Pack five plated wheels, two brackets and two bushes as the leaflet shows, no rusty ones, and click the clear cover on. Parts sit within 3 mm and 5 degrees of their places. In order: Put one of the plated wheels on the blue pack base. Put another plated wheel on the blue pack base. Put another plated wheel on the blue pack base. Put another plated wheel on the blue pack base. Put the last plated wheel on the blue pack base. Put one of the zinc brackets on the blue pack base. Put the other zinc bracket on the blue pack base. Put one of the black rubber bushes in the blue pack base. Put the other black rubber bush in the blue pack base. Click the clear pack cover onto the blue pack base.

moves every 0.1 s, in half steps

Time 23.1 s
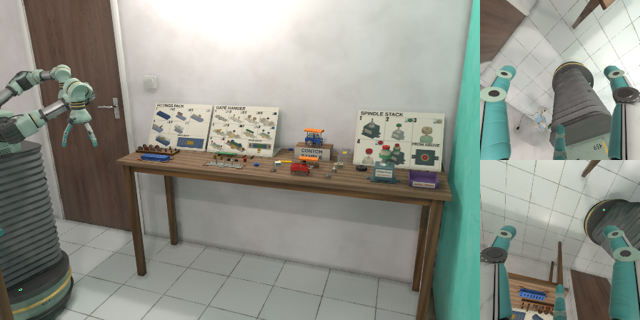C518 R319614665500600500416500555142t500418647i571541647m429541647e298569730 L247606796500600500584500446142t500582647i571459647m429459647e179557812

R496496498 L496498498
hold
hold
R497498501
R497498501
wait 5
B500499500
B501495501
B503490502
B504484503
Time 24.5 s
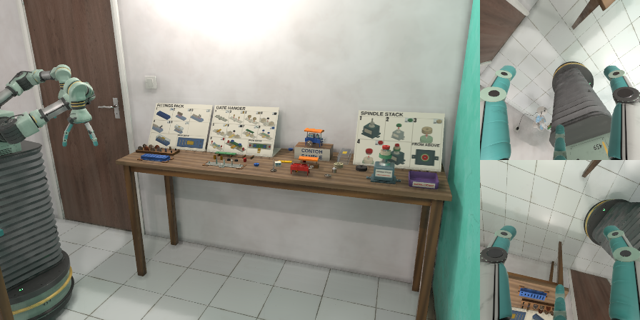C518 R320613665500600500416500554142t500418647i571541647m429541647e300569730 L248606796500600500584500446142t500582647i571459647m429459647e181557812

B505478503
B506472504
B508468505
B509463506
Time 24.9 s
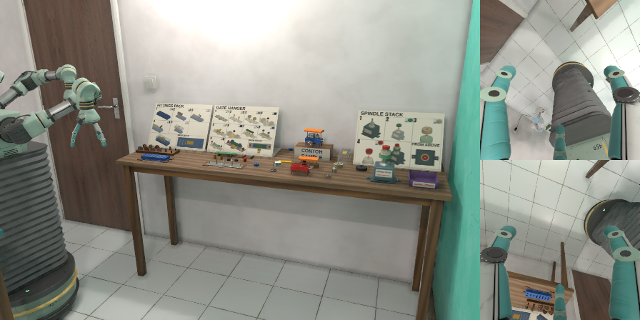C518 R331614663500600500415500553142t500418647i571541647m429541647e309569728 L258606793500600500585500447142t500582647i571459647m429459647e190557808

B510459507
L497498501 B511454508
B512450508
B513446509
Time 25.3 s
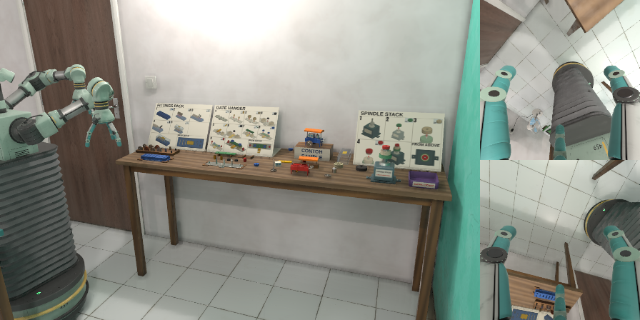C518 R349613661500600500414500552142t500418647i571541647m429541647e327569724 L274606789500600500586500449142t500582647i571459647m429459647e205557802

B514443509
B515440510
B516437510
B516434511
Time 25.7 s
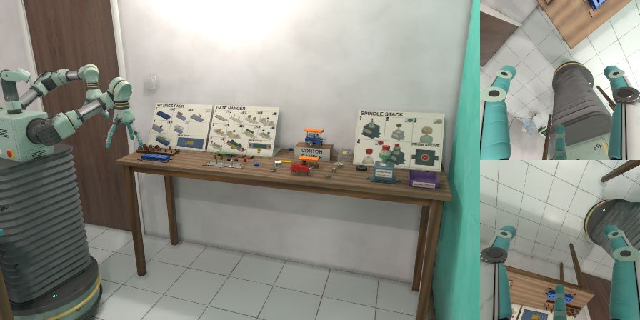C518 R374614657500600500413500549142t500418647i571541647m429541647e349569721 L295606784500600500587500451142t500582647i571459647m429459647e226557795

B516432511
B517431511
B518430511
B518429512
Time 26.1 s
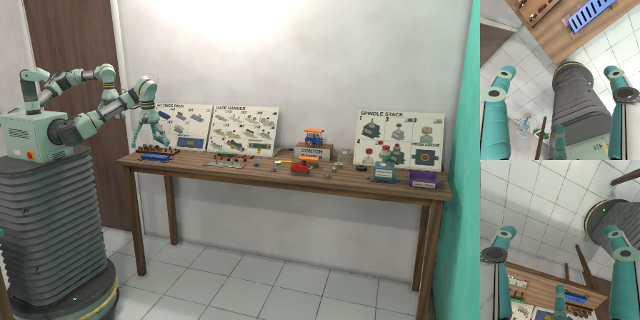C518 R403614654500600500412500547142t500418647i571541647m429541647e376569717 L320606778500600500589500454142t500582647i571459647m429459647e250557788

B517429512
B517430512
B517430511
B517431511
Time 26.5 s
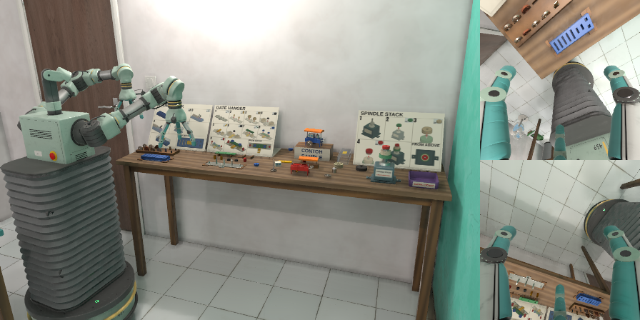C518 R432614652500600500410500544142t500418647i571541647m429541647e403569714 L345606773500600500590500457142t500582647i571459647m429459647e275557781

B517432511
B516434511
B516436510
B515440510
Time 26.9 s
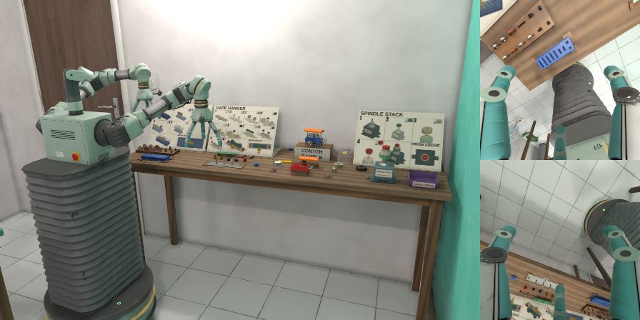C518 R460614651500600500409500541142t500418647i571541647m429541647e429569712 L369606770500600500591500459142t500582647i571459647m429459647e299557775

B514443510
B513446509
B512449508
B511454507
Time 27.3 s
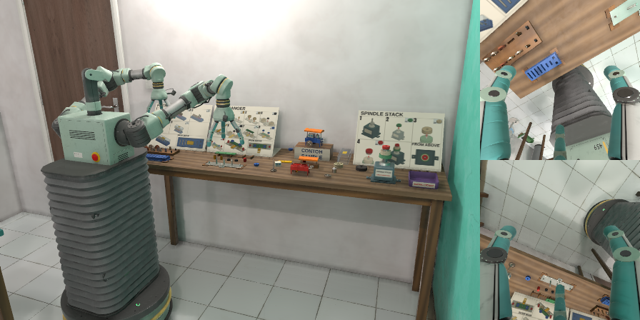C518 R483614651500600500408500539142t500418647i571541647m429541647e450569711 L389606767500600500592500462142t500582647i571459647m429459647e319557771

B510458507
B509463506
B508468506
B507473504
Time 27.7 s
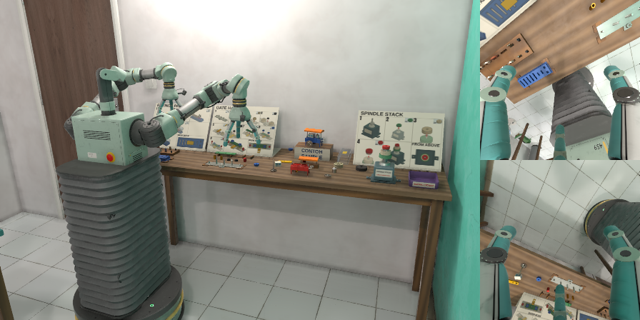C518 R499614652500600500407500537142t500418647i571541647m429541647e465569711 L403606766500600500593500463142t500582647i571459647m429459647e333557768

B506478504
B504483503
B502489502
B501494500
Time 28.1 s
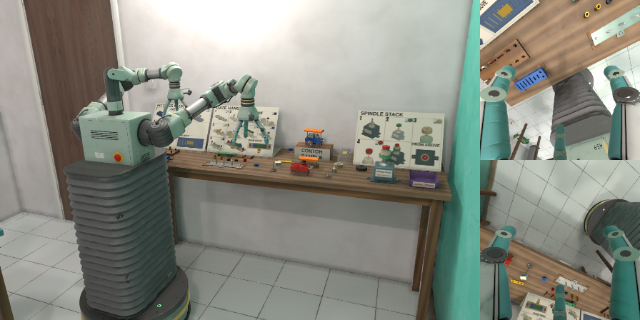C518 R507614652500600500407500536142t500418647i571541647m429541647e472569711 L410606765500600500593500464142t500582647i571459647m429459647e339557767

hold
hold
hold
hold
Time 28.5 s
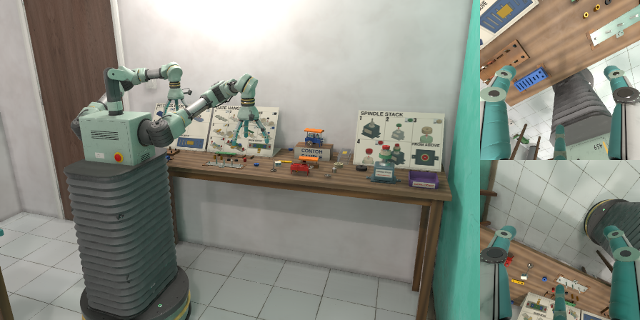C518 R507613652500600500407500536142t500418647i571541647m429541647e473569711 L410606765500600500593500464142t500582647i571459647m429459647e340557767

hold
hold
hold
hold
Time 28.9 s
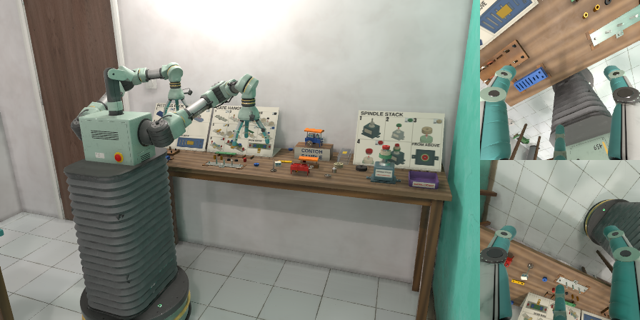C518 R507614652500600500407500536142t500418647i571541647m429541647e473569711 L410606765500600500593500464142t500582647i571459647m429459647e340557767

L490502506500492500500t500494500i495503500m505503500
L481508515500482500500t500488500i489506500m511506500
L462520535500462500500t500489500i490506500m510506500
L444530552500446500500t500491500i491505500m509505500
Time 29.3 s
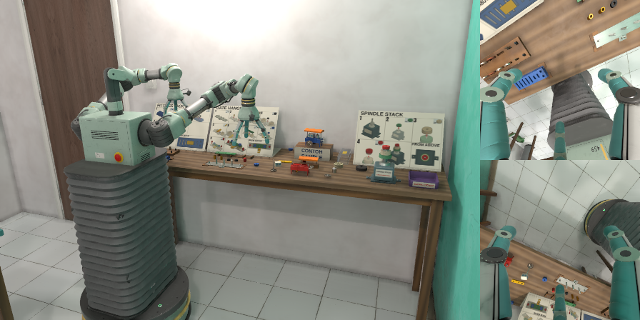C518 R507614652500600500407500536142t500418647i571541647m429541647e473569711 L408608767500600500596500472126t500571647i561465647m439465647e338558768

L426540570500434500500t500494500i490506500m510506500
L416546581500428500500t500495500i490506500m510506500
L412552585500426500500t500495500i491505500m509505500
L411556587501424498500t500493500i490506500m510506500
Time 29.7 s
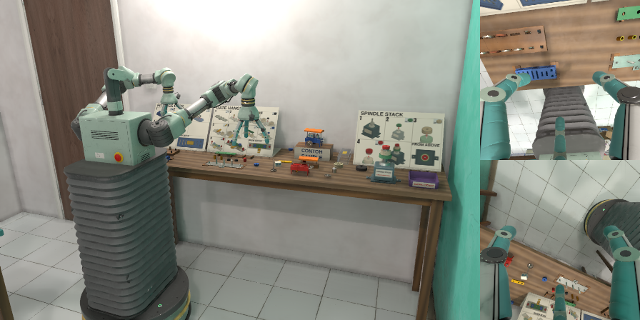C518 R507613652500600500407500536142t500418647i571541647m429541647e473569711 L396615780500600499599500511104t500564647i550471647m450471647e326564775

L412562585500424500500t500492500i490506500m510506500
L414568584502424501500t500492500i490506500m510506500
L420580578502424501500t500491500i490506500m510506500
L428590571502424501500t500491500i489506500m511506500
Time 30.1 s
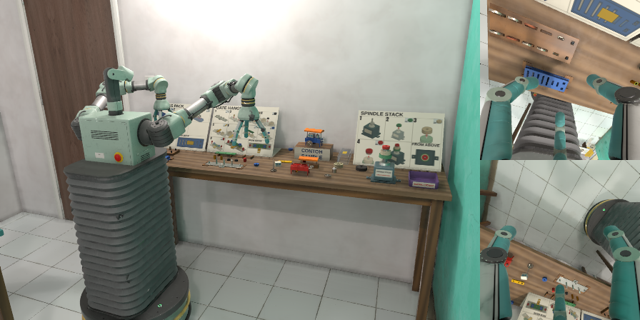C518 R507614652500600500407500536142t500418647i571541647m429541647e473569711 L382627794500600500585500552079t500554647i539478647m461478647e313572781

L436602559500424500500t500492500i489506500m511506500
L446610549500426500500t500489500i489506500m511506500
L457610541500430500500t500488500i489506500m511506500
L466600532500438500500t500488500i489507500m511507500
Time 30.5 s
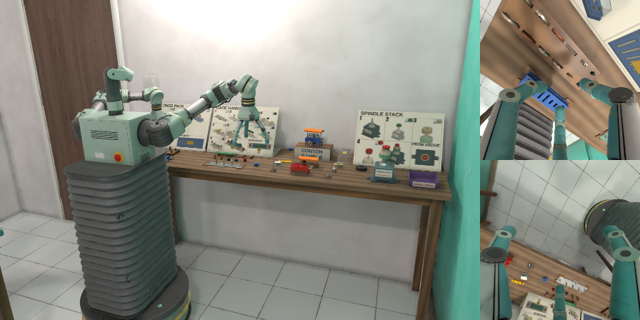C518 R507614652500600500407500536142t500418647i571541647m429541647e473569711 L373644803500600499556501583051t500541647i526485647m474485647e305585785

L475576523500454500500t500487500i489506500m511506500
L482552513503470499500t500487499i494503499m506503499
L490526506t500487499i496502499m504502499
Lt500495499i494503498m506503498
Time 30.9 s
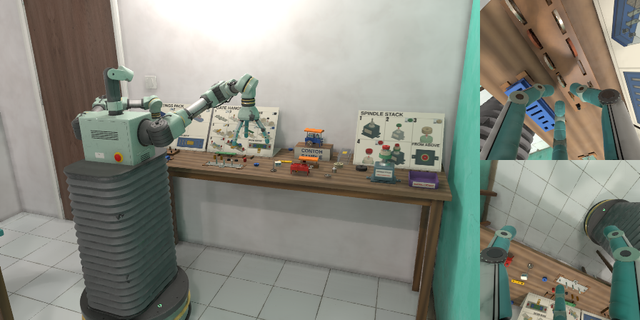C518 R507614652500600500407500536142t500418647i571541647m429541647e473569711 L370655807500600500537500593026t500525646i516490647m484490647e302593786

L496502498500498500500t500487494i480512489m520512489
L496498498t500496500i500501500m500501500
Lt500499502i505497503m495497503
Lt500502503
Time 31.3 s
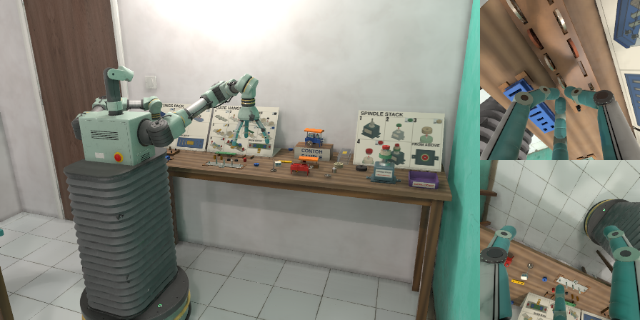C518 R507614652500600500407500536142t500418647i571541647m429541647e473569711 L370656807500600500536500593013t500518645i511494645m489494645e302593786

Lt500493497i491505495m509505495
Lt500499500i502499500m498499500
hold
L498498499
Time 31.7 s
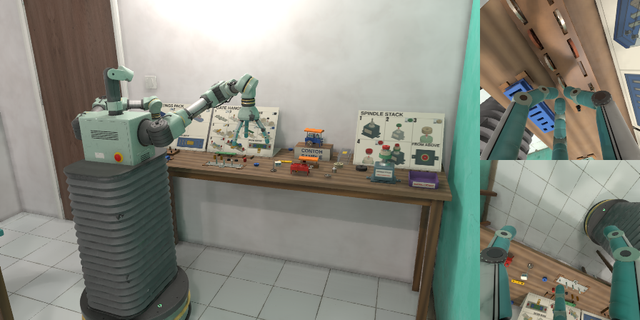C518 R507614652500600500407500536142t500418647i571541647m429541647e473569711 L369656807500600500536500593013t500516646i512493645m488493645e302593786

hold
hold
L496496498
hold
hold
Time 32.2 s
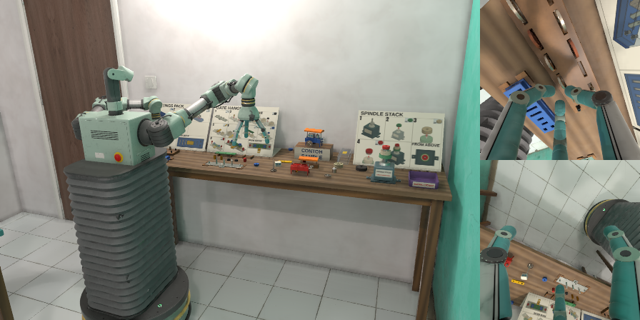C518 R507614652500600500407500536142t500418647i571541647m429541647e473569711 L369656807500600500536500593019t500517646i515491646m485491646e302593786

L496516500
L495536502
L495546502e504540505
L496540503
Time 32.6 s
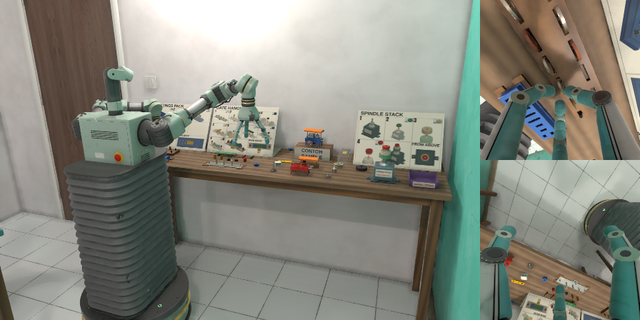C518 R507614652500600500407500536142t500418647i571541647m429541647e473569711 L369661807500600500536500593019t500517646i515491646m485491646e302596786

L497526501
L498516499
hold
hold
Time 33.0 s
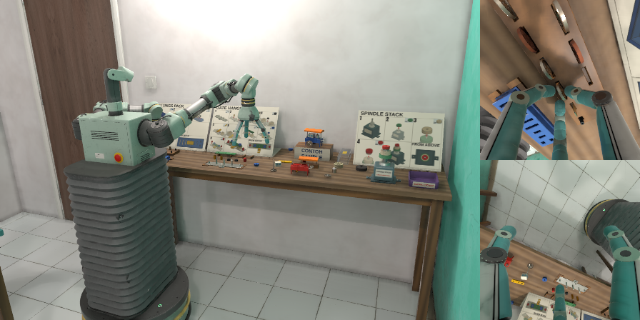C518 R507614652500600500407500536142t500418647i571541647m429541647e473569710 L369664807500600500536500593019t500517646i515491646m485491646e302599786

hold
Lt500496500i497502500m503502500
hold
Lt500496500i496502500m504502500
Lt500496500i496502500m504502500
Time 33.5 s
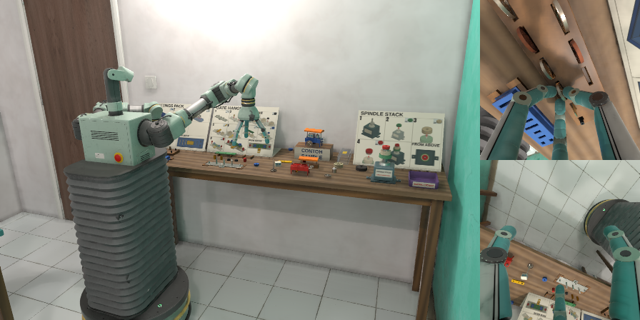C518 R507614652500600500407500536142t500418647i571541647m429541647e473569710 L369664807500600500536500593012t500514646i513493646m488493646e302599787

Lt500496500i496502500m504502500
Lt500498500i496502500m504502500
Lt500501500i501500500m504503500
Li501500500m505503500
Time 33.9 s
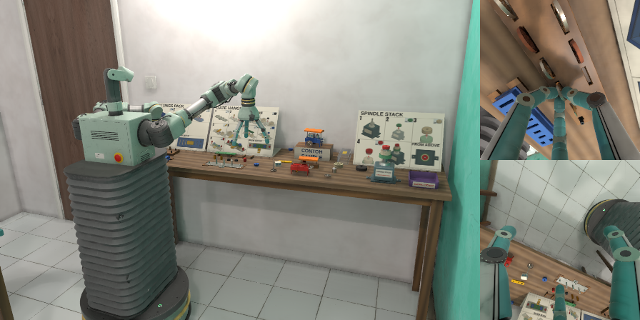C518 R507614652500600500407500536142t500418647i571541647m429541647e473569710 L369664807500600500536500593007t500512647i510494647m491494647e302599787

Lt500498499i499501499m501501499
Lt500493497i494504497m503503497
Lt500492497i492505496m505504496
hold
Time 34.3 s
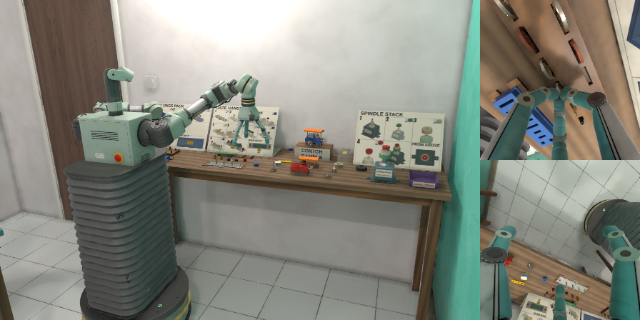C518 R507614652500600500407500536142t500418647i571541647m429541647e473569710 L369664807500600500536500593003t500511646i507494646m493495646e302599787

Li496504498
Lm504505497
hold
hold
L496492498
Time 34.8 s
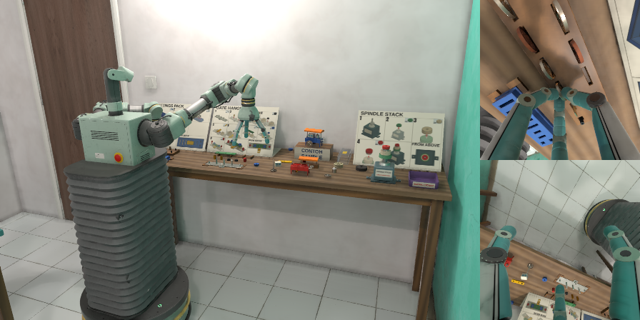C518 R507614652500600500407500536142t500418647i571541647m429541647e473569710 L369664807500600500536500593003t500511647i507495646m493495646e302599787

L496484498
L496470498i497505498m504506497
L498460499500496500500
L497454496500482500500
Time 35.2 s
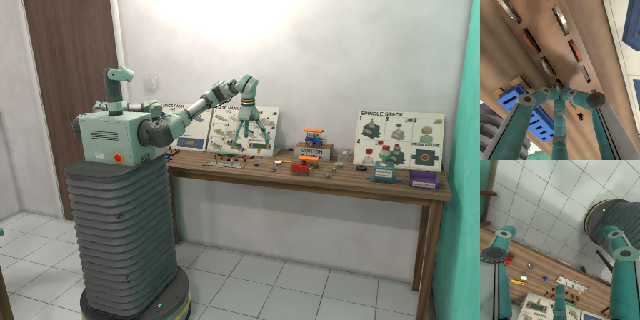C518 R507614652500600500407500536142t500418647i571541647m429541647e473569710 L369661807500600500536500593003t500512647i507495646m493495646e302597786

L499456493500464500500
L500460482501444498500
L500470469500430500500
L501480453500422500500
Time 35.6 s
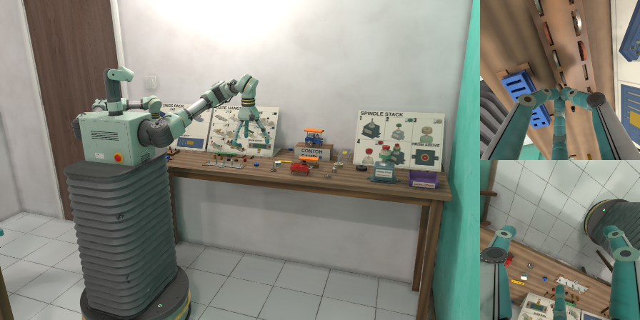C518 R507614652500600500407500536142t500418647i571541647m429541647e473569710 L369654805500600500510500599003t500512647i507495646m493495646e301594786

L502490443500418500500
L504496435500418500500
L504498430500416500500i498505498m503506498
L504500426498416499500
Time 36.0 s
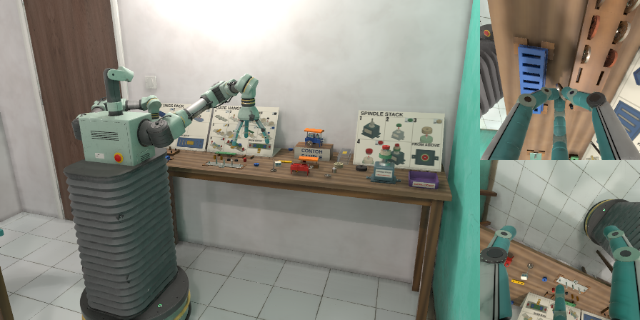C518 R507614652500600500407500536142t500418647i571541647m429541647e473569710 L370653795500600500465499593003t500512647i507495646m493496646e300597786

L504500426500416500500
L502506429498416499500
L502510438500418500500
L502516452500422500500
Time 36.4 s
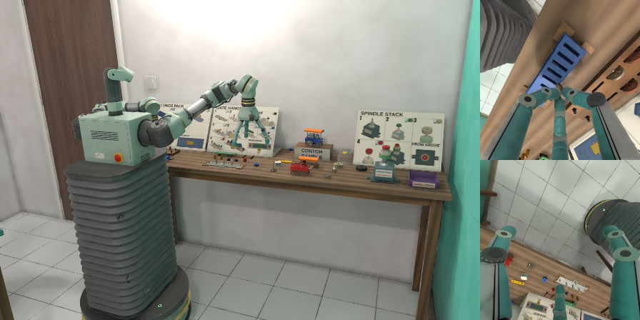C518 R507614652500600500407500536142t500418647i571541647m429541647e473569710 L371654784500600500426500567003t500512647i507495646m493496647e301601787

L501518462500430500500
L500518478500448500500
L498516486498466499500
L498512495t500493496i499505498
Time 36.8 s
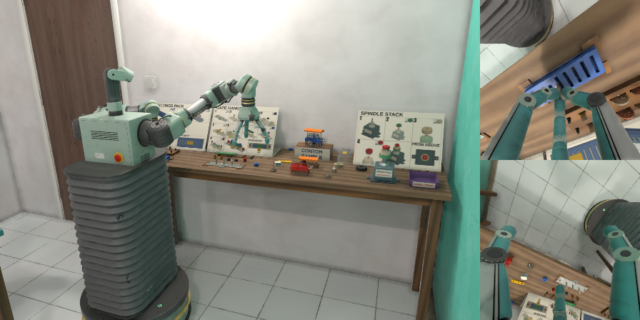C518 R507614652500600500407500536142t500418647i571541647m429541647e473569711 L372657779499600500408499539003t500512647i507495646m493496647e303606787

hold
hold
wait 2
L498498499
L498502499
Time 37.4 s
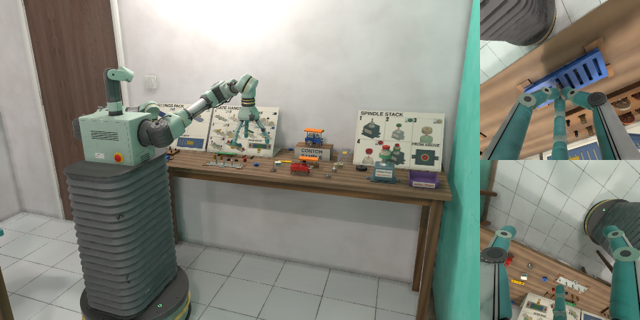C518 R507614652500600500407500536142t500418647i571541647m429541647e473569711 L372659779500600500407500536003t500512647i508496646m493496646e302607787

L498504499501500498500
L498508499
L498510499
L498512499
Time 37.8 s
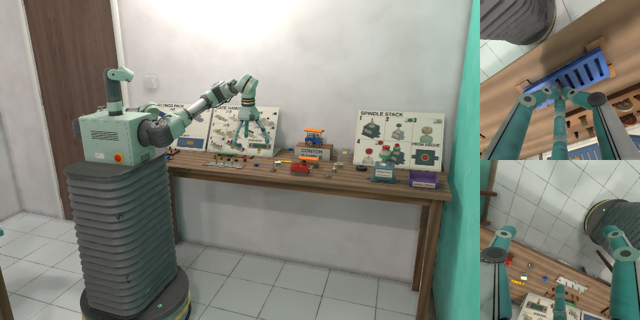C518 R507614652500600500407500536142t500418647i571541647m429541647e473569711 L372660779500600500407500536003t500512647i508496646m493496646e302609787

L499514497
L497514496
L497512496
hold
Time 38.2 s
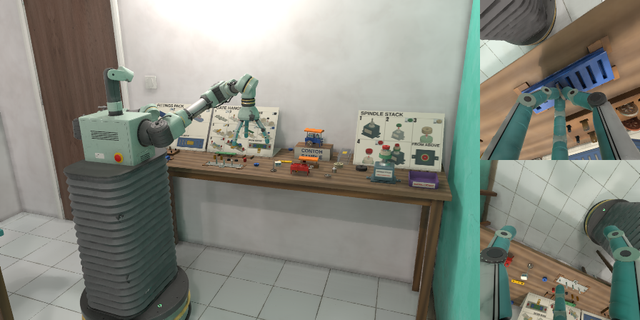C518 R507614652500600500407500536142t500418647i571541647m429541647e473569711 L372663779500600500407500536003t500512647i508496646m493496646e302610787

L498502499
hold
hold
Li499504499m502505497
Lt500497499i500502500m501502499
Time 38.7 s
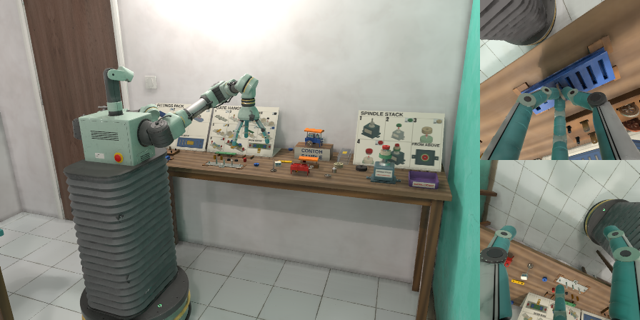C518 R507614652500600500407500536142t500418647i571541647m429541647e473569711 L372663779500600500407500536003t500512647i508496646m493496646e302611787

L496498500t500501500i501500500m499500500
Lt500502500i502499500m498499500
Lt500503500i503499500m497499500
hold
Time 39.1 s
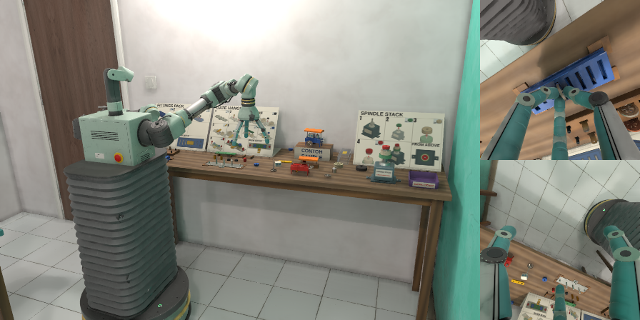C518 R507614652500600500407500536142t500418647i571541647m429541647e473569711 L372663779500600500407500536007t500515647i509495646m492495646e302611787

hold
Lt500499500
Li501499500m497498500
hold
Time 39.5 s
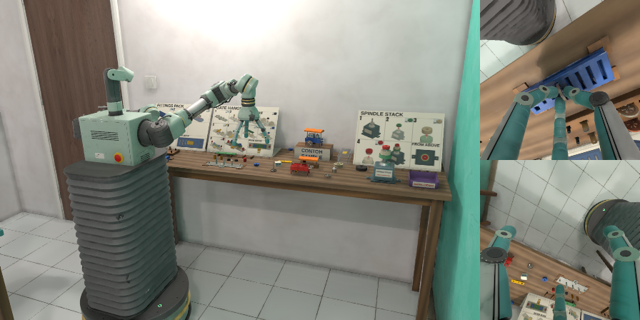C518 R507614652500600500407500536142t500418647i571541647m429541647e473569711 L372663779500600500407500536010t500515647i511494646m489494646e302611787

Li501499500
hold
hold
L498490499
L498482499
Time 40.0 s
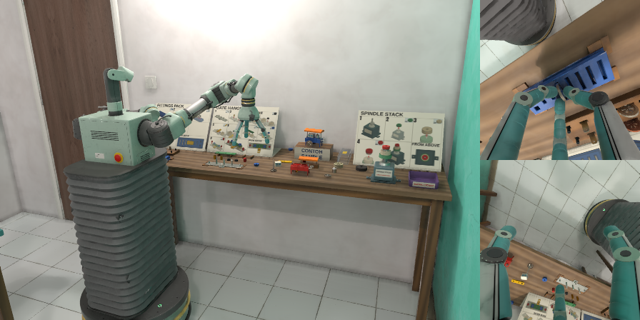C518 R507614652500600500407500536142t500418647i571541647m429541647e473569711 L372663779500600500407500536012t500515647i512494646m488493646e302611787

L498470499502502501500
L497464501502506501500t500503499i503498500m497499500
L494464508500518500500
L489470517500534500500t500502500
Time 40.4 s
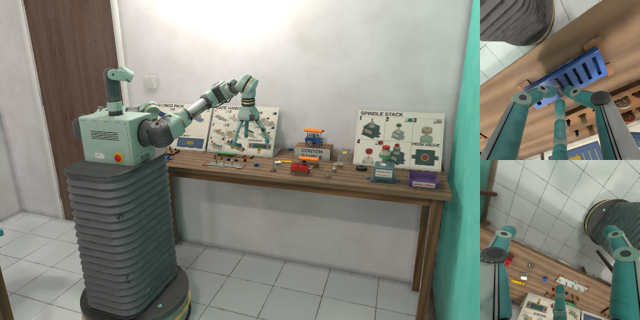C518 R507614652500600500407500536142t500418647i571541647m429541647e473569711 L372658779500600500408500539016t500517646i514492646m486492646e302607787

L483480534500554500500
L479488545500570500500
L474494559500578500500
L471496566500582500500
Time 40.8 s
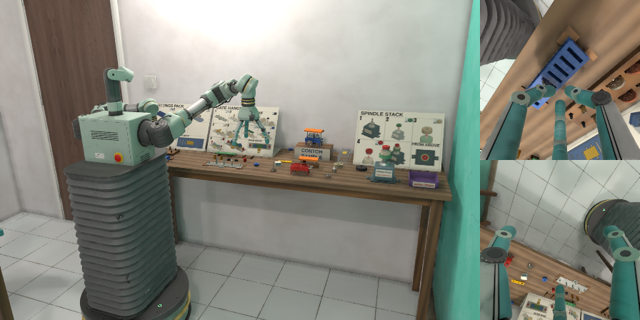C518 R507614652500600500407500536142t500418647i571541647m429541647e473569711 L369656786500600500427500568018t500517647i515492646m485492646e299602786

L468498571500584500500
L467498573500584500500
L467498573500584500500
L468498571500584500500
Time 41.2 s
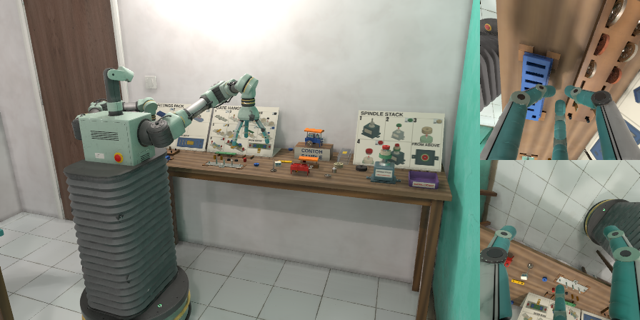C518 R507614652500600500407500536142t500418647i571541647m429541647e473569710 L364656798500600499466500594018t500517647i515492646m485492646e295598786

L470500568501584498500
L474502561503582499500
L478504547503578499500
L483506534502570501500
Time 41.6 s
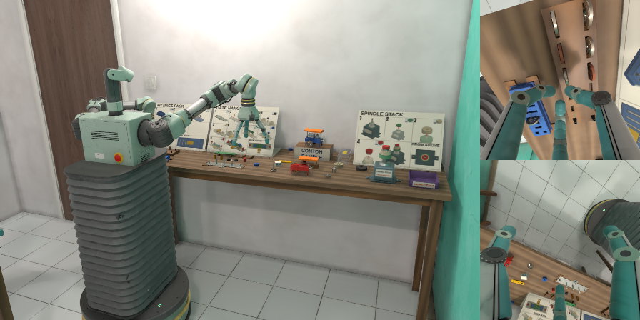C518 R507614652500600500407500536142t500418647i571541647m429541647e473569710 L360657809500600500512500599018t500517647i515492646m485492646e293595785

L487506520500552500500
L493506510500532500500
L496504503501516498500
hold
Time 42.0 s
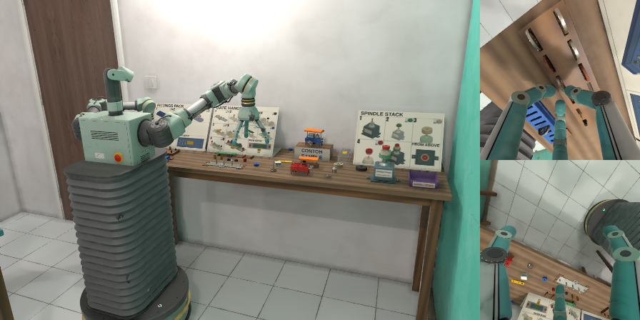C518 R507614652500600500407500536142t500418647i571541647m429541647e473569710 L359658811500600500535500594018t500517647i515492646m485492646e293595785

hold
L498498499
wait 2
L498508499
L498518499
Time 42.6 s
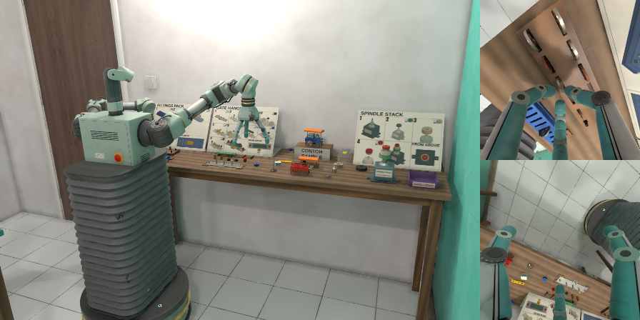C518 R507614652500600500407500536142t500418647i571541647m429541647e473569710 L359659811501600500536500593018t500517647i515492646m485492646e293595785

L498528499
L498528499
L496524498
L496516498
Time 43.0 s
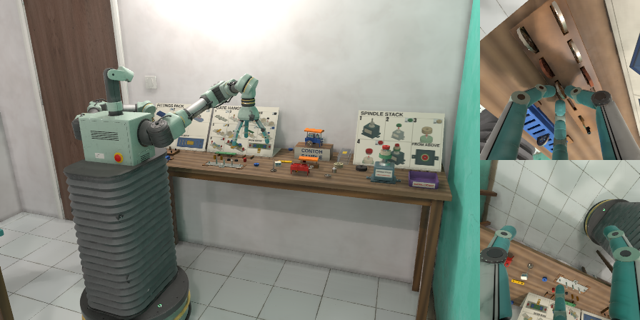C518 R507614652500600500407500536142t500418647i571541647m429541647e473569710 L359663812501600500536500593018t500517647i515492646m485492646e293598785

hold
hold
hold
Lt500495500i497502500m503501500
Li496502500m504502500
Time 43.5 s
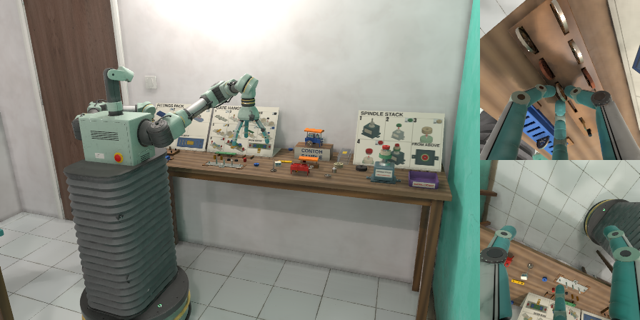C518 R507614652500600500407500536142t500418647i571541647m429541647e473569710 L358664812501600500536500593017t500516647i514492646m485492646e293599785

Lt500494500m504502500
Lt500494500i496502500m504502500
Lt500499500i496502500m504502500
Li501500500m504503500
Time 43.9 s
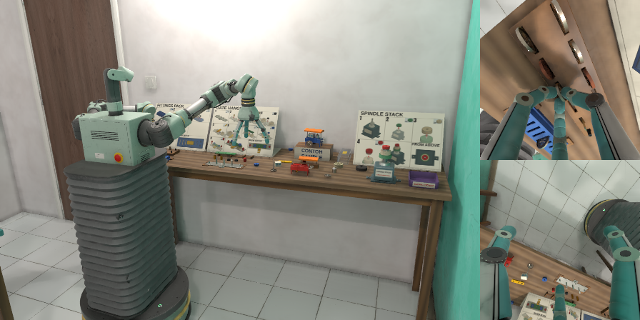C518 R507614652500600500407500536142t500418647i571541647m429541647e473569710 L358664812501600500536500593008t500511648i510493647m489493647e293599785

Lm505504500
Lt500498499i499501499m501501499
Lt500494497i494504498m504503497
Lt500491496i491506496m506504495
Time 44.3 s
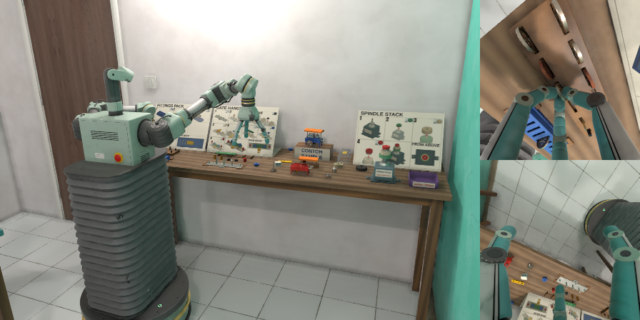C518 R507614652500600500407500536142t500418647i571541647m429541647e473569710 L358664812501600500536500593006t500512647i510494646m492494647e293599785

Li494505497
Lt500493497m504505497
Li497504498
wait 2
L498490499
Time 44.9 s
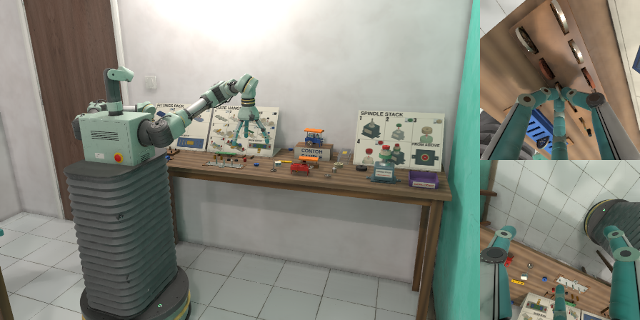C518 R507614652500600500407500536142t500418647i571541647m429541647e473569710 L358664812501600500536500593003t500511647i507494646m493495646e293599785

L498482499i497505498m503506498
L498470499500498500500
L499462497500494500500
L500456496500482500500
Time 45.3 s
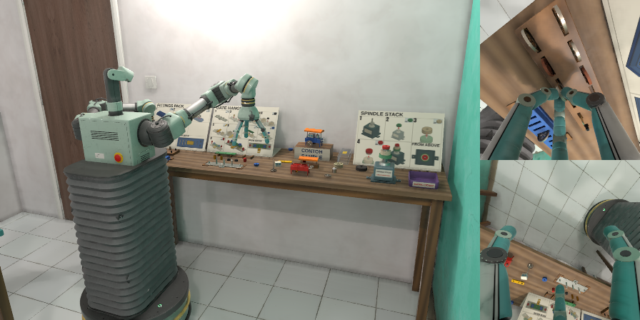C518 R507614652500600500407500536142t500418647i571541647m429541647e473569710 L358660812501600500535500594003t500511647i507495646m493495646e293597785

L501454489500466500500
L504460479500446500500
L506468467500430500500
L511482452500422500500i498505498m502506498
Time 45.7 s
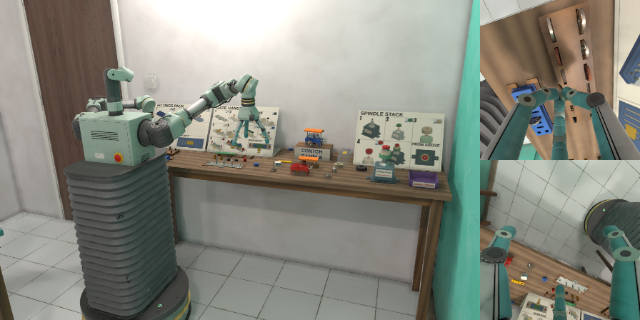C518 R507614652500600500407500536142t500418647i571541647m429541647e473569710 L359654808500600500505500600003t500511647i507495646m493495646e292594785

L514490438500418500500
L519496429499416502500
L519496422498416499500
L520500421498416499500
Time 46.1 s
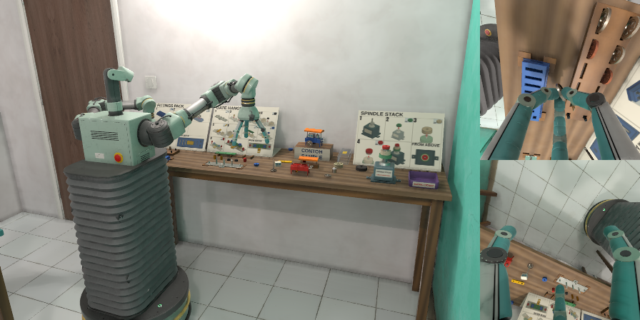C518 R507614652500600500407500536142t500418647i571541647m429541647e473569710 L363653797500600500459500591003t500511647i507495646m493495646e293596785

L519502420498416499500e515536506
L518506426500416500500
L517510432500416500500
L514516446500422500500
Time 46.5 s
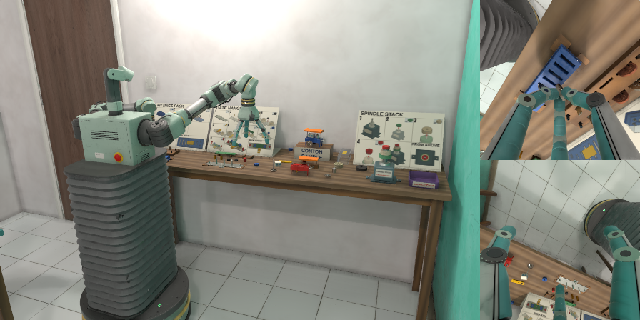C518 R507614652500600500407500536142t500418647i571541647m429541647e473569711 L366655785500600501422500562003t500511647i507495646m493495646e296601786

L510518458498430499500
L504518475498448499500i499506498
L501516485498466499500
L498512495
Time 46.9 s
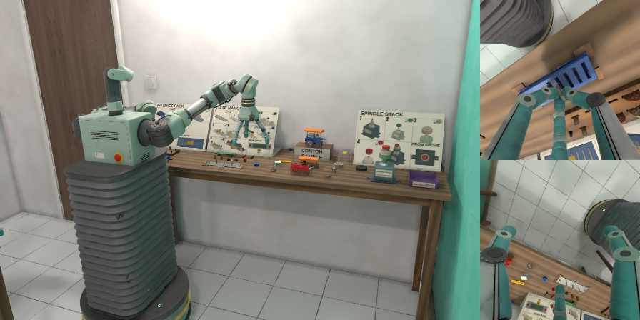C518 R507614652500600500407500536142t500418647i571541647m429541647e473569711 L367658781500600500407500537003t500511647i508495646m493495646e297607786

Li495503497m505504497
hold
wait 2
L498500499
L499502497502498501500
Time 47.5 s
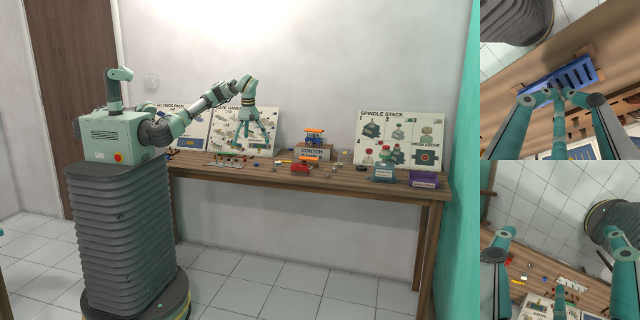C518 R507614652500600500407500536142t500418647i571541647m429541647e473569711 L367659781500600500407500536003t500511647i507495646m494495646e298608786

L499506497
L499510497
L498512499
L498514499
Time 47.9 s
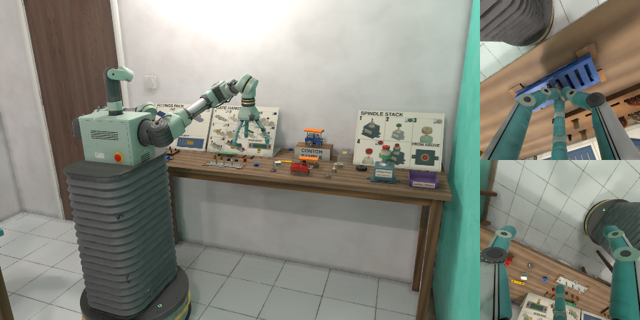C518 R507614652500600500407500536142t500418647i571541647m429541647e473569711 L367660781500600500406499535003t500511647i507495646m494495646e298608786

L496512498
L496512498
L496510498i496505497m505505496
L498508499
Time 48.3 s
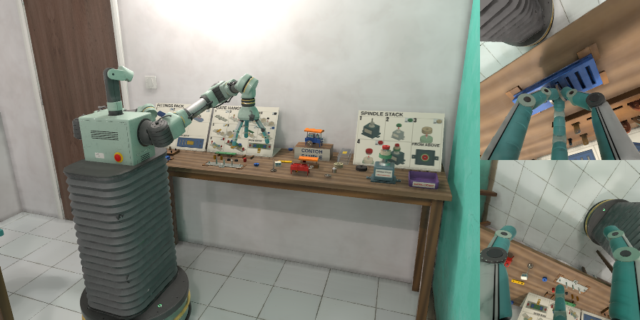C518 R507614652500600500407500536142t500418647i571541647m429541647e473569711 L367663781499600500406499535003t500511647i507495646m494495646e298610786

hold
hold
hold
hold
Lt500494497i496503497m504504497
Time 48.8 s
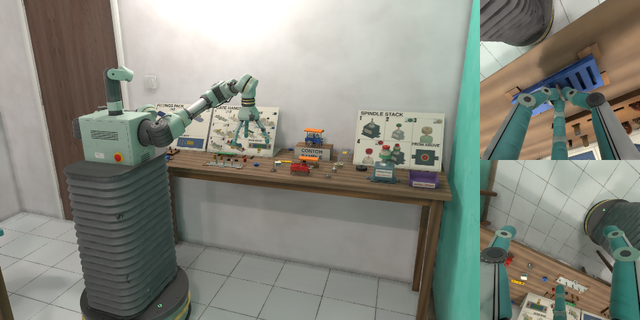C518 R507614652500600500407500536142t500418647i571541647m429541647e473569711 L367663781499600500406499535003t500511647i507495646m494495646e298611786

Lt500497498i499502499m501502499
L496498498t500501499i503499500m496499500
Lt500503500i505498501m494498501
Li505498501m494498501
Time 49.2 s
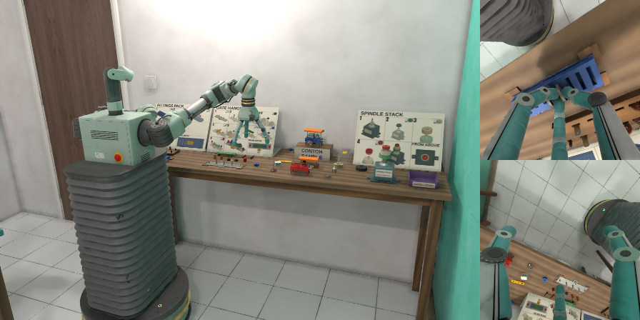C518 R507614652500600500407500536142t500418647i571541647m429541647e473569711 L367664781499600500406499535007t500513647i509494646m491494646e298611786

Li504499501
hold
hold
Lm501500500
L498494499
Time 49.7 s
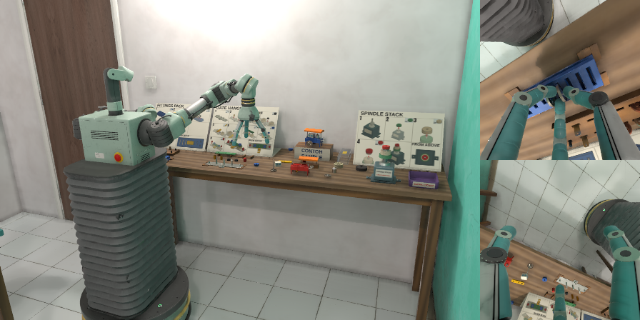C518 R507614652500600500407500536142t500418647i571541647m429541647e473569711 L367664781499600500406499535013t500514647i513493647m487493647e298611786

L498486499
L497476501
L497464501
L494460508500510500500t500503500i502499500m497499500
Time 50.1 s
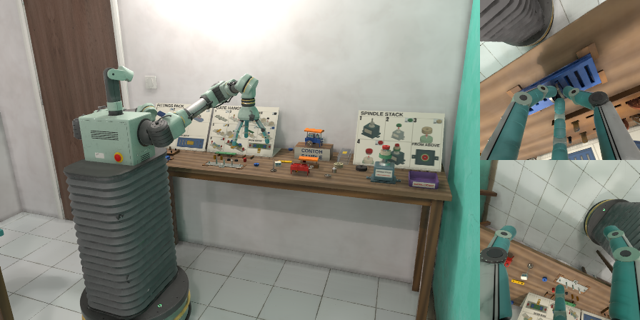C518 R507614652500600500407500536142t500418647i571541647m429541647e473569711 L367661781500600500406499535013t500514647i513493647m488493647e298609786

L491464518500526500500
L485474537500546500500i502499500
L481484555498564499500
L473492574500576500500
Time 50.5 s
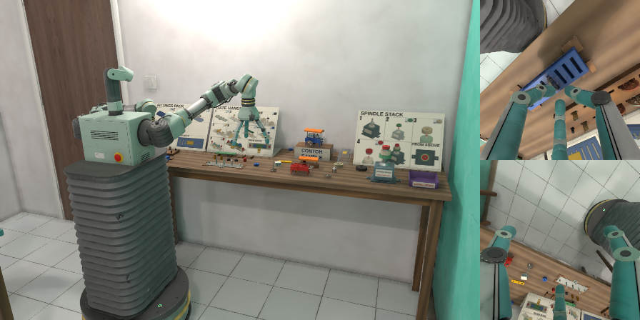C518 R507614652500600500407500536142t500418647i571541647m429541647e473569711 L366656786499600500416499554018t500517647i515492647m485492647e296603786

L468496589500582500500
L465498599501584498500
L464498605500584500500
L464498605500584500500
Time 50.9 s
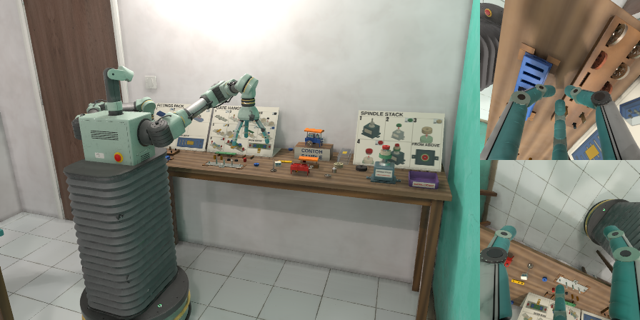C518 R507614652500600500407500536142t500418647i571541647m429541647e473569711 L361656801500600500449500586018t500517647i515492647m485492647e292599785

L464498605500584500500
L464498601503584499500
L466500593503586499500
L472502578503582499500
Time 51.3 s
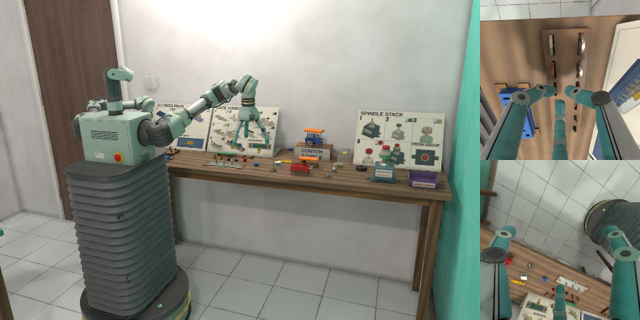C518 R507614652500600500407500536142t500418647i571541647m429541647e473569711 L355656818500600499494501600018t500517647i515492647m485492647e293595785

L478506561500576500500
L486508540500562500500
L491506522502544501500
L495504509503524499500
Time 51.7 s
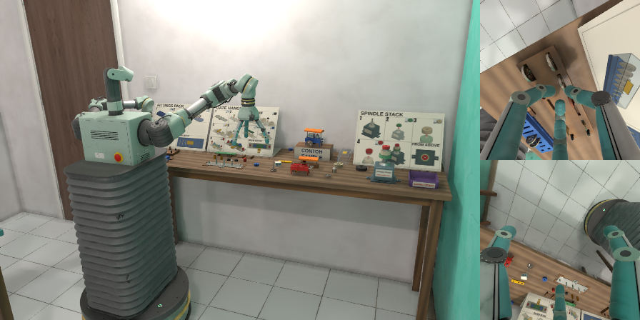C518 R507614652500600500407500536142t500418647i571541647m429541647e473569711 L353658827500600499532501595018t500517647i515492647m485492647e295595785

hold
L496500498500504500500
hold
hold
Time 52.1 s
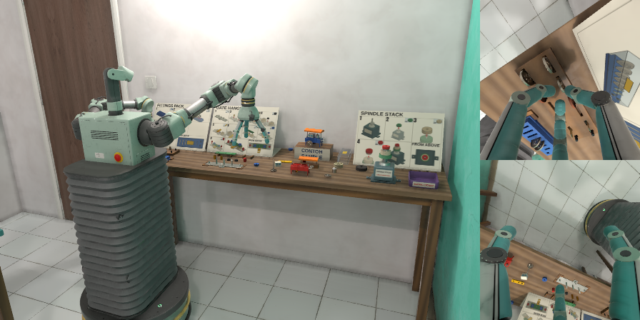C518 R507613652500600500407500536142t500418647i571541647m429541647e473569710 L352658827500600500536500593018t500517647i515492647m485492647e295595785

hold
L498508499
L498518499
L498528499
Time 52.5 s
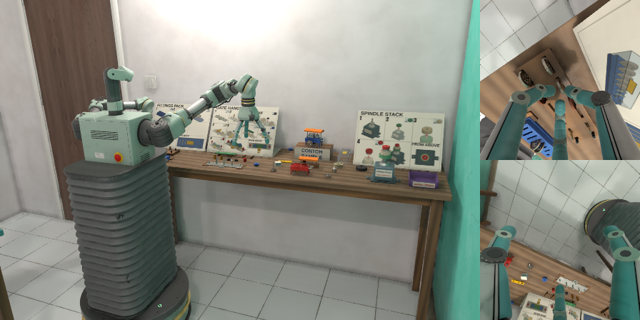C518 R507614652500600500407500536142t500418647i571541647m429541647e473569710 L352660827500600500536501593018t500517647i515492647m485492647e296595786

L498530499
L499524497
L499516497
hold
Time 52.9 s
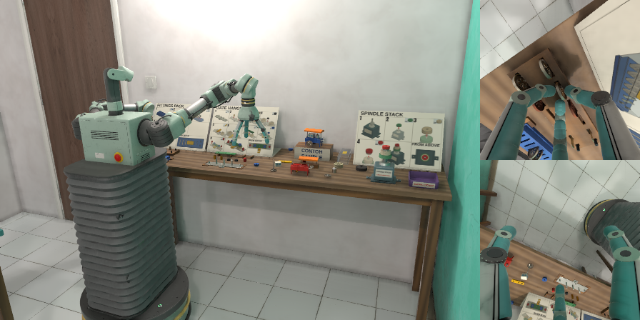C518 R507614652500600500407500536142t500418647i571541647m429541647e473569711 L352664827500600500536501593018t500517647i515492647m485492647e296598786

L496502498
hold
Lt500495500i496502500m504502500
Lt500494500m505502500
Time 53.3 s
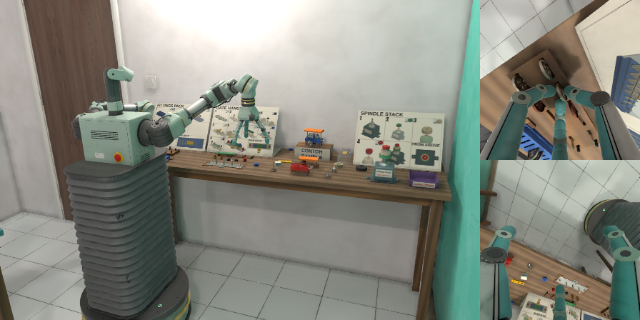C518 R507614652500600500407500536142t500418647i571541647m429541647e473569711 L352664827500600500536501593014t500515647i514492647m487493647e295598786

Lt500494500i495503500m505503500
Lt500494500i495503500m505503500
Lt500499500i495503500m505503500
Lt500499499i495503499m500501499
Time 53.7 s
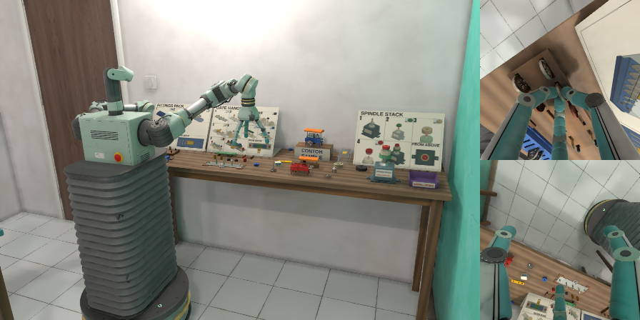C518 R507614652500600500407500536142t500418647i571541647m429541647e473569711 L352664827500600500536500593006t500512648i509494648m491494648e295598786

Li494504499
Lt500493497i496503497m505504497
Lt500490496i495504496m509506496
Lt500490496
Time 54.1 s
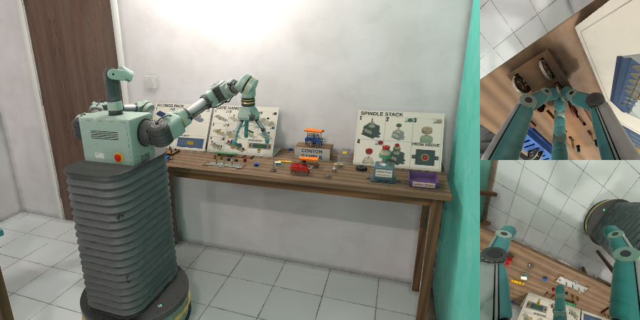C518 R507614652500600500407500536142t500418647i571541647m429541647e473569711 L352664827500600500536501593003t500511647i507494647m493495646e295598786

Li494505495
hold
Li494505496
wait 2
L499490497
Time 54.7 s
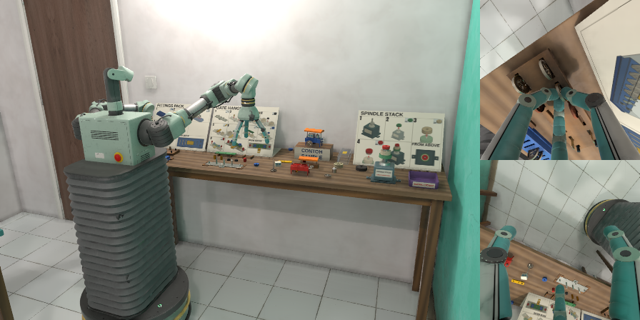C518 R507614652500600500407500536142t500418647i571541647m429541647e473569711 L352664827500600500536500593002t500511647i506494646m494494646e295598786

L499482497
L499470497501498498500
L497462496501494498500
L498456495500480500500
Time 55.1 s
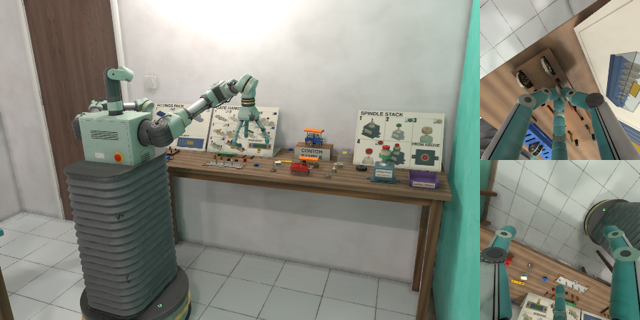C518 R507614652500600500407500536142t500418647i571541647m429541647e473569711 L352660827500600500535500594002t500510647i506494646m494494647e295597786

L500454487500466500500
L506460471500446500500
L508468453500430500500
L514480429500420500500
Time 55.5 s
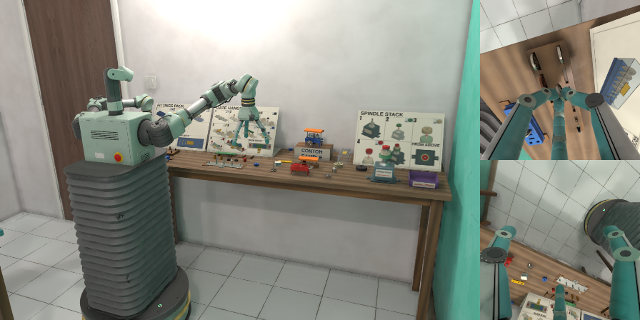C518 R507614652500600500407500536142t500418647i571541647m429541647e473569711 L354654822500600500505500600002t500510647i506494646m494494647e294593785

L517490410500418500500
L522496395500416500500
L523498388500416500500
L525498385498416499500
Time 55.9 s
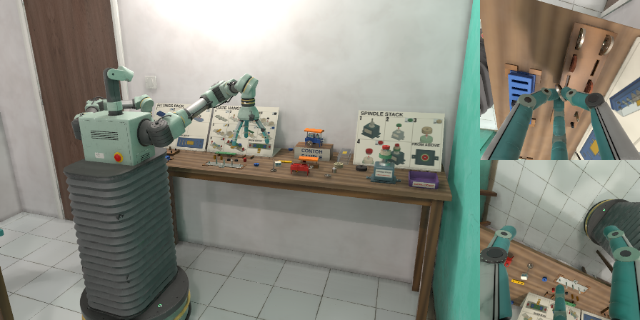C518 R507613652500600500407500536142t500418647i571541647m429541647e473569711 L357654806500600501459499591002t500510647i506494646m494494646e290595785

L523500384498416499500
L522506392498416499500
L521510403498416499500
L517516423498420499500e521548506
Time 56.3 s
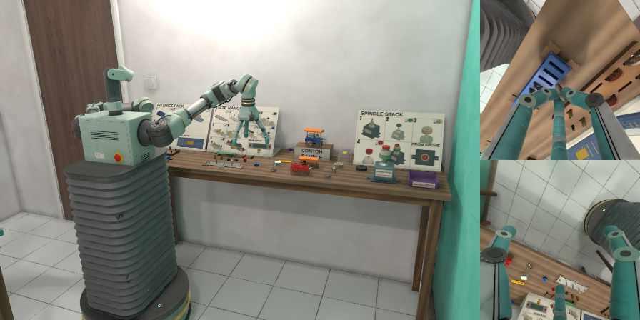C518 R507614652500600500407500536142t500418647i571541647m429541647e473569711 L361655788500600500422500562002t500510647i506494646m494494646e291600785

L512518441498430499500
L506520462500448500500
L501518480500466500500
L499512493i495505497m506507495
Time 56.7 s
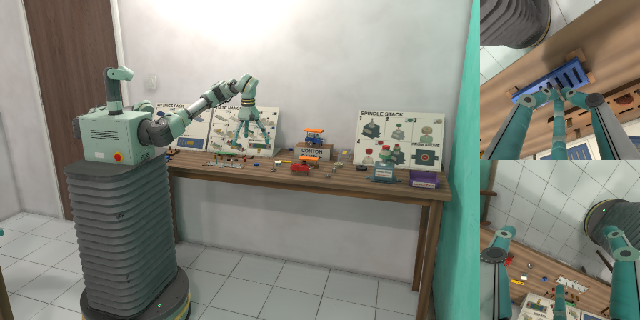C518 R507614652500600500407500536142t500418647i571541647m429541647e473569711 L363658782500600500407500537002t500510647i506494646m494494646e293606786

hold
L498500499
hold
Li494505496m506505496
hold
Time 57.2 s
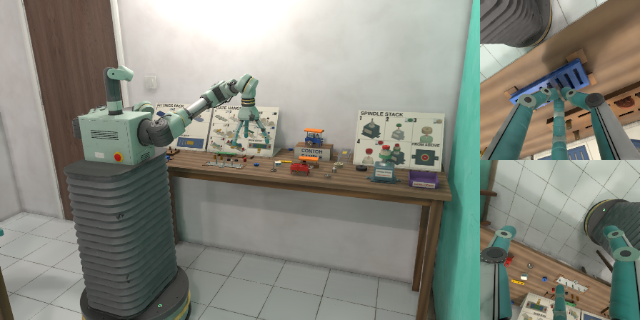C518 R507614652500600500407500536142t500418647i571541647m429541647e473569711 L363659782500600500406500535002t500510647i507494646m494494646e293607786

hold
L496500498
L496502498500498500500
L496506498
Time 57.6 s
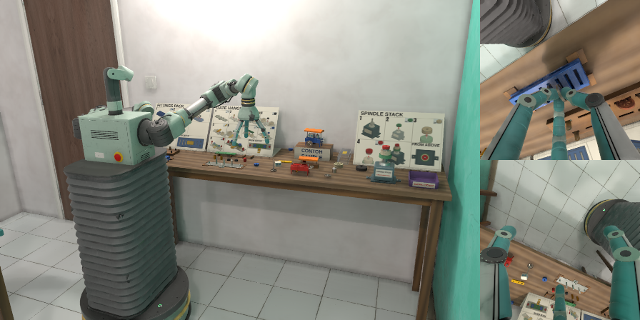C518 R507614652500600500407500536142t500418647i571541647m429541647e473569711 L363659782500600500406500535002t500510647i506494646m494494646e293607786

L498510499
L498512499
L498514499
L499514497
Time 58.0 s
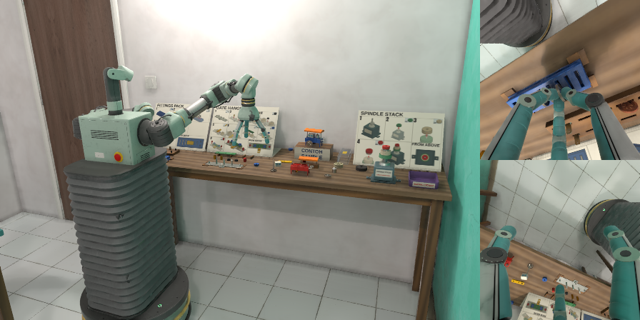C518 R507614652500600500407500536142t500418647i571541647m429541647e473569711 L363662782500600500406500535002t500510647i506494646m494494646e293609786

L499514497
L499510497502500501500
L498506499
hold
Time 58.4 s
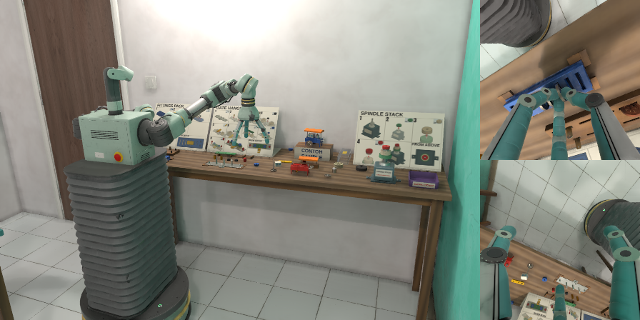C518 R507614652500600500407500536142t500418647i571541647m429541647e473569711 L363664782499600501406499535002t500510647i506494646m494494646e293610786

hold
hold
Lt500495498i496503498m504504498
Lt500499500i499501500m501501500
L496498498t500501500i501499500m499499500
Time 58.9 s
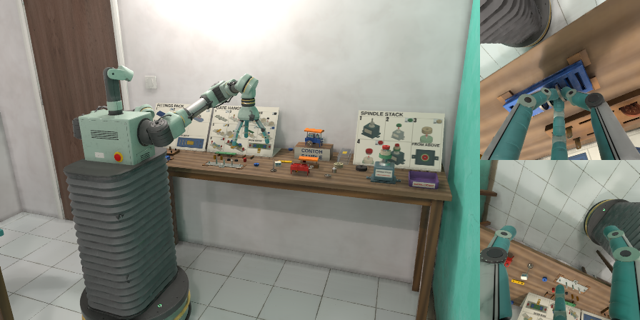C518 R507614652500600500407500536142t500418647i571541647m429541647e473569711 L363664782499600501406499535003t500511648i507494647m493494647e293610786

Lt500502500i502499500m498499500
Lt500503499i503498499m497498499
Lt500503500i503499500m497499500
Lt500502500
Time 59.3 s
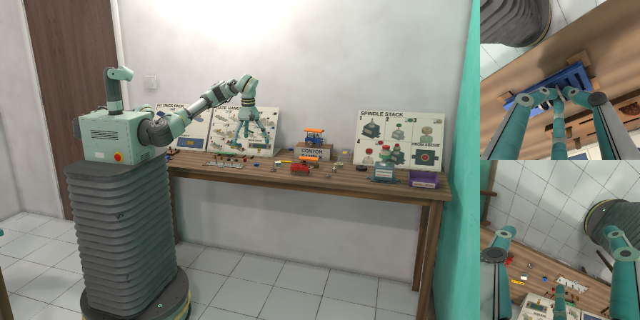C518 R507614652500600500407500536142t500418647i571541647m429541647e473569711 L363664782499600501406499535009t500514647i509493646m491492646e293610786

hold
Li501499500
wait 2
L498490499
L498480499
L497468501500502500500
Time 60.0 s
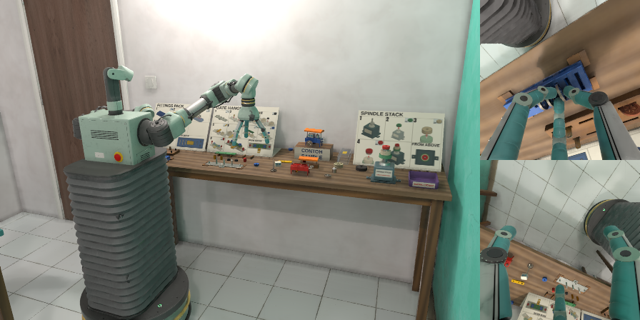C518 R507614652500600500407500536142t500418647i571541647m429541647e473569711 L363663782499600501406499535012t500515648i511492646m490492646e293609786

L495460502500506500500t500503499i503499500m496498500
L490462511500518500500i504499500
L483468520500534500500m496499500
L472478537500554500500
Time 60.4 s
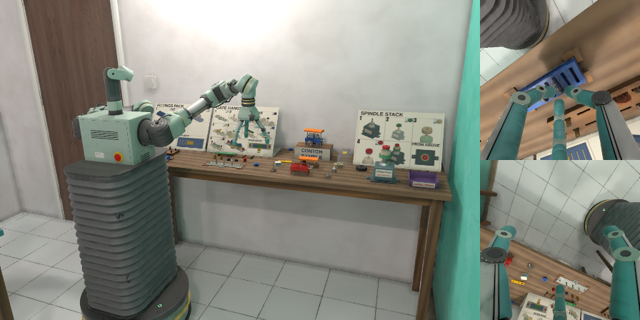C518 R507614652500600500407500536142t500418647i571541647m429541647e473569711 L362657784499600501409499542018t500518647i514491646m486491646e292605786

L460488552498570499500
L450494567498580499500
L443498576500584500500
L440498582500584500500
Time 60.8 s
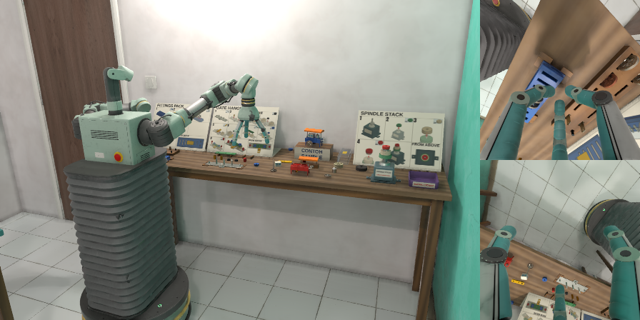C518 R507614652500600500407500536142t500418647i571541647m429541647e473569711 L355656794500600500434500575019t500518647i515491646m485491646e285600784

L441498584500584500500
L441498584500584500500
L442498583500586500500i501501500
L445500577500586500500
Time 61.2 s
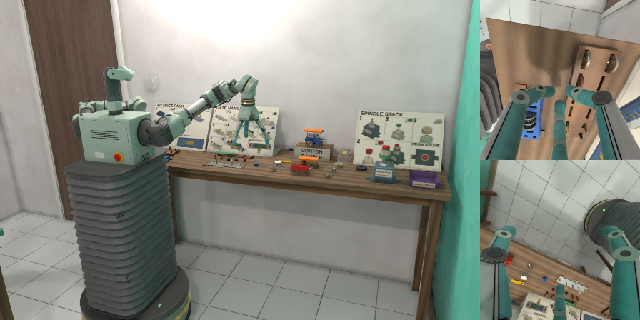C518 R507613652500600500407500536142t500418647i571541647m429541647e473569711 L345656808500600500476500597019t500518647i515491646m485491646e280596782

L449502568500584500500
L458506555502578501500
L468506540503570499500
L481506524503552499500
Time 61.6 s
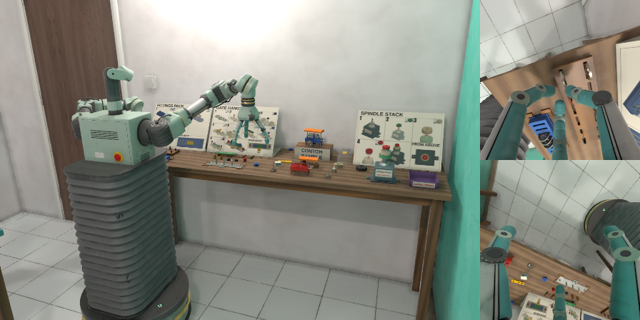C518 R507613652500600500407500536142t500418647i571541647m429541647e473569711 L338657818500600500521500598019t500518647i515492646m485491646e278595781

L490506511500534500500
hold
hold
hold
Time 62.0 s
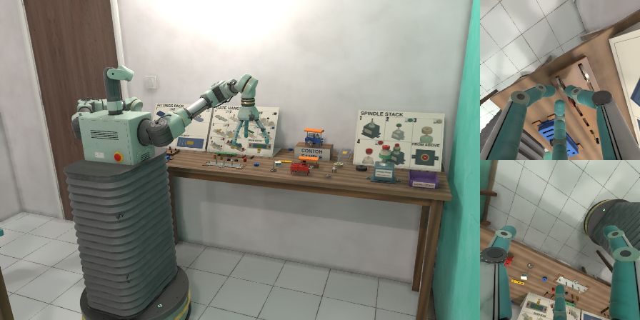C518 R507613652500600500407500536142t500418647i571541647m429541647e473569711 L337658820500600500536500593019t500518647i515492646m485491646e278595781

hold
hold
L498508499
L498520499
L498528499
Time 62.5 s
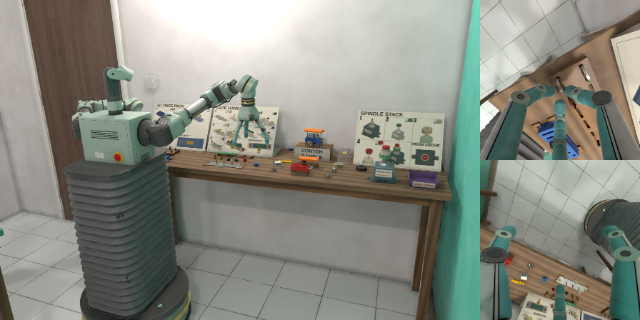C518 R507613652500600500407500536142t500418647i571541647m429541647e473569711 L337660820500600499536501593019t500518647i515492646m485491646e278595781

L498528499
L498522499
L498516499
hold
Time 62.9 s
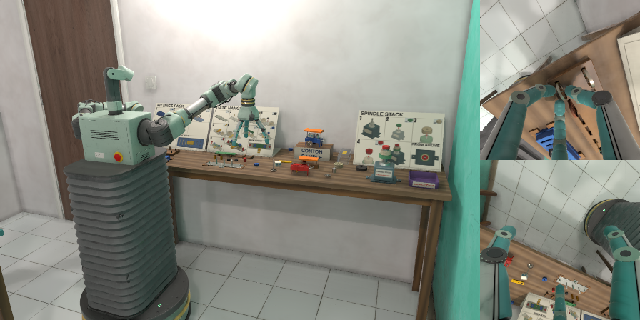C518 R507613652500600500407500536142t500418647i571541647m429541647e473569711 L337664820500600500536501593019t500518647i515492646m485491646e278598782

hold
hold
Lt500496500i497501500m503502500
Lt500495500i496502500m504503500
Lt500495500
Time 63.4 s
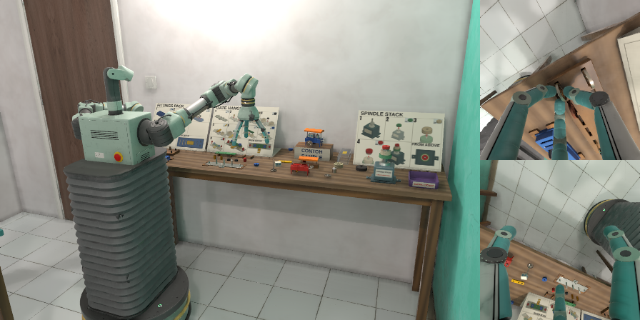C518 R507613652500600500407500536142t500418647i571541647m429541647e473569711 L337664820500600500536500593013t500514647i513493646m488493647e278598782

Lt500495500i496502500m504503500
Lt500495500i496502500m504503500
Lt500499500i496502500m502501500
Li495503500m500500499
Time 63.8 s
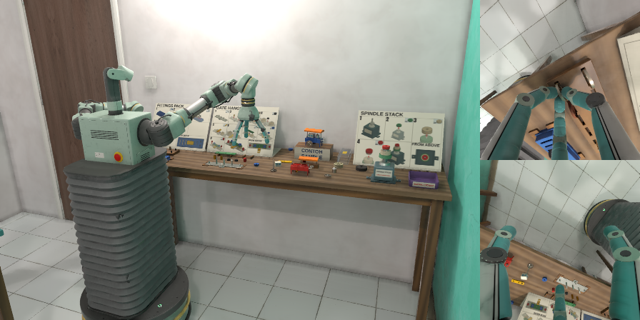C518 R507613652500600500407500536142t500418647i571541647m429541647e473569711 L337664820500600500536500593007t500512648i509494647m490494647e278598782

Lt500501499m499500499
Lt500498499i499501499m501501499
Lt500494498i496503497m505504498
Lt500491496i494505495m508505496
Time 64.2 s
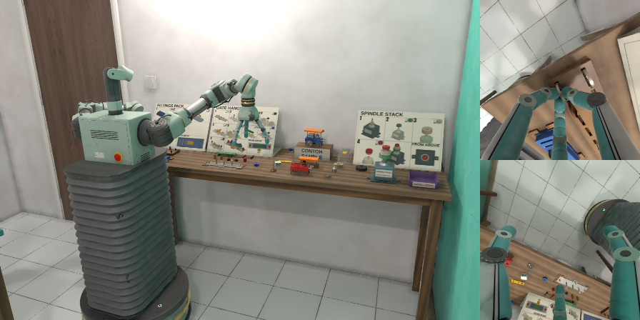C518 R507613652500600500407500536142t500418647i571541647m429541647e473569711 L337664820500600500536500593004t500512647i507495646m492494646e278598782

hold
Lt500493497i495505497
Lt500494497i496505497m504505497
Lm504505498
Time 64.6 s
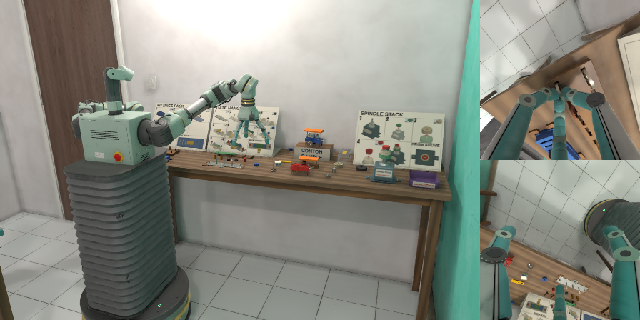C518 R507613652500600500407500536142t500418647i571541647m429541647e473569711 L337664820500600500536500593003t500511647i506495646m493495646e278598782

hold
hold
L499492497
L499484497
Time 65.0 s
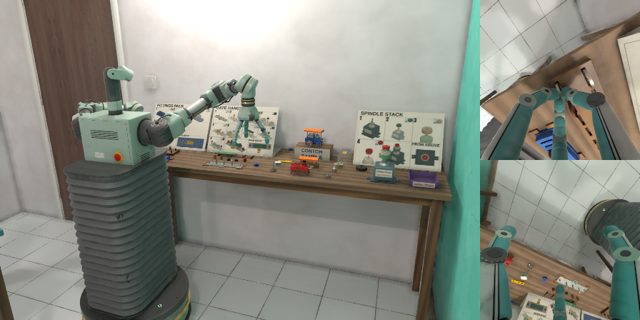C518 R507613652500600500407500536142t500418647i571541647m429541647e473569711 L337664820500600500536500593003t500511647i506495646m493495646e278598782

L499470497
L499460497501496498500i497506497
L500454496501482498500
L504454488500466500500
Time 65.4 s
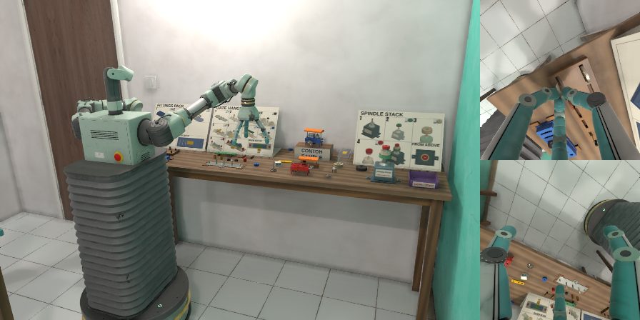C518 R507613652500600500407500536142t500418647i571541647m429541647e473569711 L337658820500600500531500595003t500512647i507496646m493495646e278595781

L512460477500446500500
L520470461500430500500
L532482442500422500500
L539490428500418500500m503505497
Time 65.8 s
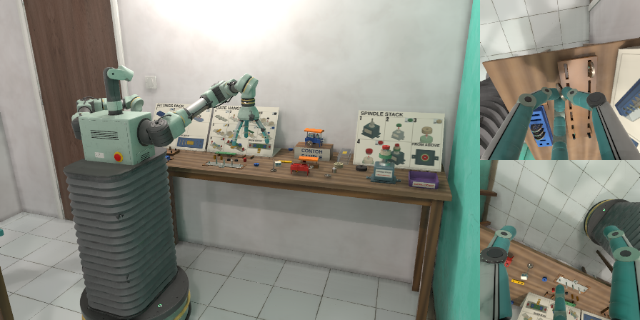C518 R507613652500600500407500536142t500418647i571541647m429541647e473569711 L341654813500600500493500600003t500512647i507496646m493495646e278594781

L547496416500416500500
L551498409500416500500
L552498407500416500500
L552502407498416499500
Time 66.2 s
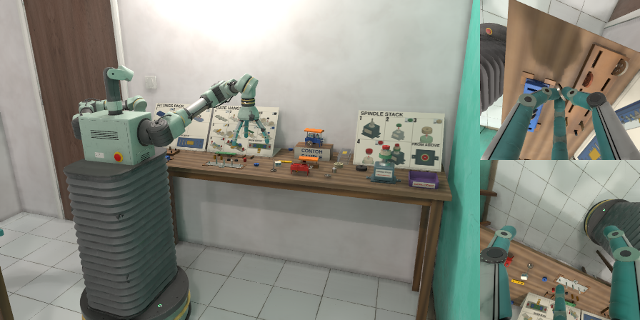C518 R507613652500600500407500536142t500418647i571541647m429541647e473569711 L350654799500600501448499586003t500512647i507496646m493495646e280597782

L549506413498416499500
L543512421498416499500
L535514437500422500500i498505498m502505498
L525518452500430500500
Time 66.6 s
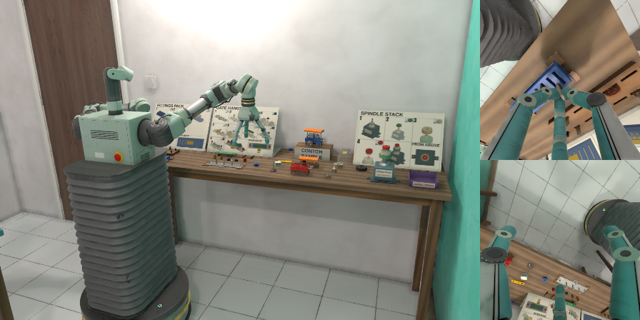C518 R507614652500600500407500536142t500418647i571541647m429541647e473569711 L357656787499600500416499554003t500512647i507496646m493496646e286602784

L515518472500448500500
L506516485498466499500
L501510494
L499506497
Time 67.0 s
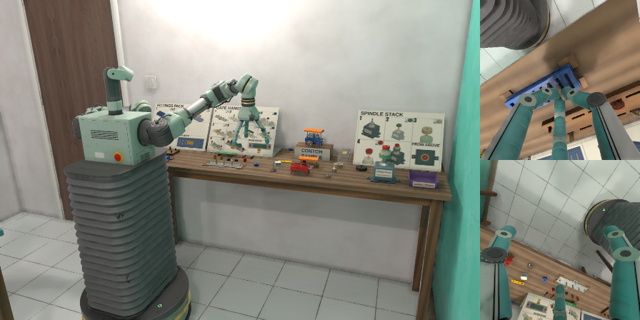C518 R507614652500600500407500536142t500418647i571541647m429541647e473569711 L358658784500600500407500536003t500512647i507496646m493496646e289606785

hold
hold
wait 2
L499500497502498501500
L501504498503498504500
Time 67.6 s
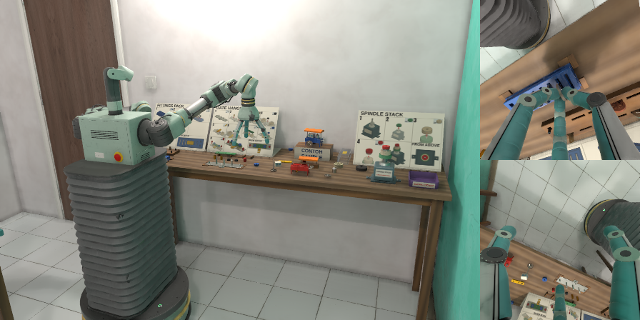C518 R507614652500600500407500536142t500418647i571541647m429541647e473569711 L359659784499600500407499536003t500512647i507496646m493496646e289606785

L501508498
L501510498503500504500
L498512499
L498514499
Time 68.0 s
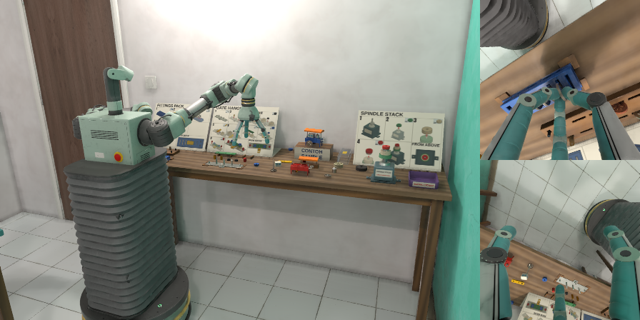C518 R507614652500600500407500536142t500418647i571541647m429541647e473569711 L359661784497600501407497536003t500512647i507496646m493496646e290607785

L498514499
L498512499
L498508499
hold
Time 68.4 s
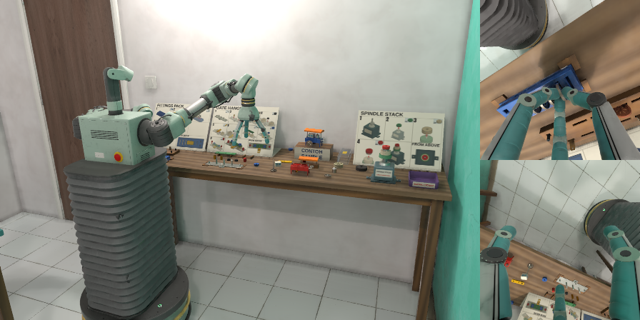C518 R507614652500600500407500536142t500418647i571541647m429541647e473569711 L359663784497600501407497536003t500512647i507496646m493496646e290608785

hold
hold
Lt501493497i498504498m501505498
Lt500497498i499502499m501502499
L496498498t500501500i501500500m500499500
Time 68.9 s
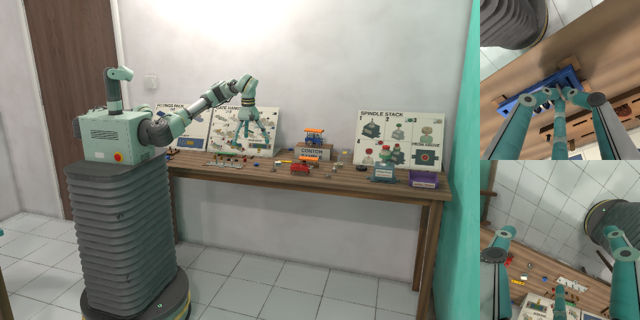C518 R507614652500600500407500536142t500418647i571541647m429541647e473569711 L359663784497600501407497536004t500513647i507496646m493495646e290608785

Lt500502500i502499500m499499500
Lt500503500i503499500m497499500
Li502499500
Lt500501500
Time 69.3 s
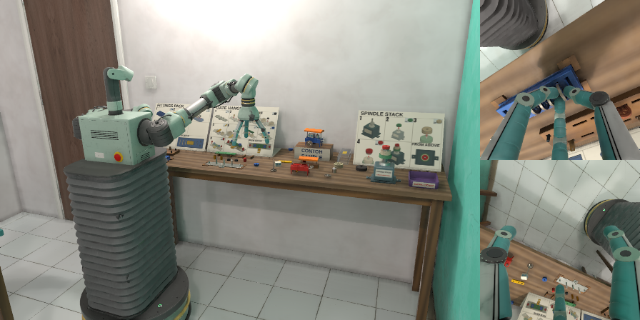C518 R507614652500600500407500536142t500418647i571541647m429541647e473569711 L359663784497600501407497536009t500516647i509494646m490494646e290608785

Lt500499499i502499500m498499500
Lt500499500m498499501
Lt500499500i502499501
hold
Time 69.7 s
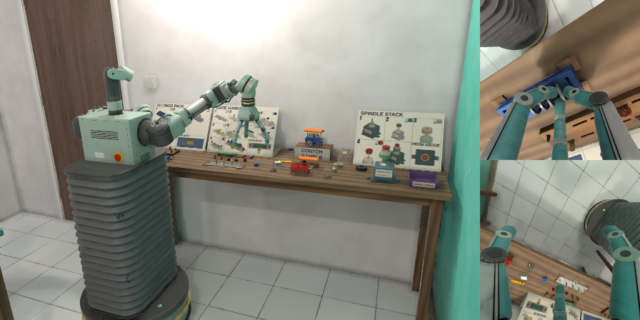C518 R507614652500600500407500536142t500418647i571541647m429541647e473569711 L359663784497600501407497536012t500515647i512493647m488493647e290608785

hold
L498490499
L498482499
L498470499
L496464503500504500500t500503500i503498500m497498500
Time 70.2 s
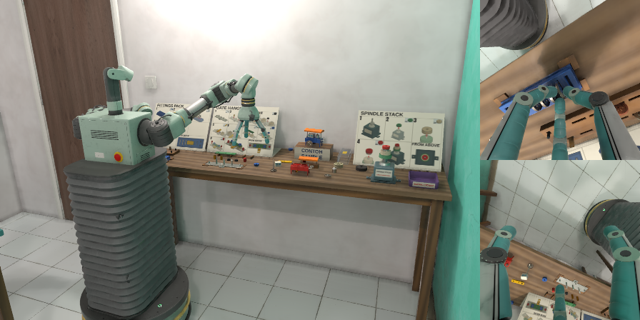C518 R507614652500600500407500536142t500418647i571541647m429541647e473569711 L359661784497600501407497536012t500515647i512493647m488493647e290607785

L494462512500518500500
L488468528500536500500
L480480548498556499500
L473488567498570499500
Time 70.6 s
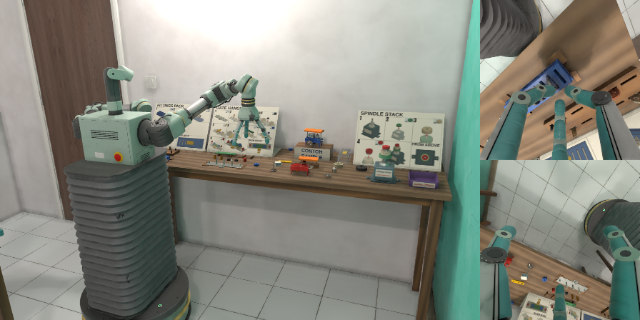C518 R507614652500600500407500536142t500418647i571541647m429541647e473569711 L357656789498600501416498555018t500517647i515491647m485491647e289602785

L466494584499578497500
L462496597501582498500
L461498603501584498500
L459498607500584500500
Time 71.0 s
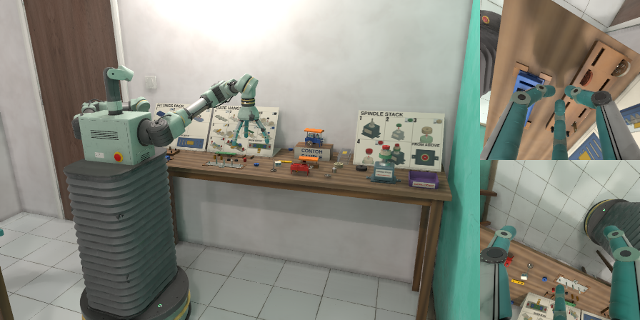C518 R507613652500600500407500536142t500418647i571541647m429541647e473569711 L351656805499600501449499586018t500517647i515491647m485491647e284598784

L459498607500584500500
L460498605500584500500
L463500598500584500500
L466502588500584500500
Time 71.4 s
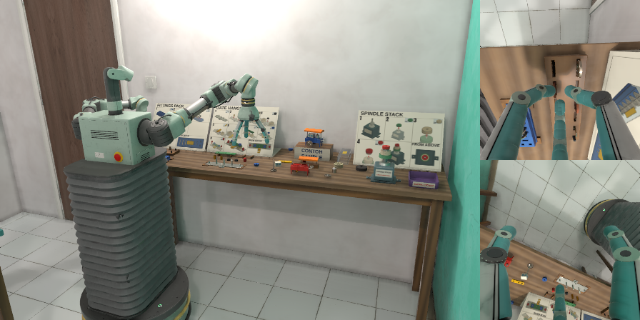C518 R507613652500600500407500536142t500418647i571541647m429541647e473569711 L345656822500600500494500600018t500517647i515491647m485491647e285595784

L472506569500580500500
L478506552500572500500
L486506531500552500500
L492504516500534500500
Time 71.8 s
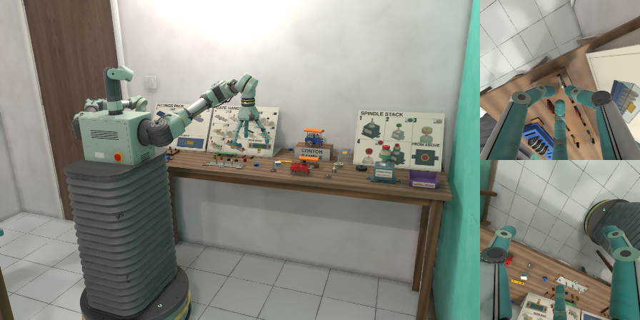C518 R507613652500600500407500536142t500418647i571541647m429541647e473569711 L342658831500600499532501595018t500517647i515491647m485491647e289594784

hold
L498502499
hold
hold
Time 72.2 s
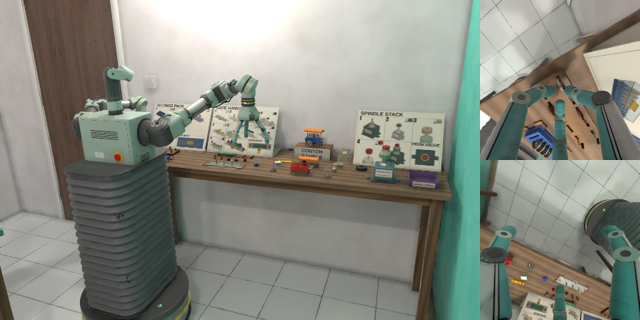C518 R507613652500600500407500536142t500418647i571541647m429541647e473569711 L342658831500600499536501593018t500517647i515491647m485491647e289594784

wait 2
L498508499
L498518499
L498526499
L498528499
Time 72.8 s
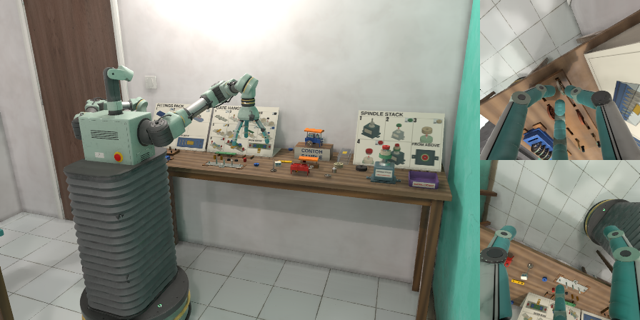C518 R507613652500600500407500536142t500418647i571541647m429541647e473569711 L342661832500600500536500593018t500517647i515491647m485491647e289596785

L499522497
L499516497
hold
hold
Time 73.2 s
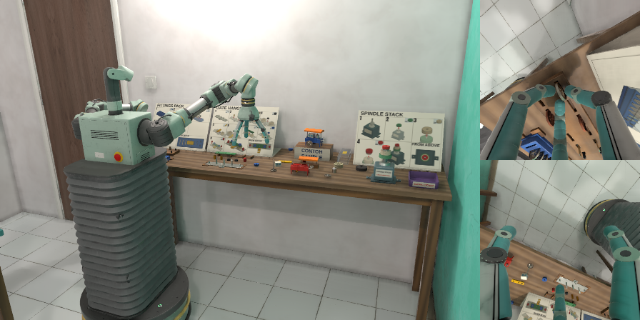C518 R507613652500600500407500536142t500418647i571541647m429541647e473569711 L342664832500600499536501593018t500517647i515491647m485491647e289598785

hold
L496498498t500495500i496503500m504502500
Lt500494500i495503500
Lt500494500i495503500m504503500
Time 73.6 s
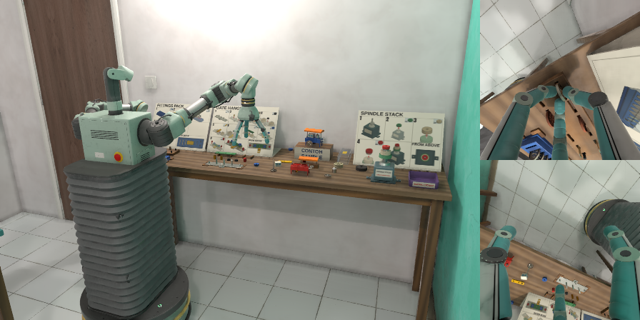C518 R507613652500600500407500536142t500418647i571541647m429541647e473569711 L342664832500600500536500593011t500513647i512493647m488493647e289598785

Lt500494500i494503500m505503500
Lt500499500i494503500
Lt500500499i499501499m505503499
Lm506504499
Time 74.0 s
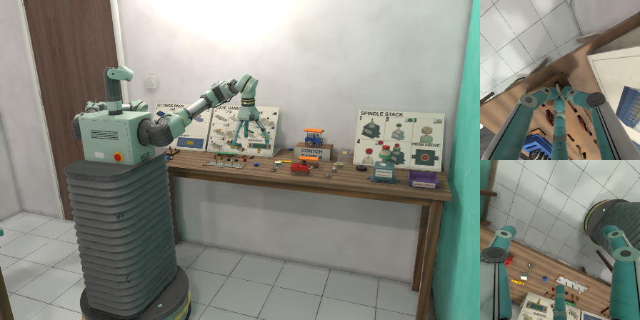C518 R507613652500600500407500536142t500418647i571541647m429541647e473569711 L342664832500600500536501593005t500513648i508494647m492495647e289598785

Lt500495498i496504498m502502499
Lt500491497i491506496m504504497
Lt500490496i490506495m505504496
Li492506496
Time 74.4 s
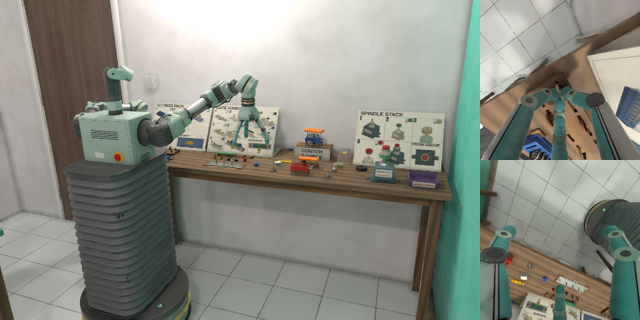C518 R507613652500600500407500536142t500418647i571541647m429541647e473569711 L342664832500600500536501593002t500511647i506495647m493495647e289598785

Lt500492497i494507496m506505496
hold
hold
L499492497
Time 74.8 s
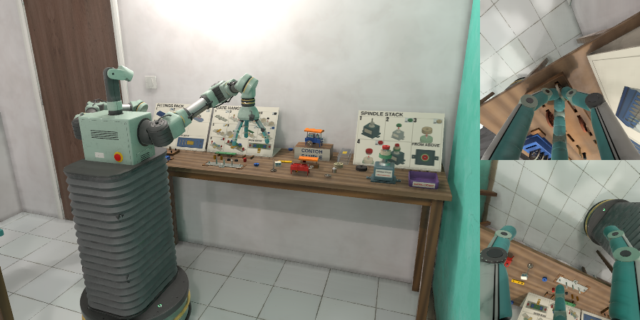C518 R507613652500600500407500536142t500418647i571541647m429541647e473569711 L342664832500600500536501593002t500511648i506495647m493495647e289598785

L499484497
L499470497
L499460497501496498500
L499454493501482498500
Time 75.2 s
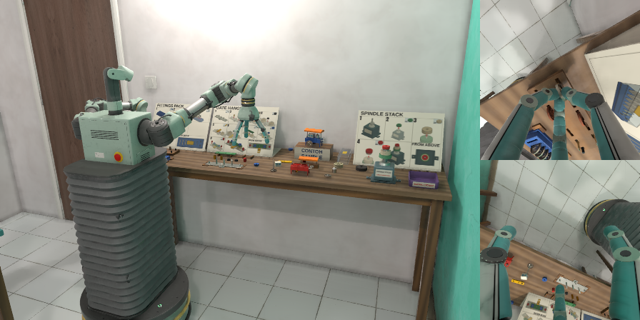C518 R507613652500600500407500536142t500418647i571541647m429541647e473569711 L342660832500600500535500594002t500511648i506495647m493495647e289596785

L500454487500464500500
L507460470500444500500
L511468452500430500500
L517482428500422500500
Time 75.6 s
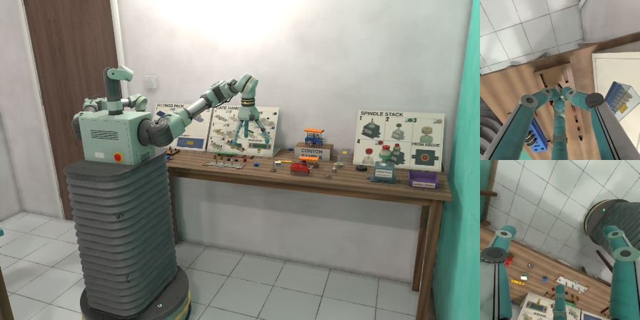C518 R507614652500600500407500536142t500418647i571541647m429541647e473569711 L343654826500600500505500600002t500511648i506495647m493495647e287593784

L522490408500418500500
L525496394500416500500
L530498385500416500500
L529500382498416499500
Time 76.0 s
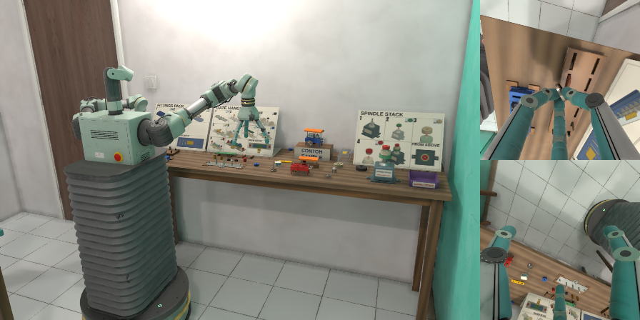C518 R507613652500600500407500536142t500418647i571541647m429541647e473569711 L348654810500600501459499591002t500511648i506495647m493495647e282595783

L531500383498416499500t500492496i495507496m505506496
L527506390498416499500
L524510400500416500500
L519516420498422499500
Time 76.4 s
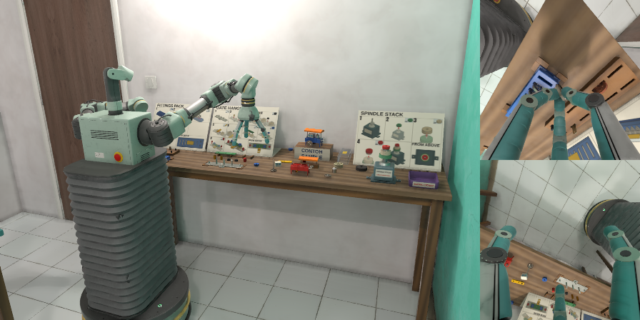C518 R507614652500600500407500536142t500418647i571541647m429541647e473569711 L352655792500600501422499562002t500511648i506495647m493495647e282599783

L515518440498430499500
L507518463498448499500
L504516479498466499500
L500510491
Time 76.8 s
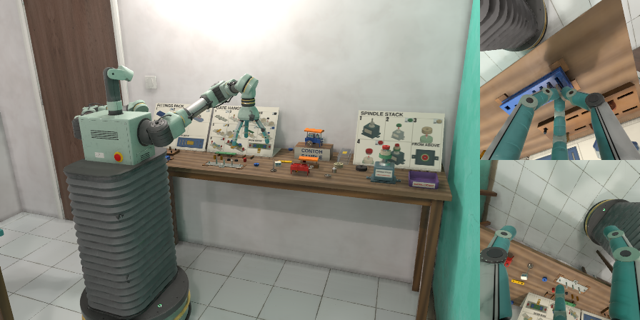C518 R507614652500600500407500536142t500418647i571541647m429541647e473569711 L354658786500600500407500537002t500511648i506495647m493495647e284604784

L499506497
L498502499
hold
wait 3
L498502499501502503500
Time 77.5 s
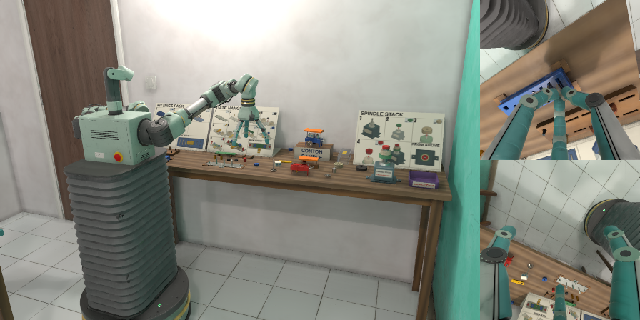C518 R507614652500600500407500536142t500418647i571541647m429541647e473569711 L354659786500600500407500536002t500511648i506495647m493495647e284605784

L498506499
L499510497
L499510497
L499512497
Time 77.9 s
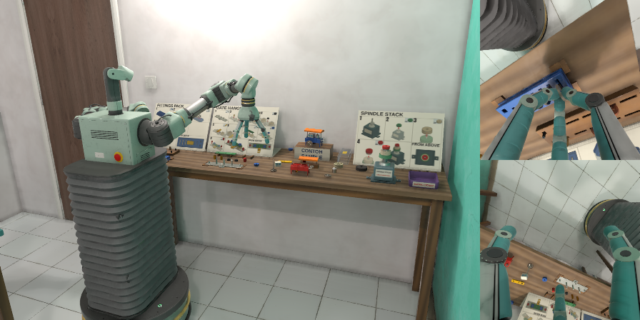C518 R507614652500600500407500536142t500418647i571541647m429541647e473569711 L354660786499600500407499537002t500511648i506495647m493495647e285605784

L498512499
L498514499t500491495i496507497m504505497
L498512499
hold
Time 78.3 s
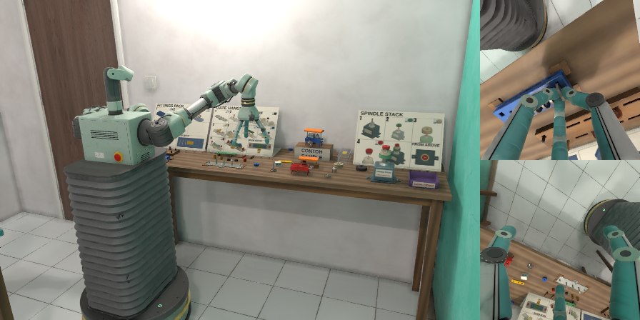C518 R507614652500600500407500536142t500418647i571541647m429541647e473569711 L354663786499600500407499537002t500511647i506495647m493495647e285607784

hold
hold
Lt500492496i496506497m503505497
Lt500496499i498503499m502502499
L496498498t500501500i501500500m499500500
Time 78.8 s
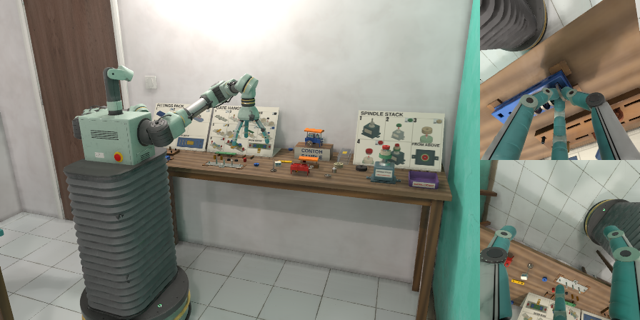C518 R507614652500600500407500536142t500418647i571541647m429541647e473569711 L354663786499600500407499537003t500511647i506495647m493495647e285607784

Lt500502500i502499500m498499500
Lt500503500i503499500m497499500
Lt500503500i504498500m496498500
Lt500503499
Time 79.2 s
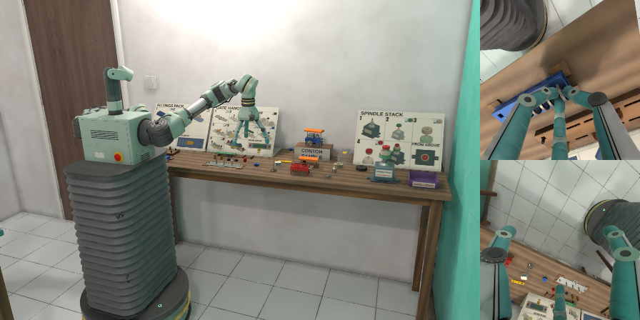C518 R507614652500600500407500536142t500418647i571541647m429541647e473569711 L354663786499600500407499537009t500515648i509494647m490494647e284607784

Lt500500499i504498500
hold
hold
L498490499
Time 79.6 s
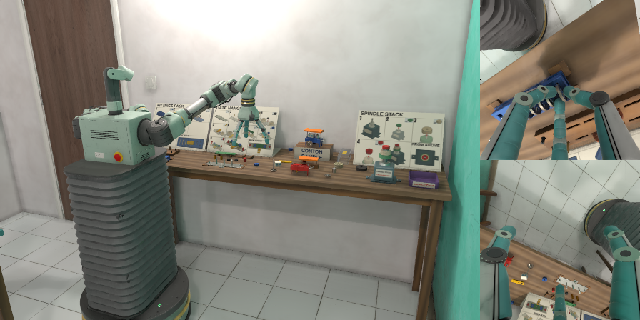C518 R507614652500600500407500536142t500418647i571541647m429541647e473569711 L354663786499600500407499537013t500515647i512492647m488493647e284607784

L498480499
L500468500500502500500
L500462500500506500500t500503500i503499500m497498500
L507462504500518500500
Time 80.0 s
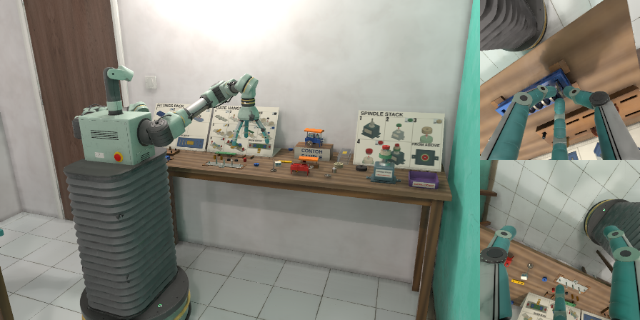C518 R507614652500600500407500536142t500418647i571541647m429541647e473569711 L354660786499600500407499538014t500516647i513492647m488492647e285605784

L513468509500534500500t500502500m497499500
L525480517500554500500
L535490524500570500500i500500499
L545496530500578500500
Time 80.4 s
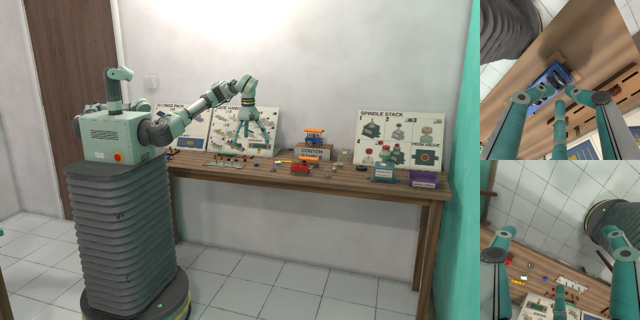C518 R507613652500600500407500536142t500418647i571541647m429541647e473569711 L358656788499600500420499560019t500518647i515491647m485491647e288600785

L552496534501582498500
L558496536501582498500
L559498539501582498500
L557498538500582500500
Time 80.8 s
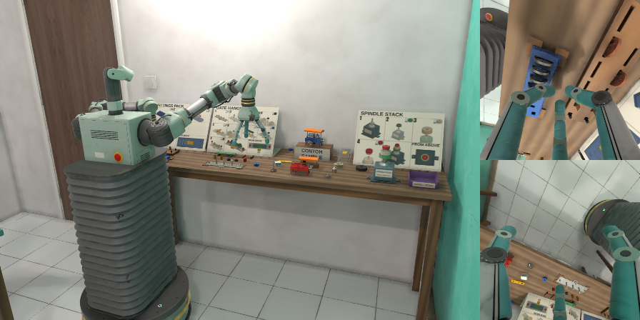C518 R507614652500600500407500536142t500418647i571541647m429541647e473569711 L367656794500600500456500590019t500518647i515491646m485491647e297597786

L557498538500582500500
L552500534500584500500
L546502533501582498500
L536504525501578498500
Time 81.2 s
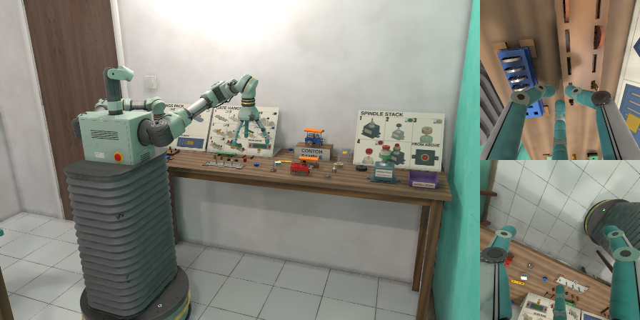C518 R507614652500600500407500536142t500418647i571541647m429541647e473569711 L376656800500600500501500600019t500518647i515491646m485491647e307594786

L526506520501568498500
L515506510500552500500
L506506505500532500500
L502504501500516500500
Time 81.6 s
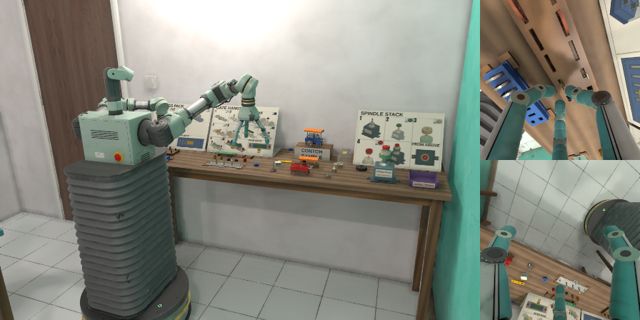C518 R507614652500600500407500536142t500418647i571541647m429541647e473569711 L380658803500600500534500594019t500518647i515491646m485491647e312593786

hold
hold
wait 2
L497508496
L497518496
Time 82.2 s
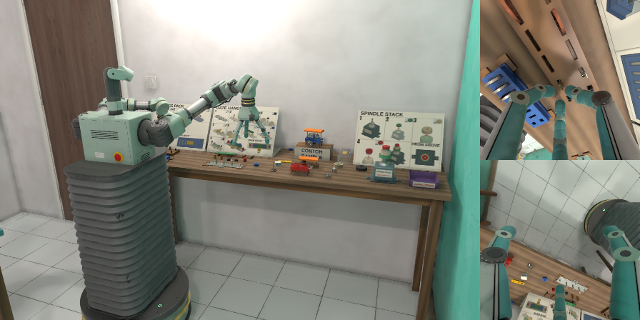C518 R507614652500600500407500536142t500418647i571541647m429541647e473569711 L380658803500600500536500593019t500518647i515491646m485491647e312594786

L496528498
L496528498
L498522499
L498516499
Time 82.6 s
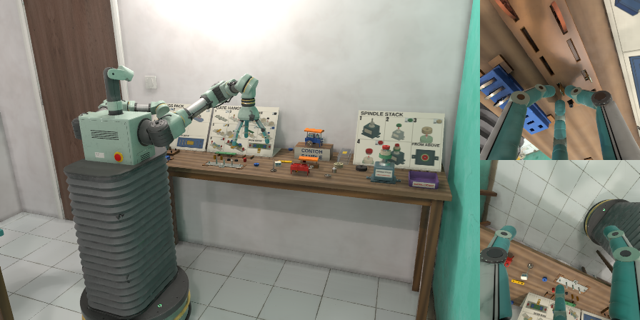C518 R507614652500600500407500536142t500418647i571541647m429541647e473569711 L380663803500600500536500593019t500518647i515491646m485491647e312597786

hold
hold
hold
Lt500495500i497502501m504502500
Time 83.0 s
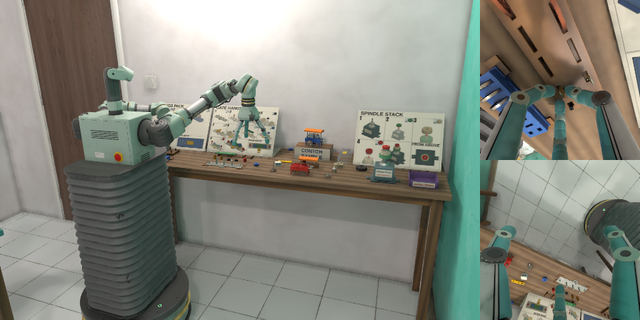C518 R507614652500600500407500536142t500418647i571541647m429541647e473569711 L380664803500600500536500593019t500517647i515491646m485491647e312598787

Lt500494500m505503500
Lt500494500i496503500m505503500
Lt500494500i495503500m505503500
Lt500494500i495503500m505503500
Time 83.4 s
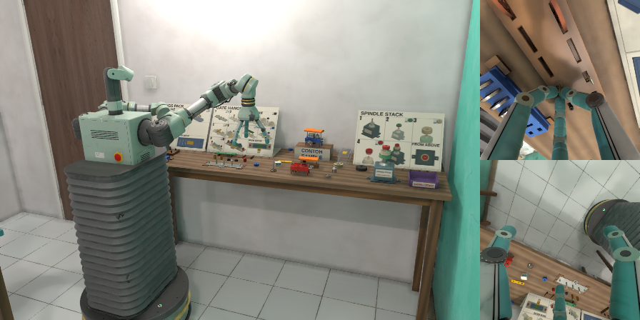C518 R507614652500600500407500536142t500418647i571541647m429541647e473569711 L380664803500600500536500593006t500510647i510494647m490494647e312598787

Lt500494500i495503500m505503500
Lt500497498i496503497m504502497
Lt500494495i493505494m508505494
hold
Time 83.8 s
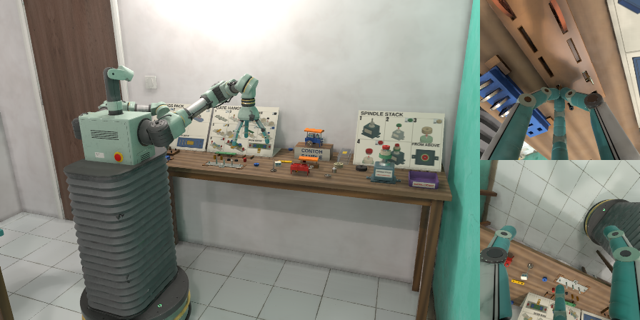C518 R507614652500600500407500536142t500418647i571541647m429541647e473569711 L380664803500600500536500593001t500509647i507495645m493495646e312598787

Lt500495497i499502498m504504497
Lt500496498i500502500m503504498
hold
Lt500495498m502504498
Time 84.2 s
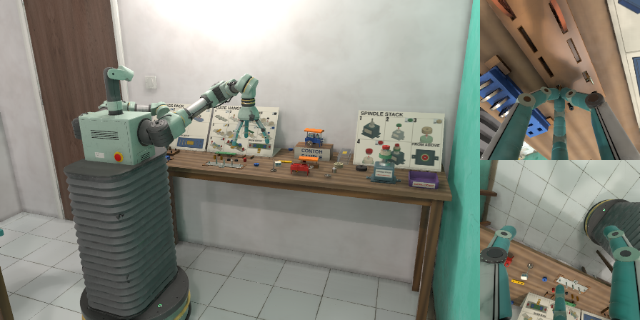C518 R507614652500600500407500536142t500418647i571541647m429541647e473569711 L380664803500600500536500593002t500509647i507495646m493495646e312598787

hold
hold
L498492499
L498484499
L498472499
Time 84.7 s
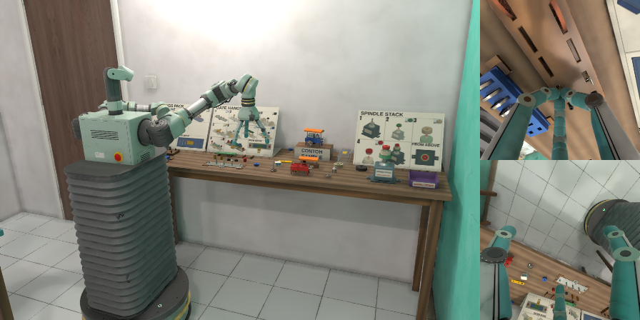C518 R507614652500600500407500536142t500418647i571541647m429541647e473569711 L380664803500600500536500593002t500509647i507495646m492495646e312597787

L496464498501496498500
L496458495501482498500
L496456491500464500500t500494497i500503499m502505498
L496462482500444500500
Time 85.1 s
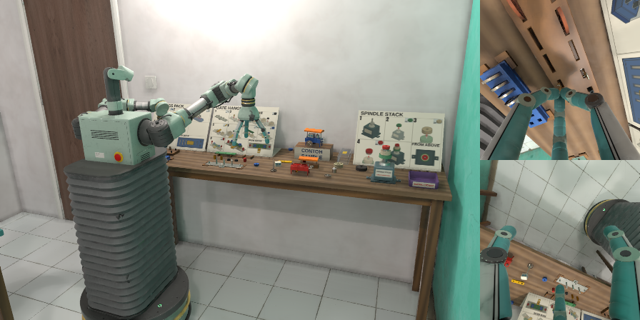C518 R507614652500600500407500536142t500418647i571541647m429541647e473569711 L380658803500600500528500596002t500509647i507495646m492495646e311594786

L495472470500430500500
L492482458500422500500
L491490448500418500500
L489496438498418499500m503505498
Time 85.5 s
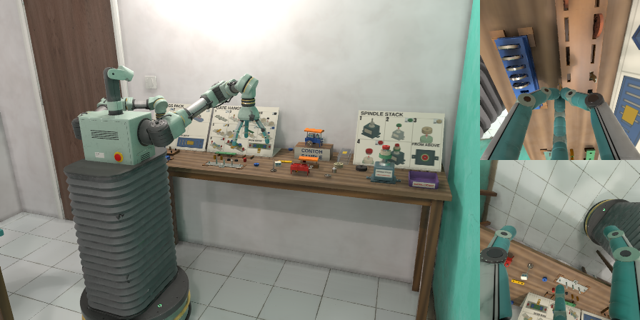C518 R507614652500600500407500536142t500418647i571541647m429541647e473569711 L380654797500600500487500599002t500509647i507495646m492495646e310593786

L489498434500416500500t500493497i499504499m504506497
L488500431498416499500t500493496
L489500434500416500500
L490504436498416499500
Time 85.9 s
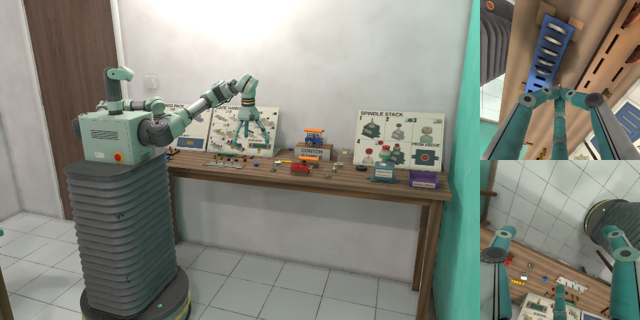C518 R507614652500600500407500536142t500418647i571541647m429541647e473569711 L378654786500600500443500582002t500509646i507496646m493495646e308597787

L489508443500418500500
L491514455500422500500
L493516465500430500500
L495516479498448499500
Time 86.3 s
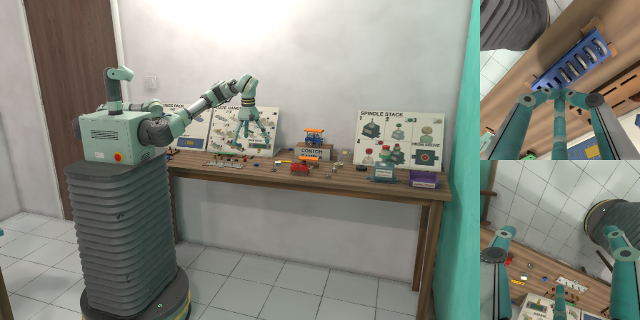C518 R507614652500600500407500536142t500418647i571541647m429541647e473569711 L377656778500600501413499550002t500509646i507496646m493495646e308602787

L497514487498468499500
L496510495500484500500t500495498i500502500m502504499
L496506498
L496502498500498500500m502504498
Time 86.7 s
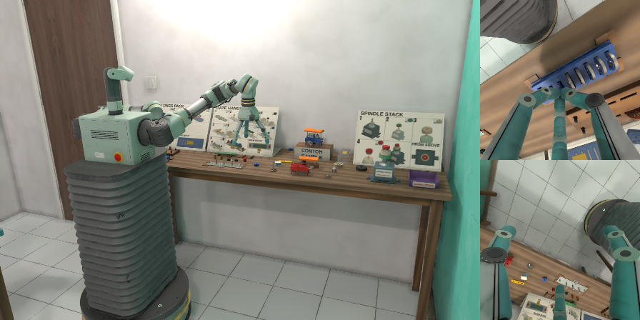C518 R507614652500600500407500536142t500418647i571541647m429541647e473569711 L377659777500600500407500536002t500510647i508495646m493495647e308605787

Lt500493497
hold
hold
L498498499500496500500t500495497
L497500501499488497500
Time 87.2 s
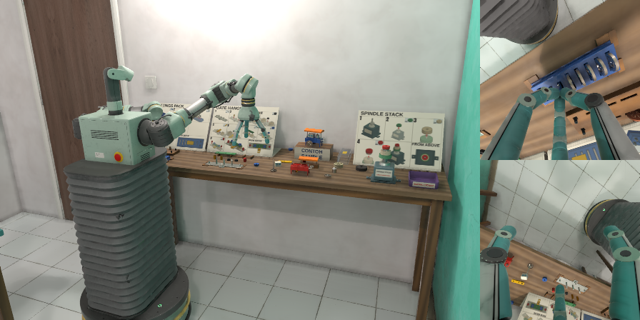C518 R507614652500600500407500536142t500418647i571541647m429541647e473569711 L377659777500600500407500536002t500509647i508495646m492495646e308605787

L497504501497484496500
L497508501
L497510501
L498510499
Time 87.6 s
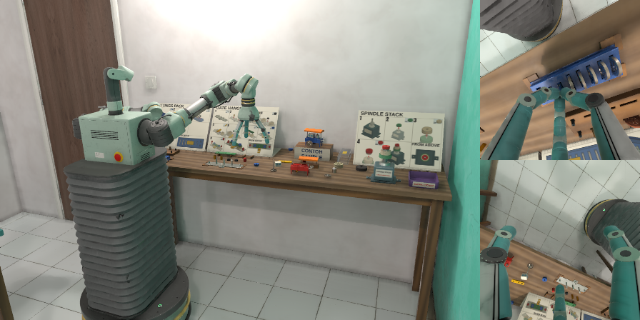C518 R507614652500600500407500536142t500418647i571541647m429541647e473569711 L377660777501600499404502529002t500509647i508495646m492495646e307607787

L496512498
L496512498
L496510498
L498506499
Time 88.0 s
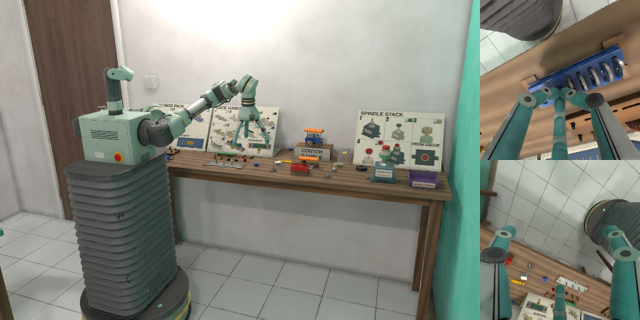C518 R507614652500600500407500536142t500418647i571541647m429541647e473569711 L377662777501600499404502529002t500509647i508495646m492495646e306609787

hold
hold
hold
Lt500495498m501503499
L499498497t500498500i500501500m500501500
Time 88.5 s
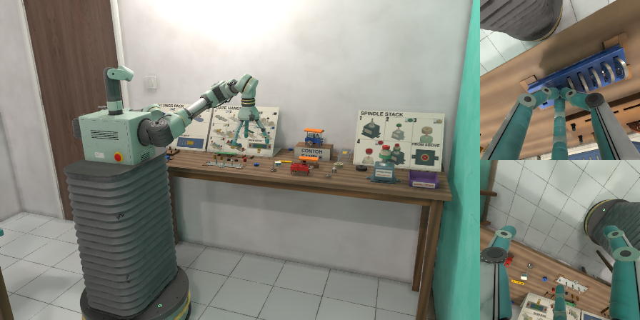C518 R507614652500600500407500536142t500418647i571541647m429541647e473569711 L377663777501600499404502529002t500509647i508495646m492495646e306609787

Lt500501500i501500500m499500500
Lt500502500i502499500m498499500
Lt500503499i503498500m497498500
Lt500503499i503498500
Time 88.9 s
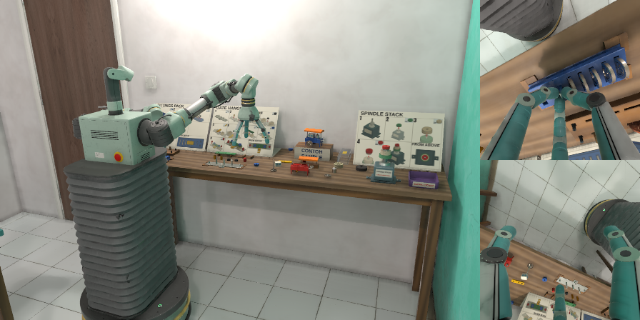C518 R507614652500600500407500536142t500418647i571541647m429541647e473569711 L377663777501600499404502529006t500512647i509494646m491494646e307609787

Lm498499500
Lt500502500
hold
L498494499t500502501
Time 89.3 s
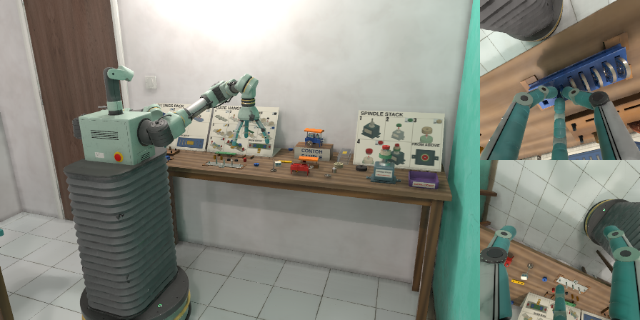C518 R507614652500600500407500536142t500418647i571541647m429541647e473569711 L377663777501600499404502529010t500513646i511493646m489493646e307609787

L498486499
L498476499
L497466501500502500500
L499464506500512500500t500503500i504498500m497498500
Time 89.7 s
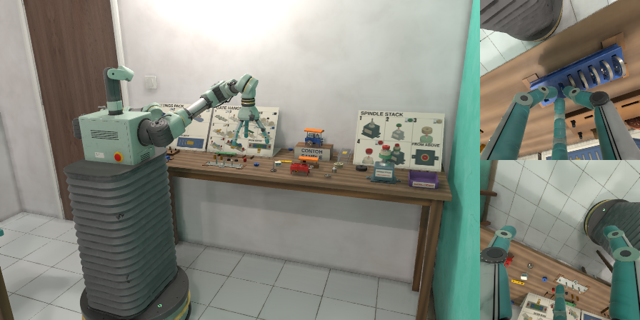C518 R507614652500600500407500536142t500418647i571541647m429541647e473569711 L377660777501600499404502529012t500515647i511493646m489493646e307607787

L502466514500526500500m496498500
L505474530500546500500t500502500
L507484544502564501500
L509492561502578501500
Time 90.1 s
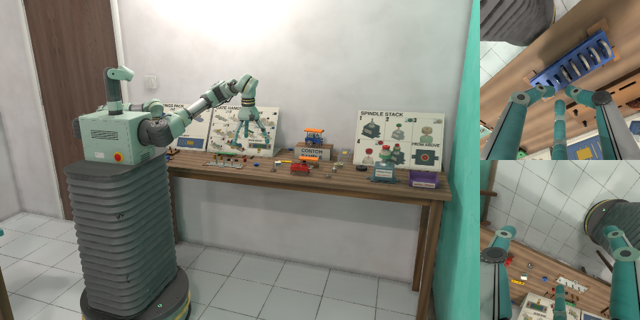C518 R507614652500600500407500536142t500418647i571541647m429541647e473569711 L378656781501600499413501549019t500518647i515491646m485491646e307602787

L513496572502586501500
L515498580500588500500
L515498584501588498500
L515498584503588499500
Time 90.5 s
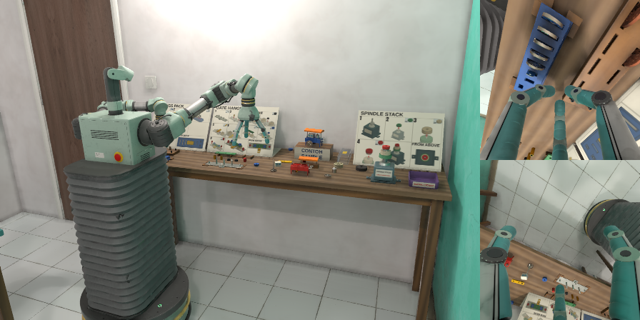C518 R507614652500600500407500536142t500418647i571541647m429541647e473569711 L381656794500600498446501584019t500518647i515491646m485491646e311597787

L514496586503588499500
L514498582503588499500
L514500574503588499500
L511504562503584499500
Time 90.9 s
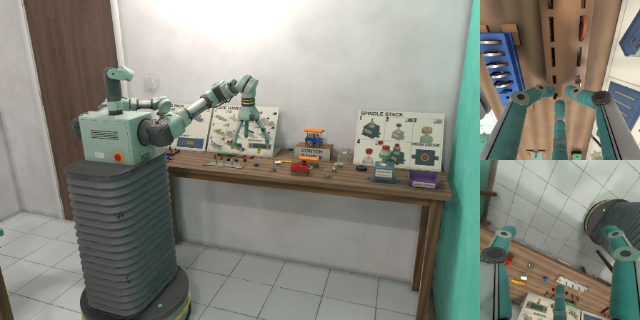C518 R507614652500600500407500536142t500418647i571541647m429541647e473569711 L383656808500600499493501600019t500518647i515491646m485491646e316594786

L507506548503578499500
L504506531501564498500
L502506519501544498500
L501504507501526498500
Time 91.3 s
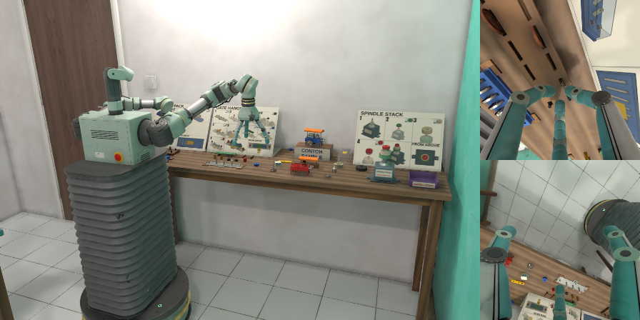C518 R507614652500600500407500536142t500418647i571541647m429541647e473569711 L385657815500600499531501595019t500518647i515491646m485491646e320593785

hold
hold
hold
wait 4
L495496497
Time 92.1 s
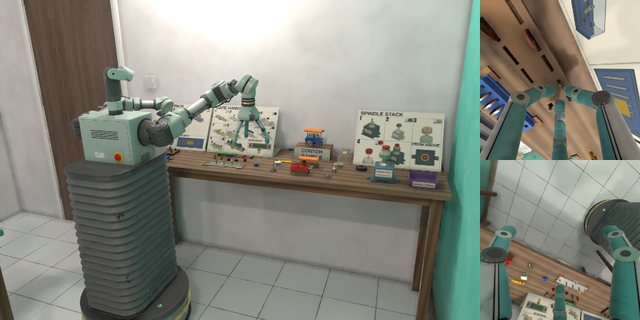C518 R507614652500600500407500536142t500418647i571541647m429541647e473569711 L385658815500600500536500593019t500518647i515491646m485491646e321594785

hold
hold
hold
hold
L497508496
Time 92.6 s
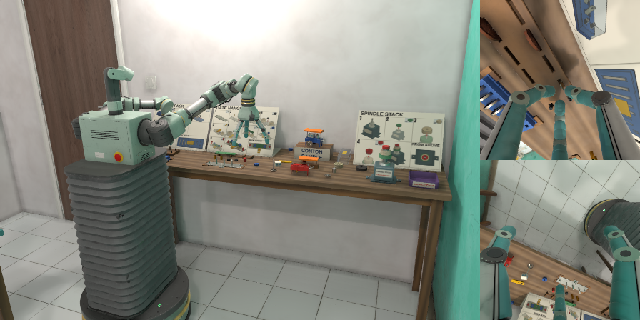C518 R507614652500600500407500536142t500418647i571541647m429541647e473569711 L385658815500600500536500593019t500518647i515491646m485491646e320593785

L497520496
L497530496
L496530498
L496522498
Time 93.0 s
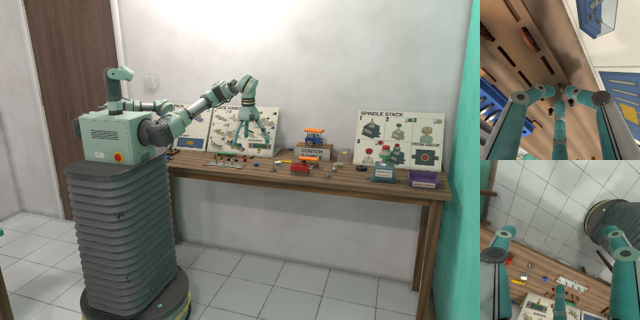C518 R507614652500600500407500536142t500418647i571541647m429541647e473569711 L385662815500600500536500593019t500518647i515491646m485491646e320596786

L496514498
hold
hold
hold
Lt500495500i496503500m504502500
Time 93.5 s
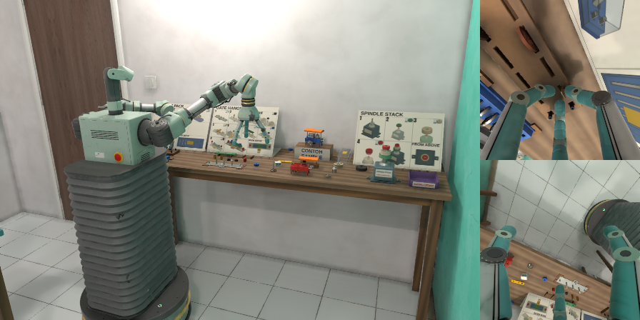C518 R507614652500600500407500536142t500418647i571541647m429541647e473569711 L385664815500600500536500593019t500518647i515491646m485491646e320597786

hold
Lt500495500m504503500
Lt500495500i496502500m504503500
Lt500495500i496502500m504503500
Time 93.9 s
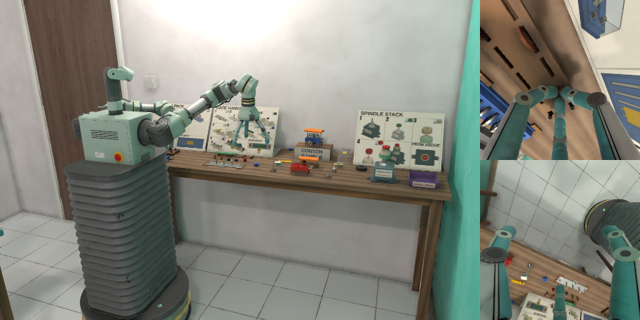C518 R507614652500600500407500536142t500418647i571541647m429541647e473569711 L385664815500600500536500593008t500511647i511494646m489494647e320597786

Lt500495500i496502500m504502500
Lt500499500i499501500m501500500
Lt500496497i496503497m505503497
Lt500494496i493505495m507505495
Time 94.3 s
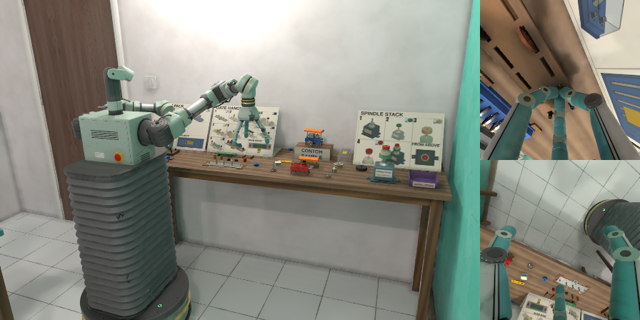C518 R507614652500600500407500536142t500418647i571541647m429541647e473569711 L385664815500600500536500593004t500509647i509494647m492494647e320597786

hold
Lt500493497i494504497m504504497
Lt500494497m503504498
hold
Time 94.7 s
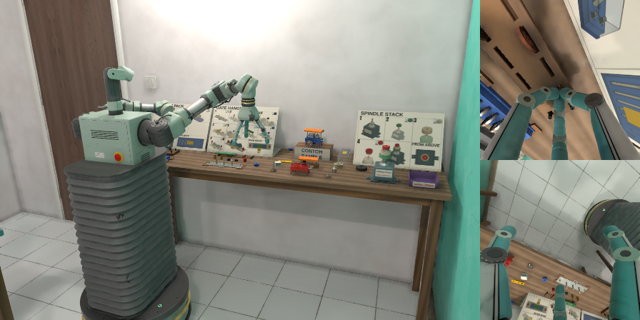C518 R507614652500600500407500536142t500418647i571541647m429541647e473569711 L385664815500600500536500593002t500509647i508495646m494495645e320597786

Li494505497m503505498
hold
hold
L498492499
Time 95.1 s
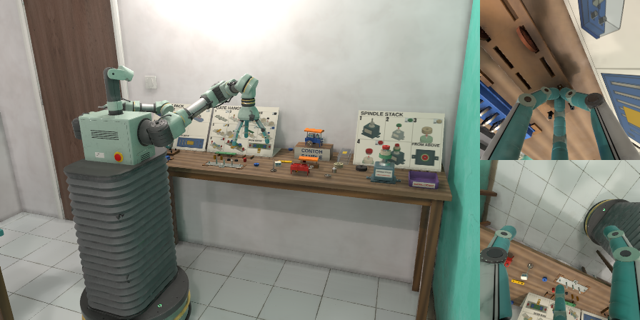C518 R507614652500600500407500536142t500418647i571541647m429541647e473569711 L385664815500600500536500593001t500509647i508495646m493495646e320597786

L498486499
L498474499
L497464496500496500500
L496458494500482500500
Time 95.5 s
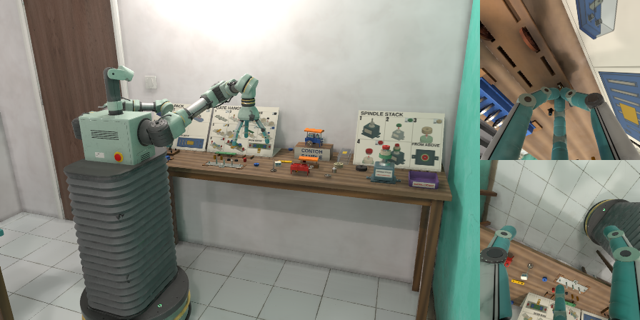C518 R507614652500600500407500536142t500418647i571541647m429541647e473569711 L385661815500600500536500593001t500509647i507495646m493496646e320595786

L496456487500464500500t500493497i495505497m502505498e503486499
L495462475500444500500e491496500
L494470459500430500500e484500501
L492482437500422500500
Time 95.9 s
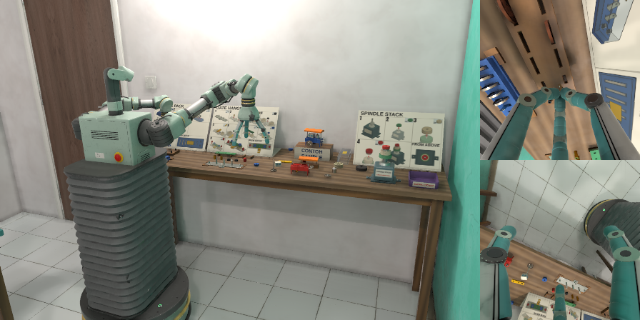C518 R507614652500600500407500536142t500418647i571541647m429541647e473569711 L384655811500600500510500599001t500509647i507495646m493496646e318593786

L491490421500418500500
L489496407500416500500
L490498401500416500500
L489500398498416499500i496506496
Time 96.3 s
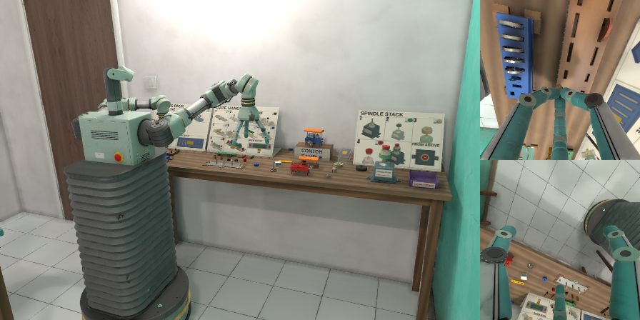C518 R507614652500600500407500536142t500418647i571541647m429541647e473569711 L383654798500600501464499593001t500509647i507495646m493496646e313595786

L489500398498416499500
L488504404498416499500
L490508414498416499500
L493514431500422500500
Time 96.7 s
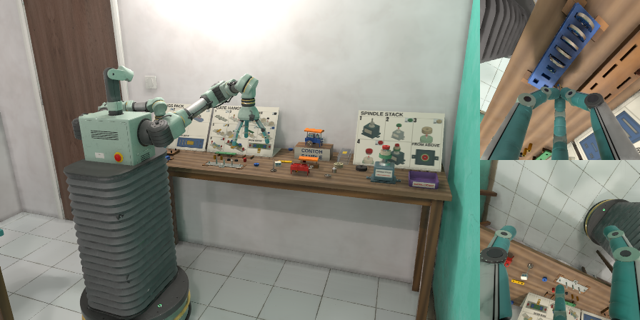C518 R507614652500600500407500536142t500418647i571541647m429541647e473569711 L382655782500600501425500567001t500509647i508496646m493496646e312599787

L495516448498430499500i496506497m501504499
L496518469499448502500
L497514483498466499500
L496510491t500494497i498504498m500503499
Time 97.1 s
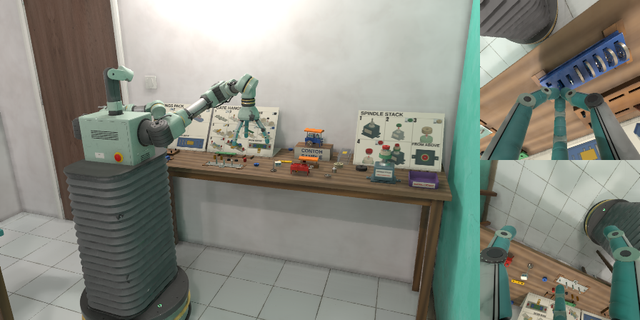C518 R507614652500600500407500536142t500418647i571541647m429541647e473569711 L382658775500600500408500538002t500509647i508496646m493496646e313605787

L497504496
hold
hold
hold
L496500498500502500500
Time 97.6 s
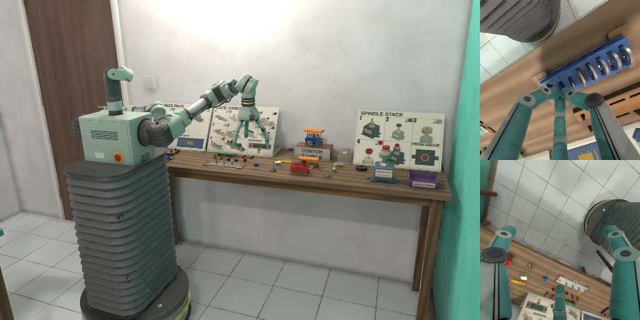C518 R507614652500600500407500536142t500418647i571541647m429541647e473569711 L382659775500600500407500536002t500509647i508495646m493496646e312606787

L496502500502512501500
L496504500502522501500
L496506500
L496510498500512500500
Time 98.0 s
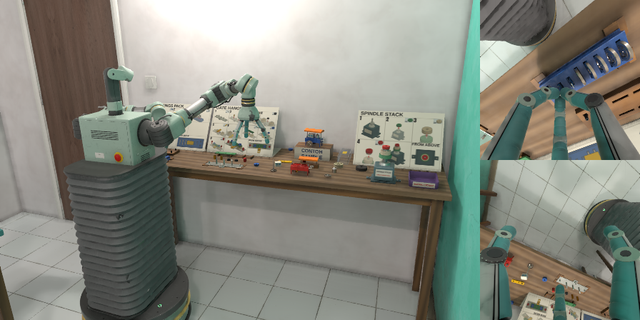C518 R507614652500600500407500536142t500418647i571541647m429541647e473569711 L381660775500600500410499544002t500509647i508495646m493496646e312605787

L496512498
L498512499
L498512499
L498512499
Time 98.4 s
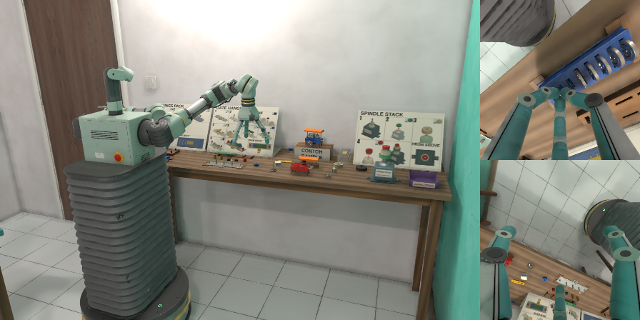C518 R507614652500600500407500536142t500418647i571541647m429541647e473569711 L381662775500600500411500545002t500509647i508495646m493496646e312607787

hold
hold
hold
hold
Lt500497499i499502500m500501500
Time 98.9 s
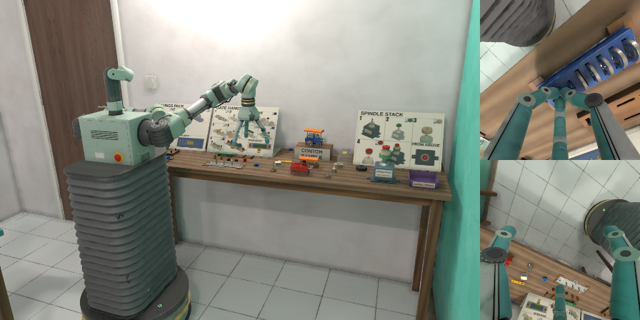C518 R507614652500600500407500536142t500418647i571541647m429541647e473569711 L381663775500600500411500545002t500509647i508495646m493496646e312608787

L499498497t500499500i499500500m501500500
Lt500502500i501499500m498499500
Lt500503500i503499500m497499500
Lt500504500i504499500m496499500
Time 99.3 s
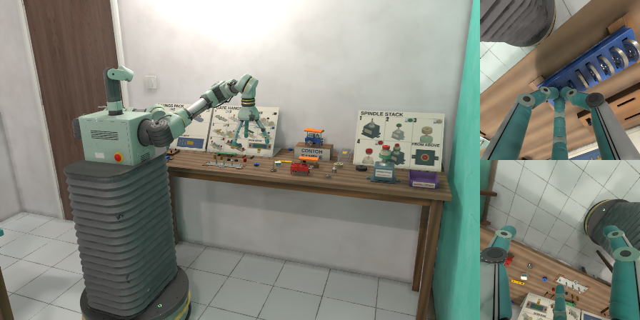C518 R507614652500600500407500536142t500418647i571541647m429541647e473569711 L381663775500600500411500545005t500511647i509494646m492495646e312608787

Li503499500m497499500
L498498499t500502499i501499500
hold
Lm499499500
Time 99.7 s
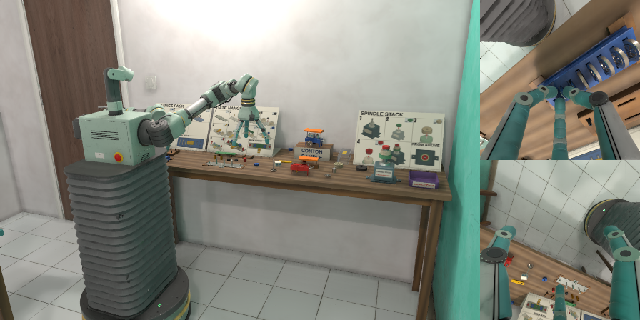C518 R507614652500600500407500536142t500418647i571541647m429541647e473569711 L381663775500600500411500545011t500514646i512493646m489493646e312608787

Li501500500m499499501
L498494499
L496486498
L498476499
L497466501501502498500
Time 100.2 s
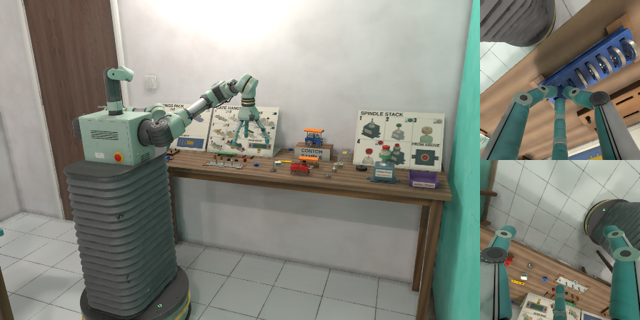C518 R507614652500600500407500536142t500418647i571541647m429541647e473569711 L381661775500600500411500545013t500515646i512493646m488493647e312607787

L501464507501510498500t500503500i503498500m497499499
L503466517500522500500
L509474531500538500500m497499500
L514484548500554500500
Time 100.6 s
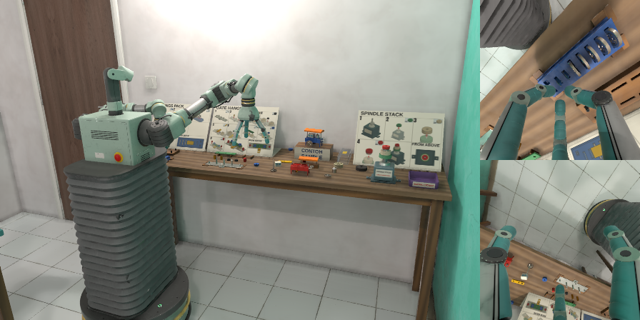C518 R507614652500600500407500536142t500418647i571541647m429541647e473569711 L383656778500600500418500557018t500517646i515492646m485492646e313602787

L521492565500566500500
L523498579500570500500
L525500583500572500500
L524504580500572500500
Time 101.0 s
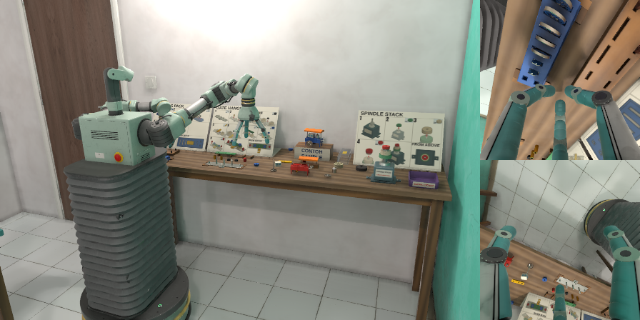C518 R507614652500600500407500536142t500418647i571541647m429541647e473569711 L387656791500600499446500584019t500517646i515491646m485492647e316598786

L522510567501570498500
L516512553501564498500
L509514536503552499500
L503512520503536499500
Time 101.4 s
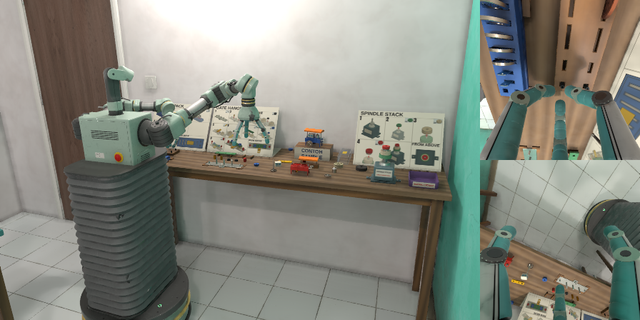C518 R507614652500600500407500536142t500418647i571541647m429541647e473569711 L390659800500600500478500598019t500517646i515491646m485492647e320596786

L501510507502520501500
L499506502500510500500
hold
L496500498
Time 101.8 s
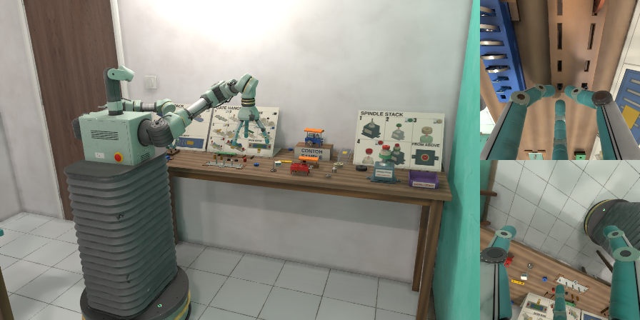C518 R507614652500600500407500536142t500418647i571541647m429541647e473569711 L390660800500600500485500599019t500517646i515491646m485492647e321597786

hold
hold
hold
L496508498
L495518497
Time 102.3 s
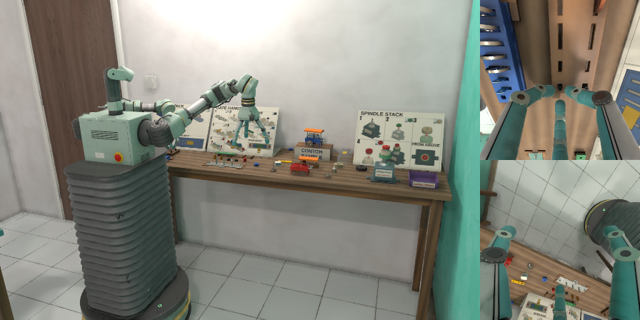C518 R507614652500600500407500536142t500418647i571541647m429541647e473569711 L390660800500600500485500599019t500517646i515491646m485492647e321597786

L495528497
L496528498
L498522499
L498516499
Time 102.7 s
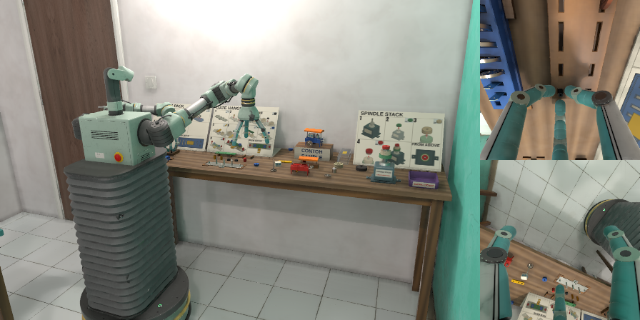C518 R507614652500600500407500536142t500418647i571541647m429541647e473569711 L389665800500600500485500599019t500517646i515491646m485492647e320600786

hold
hold
hold
Lt500496500i497502500m504502500
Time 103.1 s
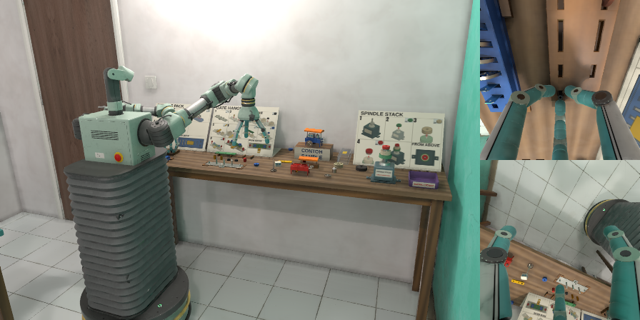C518 R507614652500600500407500536142t500418647i571541647m429541647e473569711 L389666800500600500485500599019t500517646i515491646m485492647e320601786

Li496502500
Lt500495500i496502500m505502500
Lt500495500i496502500m505502500
Lt500496500i496502500m505502500
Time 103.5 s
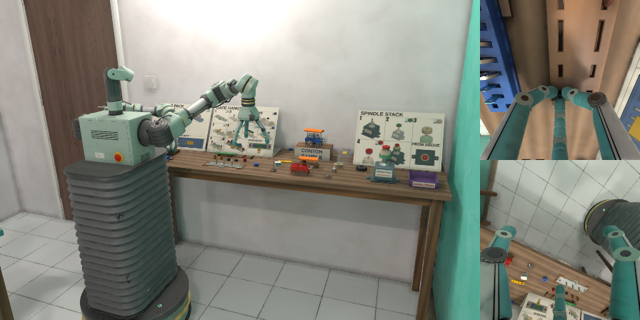C518 R507614652500600500407500536142t500418647i571541647m429541647e473569711 L389666800500600500485500599007t500511647i511494647m490494647e320601786

Lt500495500i496502500m505503500
Lt500499500i499501500m501501500
Lt500497498i495503497m505503497
Lt500495497i492505495m508505495
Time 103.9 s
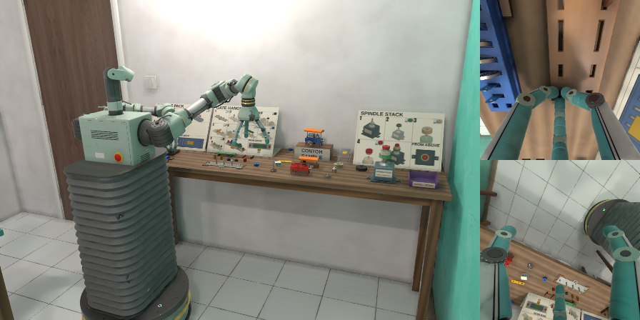C518 R507614652500600500407500536142t500418647i571541647m429541647e473569711 L389666800500600500485500599005t500510647i510495647m491495647e320601786

Li493504496
Lt500495497
hold
hold
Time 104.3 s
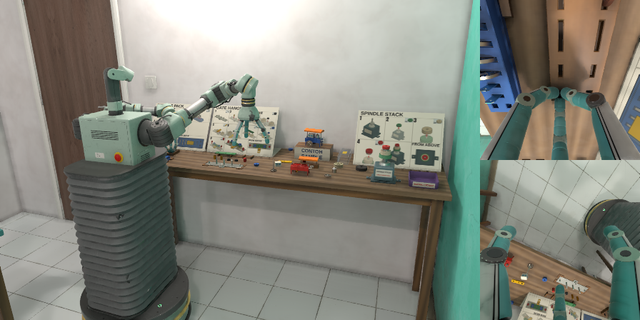C518 R507614652500600500407500536142t500418647i571541647m429541647e473569711 L389666800500600500485500599004t500510646i509495647m492495647e320601786

L496492498m507504496
L496484498
L496472498
L497464496
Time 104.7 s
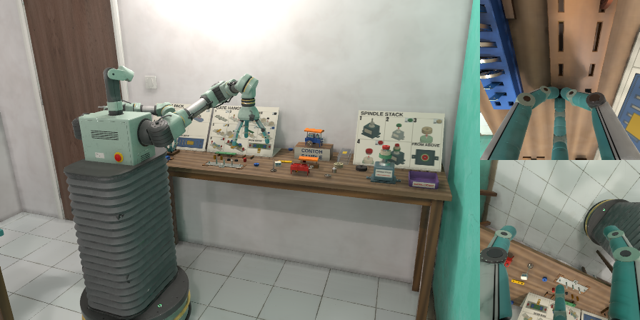C518 R507614652500600500407500536142t500418647i571541647m429541647e473569711 L389664800500600500485500599004t500510646i509495647m492495647e320600786

L497458489
L496458478
L490464450
L485474420
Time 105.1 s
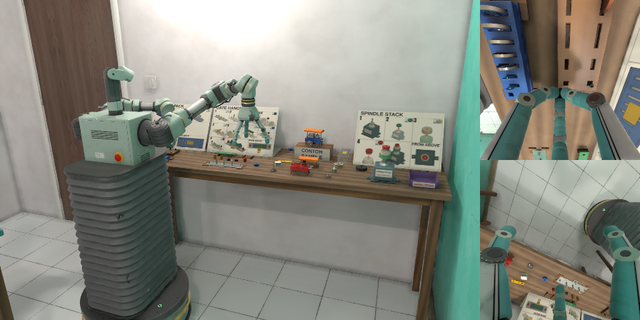C518 R507614652500600500407500536142t500418647i571541647m429541647e473569711 L389658795500600500485500599004t500510646i509495647m492495647e319596786

L478488390
L477500374
L478510381
L482514403e501530503
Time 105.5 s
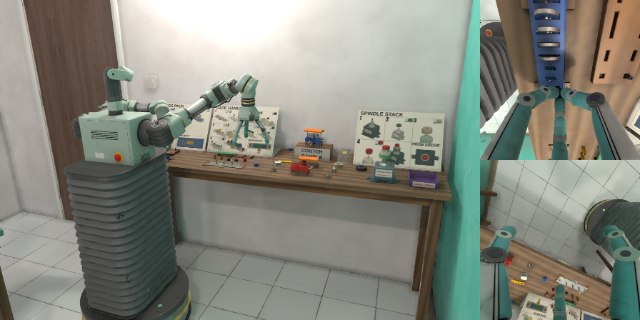C518 R507614652500600500407500536142t500418647i571541647m429541647e473569711 L386658776500600501485499599004t500510646i509495647m492495647e316596786

L487514437e504528502
L492514467e499522502
L496510487
hold
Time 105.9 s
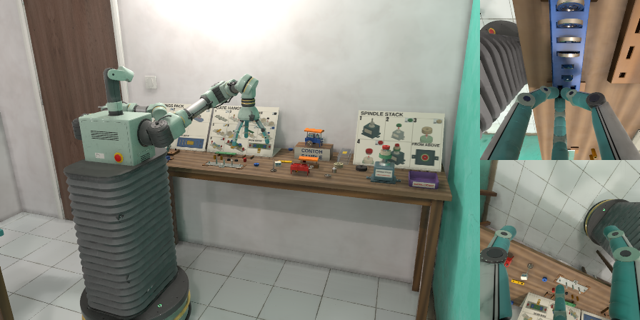C518 R507614652500600500407500536142t500418647i571541647m429541647e473569711 L385660770500600500485500599004t500510646i509495647m492495647e316600786

hold
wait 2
L498500499498500499500
L498504499496500500500
L498506499
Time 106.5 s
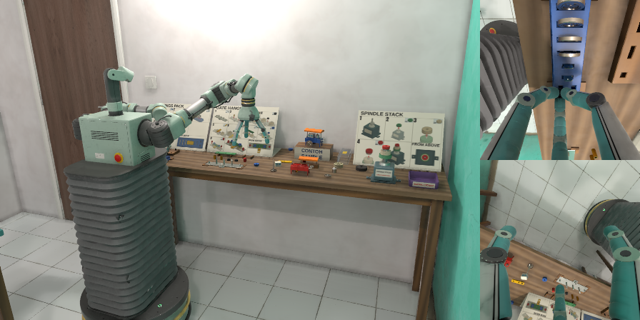C518 R507614652500600500407500536142t500418647i571541647m429541647e473569711 L385661770500600499485501599004t500510646i509495647m492495647e316600786

L498508499
L498510499
L496510498
L496510498
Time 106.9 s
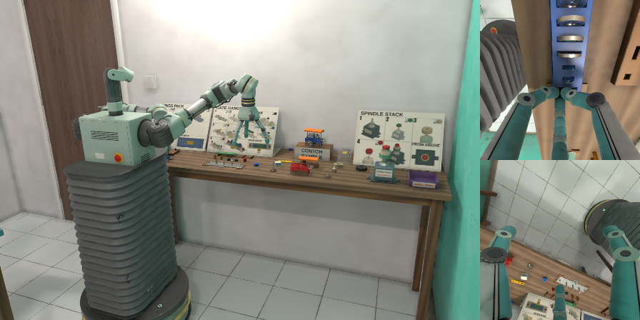C518 R507614652500600500407500536142t500418647i571541647m429541647e473569711 L385663770500600498485502599004t500510646i509495646m492495647e316602786

L496510498
L498508499
hold
hold
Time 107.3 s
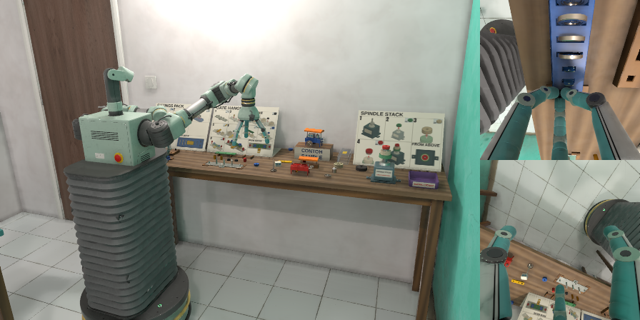C518 R507614652500600500407500536142t500418647i571541647m429541647e473569711 L385664770500600498485502599004t500510646i509495647m492495647e316603787

hold
Lt500497499i495503498m505504497
Lt500499499i498501499m502501499
Lt500501500i501500500m499500500
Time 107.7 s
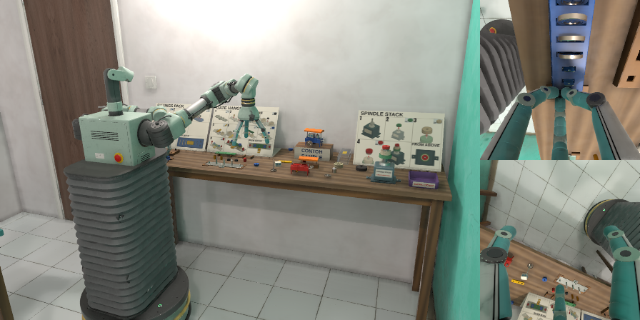C518 R507614652500600500407500536142t500418647i571541647m429541647e473569711 L385664770500600498485502599005t500511646i510495647m491495647e316603787

Lt500502500i502499500m498499500
Lt500503500i503498500m497498500
hold
Lm497498500
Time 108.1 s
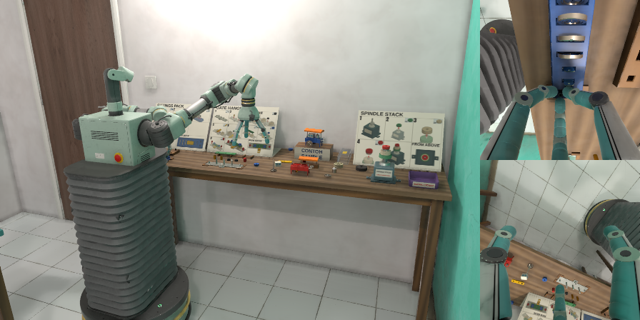C518 R507614652500600500407500536142t500418647i571541647m429541647e473569711 L385664770500600498485502599012t500514646i512493647m488493647e316603787

hold
Lt500501500
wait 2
L498490499
L498480499
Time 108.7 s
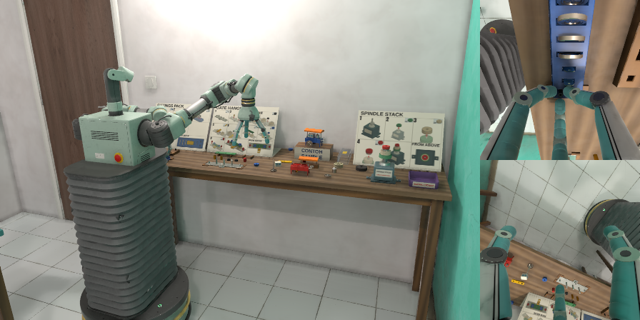C518 R507614652500600500407500536142t500418647i571541647m429541647e473569711 L385664770500600498485502599014t500515646i513493647m487492647e316603787

L497466501
L498458504t500503501i502498500m498499500
L502458519t500503501
L506464537t500502500
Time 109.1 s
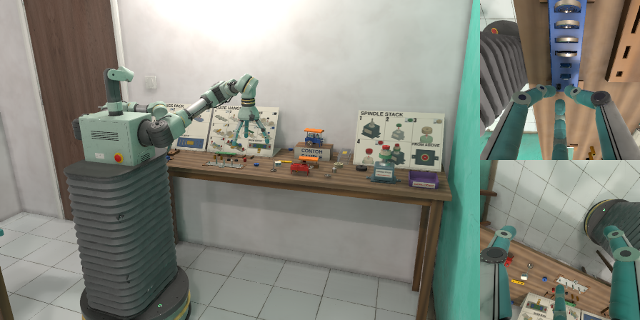C518 R507614652500600500407500536142t500418647i571541647m429541647e473569711 L385658772500600498485502599018t500517647i514492647m485492647e316599786

L513476567
L520488593
L527496619503500499500
L528500634
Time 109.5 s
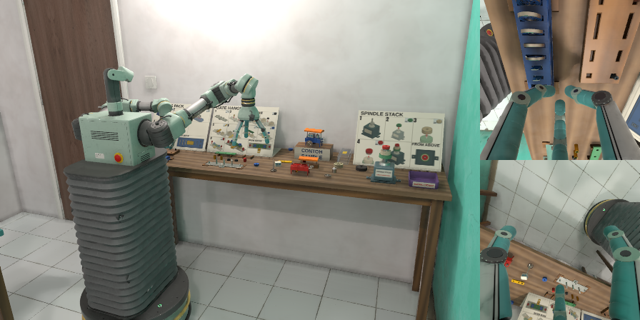C518 R507614652500600500407500536142t500418647i571541647m429541647e473569711 L389656788500600498485502599019t500518647i515491647m485491647e318596786

L528502634
L525506623
L521510599504500500500
L514514574
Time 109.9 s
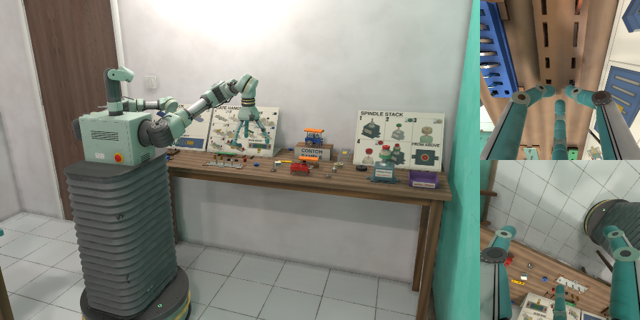C518 R507614652500600500407500536142t500418647i571541647m429541647e473569711 L393658807500600499485501599019t500518647i515491647m485491647e326595785

L509514545
L502512523
L501508507
L497504501
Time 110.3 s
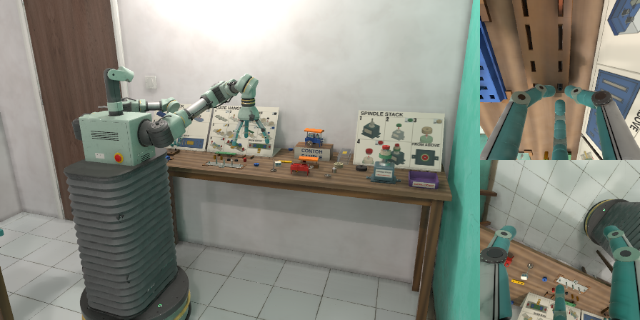C518 R507614652500600500407500536142t500418647i571541647m429541647e473569710 L394660812500600500485500599019t500518647i515491647m485491647e329597784

L498502499501500498500
hold
L496498498
hold
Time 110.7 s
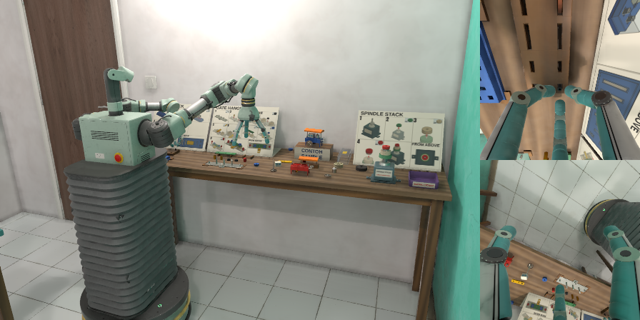C518 R507614652500600500407500536142t500418647i571541647m429541647e473569710 L394660812500600500485500599019t500518647i515491647m485491647e329597784

hold
hold
L497508496
L497518496
L497528496
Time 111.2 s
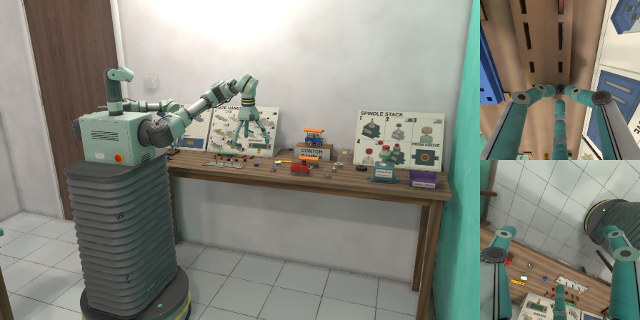C518 R507614652500600500407500536142t500418647i571541647m429541647e473569710 L394662812500600500485500599019t500518647i515491647m485491647e329598784

L496528498
L498522499
L498516499
hold
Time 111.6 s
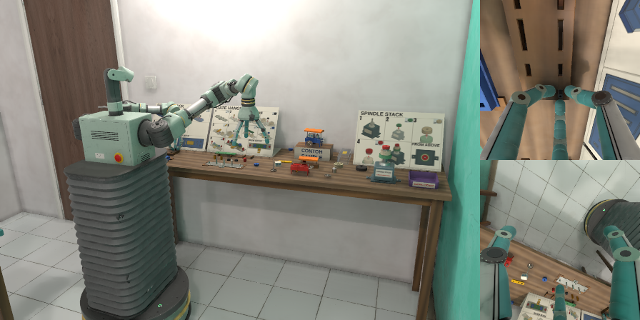C518 R507614652500600500407500536142t500418647i571541647m429541647e473569710 L394666812500600500485500599019t500518647i515491647m485491647e329601784

hold
L496498498
Lt500495500i495503500m505503500
hold
Lt500495500i495503500m505503500
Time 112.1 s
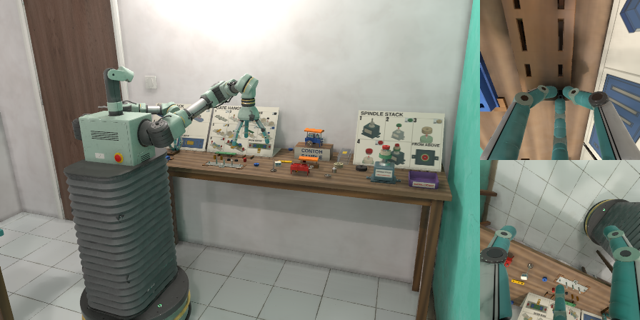C518 R507614652500600500407500536142t500418647i571541647m429541647e473569710 L394666812500600500485500599010t500513647i511493647m489494647e329601784

Lt500495500i495503500m505503500
Lt500495500i495503500m505503500
Lt500499500i497502500m501501500
Lt500497498i495503497m506503497
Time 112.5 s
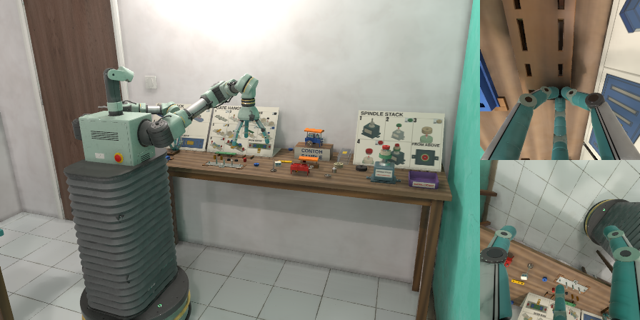C518 R507614652500600500407500536142t500418647i571541647m429541647e473569710 L394666812500600500485500599006t500511647i509495648m490495648e329601784

Lt500494496i492505494m509505494
hold
Lm507504495
Li493504496m507504496
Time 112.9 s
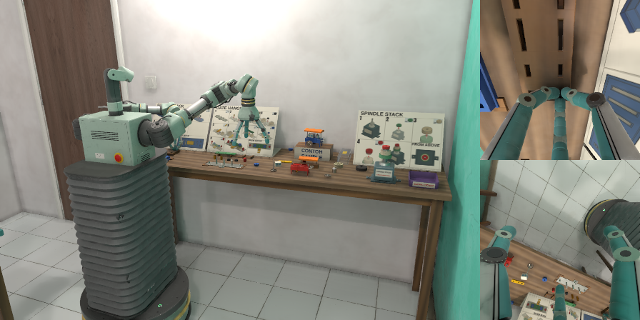C518 R507614652500600500407500536142t500418647i571541647m429541647e473569711 L394666812500600500485500599004t500511646i508495646m491495647e329601784

hold
hold
L496492498
L498484499
L498472499
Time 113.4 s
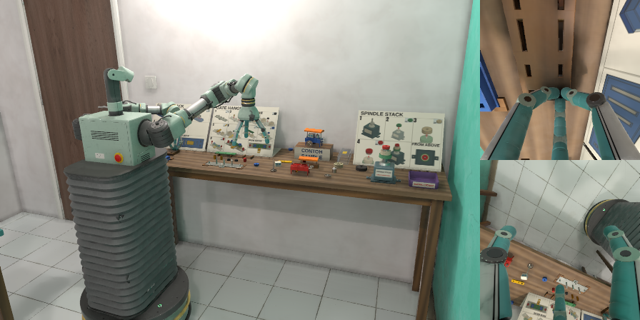C518 R507614652500600500407500536142t500418647i571541647m429541647e473569710 L394666812500600500485500599004t500510646i508495646m491495647e329601784

L497464496
L496458491
L494458481
L489462461
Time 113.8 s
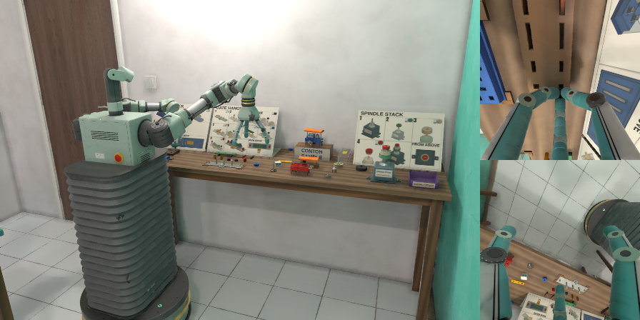C518 R507614652500600500407500536142t500418647i571541647m429541647e473569710 L394660811500600500485500599004t500510646i508495646m491495647e328597784

L484472435
L478482403
L473492381
L472500371
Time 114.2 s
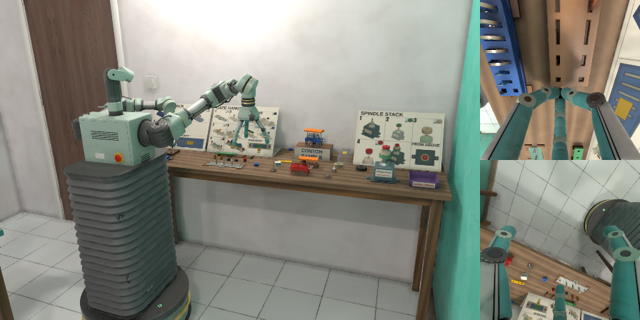C518 R507614652500600500407500536142t500418647i571541647m429541647e473569710 L391656798500600500485500599004t500510646i508495646m491495647e321595785

L473508374
L476512393
L480516420
L487516451
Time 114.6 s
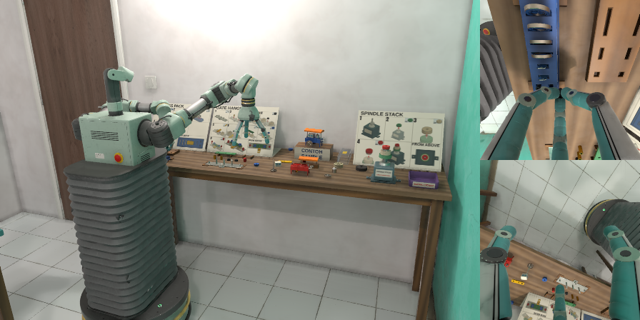C518 R507614652500600500407500536142t500418647i571541647m429541647e473569710 L388658779500600501484499599004t500510646i508495646m491495647e317596786

L493514474e504524502
L497508489e506518501
L497504496
hold
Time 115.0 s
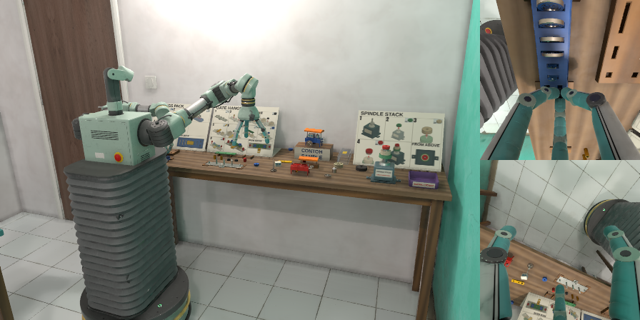C518 R507613652500600500407500536142t500418647i571541647m429541647e473569711 L387660776500600500484500599004t500510646i508495646m491495647e317599786

hold
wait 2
L496500498
L497504496
L497508496m506505496
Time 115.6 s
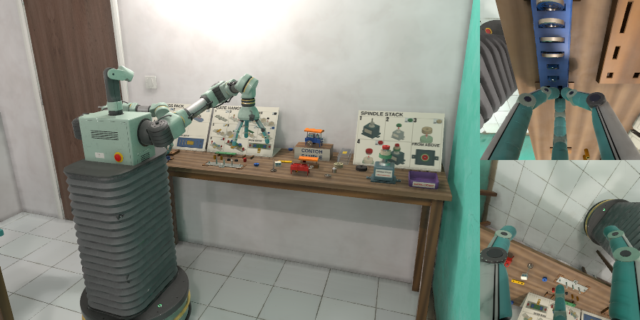C518 R507614652500600500407500536142t500418647i571541647m429541647e473569711 L387661776500600500485500599004t500510646i508495646m491495647e317600786

L497510496
L498510499
L498510499
L498510499
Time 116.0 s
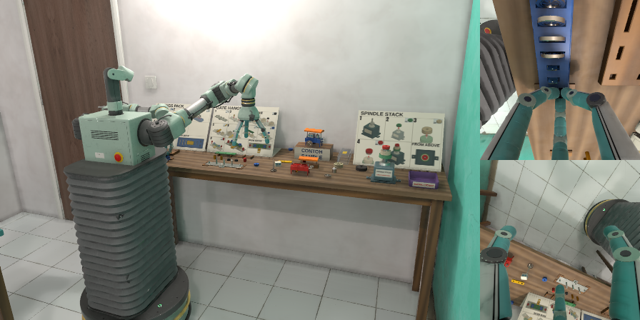C518 R507614652500600500407500536142t500418647i571541647m429541647e473569711 L387663776500600500485500599004t500511646i508495646m491496647e317601786

L496508498
L496506498
hold
hold
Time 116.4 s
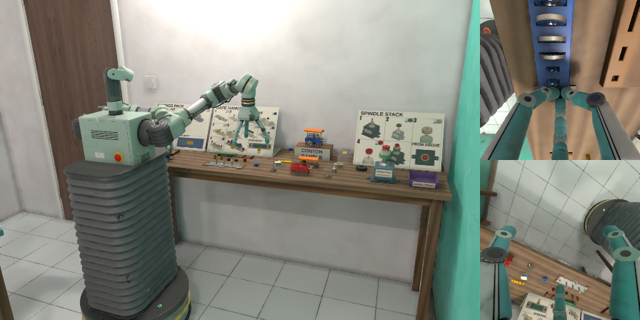C518 R507614652500600500407500536142t500418647i571541647m429541647e473569711 L387664776500600500485500599004t500511646i508495646m491496647e317602786

hold
Lt500496498i495503497m505503497
Lt500499499i498501499m502501499
Lt500501500i501500500m499500500
Lt500502500i502499500m498499500
Lt500503500i503498500m497498500
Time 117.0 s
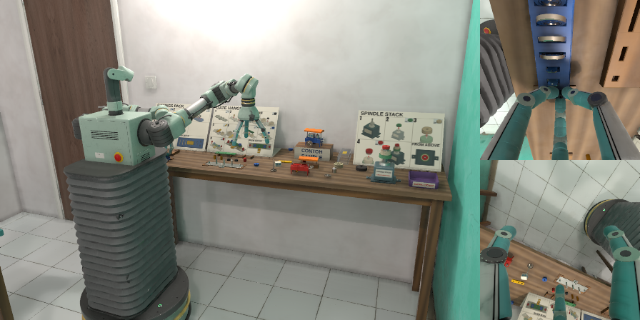C518 R507614652500600500407500536142t500418647i571541647m429541647e473569711 L387664776500600500485500599008t500513647i510494647m489495647e317602786

hold
Li503498500
Lm499499500
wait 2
L498492499
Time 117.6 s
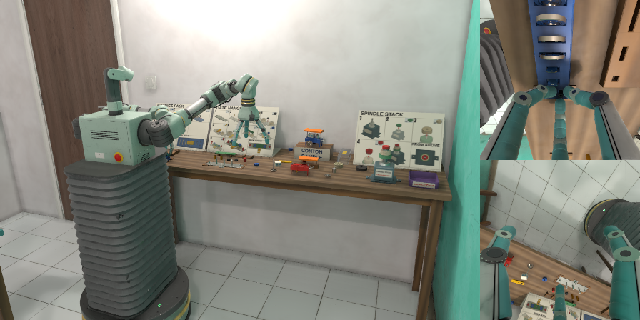C518 R507614652500600500407500536142t500418647i571541647m429541647e473569711 L387664776500600500485500599013t500515646i513492647m487493647e317602786

L498484499t500504500i503498500m496498500
L498468499500502500500t500513500i511494500m489493500
L496452498500506500500t500520500i517490500m482489500
L496438498500520500500t500525500i522487500m478487500
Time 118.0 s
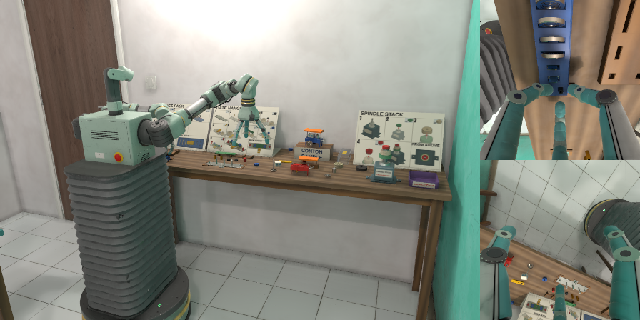C518 R507614652500600500407500536142t500418647i571541647m429541647e473569711 L387661776500600500485500599035t500527647i522487647m478487647e317599786

L498428499500536500500t500526500i524486500m476486500
L496424498500554500500t500521500i520489500m481489500
L496422498500566500500
L492424498500574500500
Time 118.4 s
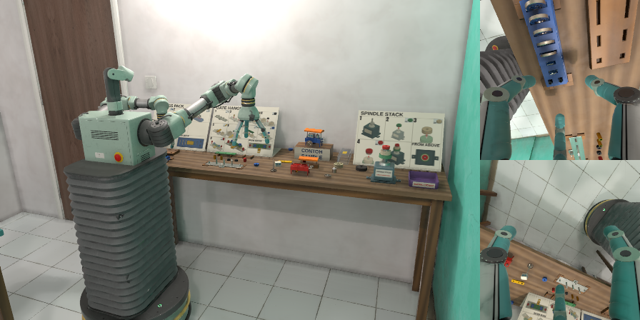C518 R507614652500600500407500536142t500418647i571541647m429541647e473569711 L387649776500600500511500599091t500554647i546474647m454474647e317590785

L489424499500576500500
L482424500500576500500
L477426502500576500500
L468428501500578500500
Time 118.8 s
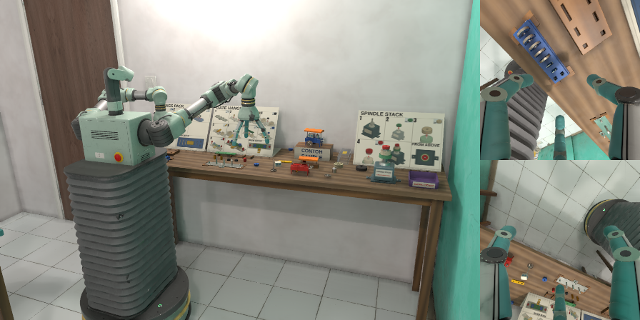C518 R507614652500600500407500536142t500418647i571541647m429541647e473569711 L385637776500600500552500586094t500555647i548473647m453473647e315579783

L463432501500576500500
L462438501500572500500
L463446501500564500500
L470460501500548500500
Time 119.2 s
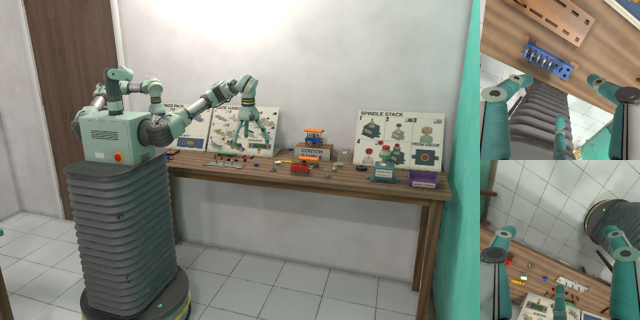C518 R507614652500600500407500536142t500418647i571541647m429541647e473569711 L379627777500600500582500557094t500556647i548473647m453473647e309571780

L479472501500530500500
L487484500500514500500
L493492501500506500500
hold
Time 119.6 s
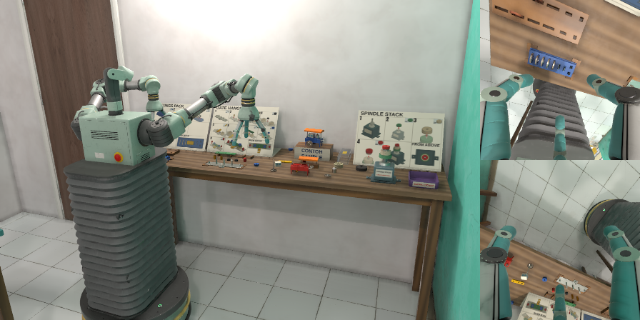C518 R507614652500600500407500536142t500418647i571541647m429541647e473569711 L377623777500600500589500546094t500556647i548473647m453473647e306569779

hold
hold
B500498499
B501492496
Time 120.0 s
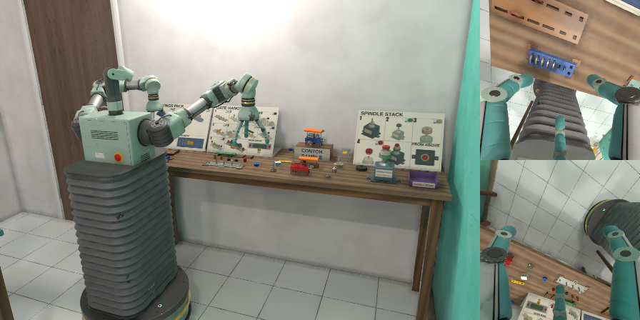C518 R507613651500600500407500536142t500418647i571541647m429541647e474569710 L377623777500600500589500545094t500556647i548473647m453473647e307569779

B503482491
B505472485
B506463480
B506455476
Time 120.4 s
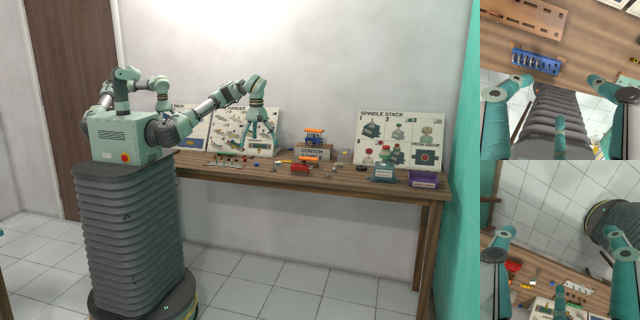C518 R518613642500600500409500540142t500418647i571541647m429541647e485569704 L394623773500600500591500541094t500556647i548473647m453473647e321569779

B507448473
B508442469
B508437466
B508433465
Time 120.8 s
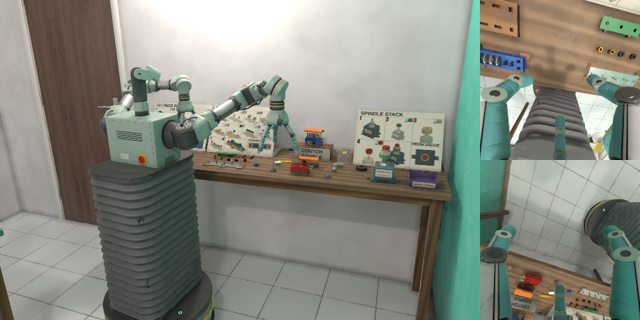C518 R538613622500600500412500548142t500418647i571541647m429541647e510569687 L426623764500600500594500533094t500556647i548473647m453473647e352569776

B509431464
B509431463
B509432464
B509434466
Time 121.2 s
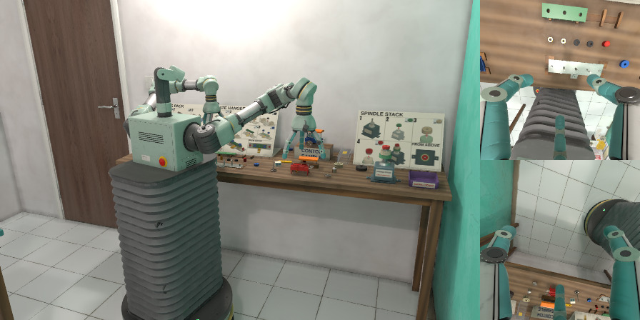C518 R561614596500600500418500557142t500418647i571541647m429541647e538569664 L463623748500600500597500523094t500556647i548473647m453473647e390569768

B508438468
B507444470
B507451473
B506458477
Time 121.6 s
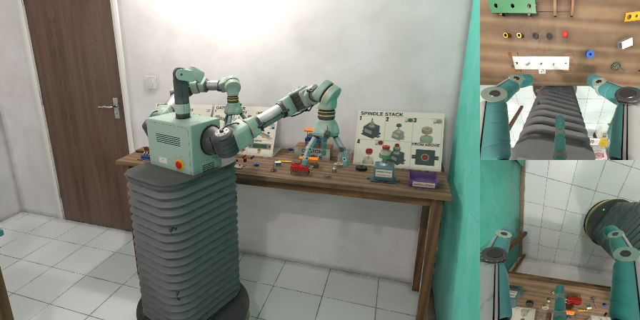C518 R575614574500600500423500563142t500418647i571541647m429541647e559568643 L491623734500600500599500515094t500556647i548473647m453473647e421569759

B505467482
B503476488
B502486493
B502493496
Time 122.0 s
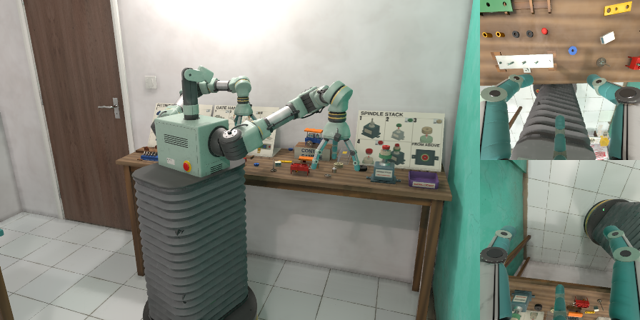C518 R581614565500600500425500566142t500418647i571541647m429541647e569568633 L501623727500600500599500512094t500556647i548473647m453473647e435569754

B505494493
B511487486
B518478478
B525469470
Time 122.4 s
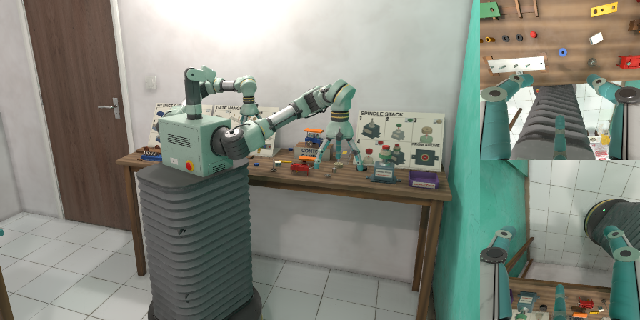C518 R584613560500600500428501569142t500418647i571541647m429541647e575569628 L512623725501600500600499508094t500556647i548473647m453473647e446569754

B530461462
B534454455
B538449450
B541445446
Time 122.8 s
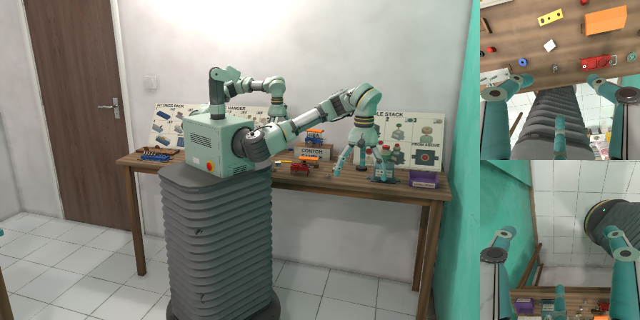C518 R598613539500600500437500578142t500418647i571541647m429541647e596569610 L548623713500600500600500495094t500556647i548473647m453473647e483569751

L497496496 B543442443
B543441442
B543441442
B542443444
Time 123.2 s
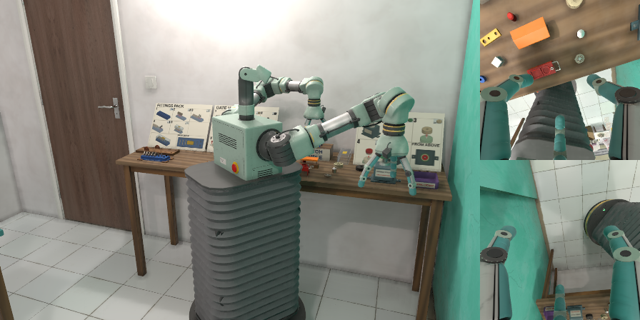C518 R611614512500600500450500587142t500418647i571541647m429541647e619569582 L589623691500600500598500479094t500556647i548473647m453473647e530569739

B540446447
B536451452
B532457458
B527464465
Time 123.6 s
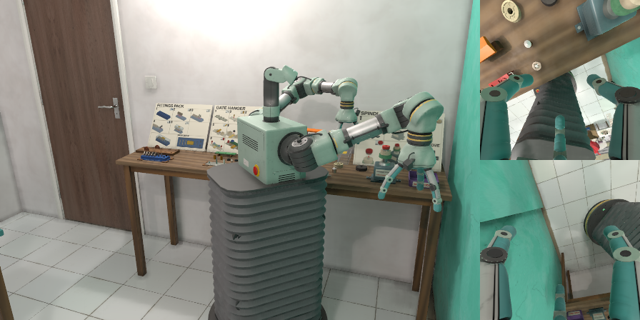C518 R618614488500600500462500593142t500418647i571541647m429541647e636568556 L619623669500600500594500466094t500556647i548473647m453473647e569568724

B522472472
B516480480
B509489489
hold
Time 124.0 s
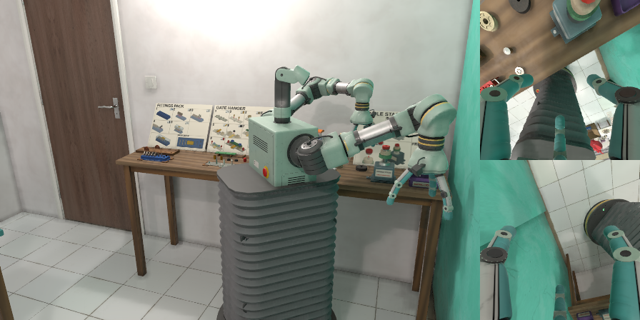C518 R620614479500600500467500594142t500418647i571541647m429541647e642568544 L630623660500600500592500462094t500556647i548473647m453473647e585568716

hold
hold
hold
hold
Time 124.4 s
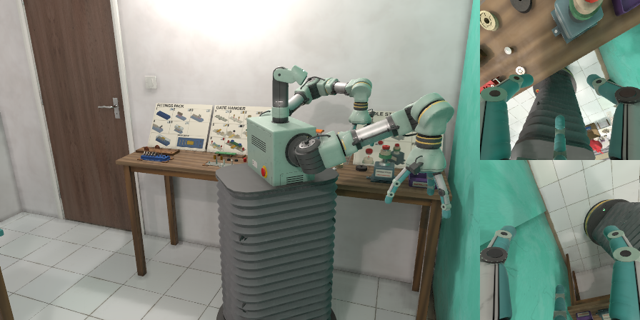C518 R619613480500600500467500594142t500418647i571541647m429541647e642569544 L629623660500600500592500462094t500556647i548473647m453473647e586569715

hold
hold
hold
hold
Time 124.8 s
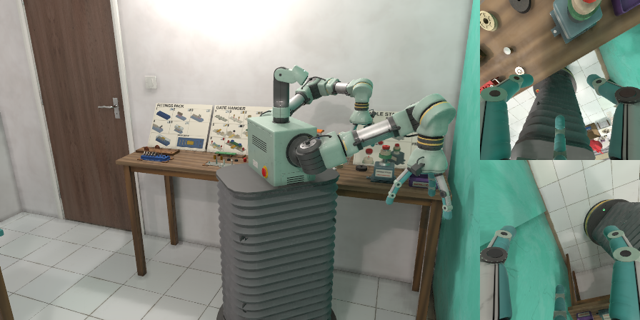C518 R619614480500600500467500594142t500418647i571541647m429541647e642569544 L630623660500600500592500462094t500556647i548473647m453473647e586569715

hold
hold
hold
L495500513
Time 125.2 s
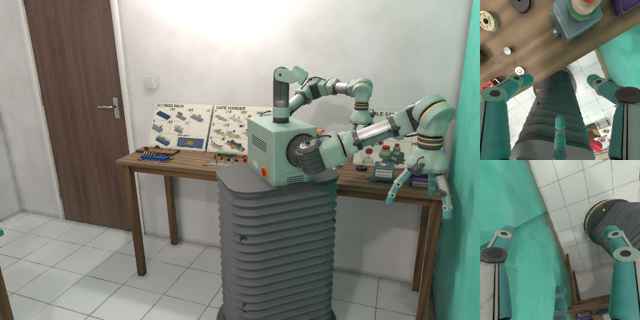C518 R619614480500600500467500594142t500418647i571541647m429541647e642569544 L630623660500600500592500462094t500556647i548473647m453473647e586569715

L493502530
L493504562
L490508589
L488510620500498500500
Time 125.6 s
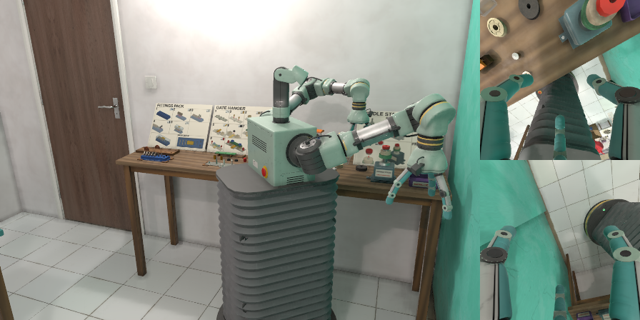C518 R619614480500600500467500594142t500418647i571541647m429541647e642569544 L629624670500600500592500462094t500556647i548473647m453473647e582569720

L487514639
L486516650
L484518654
L486518655
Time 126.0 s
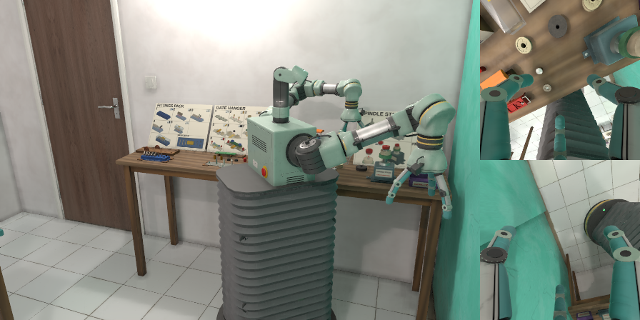C518 R619613480500600500467500594142t500418647i571541647m429541647e642569544 L627627694500600499593500462094t500556647i548473647m453473647e569573731

L487518653501498498500
L490520652
L491522653
L497528651
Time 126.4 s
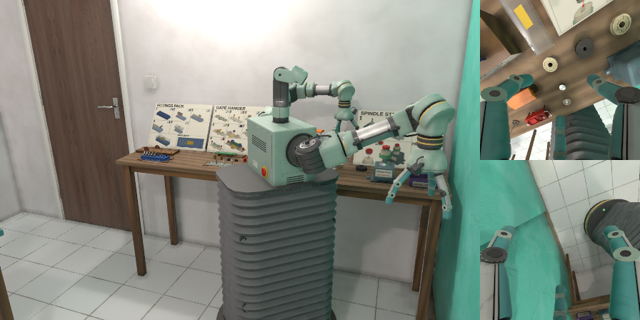C518 R619613480500600500467500594142t500418647i571541647m429541647e642569544 L626631719500600499593499463094t500556647i548473647m453473647e558576739

L502534649502498501500
L511546645
L519556638
L528560622
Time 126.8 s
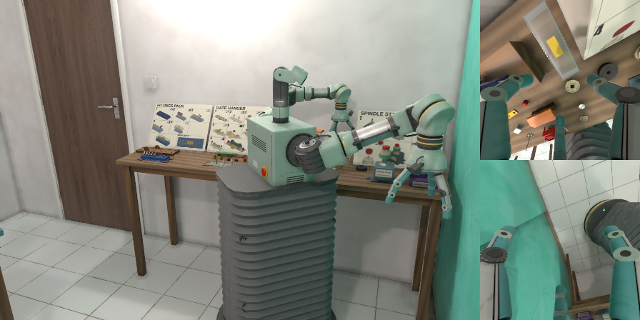C518 R619613480500600500467500594142t500418647i571541647m429541647e642569544 L628639743500600499593500464094t500556647i548473647m453473647e557581741

L530560603
L525546574
L518532548
L510516525
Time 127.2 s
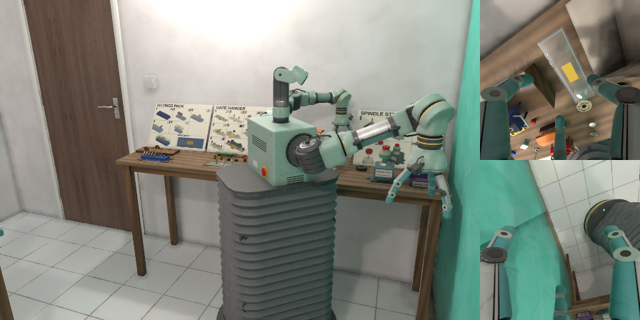C518 R619613480500600500467500594142t500418647i571541647m429541647e642569544 L632647756499600499593500464094t500556647i548473647m453473647e563586739

hold
hold
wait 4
L499498497
hold
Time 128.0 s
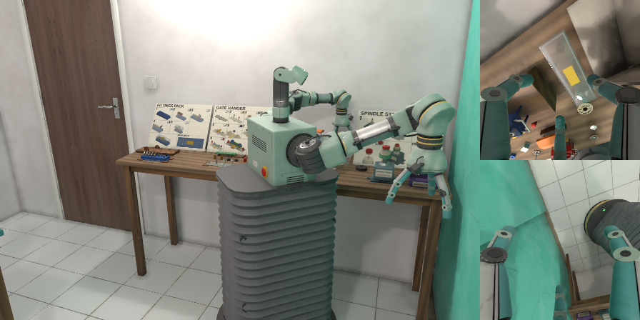C518 R619613480500600500467500594142t500418647i571541647m429541647e642569544 L633648757500600500593500464094t500556647i548473647m453473647e564587739

hold
L501506507
L503516515
L507528522
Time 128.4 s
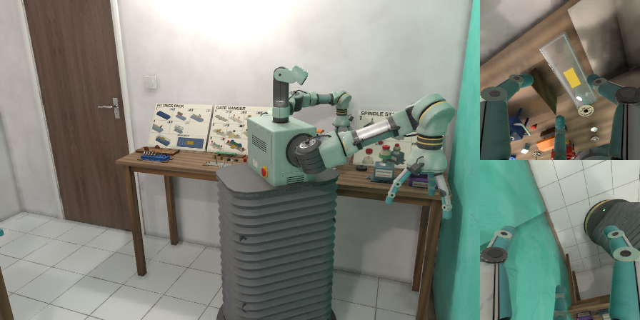C518 R619613480500600500467500594142t500418647i571541647m429541647e642569544 L633649758500600500593500464094t500556647i548473647m453473647e565588739

L509534518
L511538510
L513536500
L513536491
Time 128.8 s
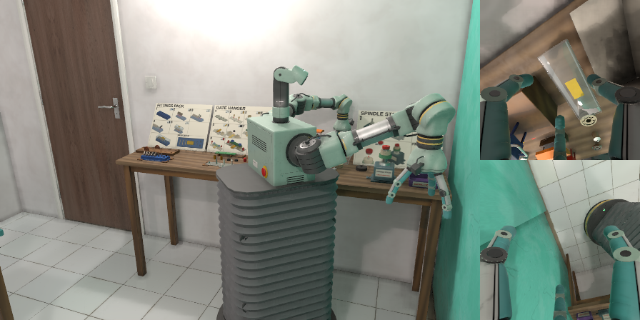C518 R619613480500600500467500594142t500418647i571541647m429541647e642569544 L636656760500600500593500464094t500556647i548473647m453473647e568591738

L512532486
L506530483
L504526484
L497526483
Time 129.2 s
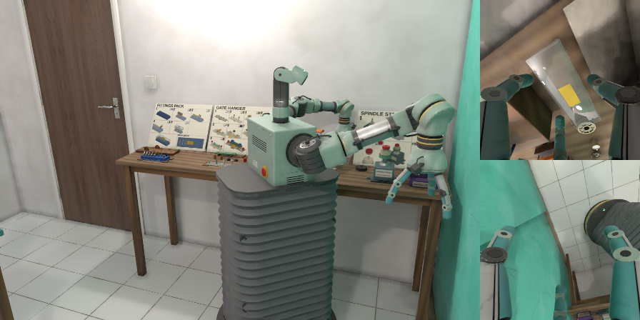C518 R619613480500600500467500594142t500418647i571541647m429541647e642569544 L637661757500600500593500464094t500556647i548473647m453473647e570594737

L496526487
L495520488
L497514489
hold
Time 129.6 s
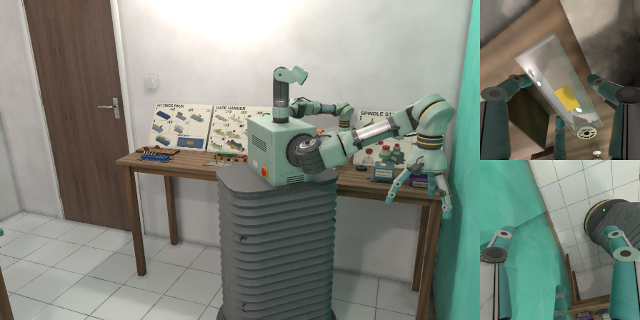C518 R619613480500600500467500594142t500418647i571541647m429541647e642569544 L637665756500600500593500464094t500556647i548473647m453473647e569596738

hold
L498498499
Lt500496500i496502500m503502500
Lt500488500i490506500m510506500
Lt500488500i490506500m510506500
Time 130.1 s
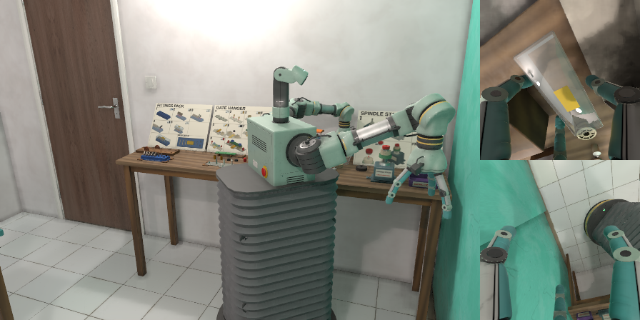C518 R619613480500600500467500594142t500418647i571541647m429541647e642569544 L637665755500600500593500464086t500551647i544475647m456474647e569596738

Lt500489500i490506500m510506500
Lt500491499i488507498m512507498
Lt500475493i470518489m530518489
Lt500461485i457527476m543527476
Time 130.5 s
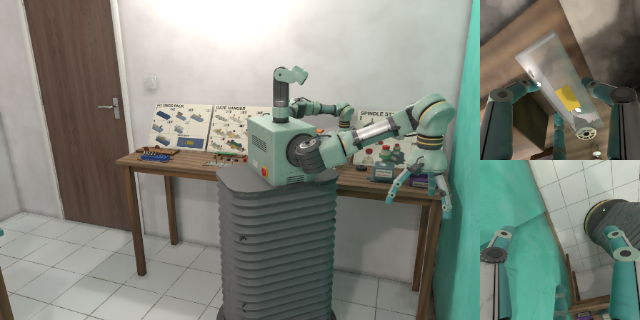C518 R619613480500600500467500594142t500418647i571541647m429541647e642569544 L637665755500600500593500464065t500546647i531478646m469478646e569596738

Lt500459484i465526479m535526479
Lt500459485i481525488m518525488
Lt500465489i492517495m508517495
Lt500472493i501513500m499513500
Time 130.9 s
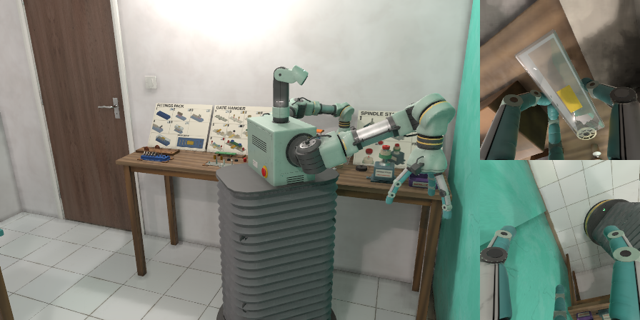C518 R619613480500600500467500594142t500418647i571541647m429541647e642569544 L637665755500600500593500464040t500544647i509482639m492482639e569597738

Lt500479496i508509503m492509503
Lt500485497i513506504m486505504
Lt500487498i515504504m484504504
Lt500489499i516504504m484504504
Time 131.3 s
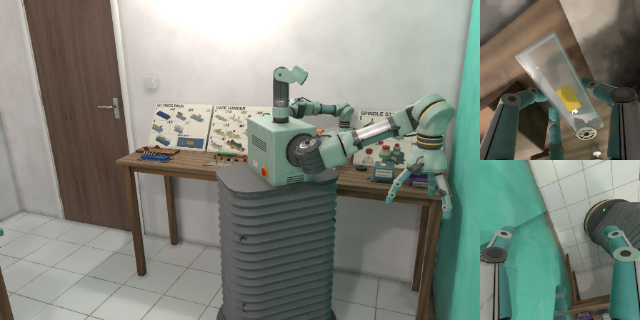C518 R619613480500600500467500594142t500418647i571541647m429541647e642569544 L637665755500600500593500464051t500545647i518479644m482479643e569596738

L496494500t500493499i511503502m489503502
L489488503t500494499i508502501m492502501
L485476508t500492499i506503501m494504501
L481464511t500489498i499506499m501506499
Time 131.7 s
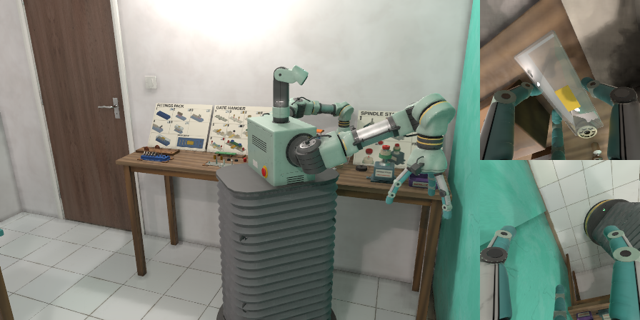C518 R619613480500600500467500594142t500418647i571541647m429541647e642569544 L636664756500600500593500464063t500546647i528477646m471477646e568596739

L481450506t500485498i491510497m509510497
L479438501t500479495i483514493m517513493
L477428484500498500500t500478495i483514493m517513493
L474422462t500479496i488511495m513511495
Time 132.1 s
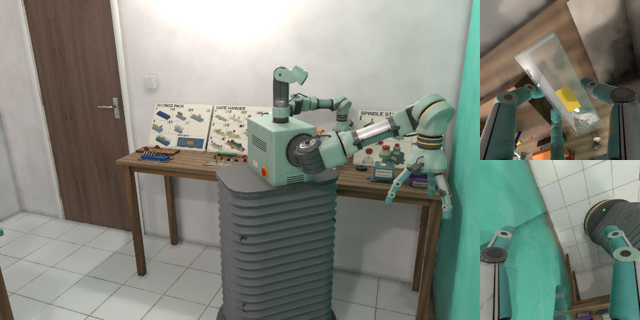C518 R619613480500600500467500594142t500418647i571541647m429541647e642569544 L633655756500600500593500464053t500545647i520479644m480479643e564591740

L468424434t500483497i501510500m499510500
L461434408500498500500t500486498i508507502m492507502
L456450388500490500500t500489498i510507502m490507502
L454466375500478500500t500490499i510506502m489506502
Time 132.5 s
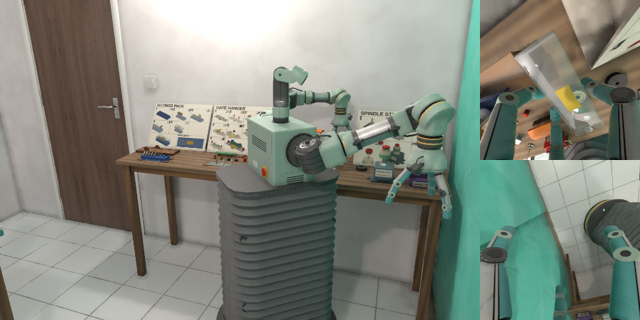C518 R619613480500600500467500594142t500418647i571541647m429541647e642569544 L628644744500600500594500466054t500545647i521479644m479479644e557584742

L455482373499464502500t500491499i509504502m491504502
L455492373497452501500t500492499i506504501m494504501
L458498380497444501500t500490498i501505499m500505499
L464502390498440499500t500487498i495508498m505507498
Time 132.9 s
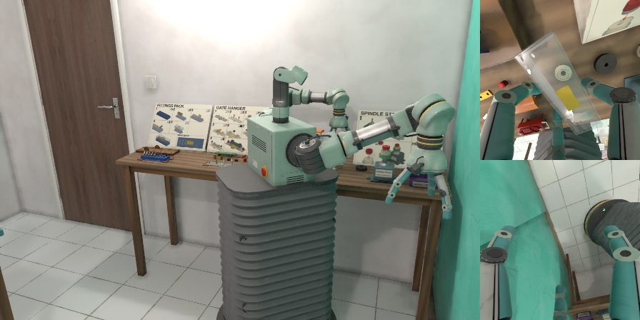C518 R619613480500600500467500594142t500418647i571541647m429541647e642569544 L621642723500600501599500489063t500546647i529478646m471478646e553584743

L470500406498438499500t500484497i490509496m510509496
L475500422498440499500t500483497i489510496m510510496
L479496435497448501500
L484494444499460502500t500484497i492509497m508509497
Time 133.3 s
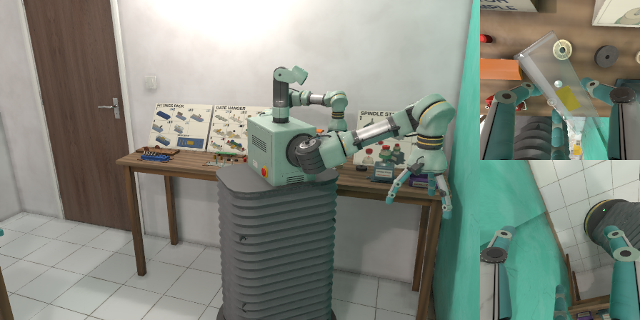C518 R619613480500600500467500594142t500418647i571541647m429541647e642569544 L617642709501600500597499522060t500545647i527478645m473478645e555585743

L488494458499474502500t500485498i493508498m507508498
Lt500486497i495507498m505506498
Lt500487498i496506499m505506499
Lt500488498i497506499m503505499
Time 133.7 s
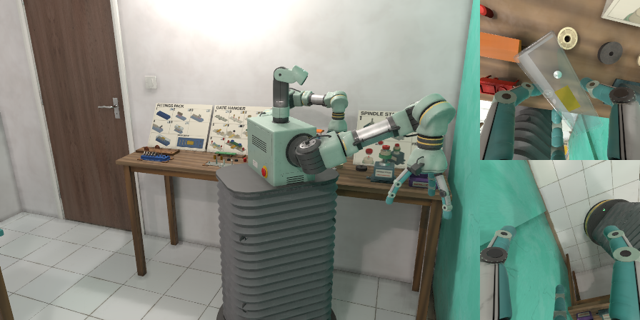C518 R619614480500600500467500594142t500418647i571541647m429541647e642569544 L615642703500600500594500533061t500544647i527477646m473477645e557585742

Lt500489498i497505499
Lt500490499i498505499m502505500
Lt500491499
Li496506499m503506499
Li497505499
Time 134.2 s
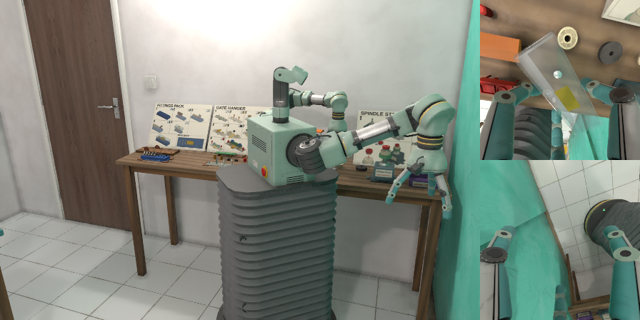C518 R619613480500600500467500594142t500418647i571541647m429541647e642569544 L615642703500600500594500533062t500545647i527477646m473477646e557585742

Lt500491499i498505499m503505499 B495505506
Li496506498m504506498 B488513517
L493496501 B478523531
Lt500490498i494506498m505506498 B469531542
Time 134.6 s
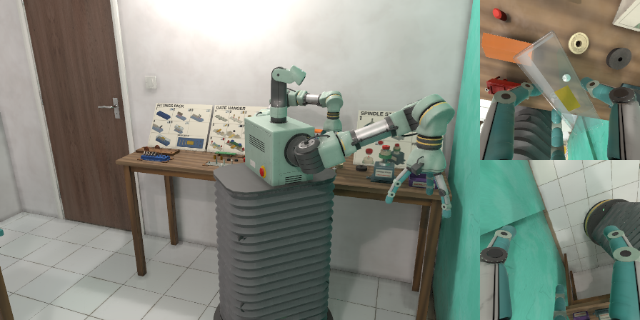C518 R620614486499600500463499593142t500418647i571541647m429541647e639568551 L607642709499600501593501537061t500545647i527477645m473477645e545585746

Lt500488498i493507498m507507498 B460538552
Lt500486497i491508497m509507497 B455543559
B452546564
Lt500488498i494507498m507507498 B451547565
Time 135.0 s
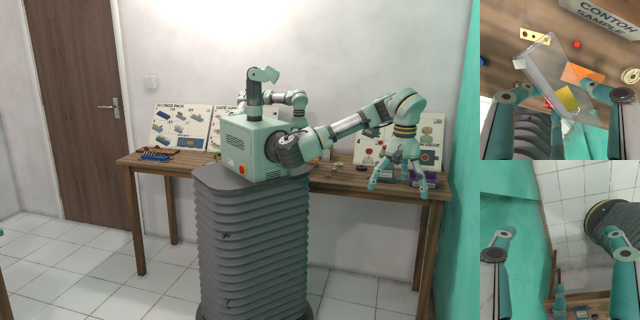C518 R614613511500600500449500586142t500418647i571541647m429541647e624568578 L566642729500600500586500551058t500544647i524477645m476477645e500585756

Lt500490499i499505500m501506500 B451546564
Lt500491499i503505501m496505501 B454544560
Lt500492499i505505501m495505501 B459539554
Lt500493499i506504501m494505501 B467533545
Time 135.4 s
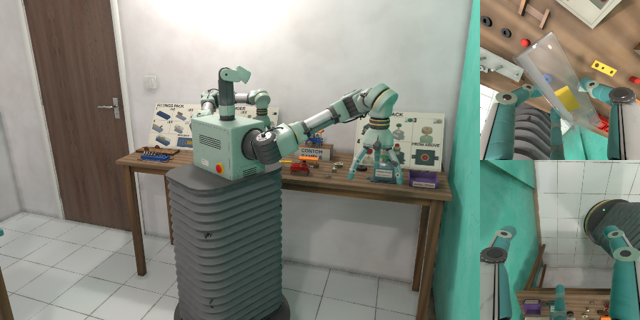C518 R605613536500600500435500576142t500418647i571541647m429541647e604569604 L520642743500600500576500565059t500544647i524477645m476477645e452585758

Lt500493499i506504501m493504501 B476524533
Lt500494499i507504501m493504501 B485515520
Lt500493499i501506500m498505500 B494507510
Lt500490498i495508498m506508498 B498509509
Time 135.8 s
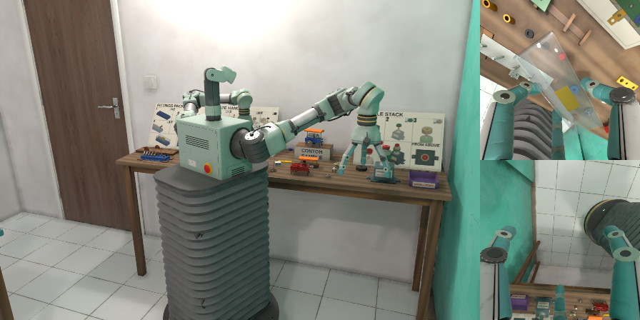C518 R600613546500600500430500571142t500418647i571541647m429541647e595569613 L502642746500600500571500570064t500545647i530477646m471477646e433585757

L501498498t500485497i488510496m512510496 B497520518
Lt500480496i484512494m516512494 B493534530
Lt500481496i486511495m514511495 B490546542
Lt500483497i494509498m506509498 B488555550
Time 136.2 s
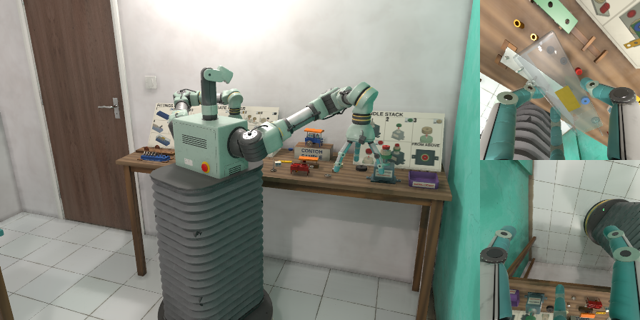C518 R597614562500600500425500566142t500418647i571541647m429541647e585568630 L484642755499600500566500575053t500544647i520478644m480478644e412585760

Lt500486497i503508500m496508500 B486562557
Lt500489498i507506501m493506501 B485566561
Lt500491498i508505501m492505501 B485567562
Lt500492499i509505502m491504502 B485565560
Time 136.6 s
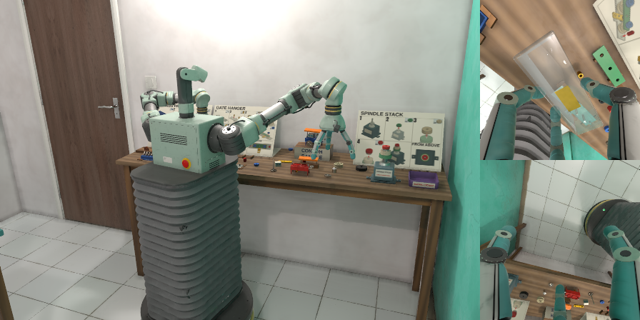C518 R582613598500600500415500552142t500418647i571541647m429541647e560569662 L438642770500600500553500585056t500545647i522478644m478478644e368585763

Lt500493499i508504501m491503501 B486560556
Lt500492499i501505500m499504500 B488553550
Lt500489499i494506498m507507498 B491544541
Lt500484497i487509495m514510495 B494532530
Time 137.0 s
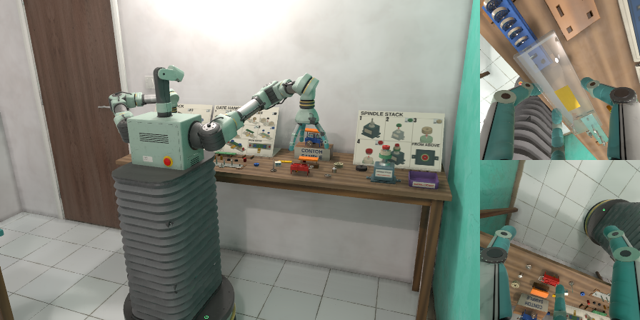C518 R563613626501600500408501540142t500418647i571541647m429541647e534569686 L397642776500600500540500592062t500545647i527478646m473477646e330585759

Lt500479495i483511493m517512493 B496518517
Lt500481496i486510495m513510495
Lt500485497i498507499m502507499
Lt500488499i506506502m494506502
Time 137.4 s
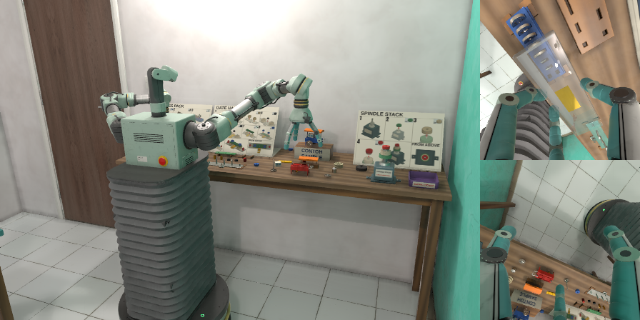C518 R561614632500600500407500537142t500418647i571541647m429541647e528569691 L390642776500600500537500593051t500544647i517478643m482478643e323585757

Lt500489498i510506502m491506502
Lt500491499i510505502m490506502
Lt500492499i511505502m489505502
Lt500493499i507504501m493504501
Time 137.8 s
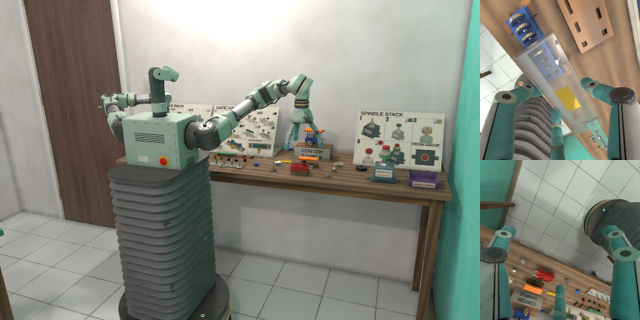C518 R561613632500600500407500537142t500418647i571541647m429541647e528569691 L390642776500600500537500593060t500545647i526477645m474477645e322585757

Li501505500m499504500
Lt500489498i493506498m507506498
Lt500484497i487509496m513509496
Lt500481496i484510494m516511494
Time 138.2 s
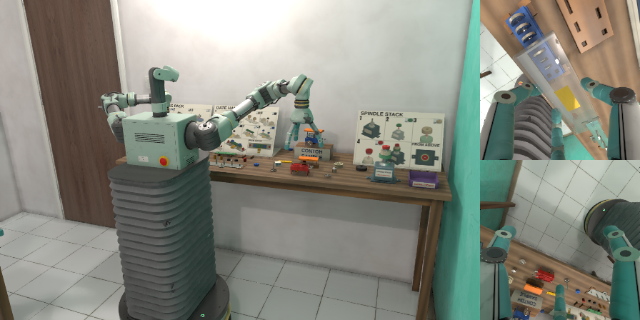C518 R561614632500600500407500537142t500418647i571541647m429541647e528569691 L390642776500600500537500593060t500545647i526477645m474477645e322585757

Lt500483497i487509495m513510495
Lt500487498i497507499m502506499
L479500501t500490499i505504502m496506501
L438508502t500492499i508504502m493505502
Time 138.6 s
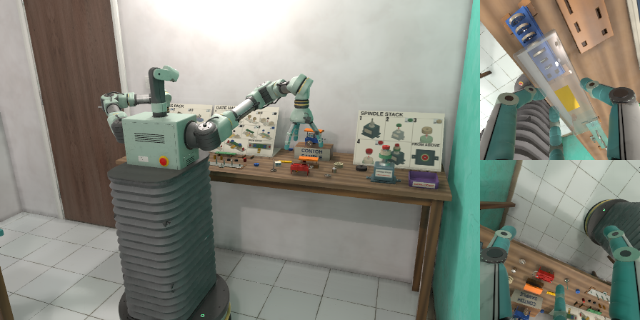C518 R561613632500600500407500537142t500418647i571541647m429541647e528569691 L390642776500600500537500593054t500544647i519477644m480477644e322585757

L396520505501498498500t500493499i509504502m492505502
L371534506500498496500t500493499i509503501m492504501
L383546505i508505501m492505501
L422554503497500496500t500493499i505504500m495504500
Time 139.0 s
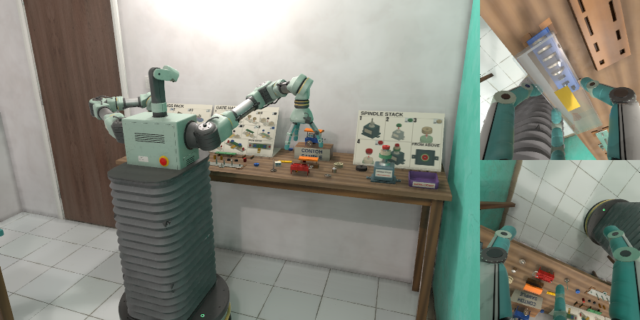C518 R561613631500600500407500537142t500418647i571541647m429541647e528569691 L372647777502600500536499593063t500545647i528477646m472477646e307590748

L466556501499500497500t500491499i498506499m502506499
L493550501t500486498i490509497m510509497
L500540500t500480496i483512494m517512494
L499524497t500478495i482512493m518513493
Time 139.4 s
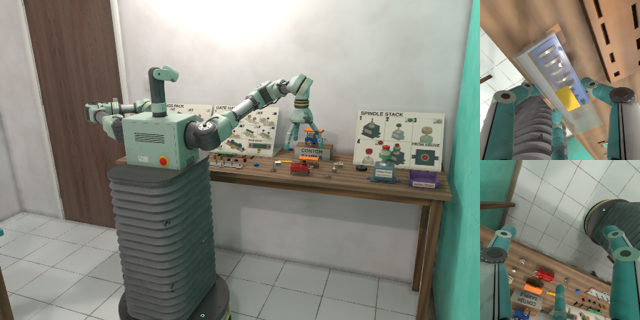C518 R561613632500600500407500537142t500418647i571541647m429541647e528569691 L368656777503600499537500593060t500545647i526477645m474477645e303595746

L499512497t500480495i487511495m513510495
Lt500484496i498509499m501508499
Lt500487498i507507502m493507502
Lt500489498i509507502m490506502
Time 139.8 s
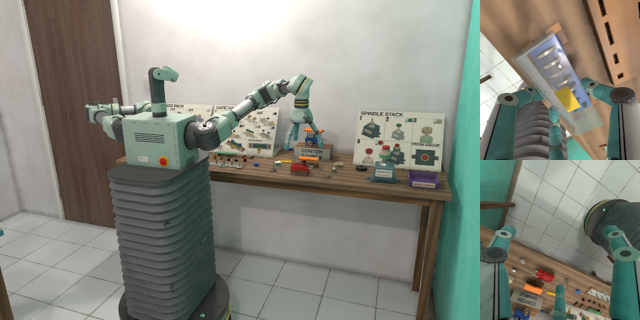C518 R561613632500600500407500537142t500418647i571541647m429541647e528569691 L368658777503600500536499593054t500545647i519476644m481477644e303596746

Lt500491499i510506502m490506502
Lt500491499i510506502m490505502
Lt500492499i506504501
Lt500489498i500508499m500508499
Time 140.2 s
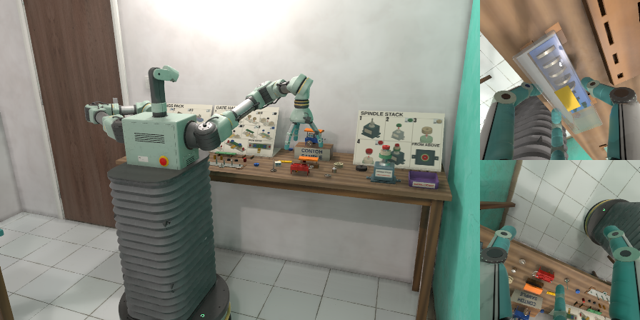C518 R561613632500600500407500537142t500418647i571541647m429541647e528569691 L368658777503600500536499593063t500546647i528476646m472476646e303596746

Lt500485497i493510497m507511497
Lt500479496i487514495m513513495
Lt500477495i486514494m514514494
L499500497t500478495i487513495m513513495
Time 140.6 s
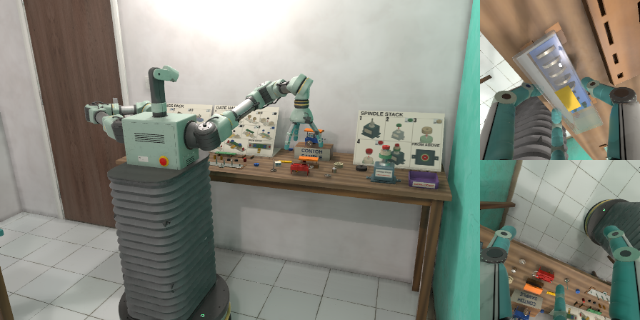C518 R561613632500600500407500537142t500418647i571541647m429541647e528569691 L368658777503600500536499593060t500546647i526477645m474478645e303596746

L498504499t500479496i490512496m511512496
L498508499t500480496i491511497m509511497
L498510499t500481496i492511497m508510497
L499510497t500482496i493510497m507510497
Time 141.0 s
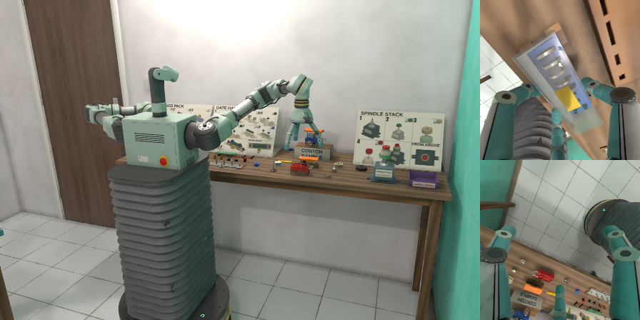C518 R561613632500600500407500537142t500418647i571541647m429541647e528569691 L368659777503600500536499593061t500546647i526477645m474477645e303596746

L499510497m507509497
L499510497t500483497i494510498
L499512497
L499512497i494509498m506509498
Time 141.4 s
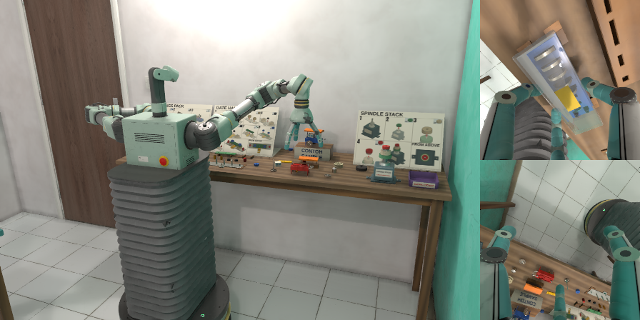C518 R561613632500600500407500537142t500418647i571541647m429541647e528569691 L368661777503600500536499593061t500545647i526477646m474477645e303597746

L498510499i495511498m505511498
L498506499t500484497
hold
hold
hold
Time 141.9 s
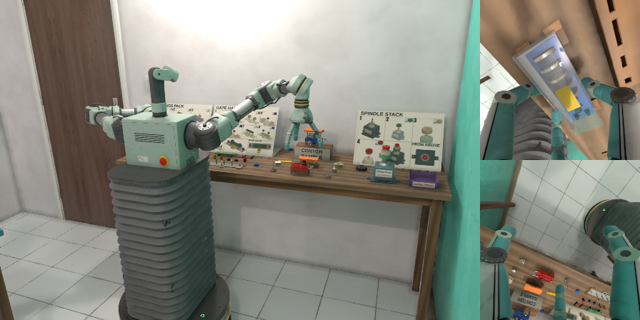C518 R561613632500600500407500537142t500418647i571541647m429541647e528569691 L368663777503600500536499593061t500546647i527477646m474477645e303598746

Lt500475494i484516493m515516493
Lt500462487i470525482m530525482
Lt500454480i462530472m538530472
Li469528476m531528476
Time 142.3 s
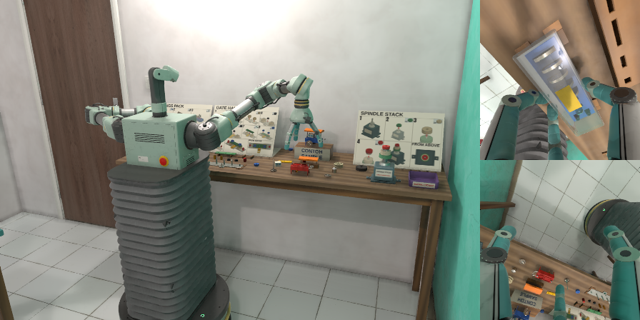C518 R561613632500600500407500537142t500418647i571541647m429541647e528569691 L368663777503600500536499593045t500546647i508479639m492479639e303598746

L499500497t500458484i489525490m511525490
L499506497t500464489i502522498m497522498
L499510497t500471492i511520502m489520502
L499512497t500478495i518516504m482516504
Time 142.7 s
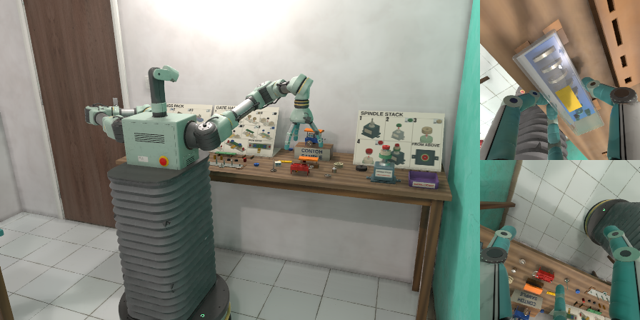C518 R561613631500600500407500537142t500418647i571541647m429541647e528569691 L368663777503600500536499593046t500546647i510479641m490479641e303598746

L499516497t500482496i520512504m480512504
L500518500t500483497i520510504m480510504
L500520500t500480497i514512502m486512502
L498520499t500470493i500519497m499519497
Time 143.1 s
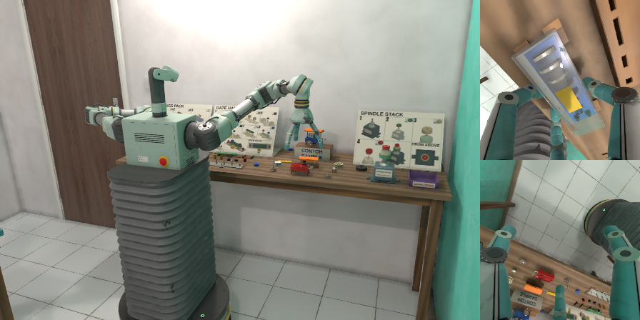C518 R561614631500600500407500537142t500418647i571541647m429541647e528569691 L368664777503600501536498593055t500547647i521479644m479479644e303599746

Lt500463489i479521486m520521487
Lt500457484i473525480m527525480
Lt500458485i474524482m525524482
Lt500459486i477524484m522524484
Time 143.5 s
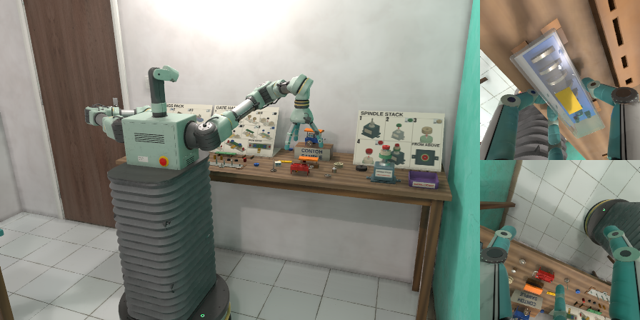C518 R561614631500600500407500537142t500418647i571541647m429541647e528569691 L368665778504600502536497593046t500545646i511478640m490478640e303599746

Lt500462488i486522490m513522490
Lt500467491i493520494m507520494
Lt500471493i498517497m502517497
L497516496t500473494i500516498m500516498
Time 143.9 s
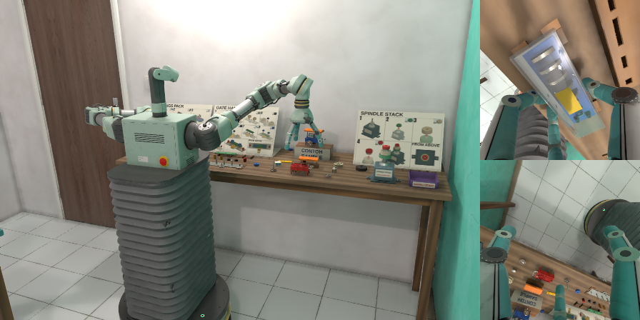C518 R561614631500600500407500537142t500418647i571541647m429541647e528569691 L368665778504600502536497593047t500545646i512478641m489478641e303599746

L496518498t500475495i501515499m499515499
L496520498t500476495i501515499m498515499
L496520498i502514499m498514499
Lt500477496
Li503514499m497514500
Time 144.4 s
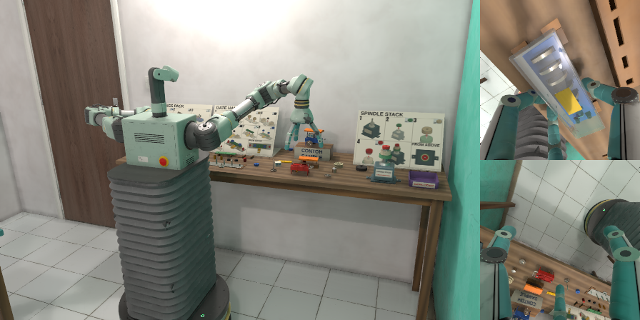C518 R561614631500600500407500537142t500418647i571541647m429541647e528569691 L368665777504600502536497593048t500545646i512478641m488478641e303599746

hold
Lt500476495i501514499m498514499
Lt500475495i500515499m499515499
L496518498495500502500
L496512498i499516498m500516498
L496502498
L497494496
L497490496
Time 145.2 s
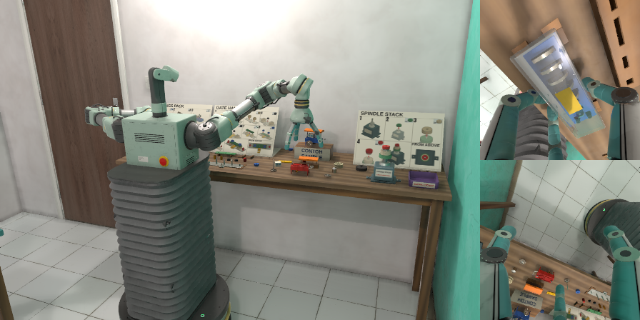C518 R561614632500600500407500537142t500418647i571541647m429541647e528569691 L368664777503600501536498593048t500546646i512479641m488479641e303599746

L499490497i500515499m500514499
hold
Lt500472494i499514498m501514498
Lt500473494
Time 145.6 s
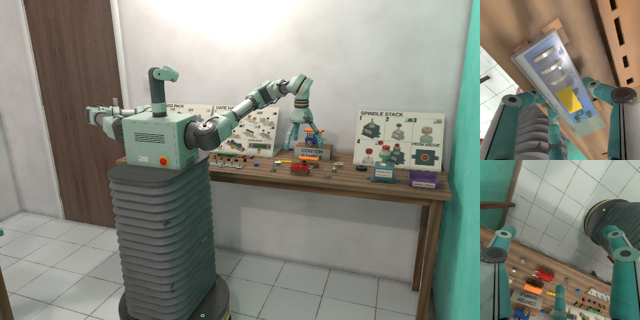C518 R561613632500600500407500537142t500418647i571541647m429541647e528569691 L368664777503600499536499593048t500546647i512479642m488479641e303599747

Lt500474494i501513498m499513498
Lt500475495i502513499m498513499
Lt500476495i503512499m497512499
hold
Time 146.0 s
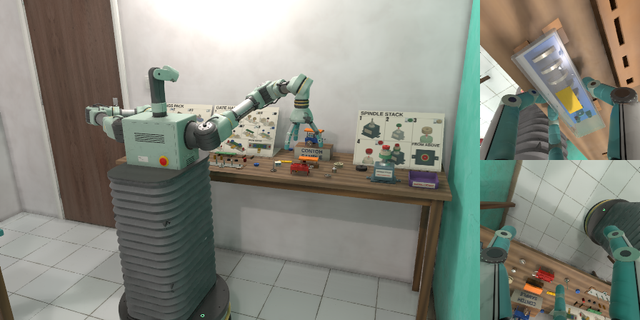C518 R561613632500600500407500537142t500418647i571541647m429541647e528569691 L368664777503600499536500593048t500547647i513479642m487479642e303599747

hold
Li502513499m498513499
L499500497t500475494i501513498m499513498
L498502499t500481497i498506499m502506499
Lt500493499i500503500m500503500
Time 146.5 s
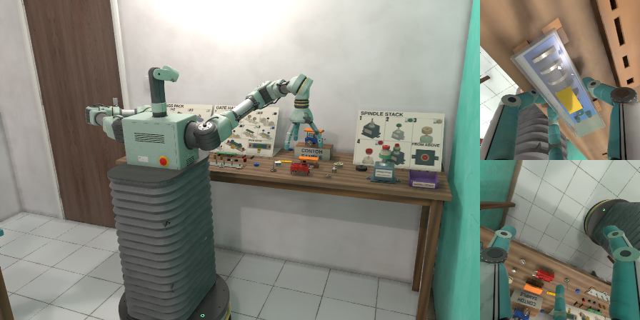C518 R561613632500600500407500537142t500418647i571541647m429541647e528569691 L368664777503600499536499593049t500546647i512478642m488478641e303599747

Lt500501500i501500500m499500500
L499500497t500503500i503500500m498500500
Lt500503500i504499500m496499500
Lt500504500i505499501m495499501
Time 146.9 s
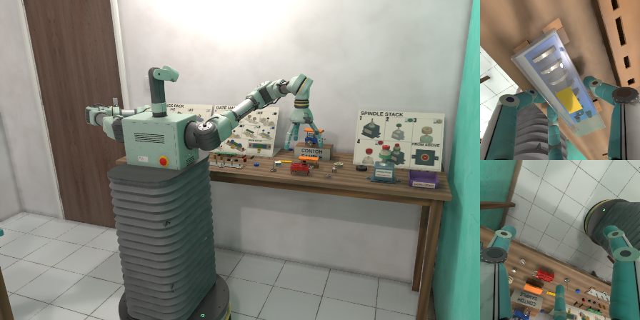C518 R561613632500600500407500537142t500418647i571541647m429541647e528569691 L368664777503600499536500593054t500550647i515476642m486476641e303599747

Lt500511500i524490504m475492504
Lt500515499i533492504m466491504
Lt500510500i528495503m472494503
Lt500502500i516500501m484499501
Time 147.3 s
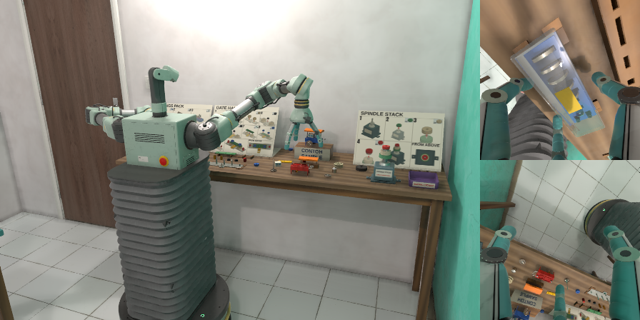C518 R561613632500600500407500537142t500418647i571541647m429541647e528569691 L368664777503600499536500593100t500564647i545470646m454469646e303599747

Lt500496500i507501500
Lt500495500
L498496499
L498488499t500498500
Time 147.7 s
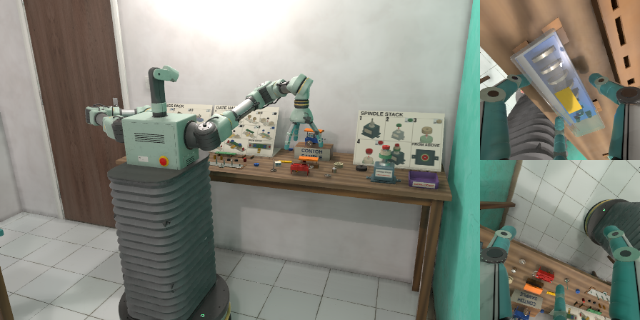C518 R561613632500600500407500537142t500418647i571541647m429541647e528569691 L368664777503600499536500593100t500559647i550471646m451470647e303599747

L499476497
L499452497m499500500
L498428495
L499404488e499454493
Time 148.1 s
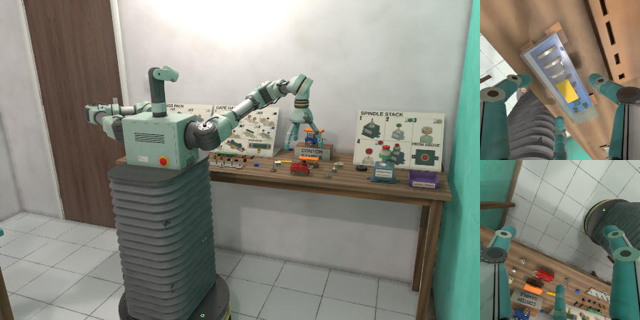C518 R561613632500600500407500537142t500418647i571541647m429541647e528569691 L368657777503600499536499593100t500558647i550471646m450471647e303597746

L502392479
L504392457
L505400437
L506414427
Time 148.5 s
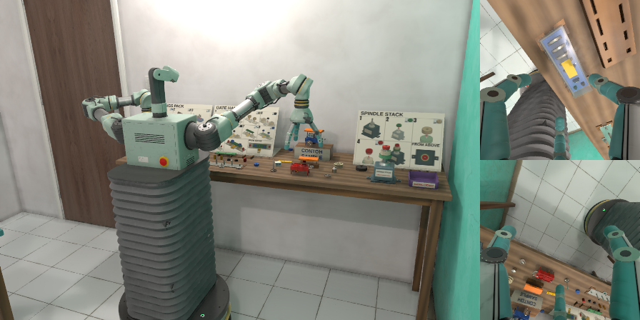C518 R561613632500600500407500537142t500418647i571541647m429541647e528569691 L368640770503600500536499593100t500558647i550471646m450471647e302589744

L505430428
L505448442
L503466459
L501480476
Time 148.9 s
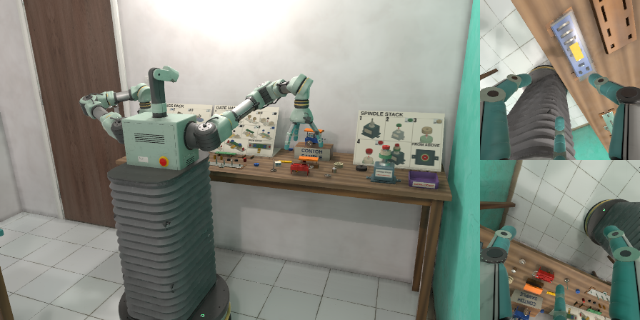C518 R561613631500600500407500537142t500418647i571541647m429541647e528569691 L369631761503600500536499593100t500558647i550471646m450471647e301585742

hold
hold
hold
hold
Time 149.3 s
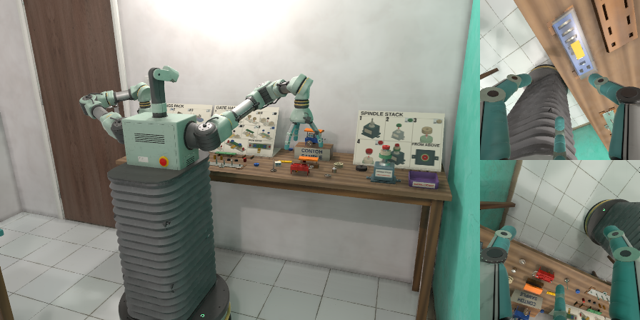C518 R561613632500600500407500537142t500418647i571541647m429541647e528569691 L369631761503600499536500593100t500558647i550471646m450471647e301585742

hold
hold
hold
hold
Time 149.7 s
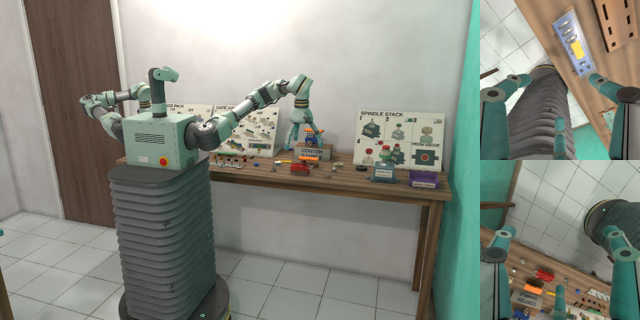C518 R561613632500600500407500537142t500418647i571541647m429541647e528569691 L369631761503600499536500593100t500558647i550471646m450471647e301585742

done
